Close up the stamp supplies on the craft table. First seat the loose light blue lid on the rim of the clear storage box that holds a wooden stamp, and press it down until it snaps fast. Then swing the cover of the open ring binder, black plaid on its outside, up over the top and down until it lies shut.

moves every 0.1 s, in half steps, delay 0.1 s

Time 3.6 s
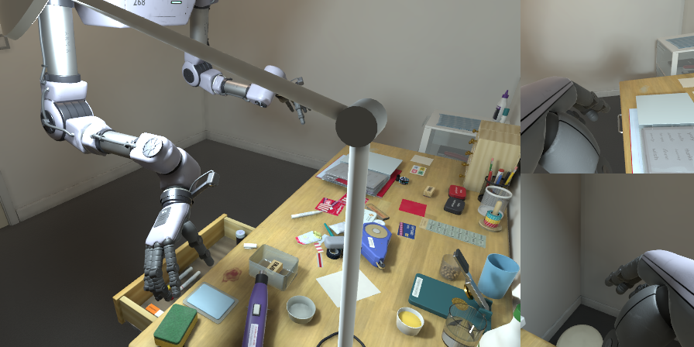C527 R467614366541583462457481412096t515488623i526605624m505606625r484606622l460602603e384565441 L541594556548588500475513404096t515512623i526395624m505394625r484394622l460398603e440559570

hold
B497501502
B488505509
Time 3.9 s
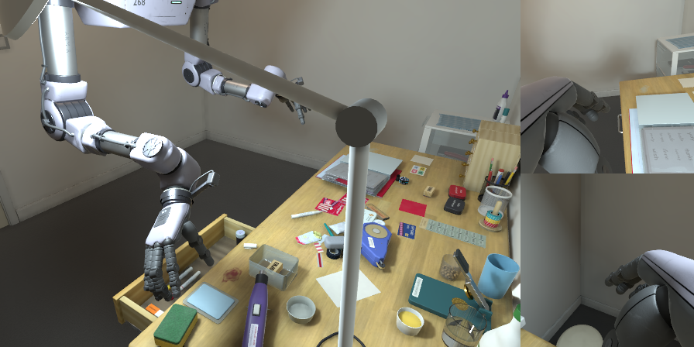C527 R467614366541583462457481412096t515488623i526605624m505606625r484606622l460602603e384565441 L541594556548588500475513404096t515512623i526395624m505394625r484394622l460398603e440559570

B476510518
B463516526
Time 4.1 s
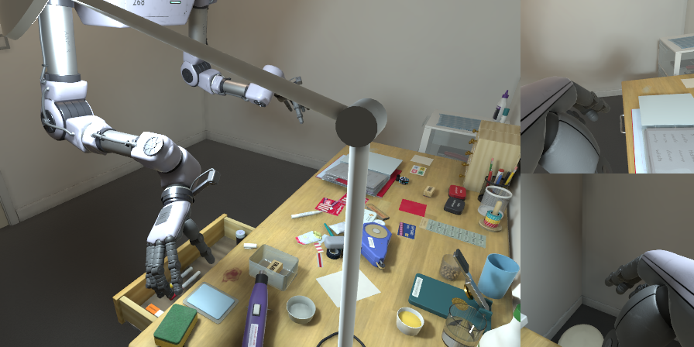C527 R468614371542583463459481411096t515488623i526605624m505606625r484606622l460602603e382565445 L538594563548588501478513403096t515512623i526395624m505394625r484394622l460398603e436559575

B452520534
B445522539
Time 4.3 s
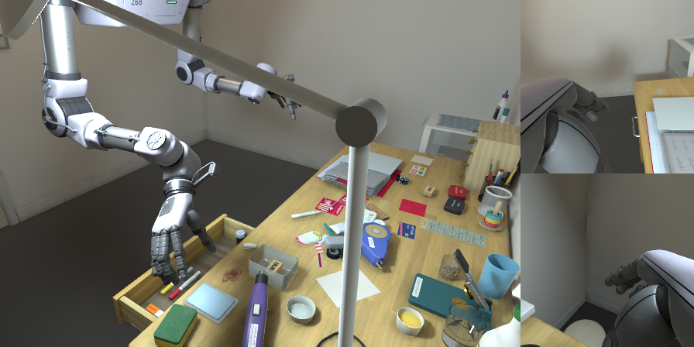C527 R468614382544583465463481409096t515488623i526605624m505606625r484606622l460602603e379565451 L529594577548588503482513403096t515512623i526395624m505394625r484394622l460398603e426559584

B440523543
B438524544
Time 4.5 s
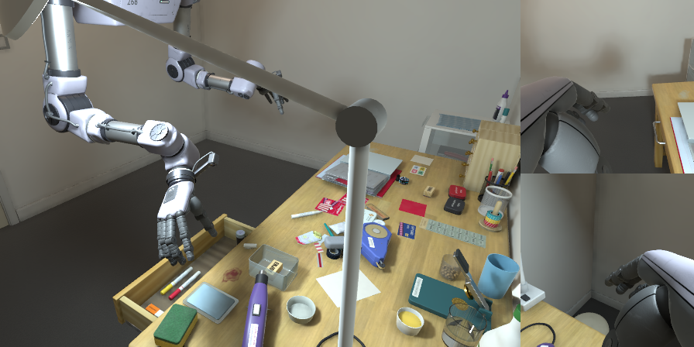C527 R467615393545583467467481407096t515488623i526605624m505606625r484606622l460602603e377565456 L519594590548588505486513402096t515512623i526395624m505394625r484394622l460398603e420559589

B438525544
B441523542
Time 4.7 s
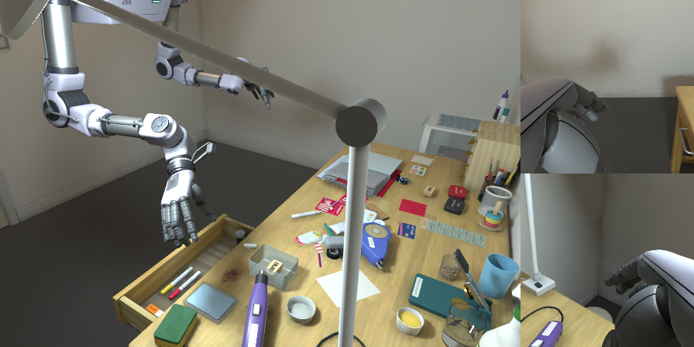C527 R465615411548583471475481405096t515488623i526605624m505606625r484606622l460602603e369565469 L501594612547588509494513401096t515512623i526395624m505394625r484394622l460398603e399559606

B448521538
B457517532
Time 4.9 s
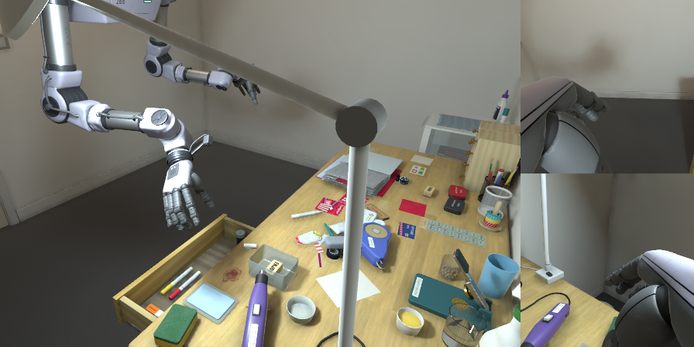C527 R464615421549583473479481404096t515488623i526605624m505606625r484606622l460602603e366565473 L491594623547588511498513401096t515512623i526395624m505394625r484394622l460398603e393559611

B468513523
B480508514
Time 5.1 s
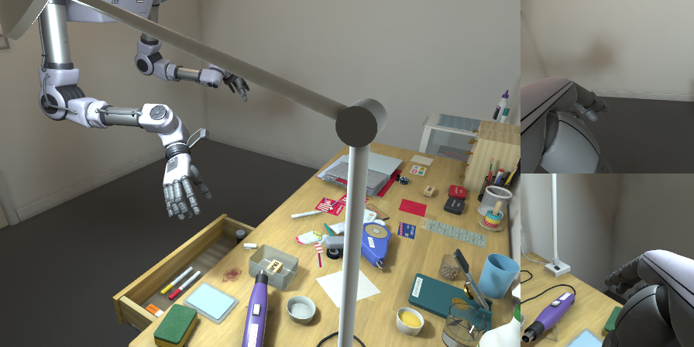C527 R461615433550583475484481403096t515488623i526605624m505606625r484606622l460602603e360565481 L478594636546588513503513401096t515512623i526395624m505394625r484394622l460398603e377559620

B492504506
hold
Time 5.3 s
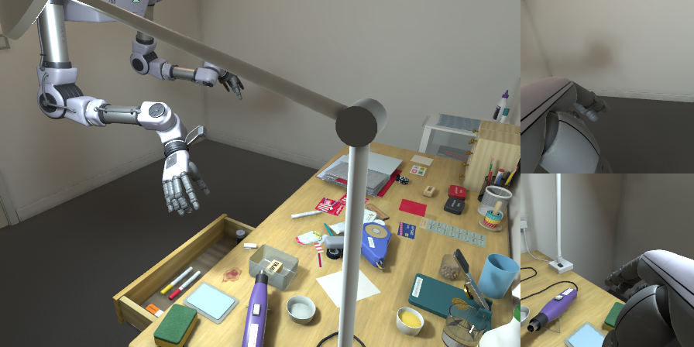C527 R460615435551583476485481403096t515488623i526605624m505606625r484606622l460602603e359565482 L475594638546588514504513401096t515512623i526395624m505394625r484394622l460398603e375559621

hold
hold
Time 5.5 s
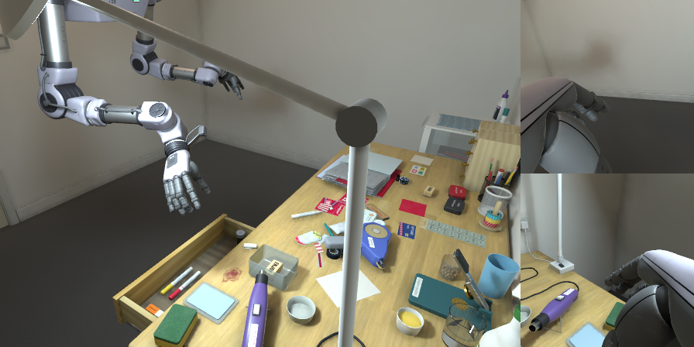C527 R461614435551583476485481403096t515488623i526605624m505606625r484606622l460602603e359565482 L476594638546588514504513401096t515512623i526395624m505394625r484394622l460398603e375559622

hold
hold
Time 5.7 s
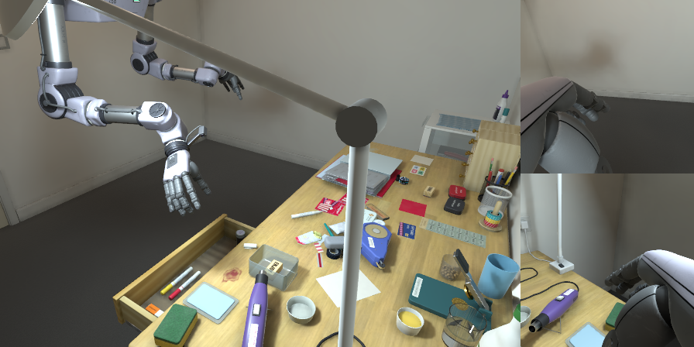C527 R461614435551583476485481403096t515488623i526605624m505606625r484606622l460602603e359565482 L476594638546588514504513401096t515512623i526395624m505394625r484394622l460398603e375559621

hold
Rm500491500r500498500
Rm500470494r502475500l502490504
Rm500448474r505445484l508461504
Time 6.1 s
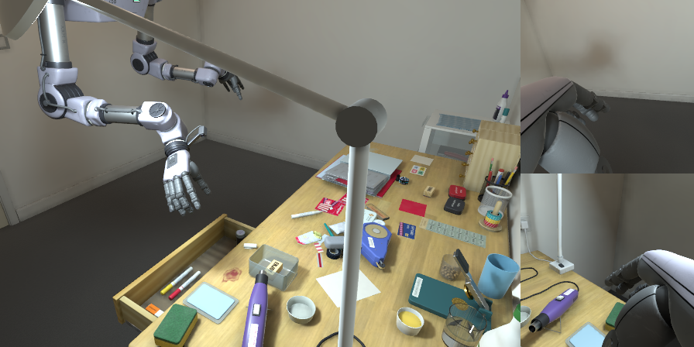C527 R461614435551583476485481403096t515488623i526605624m505600625r484604622l460602603e359565482 L476594638546588514505513401096t515512623i526395624m505394625r484394622l460398603e375559621

Ri500499500m500450454r504442458l512440482
Rm500472458r502464447l510451455
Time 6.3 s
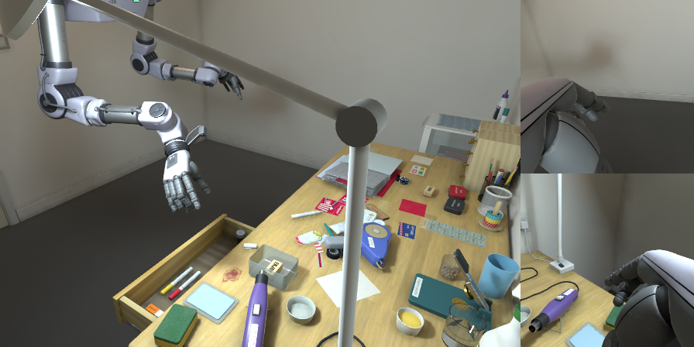C527 R461614435551583476485481403080t515488623i526605624m505561608r488562614l466574609e359565482 L476594638546588514505513401096t515512623i526395624m505394625r484394622l460398603e375559621

Rr500488467l504478458
Ri500501500r500498488
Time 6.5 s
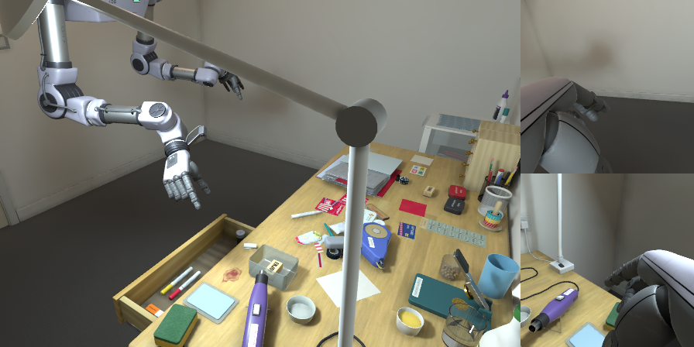C527 R461614435551583476485481403072t515488623i526604625m505544578r489540574l473537574e359565482 L476594638546588514505513401096t515512623i526395624m505394625r484394622l460398603e375559621

Rr500500495l500499494
R501498498500502500500t500502500i499493501r500501496l500500496
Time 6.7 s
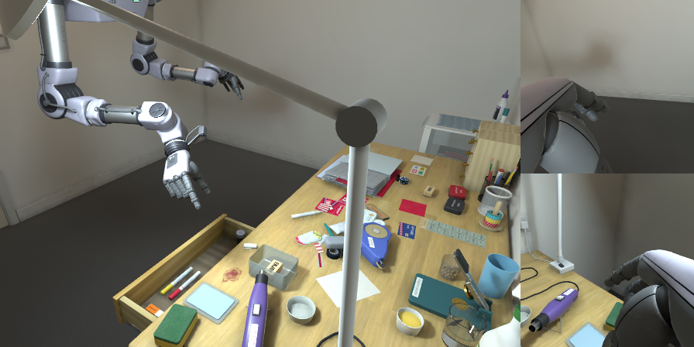C527 R461614435551583476485481403072t515488623i526605624m505544575r489539570l473538564e359565482 L476594638546588514505513401096t515512623i526395624m505394625r484394622l460398603e375559621

R500490485503508497500t500505501i499489501
R502482472507516494500t500508501i499489500l500501498
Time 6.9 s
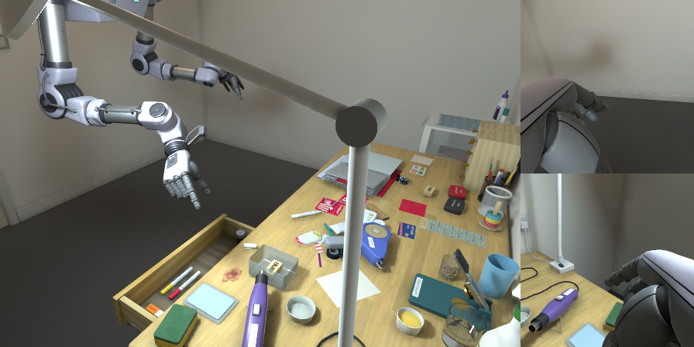C527 R461614434551583476484481403070t515488623i526603625m505544575r489540567l473537562e359565482 L476594638546588514504513401096t515512623i526395624m505394625r484394622l460398603e375559621

R503472455509526489500t500508501i500496500
R504466449512532488500t500507500i500497500
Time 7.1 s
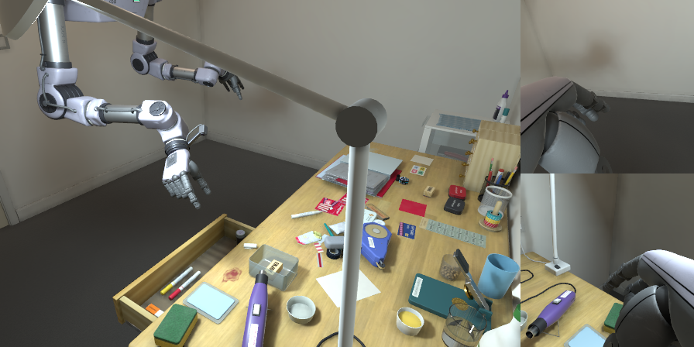C527 R461612431551582475477485404059t515495624i525593625m505544575r489540566l473538560e361565477 L476594638546588514504513401096t515512623i526395624m505394625r484394622l460398603e375559621

R504462443512534488500t500506500
R504464443512534488500t500505501i500493501m500500499r500500499l500500499
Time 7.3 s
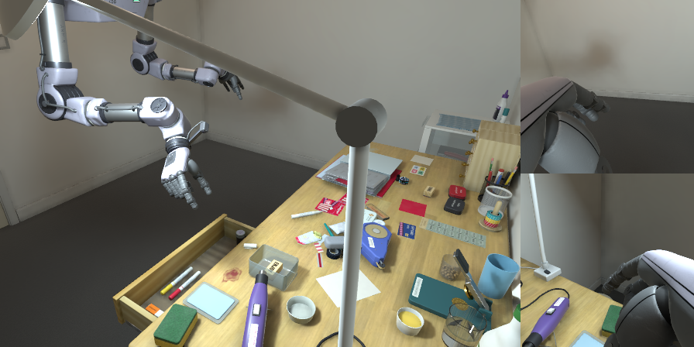C527 R461609427552581473468489406055t515498624i525593626m505544575r489540566l473538560e363564474 L476594638546588514504513401096t515512623i526395624m505394625r484394622l460398603e375559621

R504464444512534488500t500516501i499484500m500500497r500500497l500500498
R503466446514532489500t500501500i500501500m500499500r500500499l500499500
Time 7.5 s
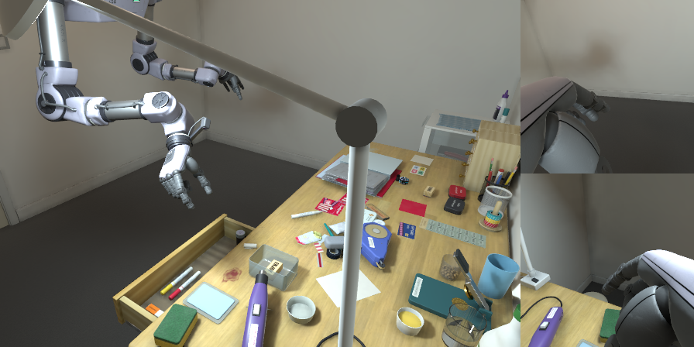C527 R462605419552580469453496412049t515502625i524588626m505544574r489540566l473538559e368563466 L476594638546588514504513401096t515512623i526395624m505394625r484394622l460398603e375559621

R503470455510528492500t500496499r500500501l500500501
R502478466507520494500m500500501
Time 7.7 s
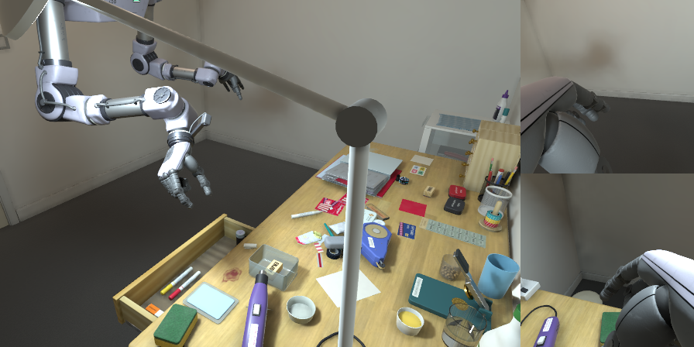C527 R462601413552579467444502417042t515507625i524586626m505543574r489540565l473537559e371561460 L476594638546588514504513401096t515512623i526395624m505394625r484394622l460398603e375559621

R501488483504512495500
Rt500499500
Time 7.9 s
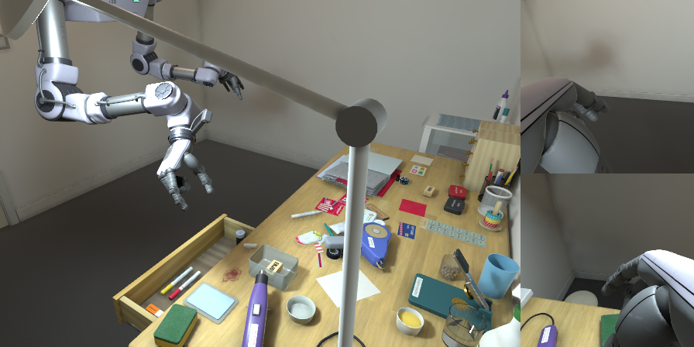C527 R462599410551579465438505421050t515502624i524591626m505543574r489540566l473538560e372560458 L476594638546588514504513401096t515512623i526395624m505394625r484394622l460398603e375559621

hold
hold
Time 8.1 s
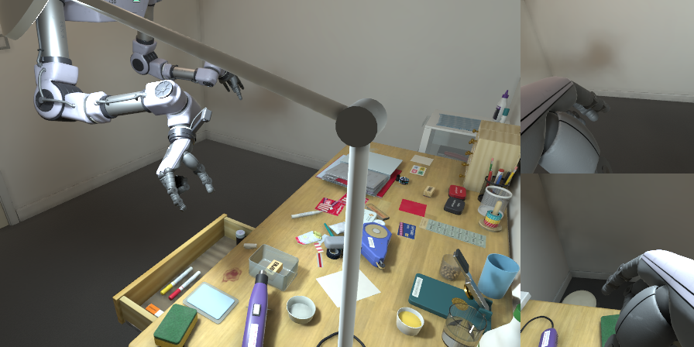C527 R462598410551578465438506422051t515501624i525591626m505544574r489540566l473538560e372560458 L476594638546588514504513401096t515512623i526395624m505394625r484394622l460398603e375559621

R500502500
R500506500 L500506500
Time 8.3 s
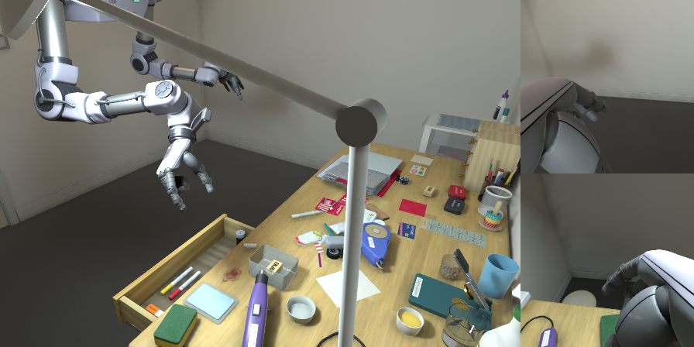C527 R462599410551579465438506422051t515502624i525591626m505544574r489540566l473538560e372560458 L476594638546588514504513401096t515512623i526395624m505394625r484394622l460398603e375559621

R500514500e500516500 L500514500e500514500
R500524500e500528500 L500526500e500528500
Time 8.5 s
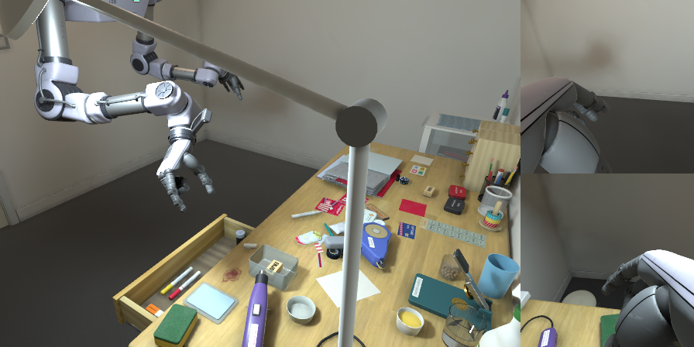C527 R462600410551579465438506422051t515502624i525591626m505544574r489540566l473538560e372561458 L476596638546588514504513401096t515512623i526395624m505394625r484394622l460398603e375560621

R500536500e501540498 L500534500e500540500
R500542500e500542500 L500542500e500542500
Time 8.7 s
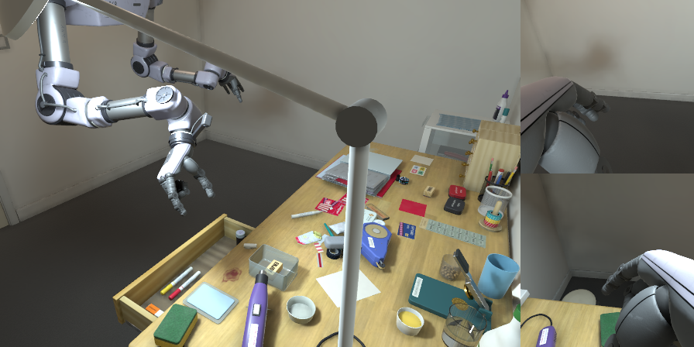C527 R462603410551579465438506422051t515502624i525591626m505544574r489540566l473538560e372564458 L476599638546588514505513401096t515512623i526395624m505394625r484394622l460398603e375564621

R500552500e501546503 L500552500e498544499
R500554500e500544504 L500554500e499544497
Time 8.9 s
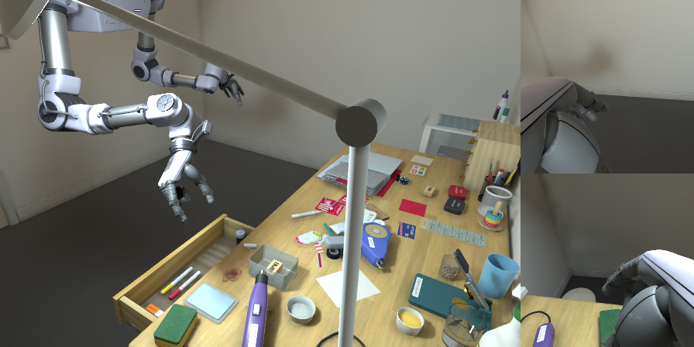C527 R462607410551579465438506422051t515502624i525591626m505544574r489540566l473538560e372567458 L476603638546588514504513401096t515512623i526395624m505394625r484394622l460398603e375566621

R500550500e501544503 L500548500e498544499
R500542500e500542500 L500542500e500542500
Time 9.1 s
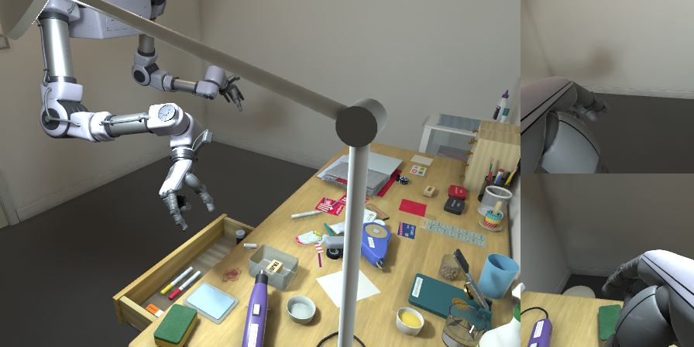C527 R462614410551579465438506422051t515502624i525591626m505544574r489540566l473538560e372574459 L476610638546588514505513401096t515512623i526395624m505394625r484394622l460398603e375573621

R500542500e500544500 L500542500e500542500
R500544500e500544500 L500544500e500544500
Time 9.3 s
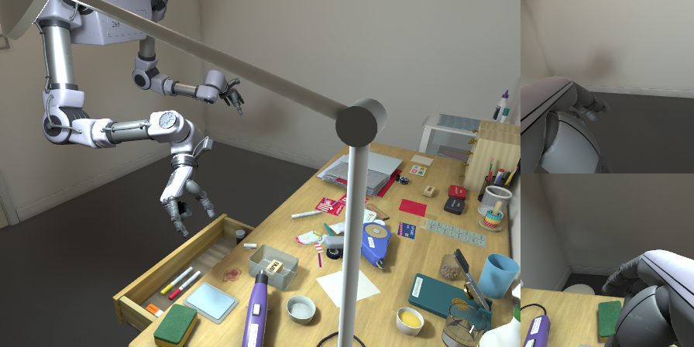C527 R462617410551579465438506422051t515502624i525591626m505544574r489540566l473538560e372576459 L476613638546588514505513401096t515512623i526395624m505394625r484394622l460398603e375575621

R500546500e500546500 L500546500e500544500
R500542500e500544500 L500544500e500544500
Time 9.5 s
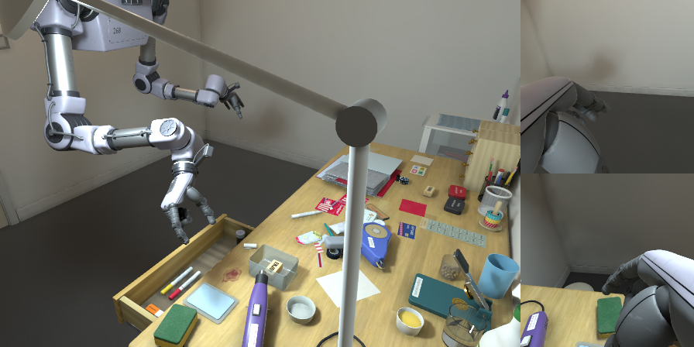C527 R462623410551579465438506422051t515502624i525591626m505544574r489540566l473538560e372583459 L476619638546588514505513401096t515512623i526395624m505394625r484394622l460398603e375582621

R500544500e500544500 L500544500e500544500
R500542500e500544500 L500542500e500544500
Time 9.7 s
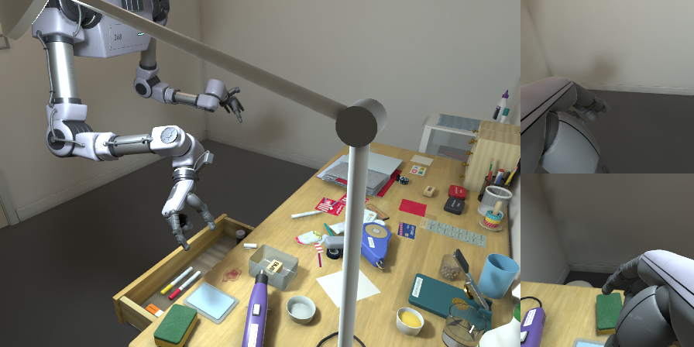C527 R462626410551579465438506422051t515502624i525591626m505544574r489540566l473538560e372585459 L476622638546588514505513401096t515512623i526395624m505394625r484394622l460398603e375584621

R500544500e500544500 L500542500e500544500
R500540500e500544500 L500540500e500544500
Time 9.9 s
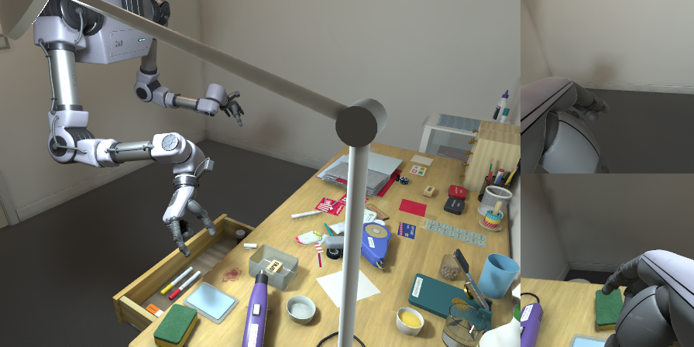C527 R462631410551579465438506422051t515502624i525591626m505544574r489540566l473538560e372590459 L476626638546588514505513401096t515512623i526395624m505394625r484394622l460398603e375589621

R500544500e500544500 L500544500e500544500
R500542500e500542500 L500544500e500542500
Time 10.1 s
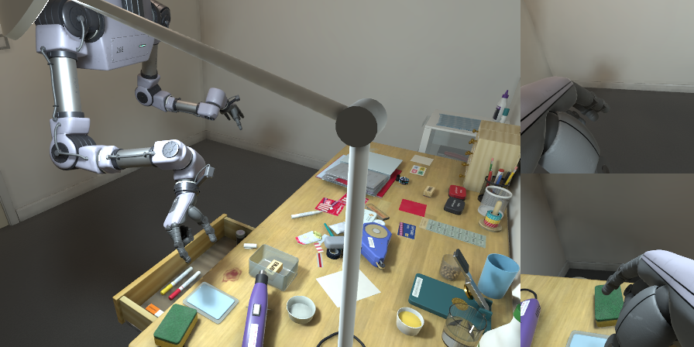C527 R462635410551579465438506422051t515502624i525591626m505544574r489540566l473538560e372594459 L476631638546588514505513401096t515512623i526395624m505394625r484394622l460398603e375593621

R500546500e500542500 L500546500e500542500
R500540500e500542500 L500540500e500542500
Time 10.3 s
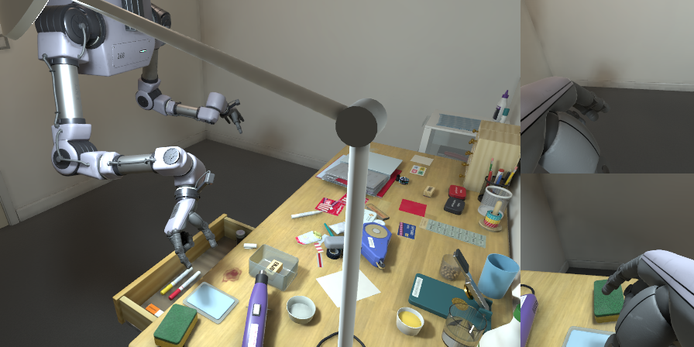C527 R462641410551579465438506422051t515502624i525591626m505544574r489540566l473538560e372601459 L476637638546588514505513401096t515512623i526395624m505394625r484394622l460398603e375600621

R500542500e500542500 L500540500e500542500
R500540500e500542500 L500538500e500542500
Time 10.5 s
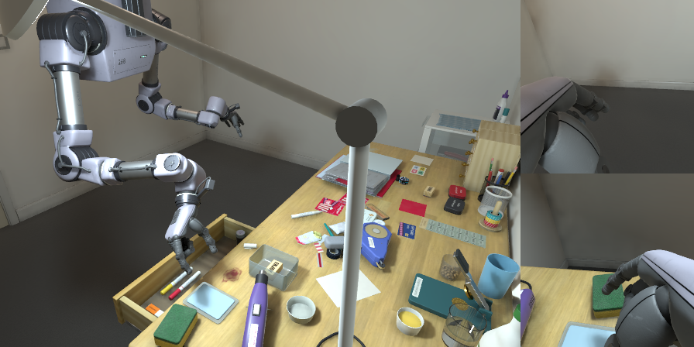C527 R462644410551579465438506422051t515502624i525591626m505544574r489540566l473538560e372603459 L476640638546588514505513401096t515512623i526395624m505394625r484394622l460398603e375602621

R500542500e500542500 L500542500e500542500
R500542500e500544500 L500544500e500544500
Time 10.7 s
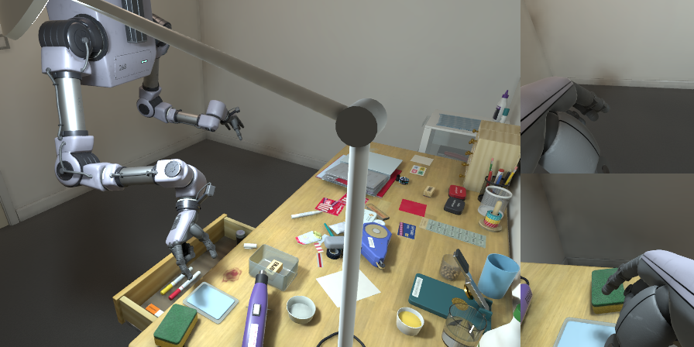C527 R462649410551579465438506422051t515502624i525591626m505544574r489540566l473538560e372607459 L476644638546588514505513401096t515512623i526395624m505394625r484394622l460398603e375606621

R500544500e500544500 L500544500e500544500
R500540500e501544498 L500540500e500544500
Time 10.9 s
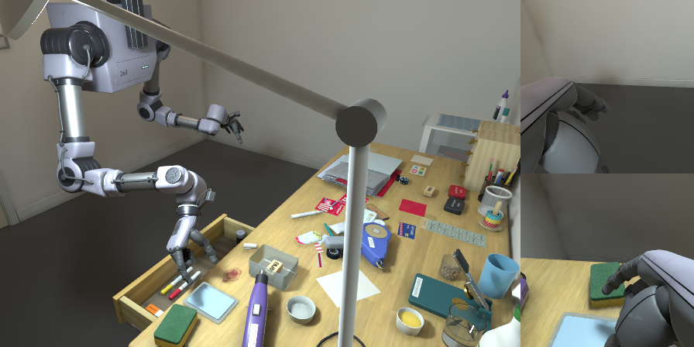C527 R462653410551579465438506422051t515502624i525591626m505544574r489540566l473538560e372612459 L476649638546588514505513401096t515512623i526395624m505394625r484394622l460398603e375611621

R500534500e499544497 L500534500e501544503
R500522500e500534496 L500522500e501534503
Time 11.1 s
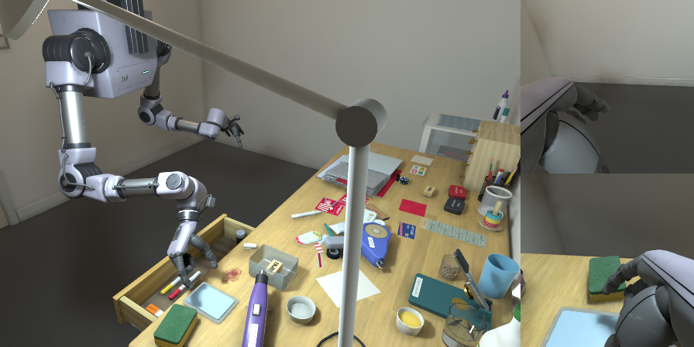C527 R462657410551579465438506422051t515502624i525591626m505544574r489540566l473538560e372616459 L476653638546588514505513401096t515512623i526395624m505394625r484394622l460398603e375615621

R500510500 L500510500
hold
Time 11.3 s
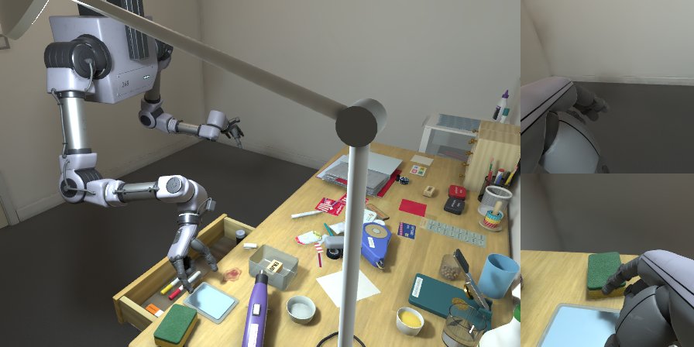C527 R462659410551579465438506422051t515502624i525591626m505544574r489540566l473538560e372621458 L476655638546588514504513401096t515512623i526395624m505394625r484394622l460398603e375620621

hold
hold
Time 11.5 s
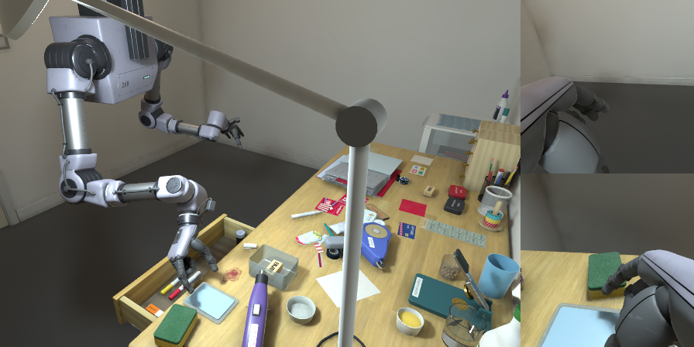C527 R462659410551579465438506422051t515502624i525591626m505544574r489540566l473538560e372620458 L476655638546588514504513401096t515512623i526395624m505394625r484394622l460398603e375620621

hold
R502504501
R514514498
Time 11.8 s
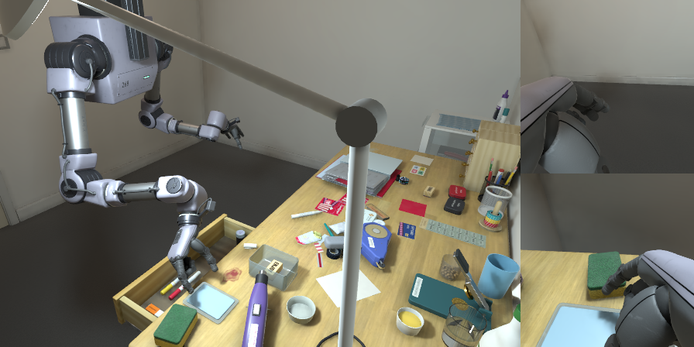C527 R462659410551579465438506422051t515502624i525591626m505544574r489540566l473538560e372620458 L476655638546588514504513401096t515512623i526395624m505394625r484394622l460398603e375620621

R528528495
R532536493
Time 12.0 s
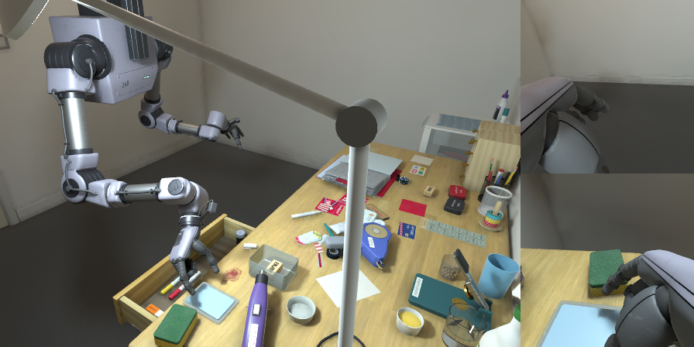C527 R465662410551579465438506422051t515502624i525591626m505544574r489540566l473538560e375621459 L476655638546588514505513401096t515512623i526395624m505394625r484394622l460398603e375620621

R528538493499500502500
R519534493
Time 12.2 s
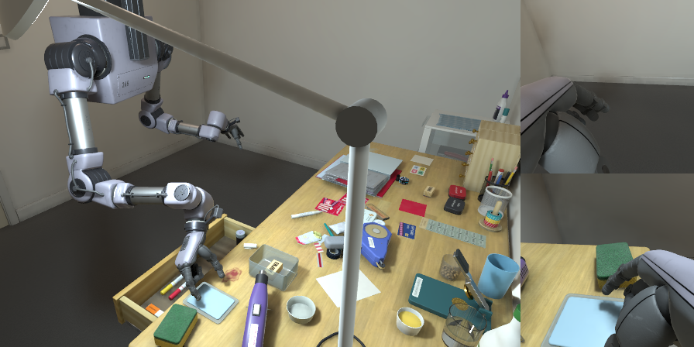C527 R468666409551579465438505422051t515502624i525591626m505544574r489540566l473538560e379621461 L476655638546588514505513401096t515512623i526395624m505394625r484394622l460398603e375620621

R511526494
hold
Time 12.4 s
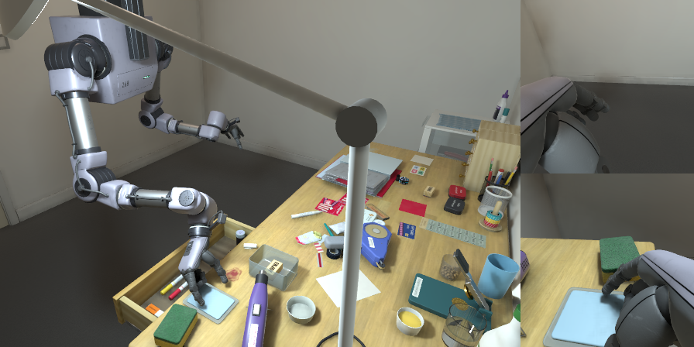C527 R469669408550579465438505422051t515502624i525591626m505544574r489540566l473538560e381620461 L476655638546588514505513401096t515512623i526395624m505394625r484394622l460398603e375620621

R500504500
hold
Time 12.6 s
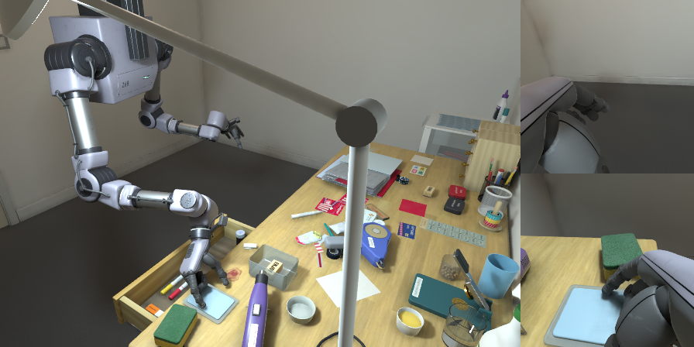C527 R470669408550579465438505422051t515502624i525591626m505544574r489540566l473538560e381620461 L476655638546588514505513401096t515512623i526395624m505394625r484394622l460398603e375620621

hold
Rt500502500i500499500
Rt500505500i500496500
hold
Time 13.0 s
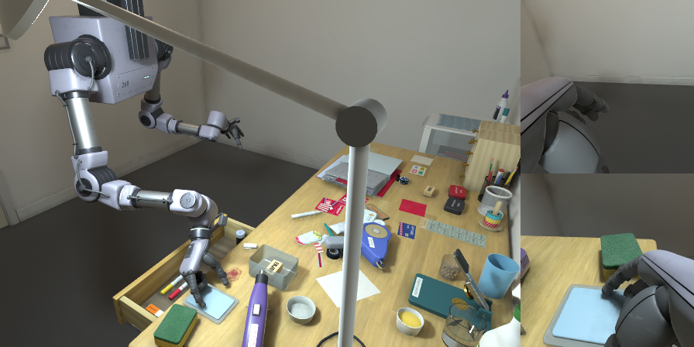C527 R469669408550579465438505422050t515503624i524590626m505544574r489540566l473538560e381620461 L476655638546588514505513401096t515512623i526395624m505394625r484394622l460398603e375620621

Rt500504500i500496500
Rt500503500i500497500l500500499
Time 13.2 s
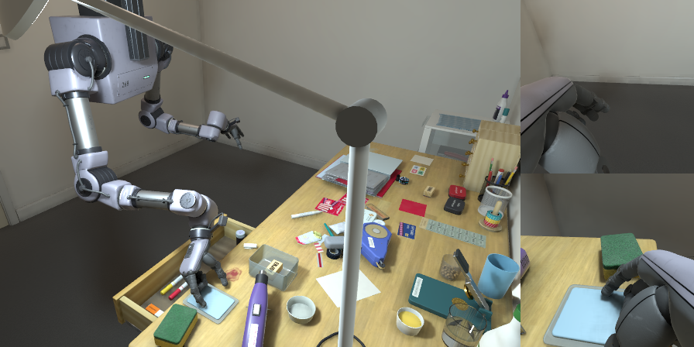C527 R469669408550579465438505422044t515506624i524587626m505544574r489540566l473538560e381620461 L476655638546588514504513401096t515512623i526395624m505394625r484394622l460398603e375620621

Rt500508500i499492500m500500498r500500498l500500498
Rt500499500i500499500m500500501r500500501l500500499
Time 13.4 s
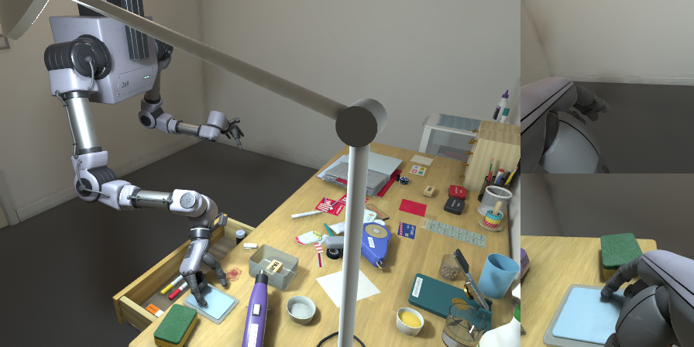C527 R469669408550579465438505422042t515508624i524585626m505544574r489540566l473538559e381620461 L476655638546588514504513401096t515512623i526395624m505394625r484394622l460398603e375620621

Rt500499500m500500501r500500501l500500501
Rr500500501
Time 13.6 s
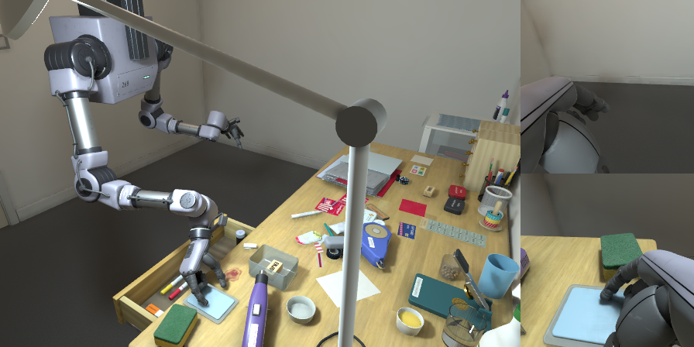C527 R469669408550579465438505422039t515509624i524583626m505544574r489540566l473538558e381620461 L476655638546588514504513401096t515512623i526395624m505394625r484394622l460398603e375620621

hold
R500498500
R500484500
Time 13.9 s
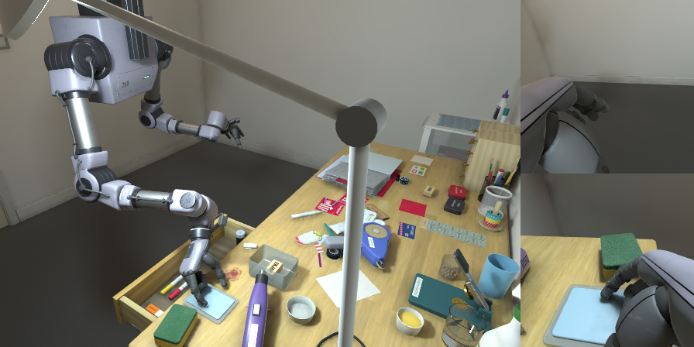C527 R469669408550579465438505422041t515508624i524585626m505544574r489540566l473538560e381620461 L476655638546588514504513401096t515512623i526395624m505394625r484394622l460398603e375620621

R502464505
R507438519
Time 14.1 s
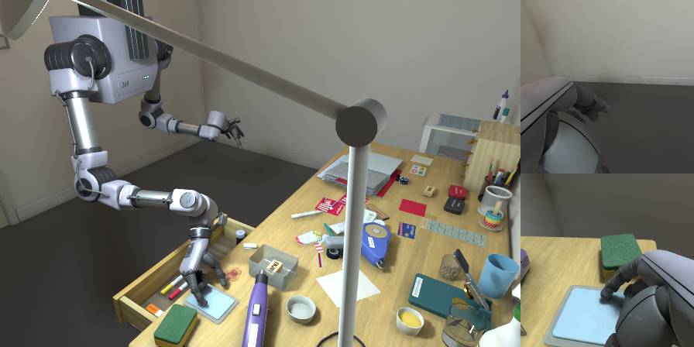C527 R469668408550579465438505422041t515508624i524585626m505544574r489540566l473538560e381620461 L476655638546588514504513401096t515512623i526395624m505394625r484394622l460398603e375620621

R514422533
R526420549
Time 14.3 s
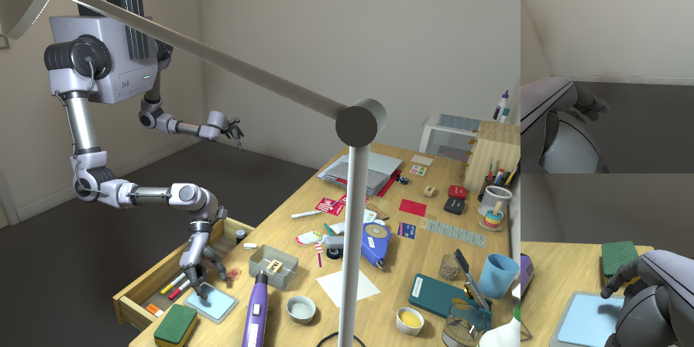C527 R470660411550579465438505422041t515508624i524585626m505544575r489540566l473538560e381621462 L476655638546588514504513401096t515512623i526395624m505394625r484394622l460398603e375620621

R540430560
R557454572
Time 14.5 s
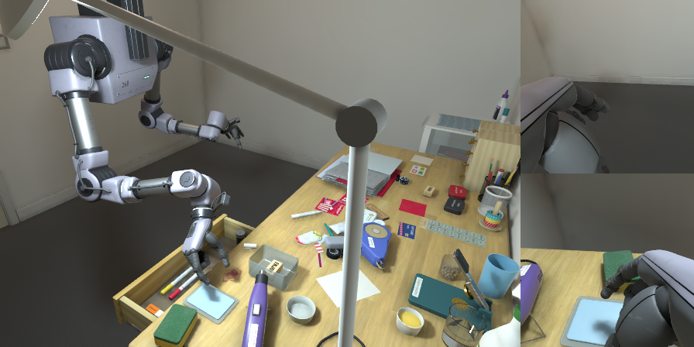C527 R472654414551579465438505422041t515508624i524585626m505544575r489540566l473538560e382621463 L476655638546588514505513401096t515512623i526395624m505394625r484394622l460398603e375620621

R569480580500498500500
R576498583
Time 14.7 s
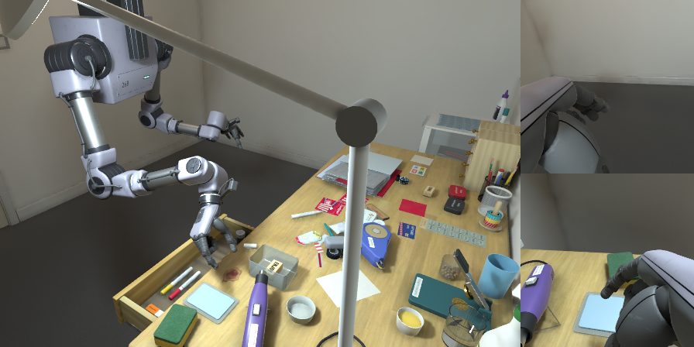C527 R479648424550579465438505422041t515508624i524585626m505544575r489540566l473538560e392622475 L476655638546588514505513401096t515512623i526395624m505394625r484394622l460398603e375620621

R575502581
R564502567
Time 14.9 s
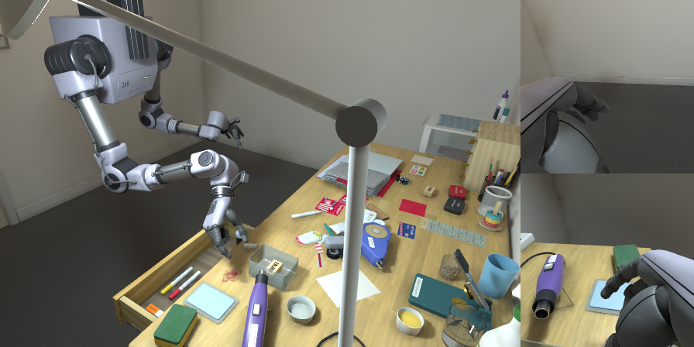C527 R487648432551579466438505421041t515508624i524585626m505544575r489540566l473538560e399620483 L476655638546588514505514401096t515512623i526395624m505394625r484394622l460398603e375620621

R548504553
R526502530
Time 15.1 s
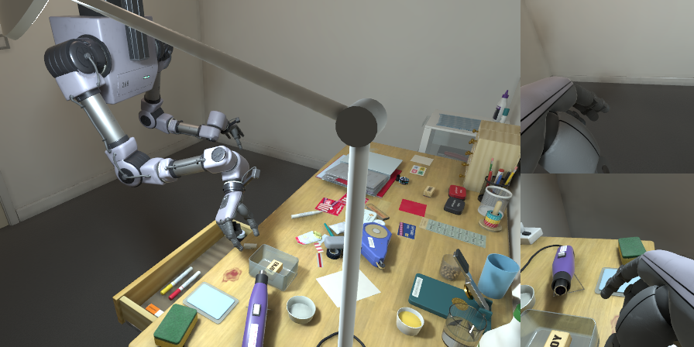C527 R492648437551579466438505421041t515508624i524585626m505544575r489540566l473538560e402619487 L476655638546588514505514401096t515512623i526395624m505394625r484394622l460398603e375620621

hold
hold
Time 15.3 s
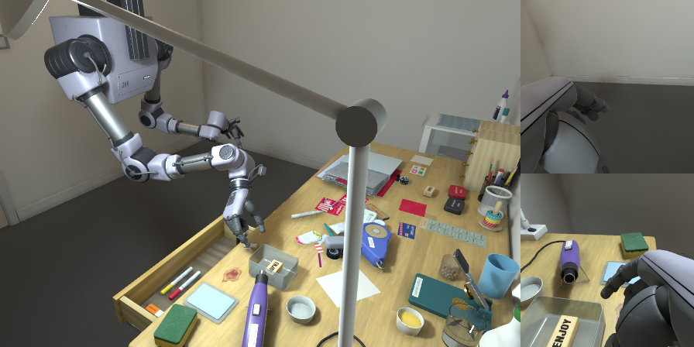C527 R496648441551579465438505421041t515508624i524585626m505544575r489540566l473538560e405618490 L476655638546588514505513401096t515512623i526395624m505394625r484394622l460398603e375620621

hold
hold
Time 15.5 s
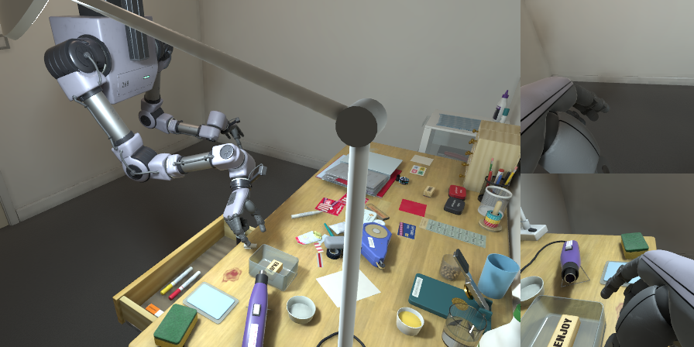C527 R495648441551579465438505421041t515508624i524585626m505544575r489540566l473538560e405618490 L476655638546588514505513401096t515512623i526395624m505394625r484394622l460398603e375620621

hold
R486506483t500496500i500504500
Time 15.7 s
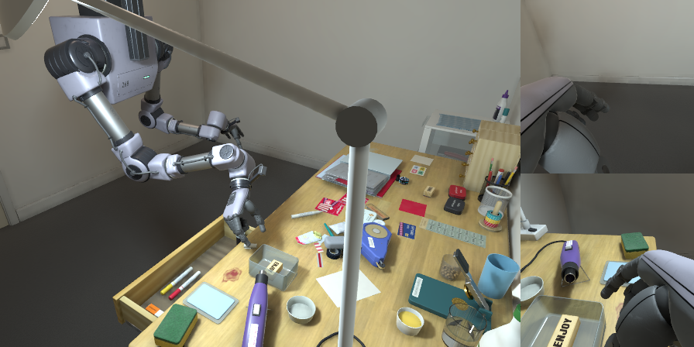C527 R495648441551579466438505421041t515508624i524585626m505544575r489540566l473538560e405618490 L476655638546588514505513401096t515512623i526395624m505394625r484394622l460398603e375620621

R468510465t500494500i501506500
R447516443
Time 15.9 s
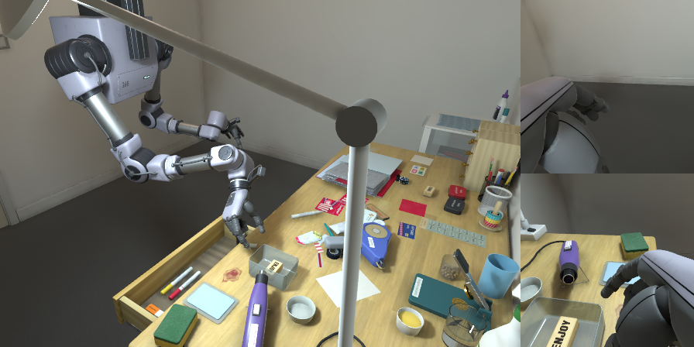C527 R493649438551579465438505421046t515505624i524588626m505544575r489540566l473538560e402619487 L476655638546588514504513401096t515512623i526395624m505394625r484394622l460398603e375620621

R435518431t500497500
R431520424
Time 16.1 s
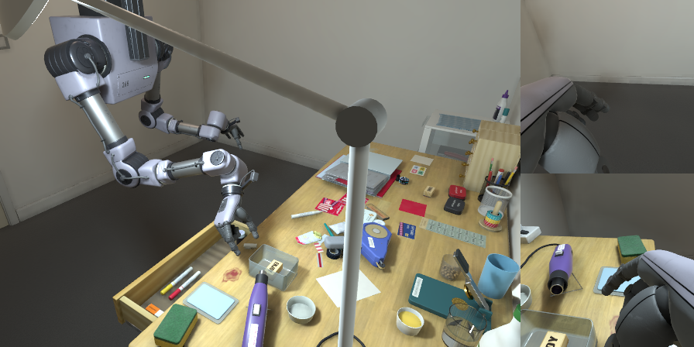C527 R488651433551579465438505421049t515503624i524590626m505544575r489540566l473538560e399620484 L476655638546588514504513401096t515512623i526395624m505394625r484394622l460398603e375620621

R429522424
R429524424500502500500
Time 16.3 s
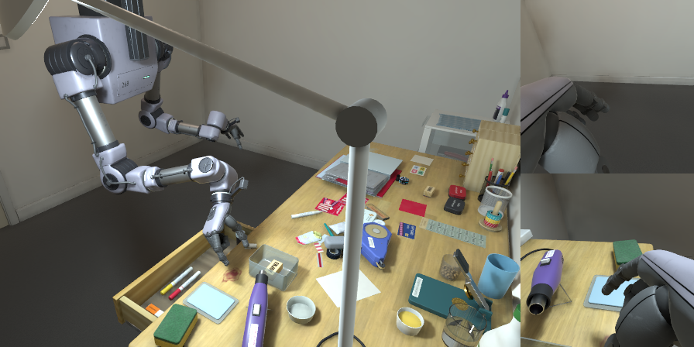C527 R479653423551579466439505421050t515502624i524590626m505544575r489540566l473538560e389622473 L476655638546588514504513401096t515512623i526395624m505394625r484394622l460398603e375620621

R433530425
R449542435
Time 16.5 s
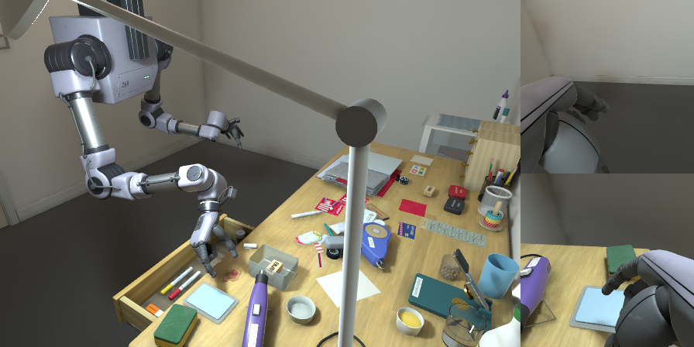C527 R474655417551579465438505422050t515502624i524591626m505544575r489540566l473538560e385622469 L476655638546588514504513401096t515512623i526395624m505394625r484394622l460398603e375620621

R465556442
R482558459
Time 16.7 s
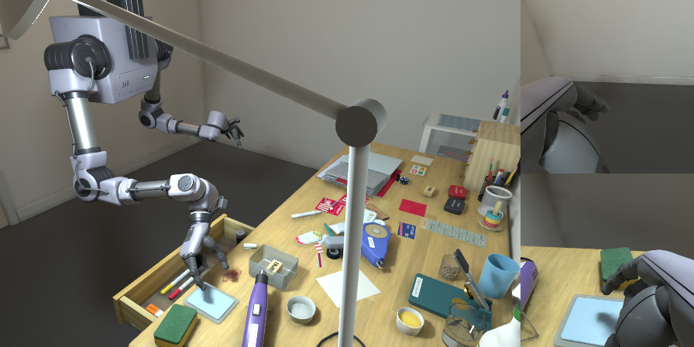C527 R469660411551579465438505422050t515502624i524591626m505544575r489540566l473538560e380621462 L476655638546588514504513401096t515512623i526395624m505394625r484394622l460398603e375620621

R495552473
R502542486
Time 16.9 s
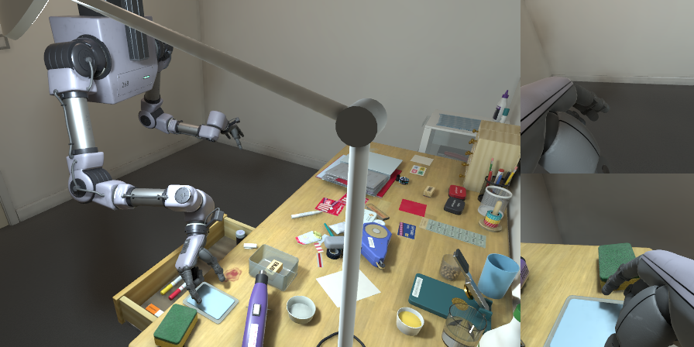C527 R467667406551579465438505422050t515502624i524591626m505544575r489540566l473538560e378620459 L476655638546588514504513401096t515512623i526395624m505394625r484394622l460398603e375620621

R504530491
R503516497
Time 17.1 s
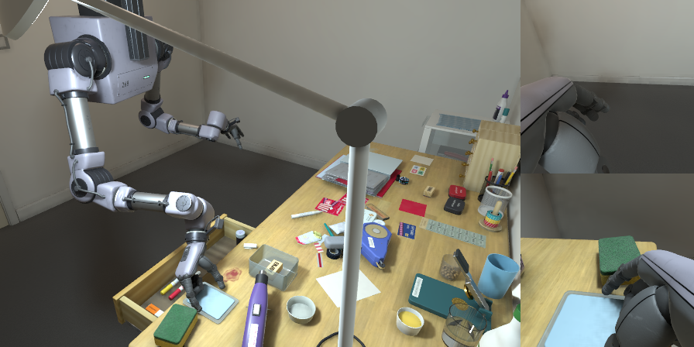C527 R468670405551579465438505422050t515502624i524591626m505544575r489540566l473538560e379620459 L476655638546588514504513401096t515512623i526395624m505394625r484394622l460398603e375620621

hold
hold
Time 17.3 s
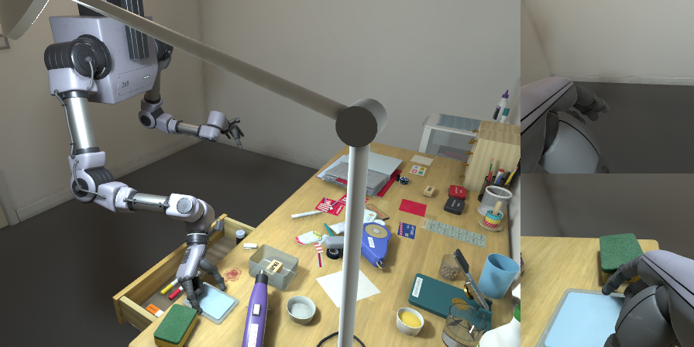C527 R468671405551579465438505422051t516501624i524590626m505544575r489540566l473538560e380620459 L476655638546588514504513401096t515512623i526395624m505394625r484394622l460398603e375620621

hold
Rt499500500i500497500
Ri500495500
hold
Rt499504500i500497500
Rt499509501i499493501m500500498r500500498l500500498
Rm500500497r500500497
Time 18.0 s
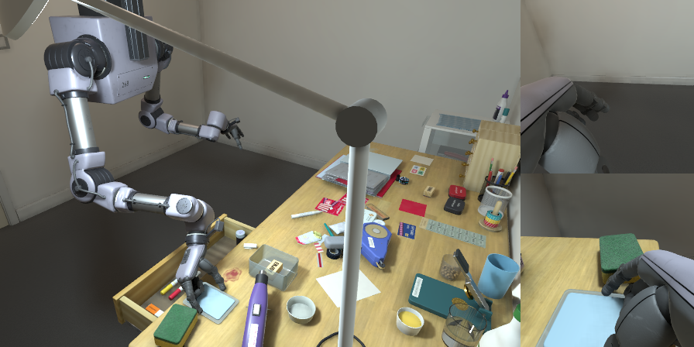C527 R468671405551579465438505422050t516501624i524589626m505544574r489540566l473538559e380620459 L476655638546588514505513401096t515512623i526395624m505394625r484394622l460398603e375620621

Rt499509500i499492500m500500497r500500497l500500497
Rt499510500i499491500m500500497r500500497
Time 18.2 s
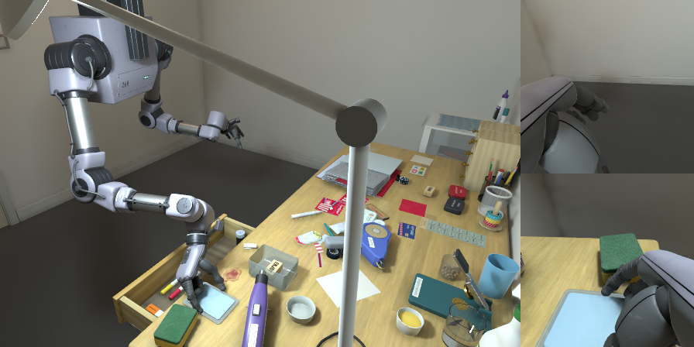C527 R468671405551579465438505422049t516503625i524588626m505544572r489540564l473538558e380620459 L476655638546588514505513401096t515512623i526395624m505394625r484394622l460398603e375620621

R501496503t499511500i499490500m500500497r500500497l500500498
R502478505t499511500i499488500m500500497l500500498
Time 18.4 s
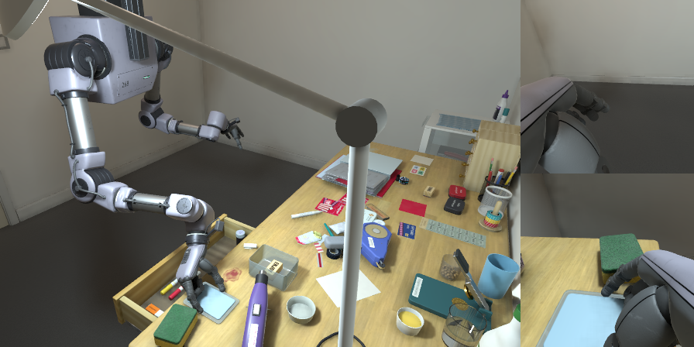C527 R468671405551579465438505422046t516505625i524587626m505544570r489540562l473538557e380620459 L476655638546588514504513401096t515512623i526395624m505394625r484394622l460398603e375620621

R505452513t500512500i499487499m500500497r500501498l500500498
R510426527t501513500i499487499m500500497r500501498l500501498
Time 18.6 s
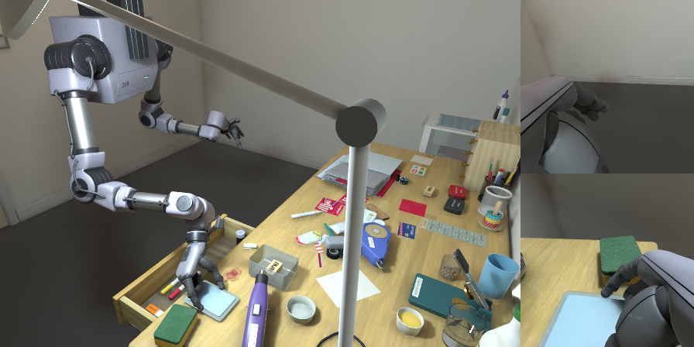C527 R468666406551579465438505422045t514506624i524586626m505544568r489540560l473538555e379620459 L476655638546588514505513401096t515512623i526395624m505394625r484394622l460398603e375620621

R520416542t501514500i499485499m500500497r500501498l500501498
R535420558t501516500i499485499m500500497r500501498l500501498
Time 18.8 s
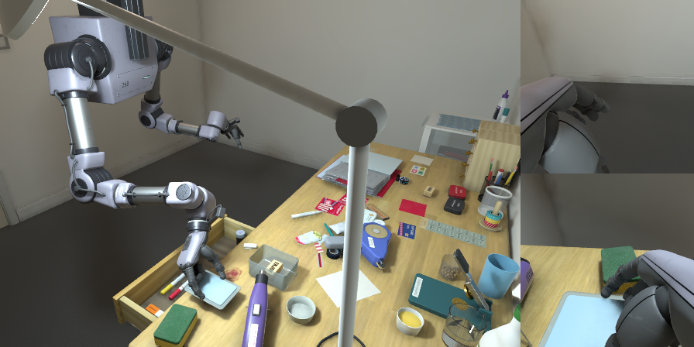C527 R470658410551579465438505422045t514505625i524586626m505544566r488541559l473538554e380620460 L476655638546588514504513401096t515512623i526395624m505394625r484394622l460398603e375620621

R552442568i499484499m500501498r500501498l500501498
R566470577
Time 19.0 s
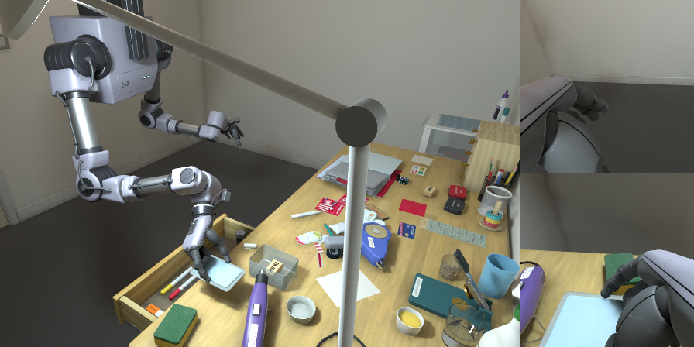C527 R475651417551579465438505422045t514506625i524586626m505544564r488542558l473539552e385621465 L476655638546588514505513401096t515512623i526395624m505394625r484394622l460398603e375620621

R579490582t502516499m500501499r500501498l500501499
R581502583
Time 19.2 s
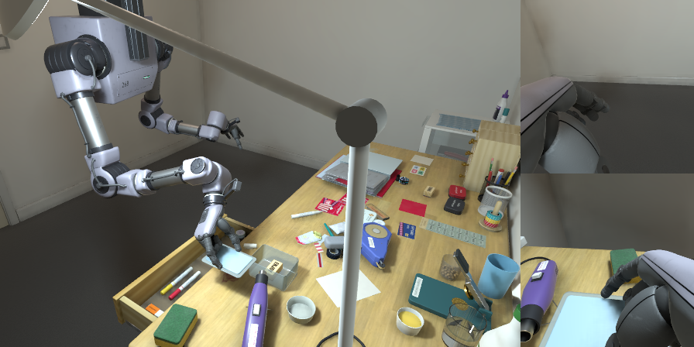C527 R482650425550579465438505422045t514506625i524586626m505545564r488542557l472540552e393621475 L476655638546588514505514401096t515512623i526395624m505394625r484394622l460398603e375620621

R573504575
R558502560
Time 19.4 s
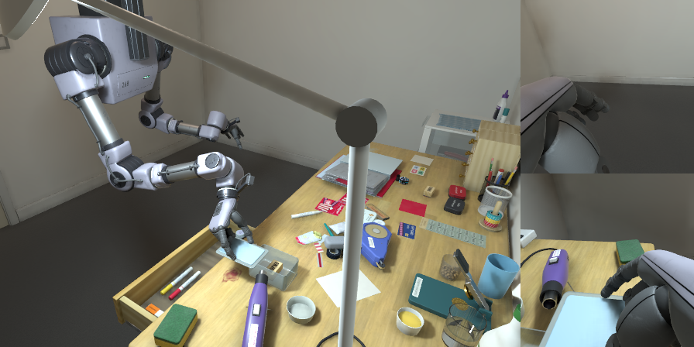C527 R490650433550579465438505422045t514506624i524586626m505545563r488543556l472540551e400619483 L476655638546588514505514401096t515512623i526395624m505394625r484394622l460398603e375620621

R537502539
R517502516
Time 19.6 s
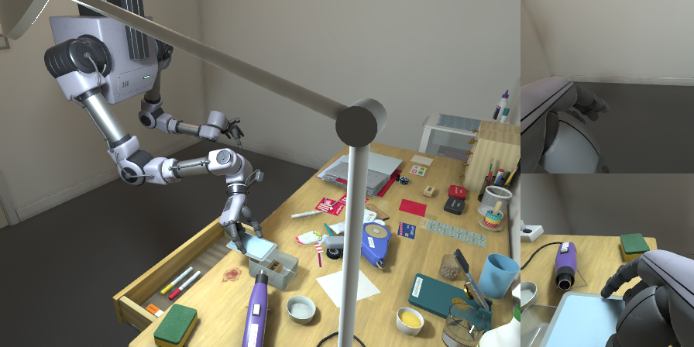C527 R494650437550579465438505422045t514506624i524586626m505545563r488543556l472540551e403618485 L476655638546588514505514401096t515512623i526395624m505394625r484394622l460398603e375620621

hold
hold
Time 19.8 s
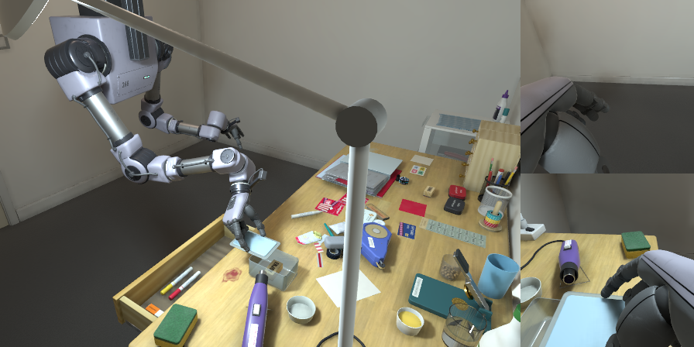C527 R495650438550579465438505422045t514506624i524586626m505545563r488543556l472540551e405618487 L476655638546588514505513401096t515512623i526395624m505394625r484394622l460398603e375620621

hold
hold
R519500487503502499500
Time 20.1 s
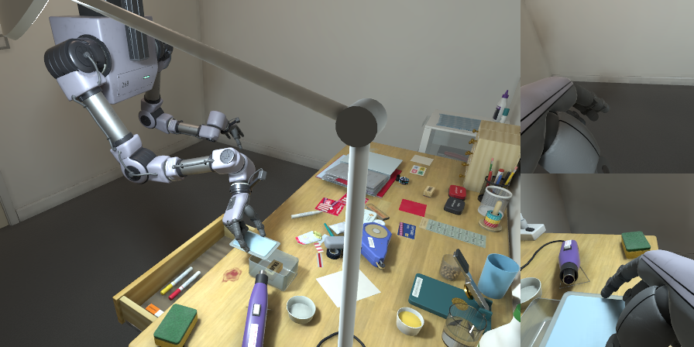C527 R495650438551579465438505422045t514506624i524586626m505545563r488543556l472540551e405618487 L476655638546588514505513401096t515512623i526395624m505394625r484394622l460398603e375620621

R541502473
R562502460502504501500
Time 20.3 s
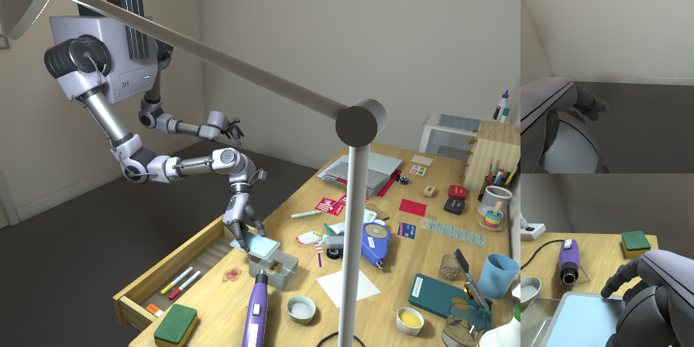C527 R496651438550579465437506422045t514506624i524586626m505545563r488543556l472540551e406617486 L476655638546588514504513401096t515512623i526395624m505394625r484394622l460398603e375620621

R563506459504504502500
R544514472
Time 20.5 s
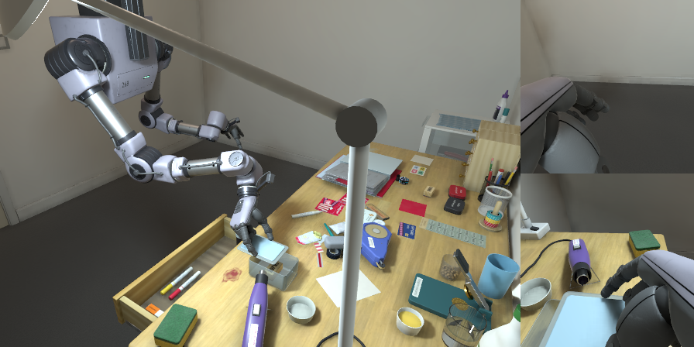C527 R504651432550579465436506423045t514506624i524586626m505545563r488543556l472540551e417610480 L476655638546588514504513401096t515512623i526395624m505394625r484394622l460398603e375620621

R521524483
R505522498
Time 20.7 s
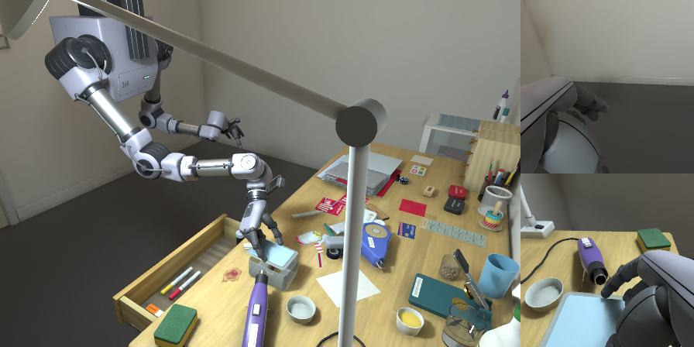C527 R509653429549580465435507424045t514506624i524586626m505545563r488543556l472540551e420608477 L476655638546588514504513401096t515512623i526395624m505394625r484394622l460398603e375620621

hold
hold
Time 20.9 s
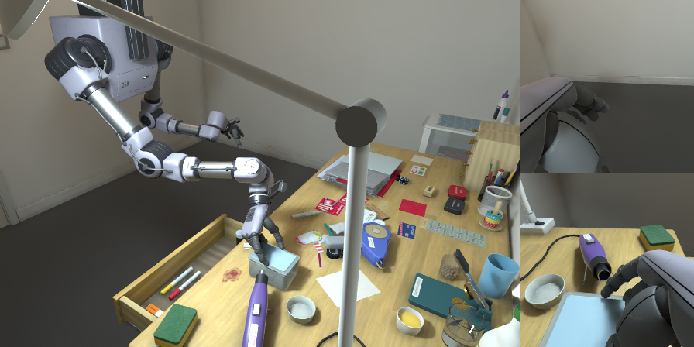C527 R509655429549580466436507424045t514506624i524586626m505545563r488543556l472540551e420607477 L476655638546588514504513401096t515512623i526395624m505394625r484394622l460398603e375620621

hold
R498502499
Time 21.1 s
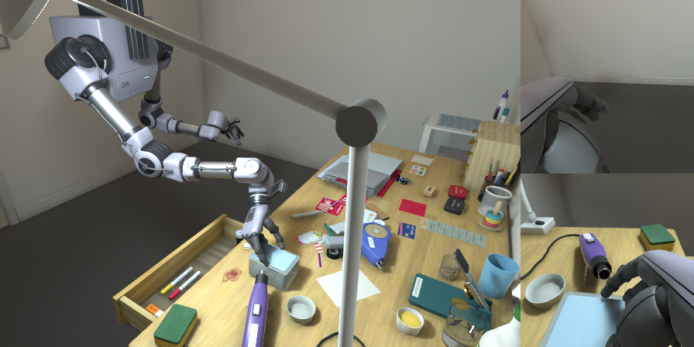C527 R509655429549580466436507424045t514506624i524586626m505545563r488543556l472540551e420607477 L476655638546588514504513401096t515512623i526395624m505394625r484394622l460398603e375620621

R499504497
R501508498
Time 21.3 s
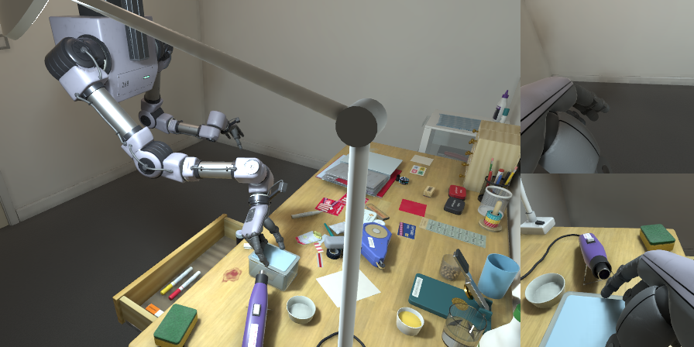C527 R509655429549580466436507424045t514506624i524586626m505545563r488543556l472540551e420607477 L476655638546588514505513401096t515512623i526395624m505394625r484394622l460398603e375620621

R500510500
R499518502
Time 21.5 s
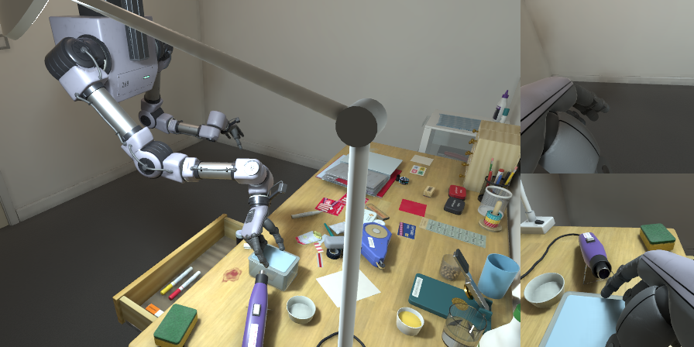C527 R509656429550580466436507424045t514506624i524586626m505545563r488543556l472540551e420607477 L476655638546588514504513401096t515512623i526395624m505394625r484394622l460398603e375620621

R498528504
R498534504
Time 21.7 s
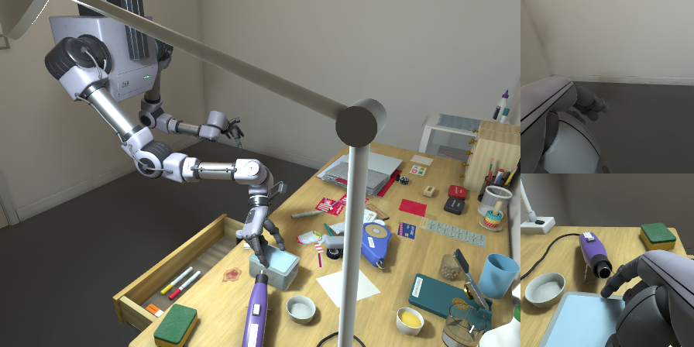C527 R509656429550579465436507424045t514506624i524586626m505545563r488543556l472540551e420607477 L476655638546588514504513401096t515512623i526395624m505394625r484394622l460398603e375620621

R496540505
R496540505
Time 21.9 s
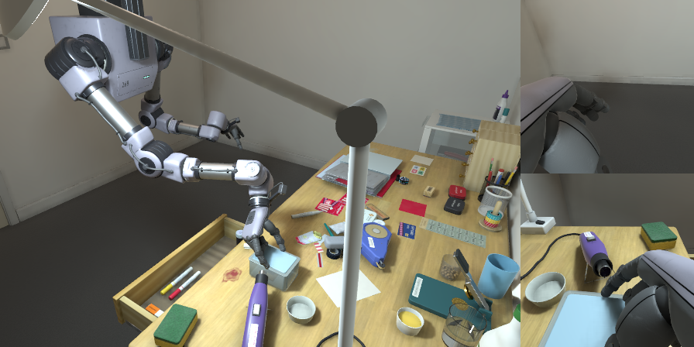C527 R509657429550579464436507424045t515506624i524587626m505545563r488543556l472540551e420607478 L476655638546588514504513401096t515512623i526395624m505394625r484394622l460398603e375620621

R494536504
R495520502
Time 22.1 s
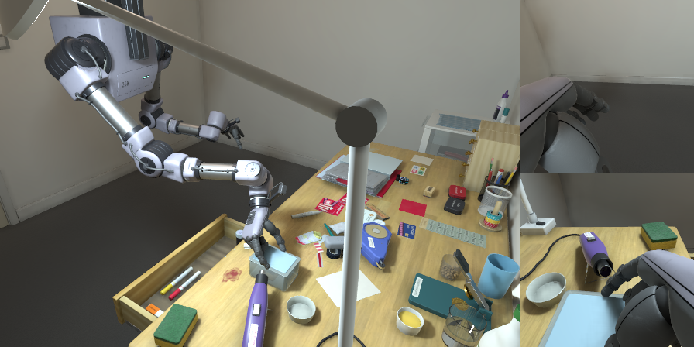C527 R509657429551578464436507424045t516506624i524587626m505545563r488543556l472540551e420607478 L476655638546588514504513401096t515512623i526395624m505394625r484394622l460398603e375620621

R495504502
R495494502
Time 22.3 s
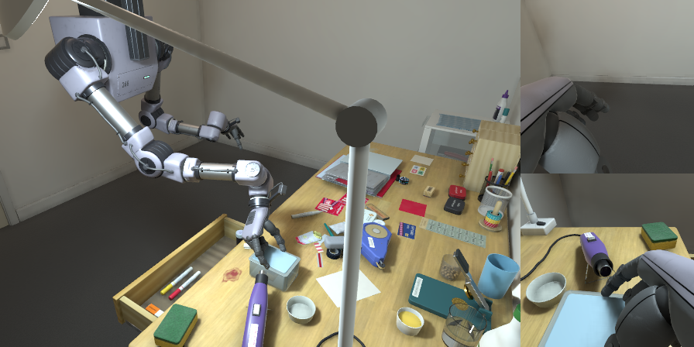C527 R509656429550579465436506424045t516506624i524587626m505545563r488543556l472540551e420607478 L476655638546588514505513401096t515512623i526395624m505394625r484394622l460398603e375620621

R491488505
R485486509
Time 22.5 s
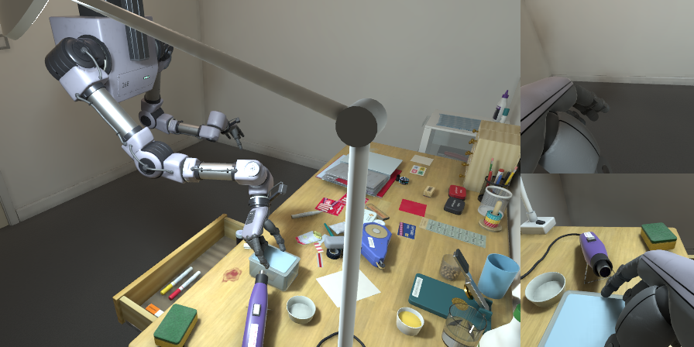C527 R509656429550580465436507424045t515506624i524587626m505545563r488543556l472540551e420608477 L476655638546588514505513401096t515512623i526395624m505394625r484394622l460398603e375620621

R484490510
R487496509500502500500
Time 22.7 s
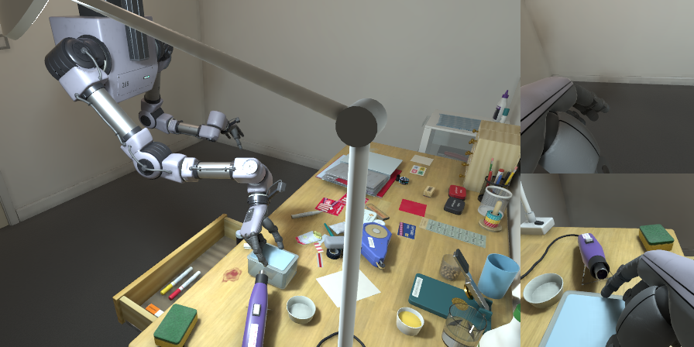C527 R508655430549580466436507424045t514506624i524586626m505545563r488543556l472540551e419609478 L476655638546588514505513401096t515512623i526395624m505394625r484394622l460398603e375620621

hold
hold
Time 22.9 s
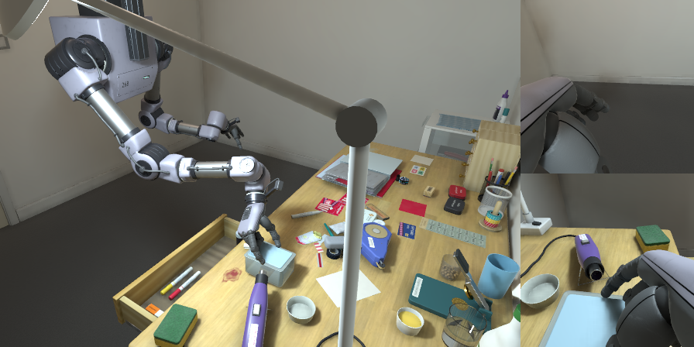C527 R506654431549580465435507424045t514506624i524586626m505545563r488543556l472540551e417610479 L476655638546588514504513401096t515512623i526395624m505394625r484394622l460398603e375620621

hold
R498500499
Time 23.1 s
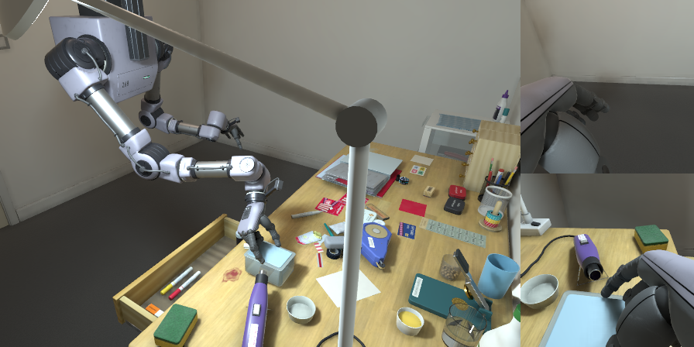C527 R506654431549580465435507424045t514506624i524586626m505545563r488543556l472540551e417610479 L476655638546588514504513401096t515512623i526395624m505394625r484394622l460398603e375620621

hold
hold
R500504500
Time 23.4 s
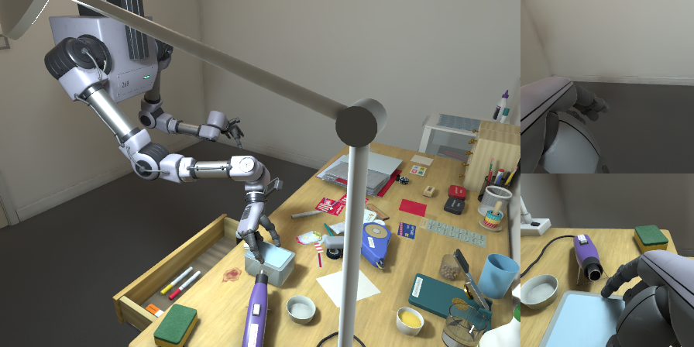C527 R506654431549580465435507424045t514506624i524586626m505545563r488543556l472540551e417610479 L476655638546588514504513401096t515512623i526395624m505394625r484394622l460398603e375620621

R500508500
R500510500
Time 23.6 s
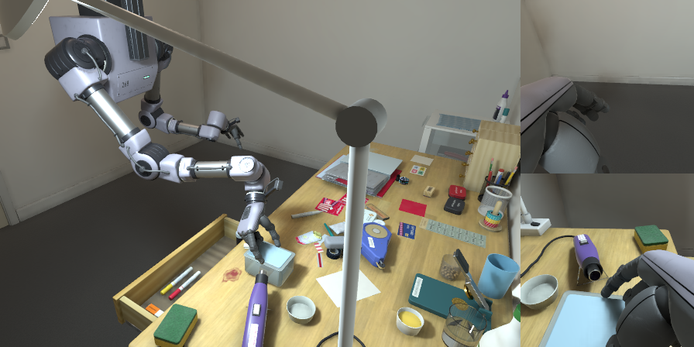C527 R506655431549580465435507424045t514506624i524586626m505545563r488543556l472540551e417610479 L476655638546588514504513401096t515512623i526395624m505394625r484394622l460398603e375620621

R500510500
hold
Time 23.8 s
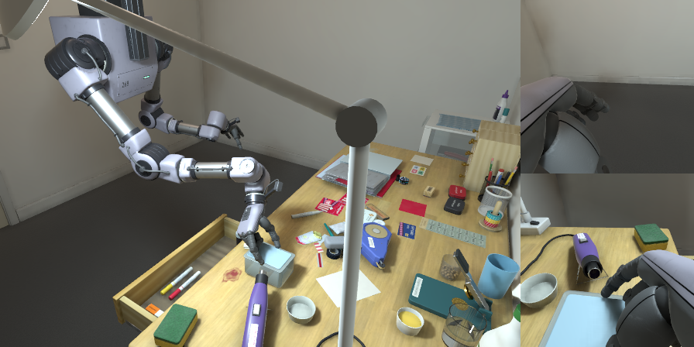C527 R506655431549580465435507424045t514506624i524586626m505545563r488543556l472540551e417610479 L476655638546588514505513401096t515512623i526395624m505394625r484394622l460398603e375620621

hold
R500502500
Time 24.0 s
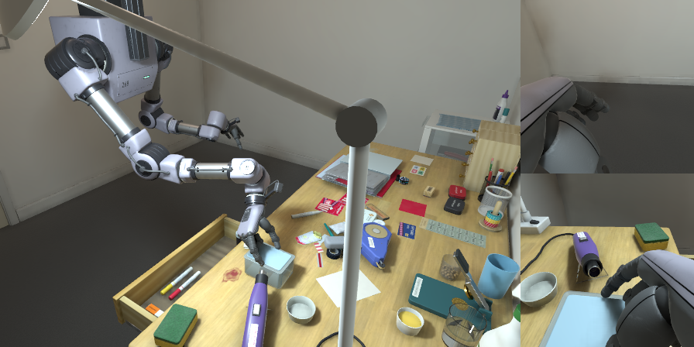C527 R506656431549580465435507424045t514506624i524586626m505545563r488543556l472540551e417610479 L476655638546588514504513401096t515512623i526395624m505394625r484394622l460398603e375620621

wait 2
Lm500507500r500502500
Lm500533494r502520501l502508504
Lm500555473r504552487l508536505
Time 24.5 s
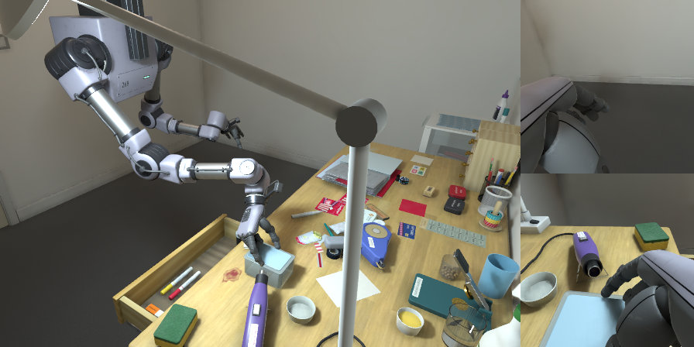C527 R506656431549580465435507424045t514506624i524586626m505545563r488543556l472540551e417610479 L476655638546588514504513401096t515512623i526395624m505396625r484394622l460398603e375620621

Li500501500m500550457r505561457l512560485
Lm500526462r502540447l510552457
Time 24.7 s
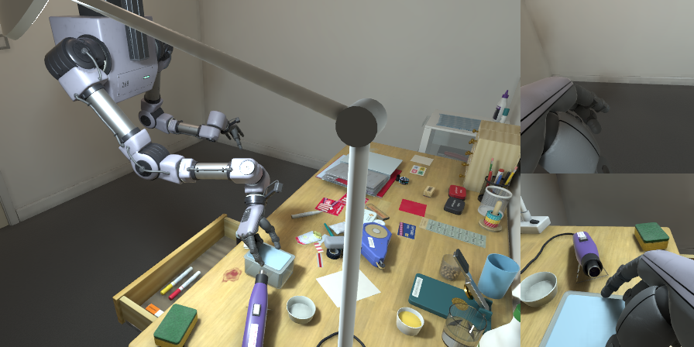C527 R506656431549580465435507424045t514506624i524586626m505545563r488543556l472540551e417610479 L476655638546588514505513401079t515512623i526395624m505441608r487435616l466424610e375620621

Lm500508479r500513462l504525455
Ll500504475
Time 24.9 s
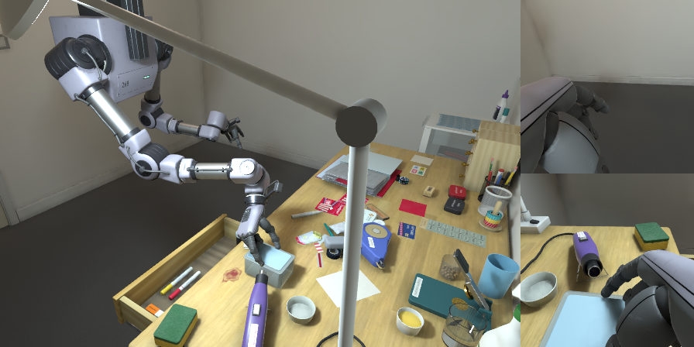C527 R506656431549580465435507424045t514506624i524586626m505545563r488543556l472540551e417610479 L476655638546588514505513401072t515512623i526396625m505456582r489460575l473463577e375620621

Lm500500495r500500495l500499491
Ri499484499m500500499 L504500502498500499500t500499500i499506501l500499496
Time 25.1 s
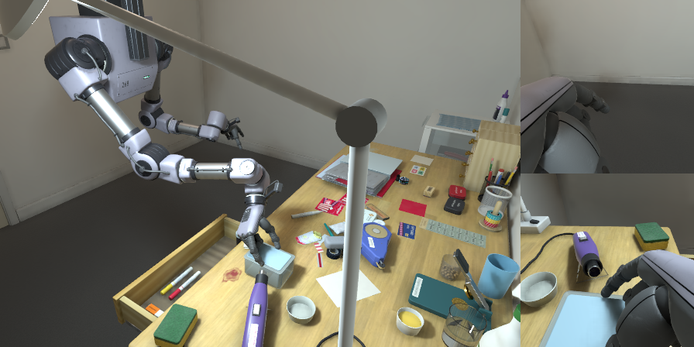C527 R506656431549580465435507424045t514506624i524586626m505545563r488543556l472540551e417610479 L476655638546588514505513401071t515512623i526396624m505457578r489461568l473463563e375620621

Rt501511501i499489500m500499502r500499502l500499501 L519500511492502498500t500495501i499509501m500500497
Rt501502501i500499500m500500506r500499505l500499504 L540498523483502494500t500492501i499511501
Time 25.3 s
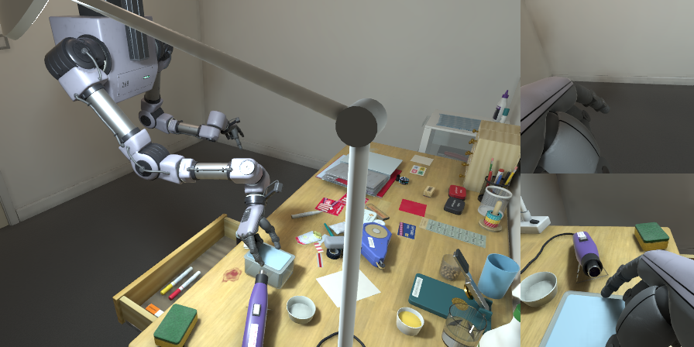C527 R506656431549580465435507424045t514506624i524586626m505545563r488543556l472540551e417610479 L476655638546588514505513401070t515512623i526397625m505456575r489460566l473463561e375620622

Rt501496500i501506500m500497509r500497507l500500506 L561498535473502492500t500490501i499510500
R500498500t501495500i501507500m500499508r500498507l500500505 L576498541467504489500t500490500i499510500
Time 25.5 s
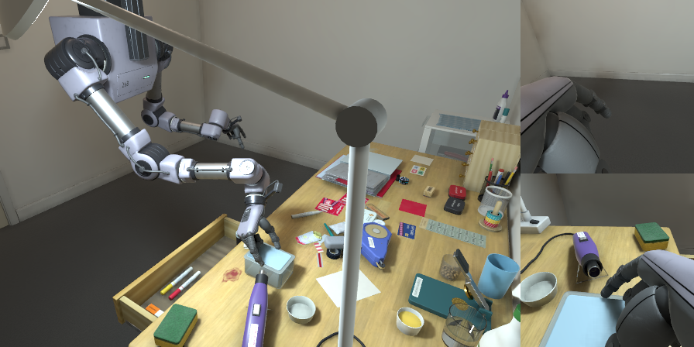C527 R506656431549580465435507424045t514505625i524586626m505544566r488542558l473539553e417610479 L480655640548587508504507400062t515507624i525405626m505457574r489460566l473462560e378619627

R499484502t501494499i501507499m500500505r500499505l500499504 L583498545463504490500t500490500i499510500
R492468503t500497500r500500503 L585498546463504490500t500490500i499511500
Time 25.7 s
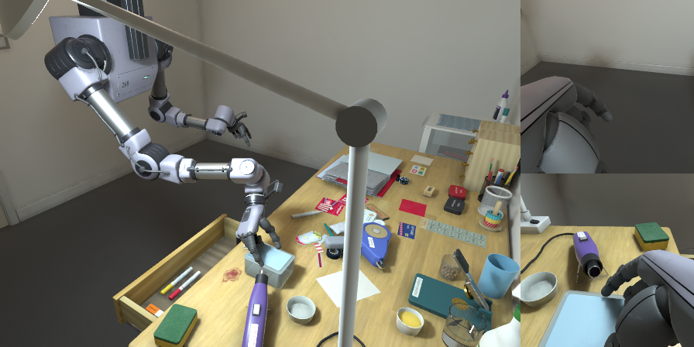C527 R506656431549580465435507424051t515502625i525591626m505543573r489540564l473539557e417610479 L490655645552585495502493400049t515499624i524413626m505457574r489460566l473462560e388612643

R478454510i500501500 L583498545463504490500t500489500i500505500
R459448512i500499500l500499501 L584500543463504490500t500489500i500505500
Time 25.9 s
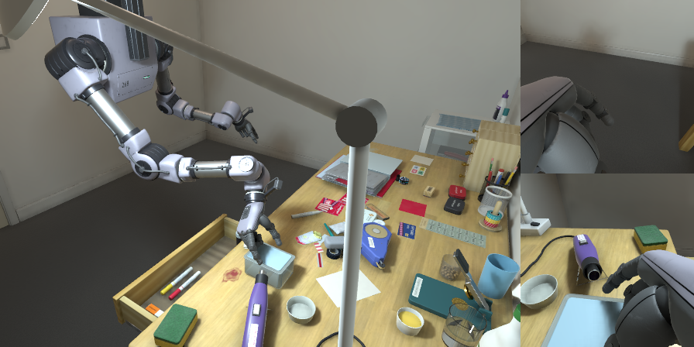C527 R505653432549580465435507424054t515500624i525594625m505544574r489540565l473538559e416610479 L497655648554583486501483402042t515494624i524418626m505457574r489460566l473462560e391609648

R438448520t500501500 L583500545461504489500t500497500i500504500
R426452523 L583500545463504490500t501486499i499518497m500500498r500499498l500500498
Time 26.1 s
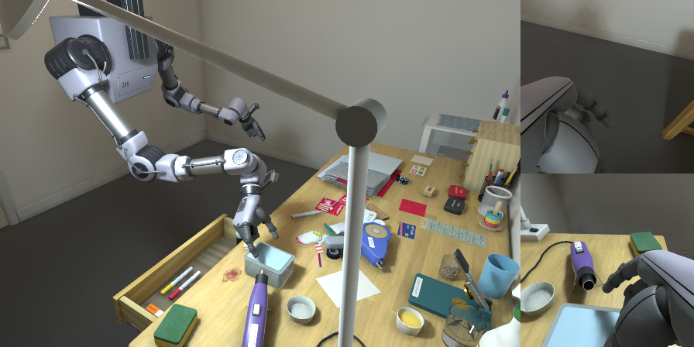C527 R500646434549580466435507424054t515500625i525593625m505544574r489540566l473538560e409615482 L508654653558577472498466406032t515486624i523422626m505457574r489460566l473462560e401600659

R419454522 L581502544463504490500t500501500i500502500m500499500r500499500l500500499
R419456522 L582502542463504490500t499500500m500500501r500500501l500500501
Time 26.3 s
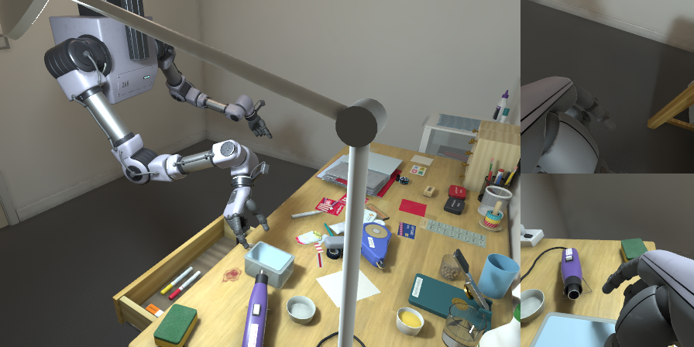C527 R494642435549580466435507424053t515500625i525593625m505544574r489540566l473537560e406617484 L514654656560572464496457410027t515484624i523428625m505457574r489460565l473462559e404598661

R434462520 L569502536469504490500t499502500m500500501l500500501
R449472516 L553500529477504492500
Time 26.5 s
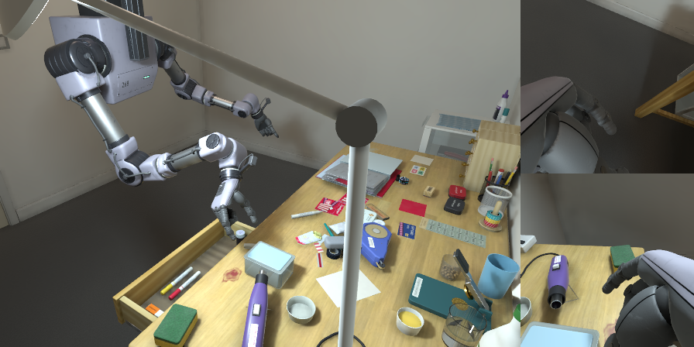C527 R486638438549580466435507424053t515501625i525593625m505544574r489540566l473537560e399620487 L523654660562564453493446416027t515483624i523427625m505456574r489460566l473462559e410596661

R470484508 L531502514486502496500t500499500
hold
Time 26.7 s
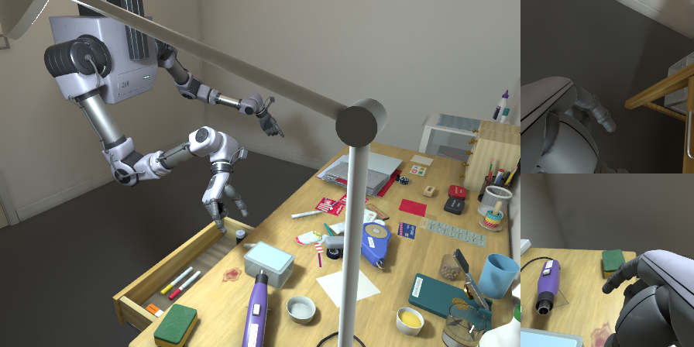C527 R480634440549580466435507424053t515501624i525593625m505544574r489540566l473537560e395622489 L529654663563557447490439422027t515483624i523425626m505457574r489460566l473462559e415595661

hold
L498502499
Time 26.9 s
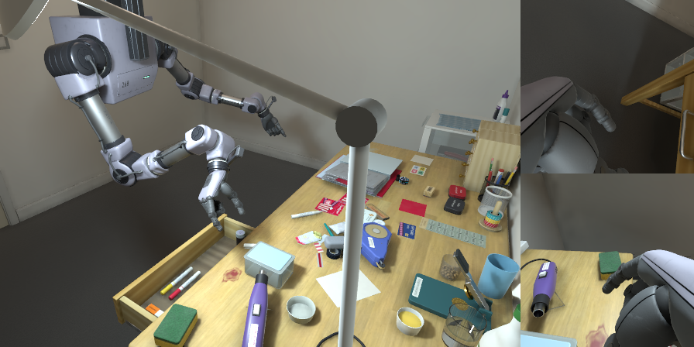C527 R479634440549580465435507424053t515501624i525593625m505544574r489540566l473537560e394622490 L531654663563556446490437423027t515483624i523425626m505457574r489460566l473462559e416596660

hold
hold
B500502498
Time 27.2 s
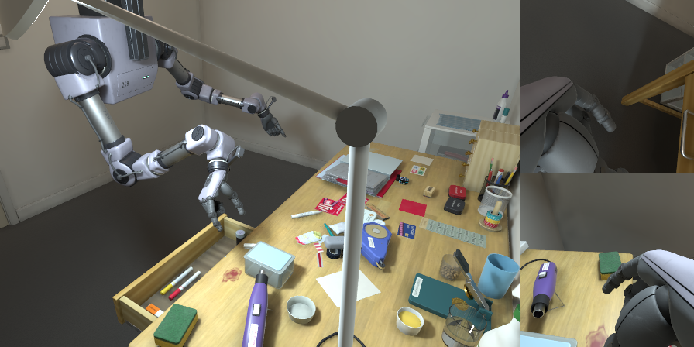C527 R479634440549580465435507424053t515501624i525593625m505544574r489540566l473537560e394622490 L530654663563556446490437423027t515483624i523425626m505457574r489460566l473462559e416596660

B500510491
B499522481
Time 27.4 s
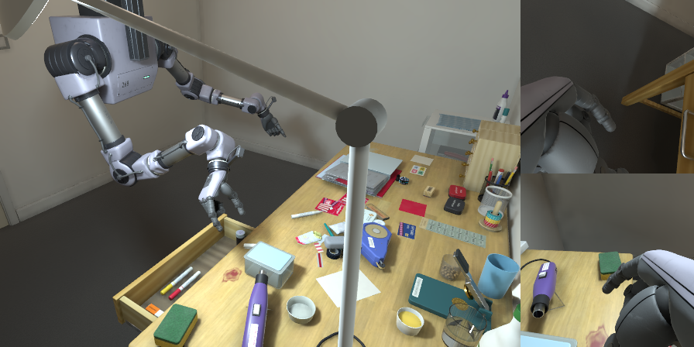C527 R478634440549580465435507424053t515501624i525593625m505544574r489540566l473537560e394622490 L530654663563556446490437423027t515483624i523425626m505457574r489460566l473462559e416596660

B499534470
B498545461
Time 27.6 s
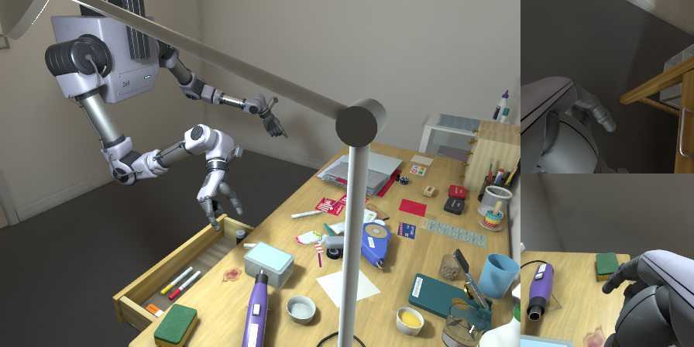C527 R476634441548580464433507427053t515501624i525593625m505544574r489540566l473537560e394622496 L536654663561556444487437424027t515483624i523425626m505457574r489460566l473462559e423596665

B498554453
B498561448
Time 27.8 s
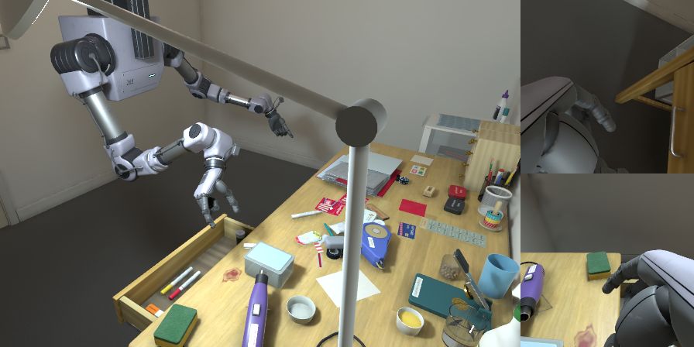C527 R473634444546580462429507429053t515501624i525593625m505544574r489540566l473537560e393622501 L542654663559556441484437424027t515483624i523425626m505457574r489460566l473462559e428596668

B499567442
B499569440
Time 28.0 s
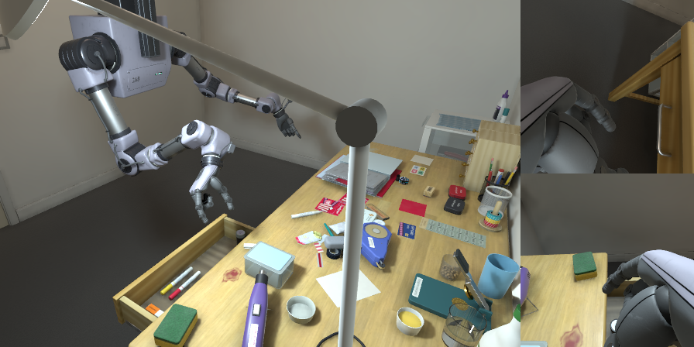C527 R467634450543580457423507436053t515501624i525593625m505544574r489540566l473537560e392622517 L556654662553556436477437426027t515483624i523425626m505457574r489460566l473462559e447596680

B499569439
B499569440
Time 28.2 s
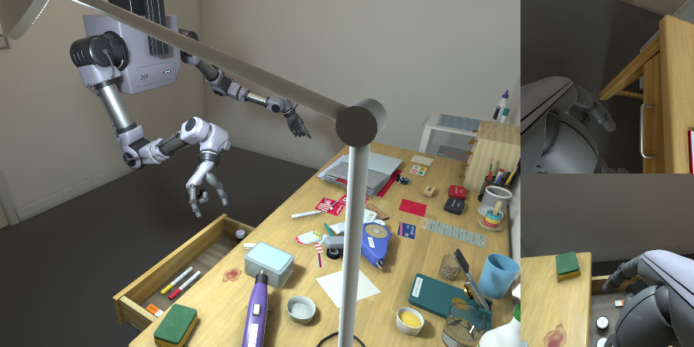C527 R462634457539580454418507443053t515501624i525593625m505544574r489540566l473537560e393622529 L569654659547556432471437428027t515483624i523425626m505457574r489460566l473462559e461596687

B499566442
B499560448
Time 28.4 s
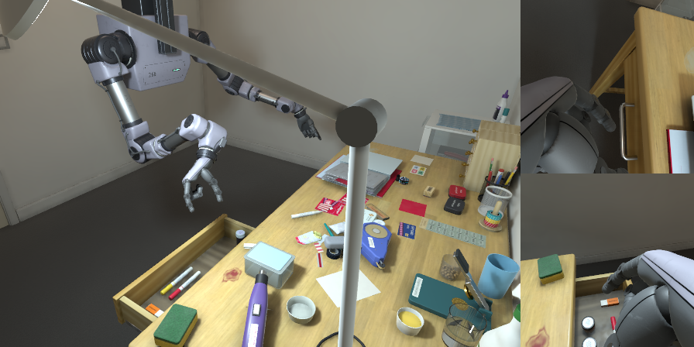C527 R458634461536580451414507449053t515501624i525593625m505544574r489540566l473537560e394622536 L578654657542556429466437430027t515483624i523425626m505457574r489460566l473462559e469596690

B499553454
R498498496 B498544462
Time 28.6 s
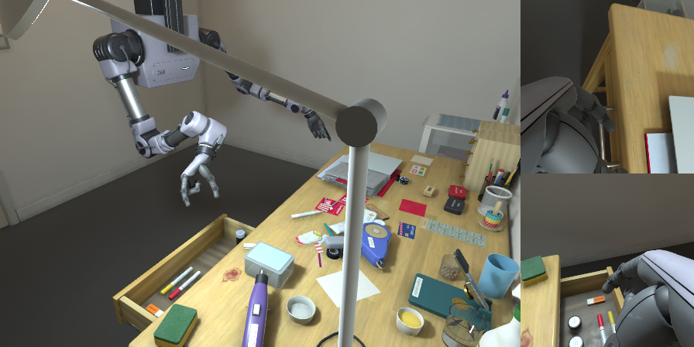C527 R454634469531580448410507457053t515501624i525593625m505544574r489540566l473537560e398622551 L592654652536556425459437434027t515483624i523425626m505457574r489460566l473462559e489596696

B498533471
B499521481
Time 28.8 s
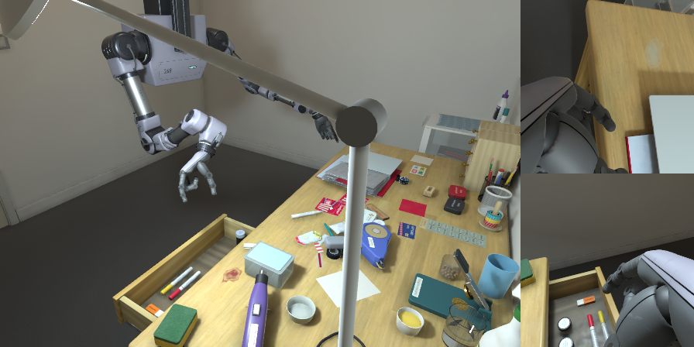C527 R452634473528580447408507462053t515501624i525593625m505544574r489540566l473537560e399622557 L599654649532556423456437436027t515483624i523425626m505457574r489460566l473462559e497596698

B500510491
hold
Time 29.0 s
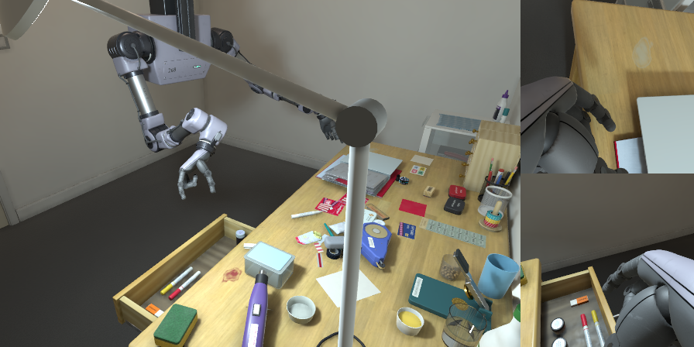C527 R451634475527580446407507464053t515501624i525593625m505544574r489540566l473537560e400622559 L602654648530556423455437437027t515483624i523425626m505457574r489460566l473462559e499596698

hold
hold
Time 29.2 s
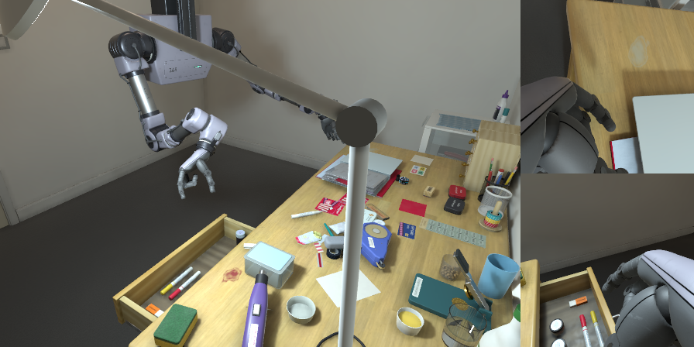C527 R451634475527580446407507464053t515501624i525593625m505544574r489540566l473537560e400622559 L602654647530556423455437437027t515483624i523425626m505457574r489460566l473462559e500596698

hold
hold
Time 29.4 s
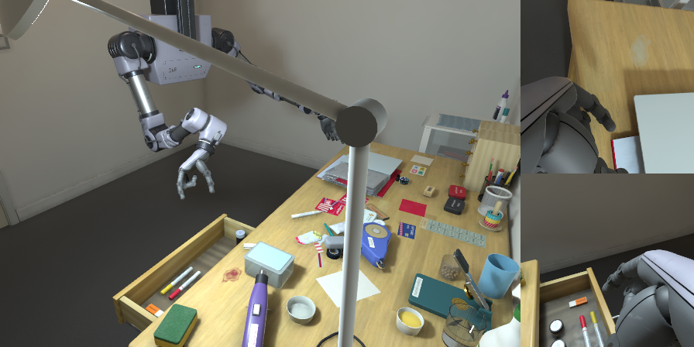C527 R450634475527580446407507464053t515501624i525593625m505544574r489540566l473537560e400622559 L602654647530556423455437437027t515483624i523425626m505457574r489460566l473462559e500596698

L508516494
L515534485
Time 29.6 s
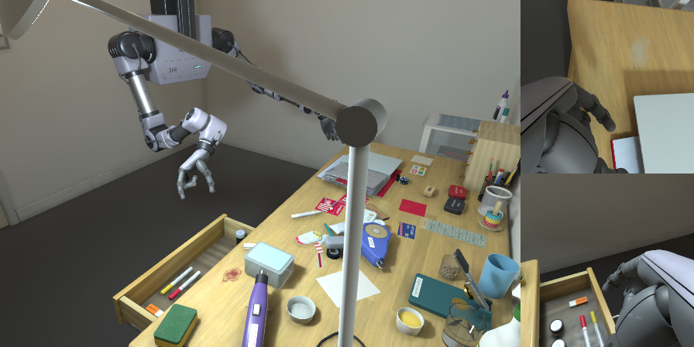C527 R450634475527580446407507464053t515501624i525593625m505544574r489540566l473537560e400622559 L602654647530556423455437437027t515483624i523425626m505457574r489460566l473462559e500597697

L524550474
L530554470500502500500
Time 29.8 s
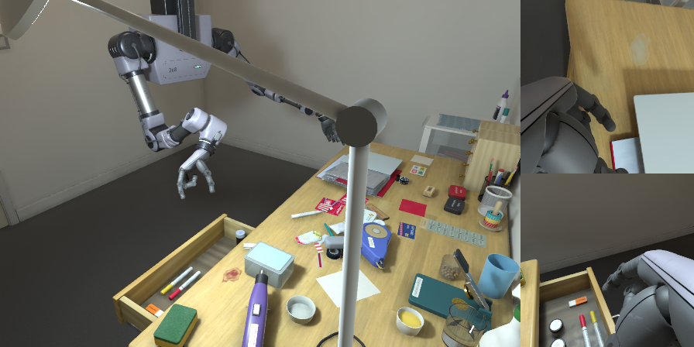C527 R450634475527580446407507464053t515501624i525593625m505544574r489540566l473537560e400622559 L604658645529556422454437437027t515483624i523425626m505457574r489460566l473462559e501601690

L536544468
L538526470
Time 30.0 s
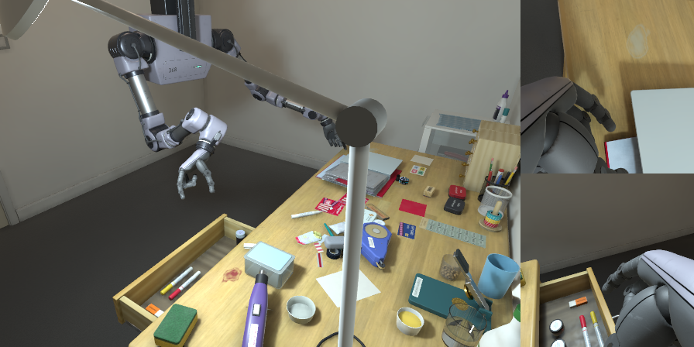C527 R450634475527580446407507464053t515501624i525593625m505544574r489540566l473537560e400622559 L607663643529556422454437438027t515483624i523425626m505457574r489460566l473462559e502603685

L536512472
L531506476
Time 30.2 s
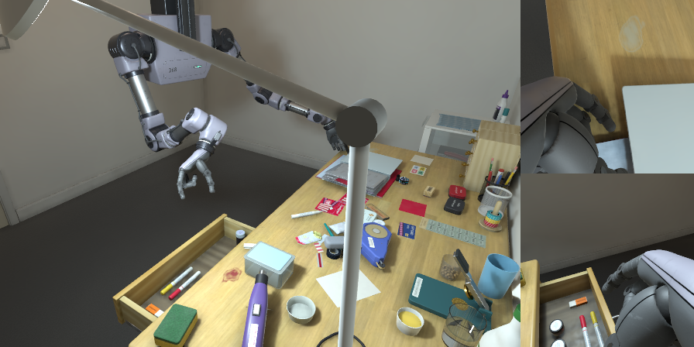C527 R450634475527580446407507464053t515501624i525593625m505544574r489540566l473537560e400622559 L611666639528555422454436438027t515483624i523425626m505457574r489460566l473462559e507604674

L517502487
hold
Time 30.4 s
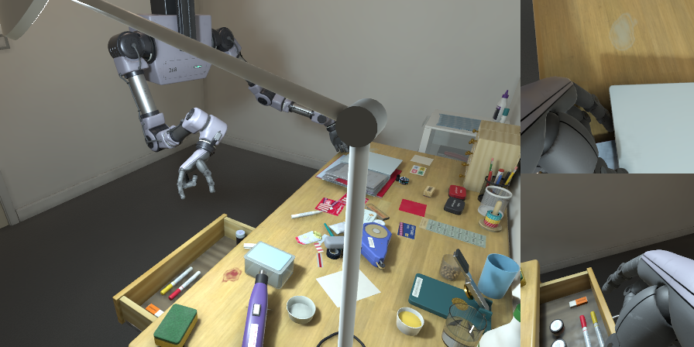C527 R451634475527580446407507464053t515501624i525593625m505544574r489540566l473537560e400622559 L614666637529556422454437438027t515483624i523425626m505457574r489460566l473462559e509603670

hold
L500500500
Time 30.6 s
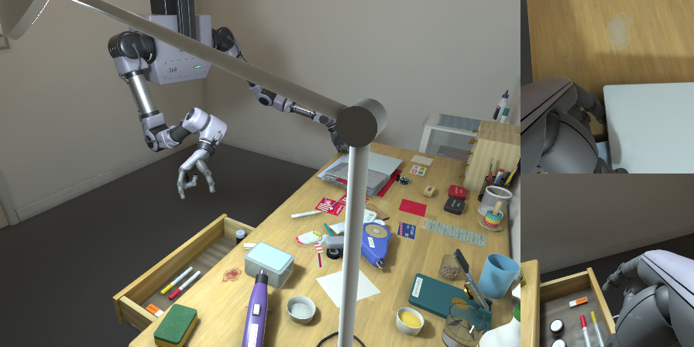C527 R451634475527580446407507464053t515501624i525593625m505544574r489540566l473537560e400622559 L615666637529556422454437438027t515483624i523425626m505457574r489460566l473462559e509603670

L500496498502500498500t500498500i500502500
L500478498506500496500t501496500i500504500
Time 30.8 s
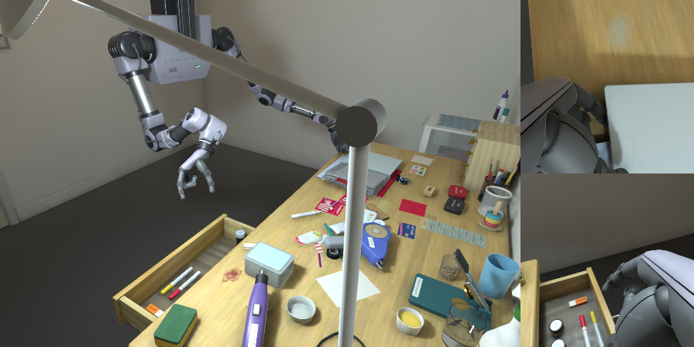C527 R450634475527580446407507464053t515501624i525593625m505544574r489540566l473537560e400622559 L614666637529556422454437438027t515483624i523425626m505457574r489460566l473462559e509603670

L498454496511500491500t501484498i499515497m500500498r500500498l500500498
L493426490521500485500t500499500i500502500m500500501r500500499l500500501
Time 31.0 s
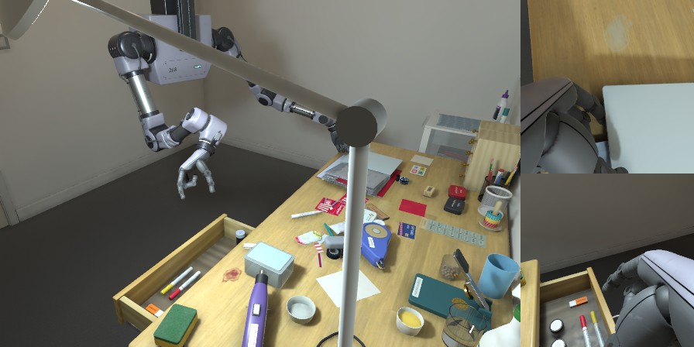C527 R451634475527580446407507464053t515501624i525593625m505544574r489540566l473537560e400622559 L614665636529557423453438437025t515481624i523426626m505457574r489460566l473462559e508604670

L487410479527500480500i500497500m500500501r500500501l500500501
L478406463529500478500i501492501m500500501r500500501l500500501
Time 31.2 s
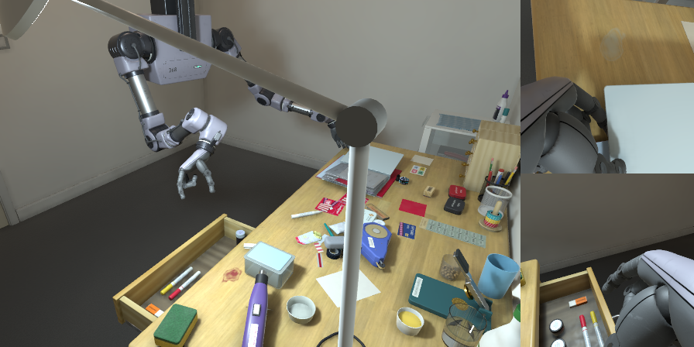C527 R451634475527580446407507464053t515501624i525593625m505544574r489540566l473537560e400622559 L614656636533562429449448431016t515475624i522432625m505457574r489460565l473462559e505605675

L471410454529500476500
L468420444531500476500i500497501
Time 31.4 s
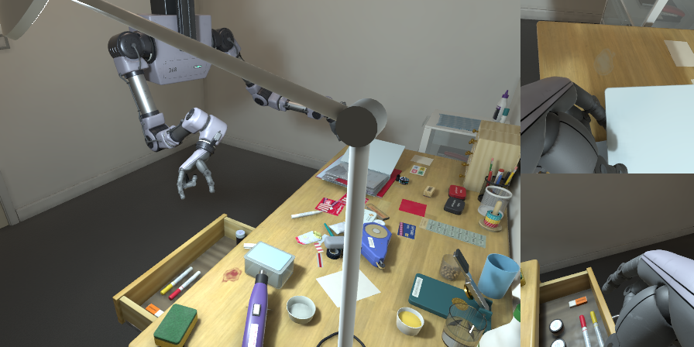C527 R450634475527580446407507464053t515501624i525593625m505544574r489540566l473537560e400622559 L611646632538566436446459426023t515479624i523427625m505457575r489460566l473462560e502607676

L464430438531502478500
L460442430531502478500i500501500
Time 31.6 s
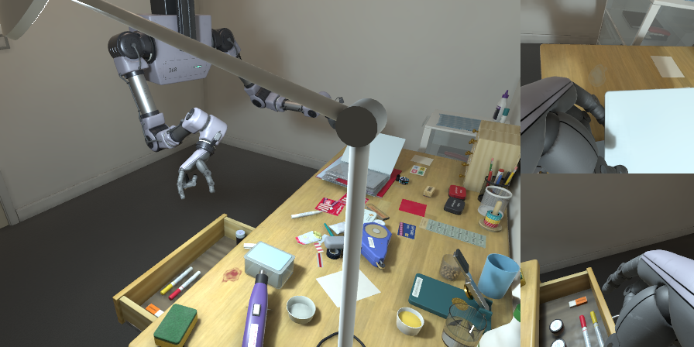C527 R450634475527580446407507464053t515501624i525593625m505544574r489540566l473537560e400622559 L609640628543569441444469423024t515480624i523425626m505457575r489460566l473462560e501609674

L457458427531500476500
L451476421531500476500i500502500
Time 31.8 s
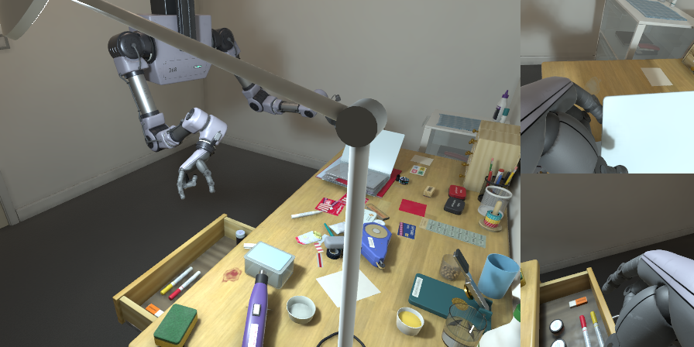C527 R451634475527580446407507464053t515501624i525593625m505544574r489540566l473537560e400622559 L604633620550571451441486420024t515480624i523425626m505457574r489460566l473462560e495615662

L449492419529500478500i500502500
L447510419531500478500
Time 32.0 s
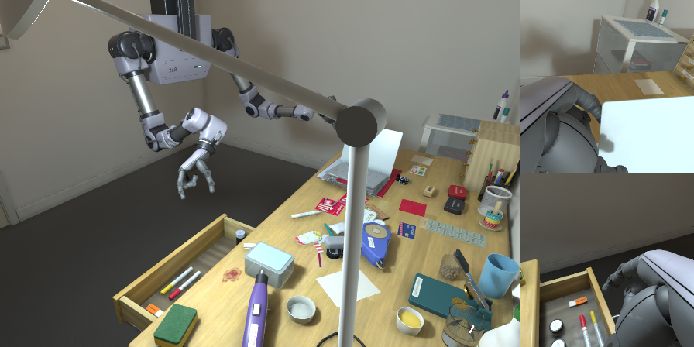C527 R450634475527580446407507464053t515501624i525593625m505544574r489540566l473537560e400622559 L599630613556572458441499419024t515480624i523426626m505457574r489460566l473462560e489618653

L447526421531500478500
L445544423531502478500
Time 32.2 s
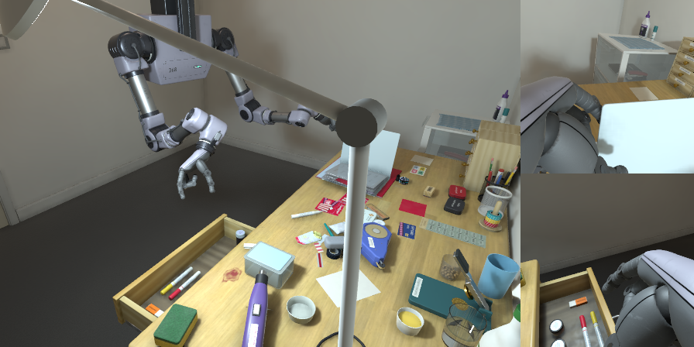C527 R451634475527580446407507464053t515501624i525593625m505544574r489540566l473537560e400622559 L596631607560572464441509419023t515480624i523427626m505457574r489460566l473462560e486620648

L445558425531502478500
L450572435531502478500
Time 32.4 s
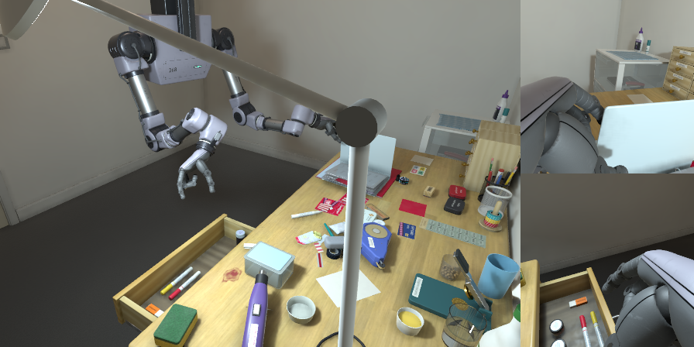C527 R450634475527580446407507464053t515501624i525593625m505544574r489540566l473537560e400622559 L590634600566570472443523421023t515480624i523427626m505457575r489460566l473462560e479621640

L456580443529502478500
L465578456523502483500
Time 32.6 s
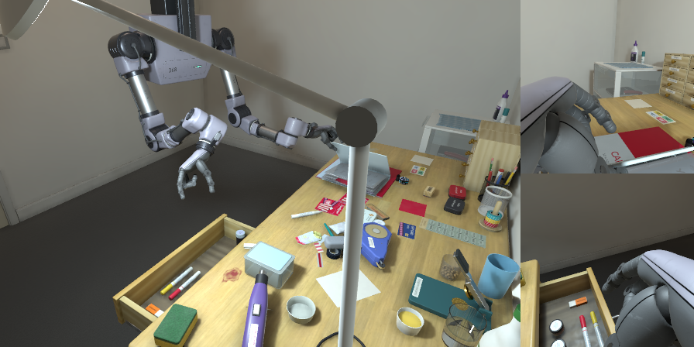C527 R450634475527580446407507464053t515501624i525593625m505544574r489540566l473537560e400622559 L585641593571568480445536425024t515480624i523427626m505457575r489460566l473462560e474622635

L474568472515502487500t500499500
L481554485509502491500
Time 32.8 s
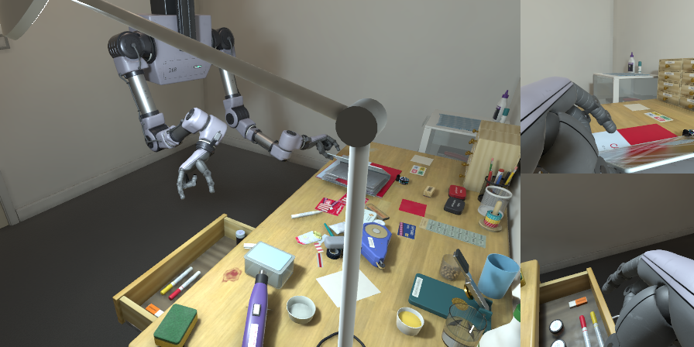C527 R450634475527580446407507464053t515501624i525593625m505544574r489540566l473537560e400622559 L581651588576563487448547429024t515480624i523427626m505457574r489460566l473462560e473621630

L484540499506502496500
L484526507
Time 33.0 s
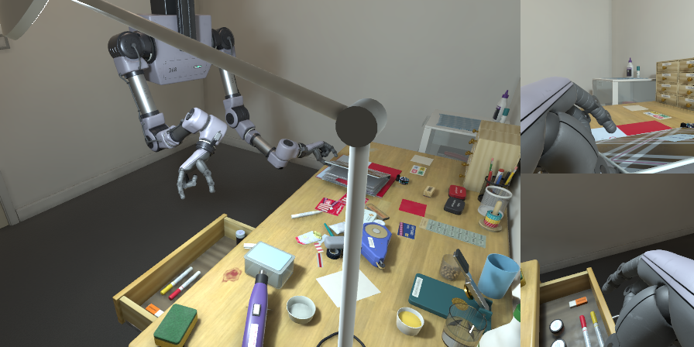C527 R450634475527580446407507464053t515501624i525593625m505544574r489540566l473537560e400622559 L579655587578562488449551430024t515480624i523427626m505457574r489460566l473462560e473621630

L483518511
L481510515
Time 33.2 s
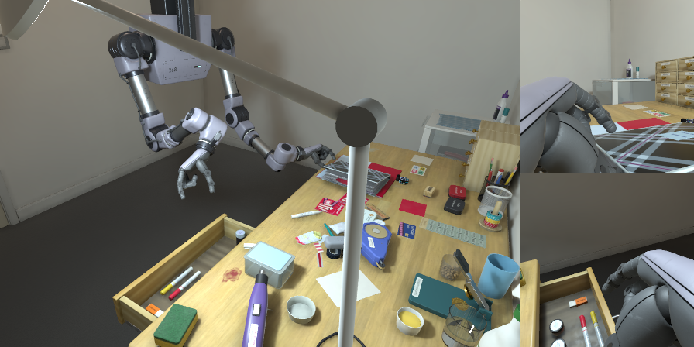C527 R450634475527580446407507464053t515501624i525593625m505544574r489540566l473537560e400622559 L577658588578561488449552431024t515480624i523427626m505457574r489460566l473462560e472622631

L479508515t501499500
L487506511
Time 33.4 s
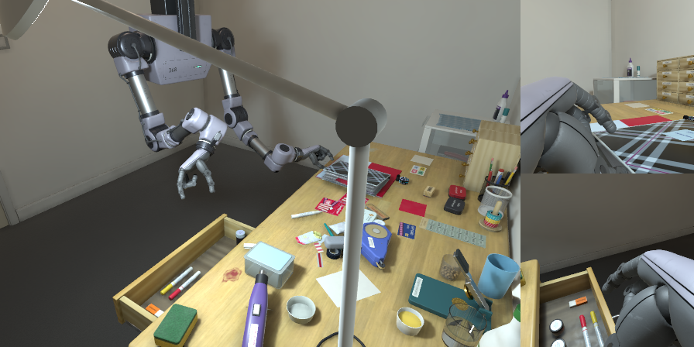C527 R450634475527580446407507464053t515501624i525593625m505544574r489540566l473537560e400622559 L575659589578561488449552431023t515480624i523427626m505457575r489460566l473462560e470622633

L494502504
hold
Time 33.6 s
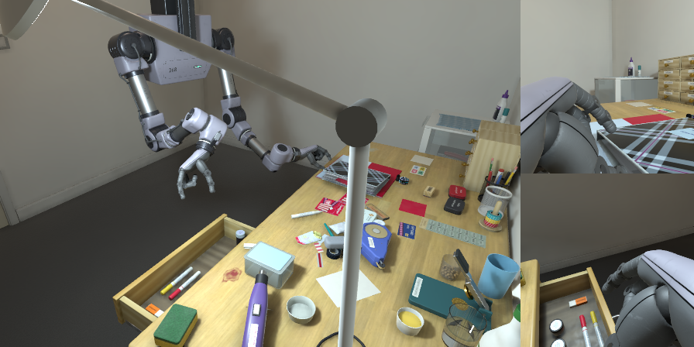C527 R450634475527580446407507464053t515501624i525593625m505544574r489540566l473537560e400622559 L574660590578562488449552431023t515480624i523427626m505457574r489460566l473462560e469623633

Lt499500500
L496500502t499502500i500499500
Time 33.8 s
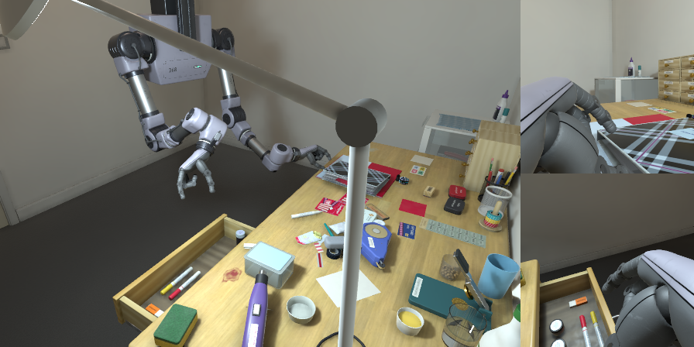C527 R451634475527580446407507464053t515501624i525593625m505544574r489540566l473537560e400622559 L574659590578562488449552431023t516480624i523427626m505457574r489460566l473462560e469623633

L483492513t500505500i501495500
L468482526498500502500t500508500i501492500
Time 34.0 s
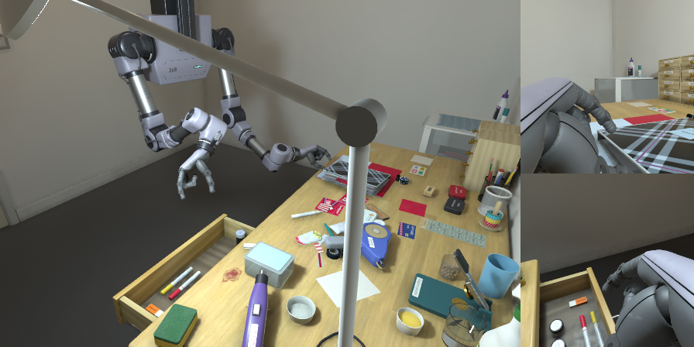C527 R450634475527580446407507464053t515501624i525593625m505544574r489540566l473537560e400622559 L574659590578562488449552431023t515480624i523427626m505457575r489460566l473462560e469623633

L457466549489498509500t500510500i501490500
L454452565479498515500t500511500i501490500
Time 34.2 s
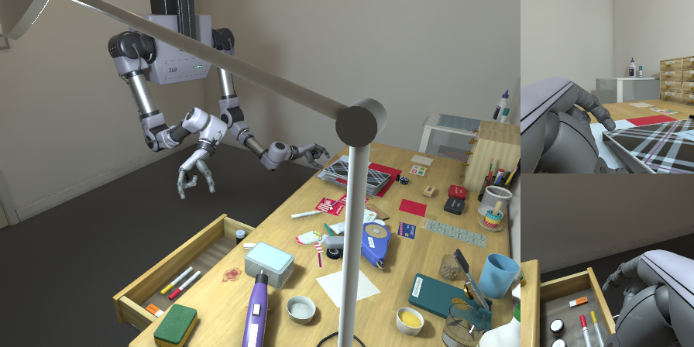C527 R451634475527580446407507464053t515501624i525593625m505544574r489540566l473537560e400622559 L569657594577563487448550431032t515486624i523421626m505457574r489460566l473462560e461625639

L459444575473500520500t500509500i501492500
L465444574471500522500t500505500
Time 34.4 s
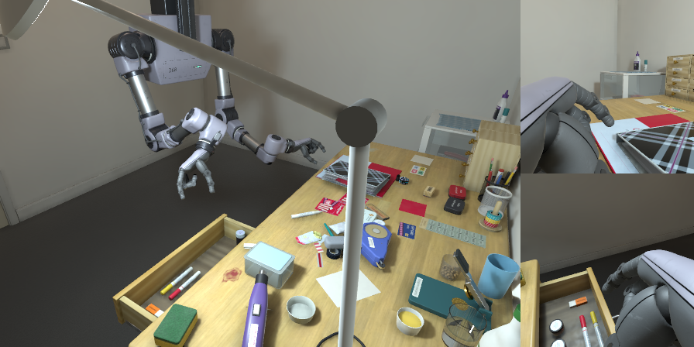C527 R450634475527580446407507464053t515501624i525593625m505544574r489540566l473537560e400622559 L566653599574565484446543427040t515491624i524416626m505457574r489460566l473462560e457626642

L470450562473500518500
L477460548479498513500
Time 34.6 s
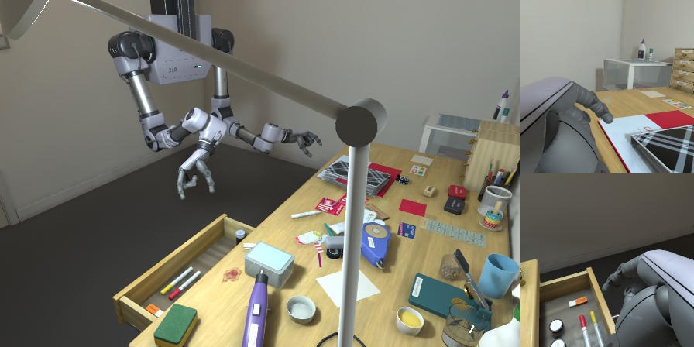C527 R450634475527580446407507464053t515501624i525593625m505544574r489540566l473537560e400622559 L561646608567569475442528423047t515496624i524412626m505457574r489460566l473462560e450626653

L488478525489498509500
L497492508
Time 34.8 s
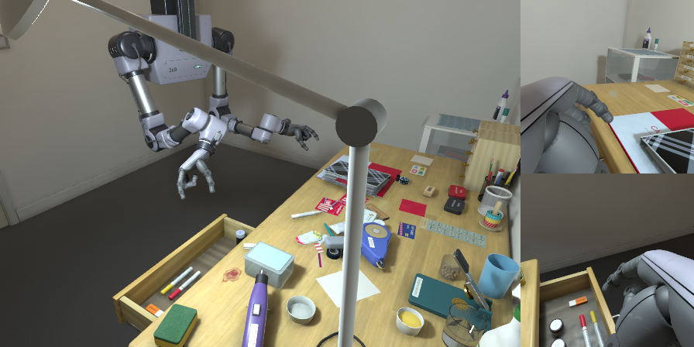C527 R450634475527580446407507464053t515501624i525593625m505544574r489540566l473537560e400622559 L558643612564570470442520421047t515496624i524411626m505457574r489460566l473462560e449626656

L500500500
hold
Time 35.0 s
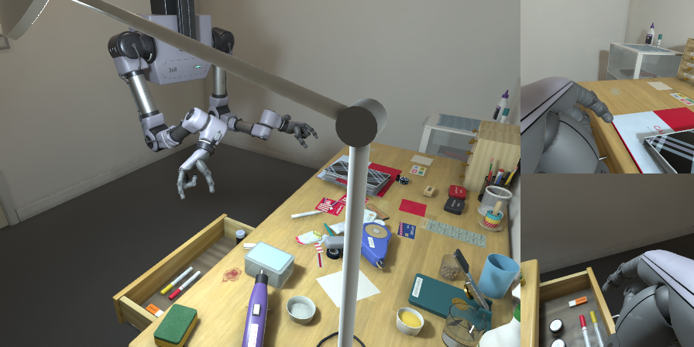C527 R451634475527580446407507464053t515501624i525593625m505544574r489540566l473537560e400622559 L558643612564571469441519421047t515496624i524411626m505457574r489460566l473462560e449626656

hold
hold
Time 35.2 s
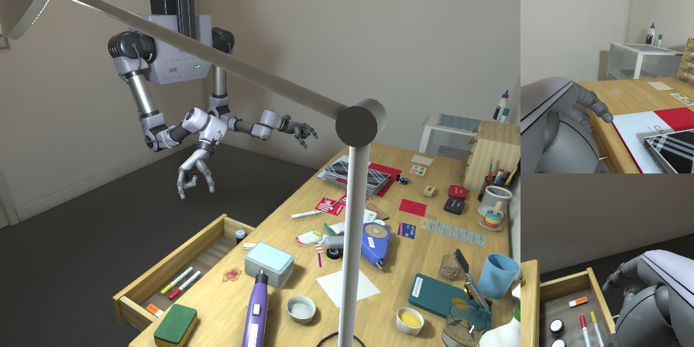C527 R450634475527580446407507464053t515501624i525593625m505544574r489540566l473537560e400622559 L558643613564571470442519421047t515496624i524411626m505457575r489460566l473462560e449626656

hold
hold
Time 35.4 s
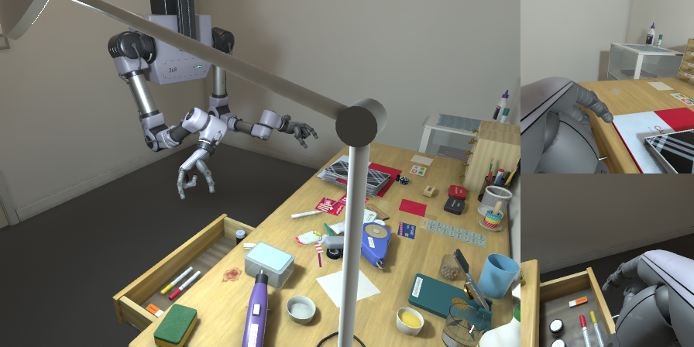C527 R450634475527580446407507464053t515501624i525593625m505544574r489540566l473537560e400622559 L558643612564571470442519421047t515496624i524411626m505457574r489460566l473462560e449626656

hold
hold
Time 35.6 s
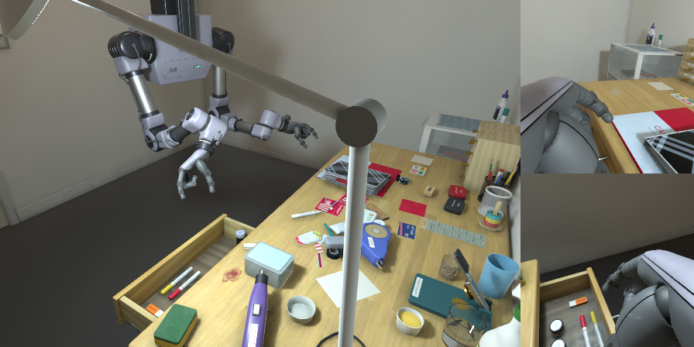C527 R450634475527580446407507464053t515501624i525593625m505544574r489540566l473537560e400622559 L558643612564571470442519421047t515496624i524411626m505457574r489460566l473462560e449626655

hold
hold
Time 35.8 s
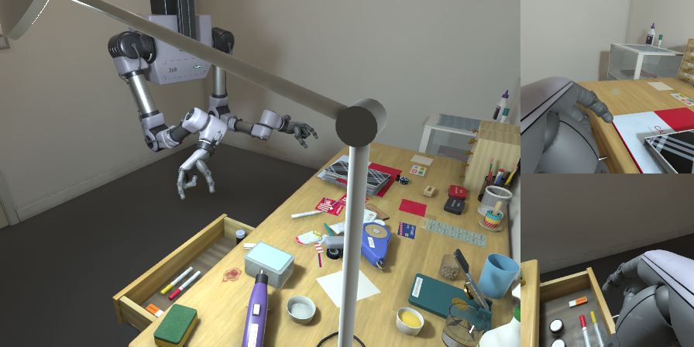C527 R450634475527580446407507464053t515501624i525593625m505544574r489540566l473537560e400622559 L558643612564571470442519421047t515496624i524411626m505457574r489460566l473462560e449626655

done
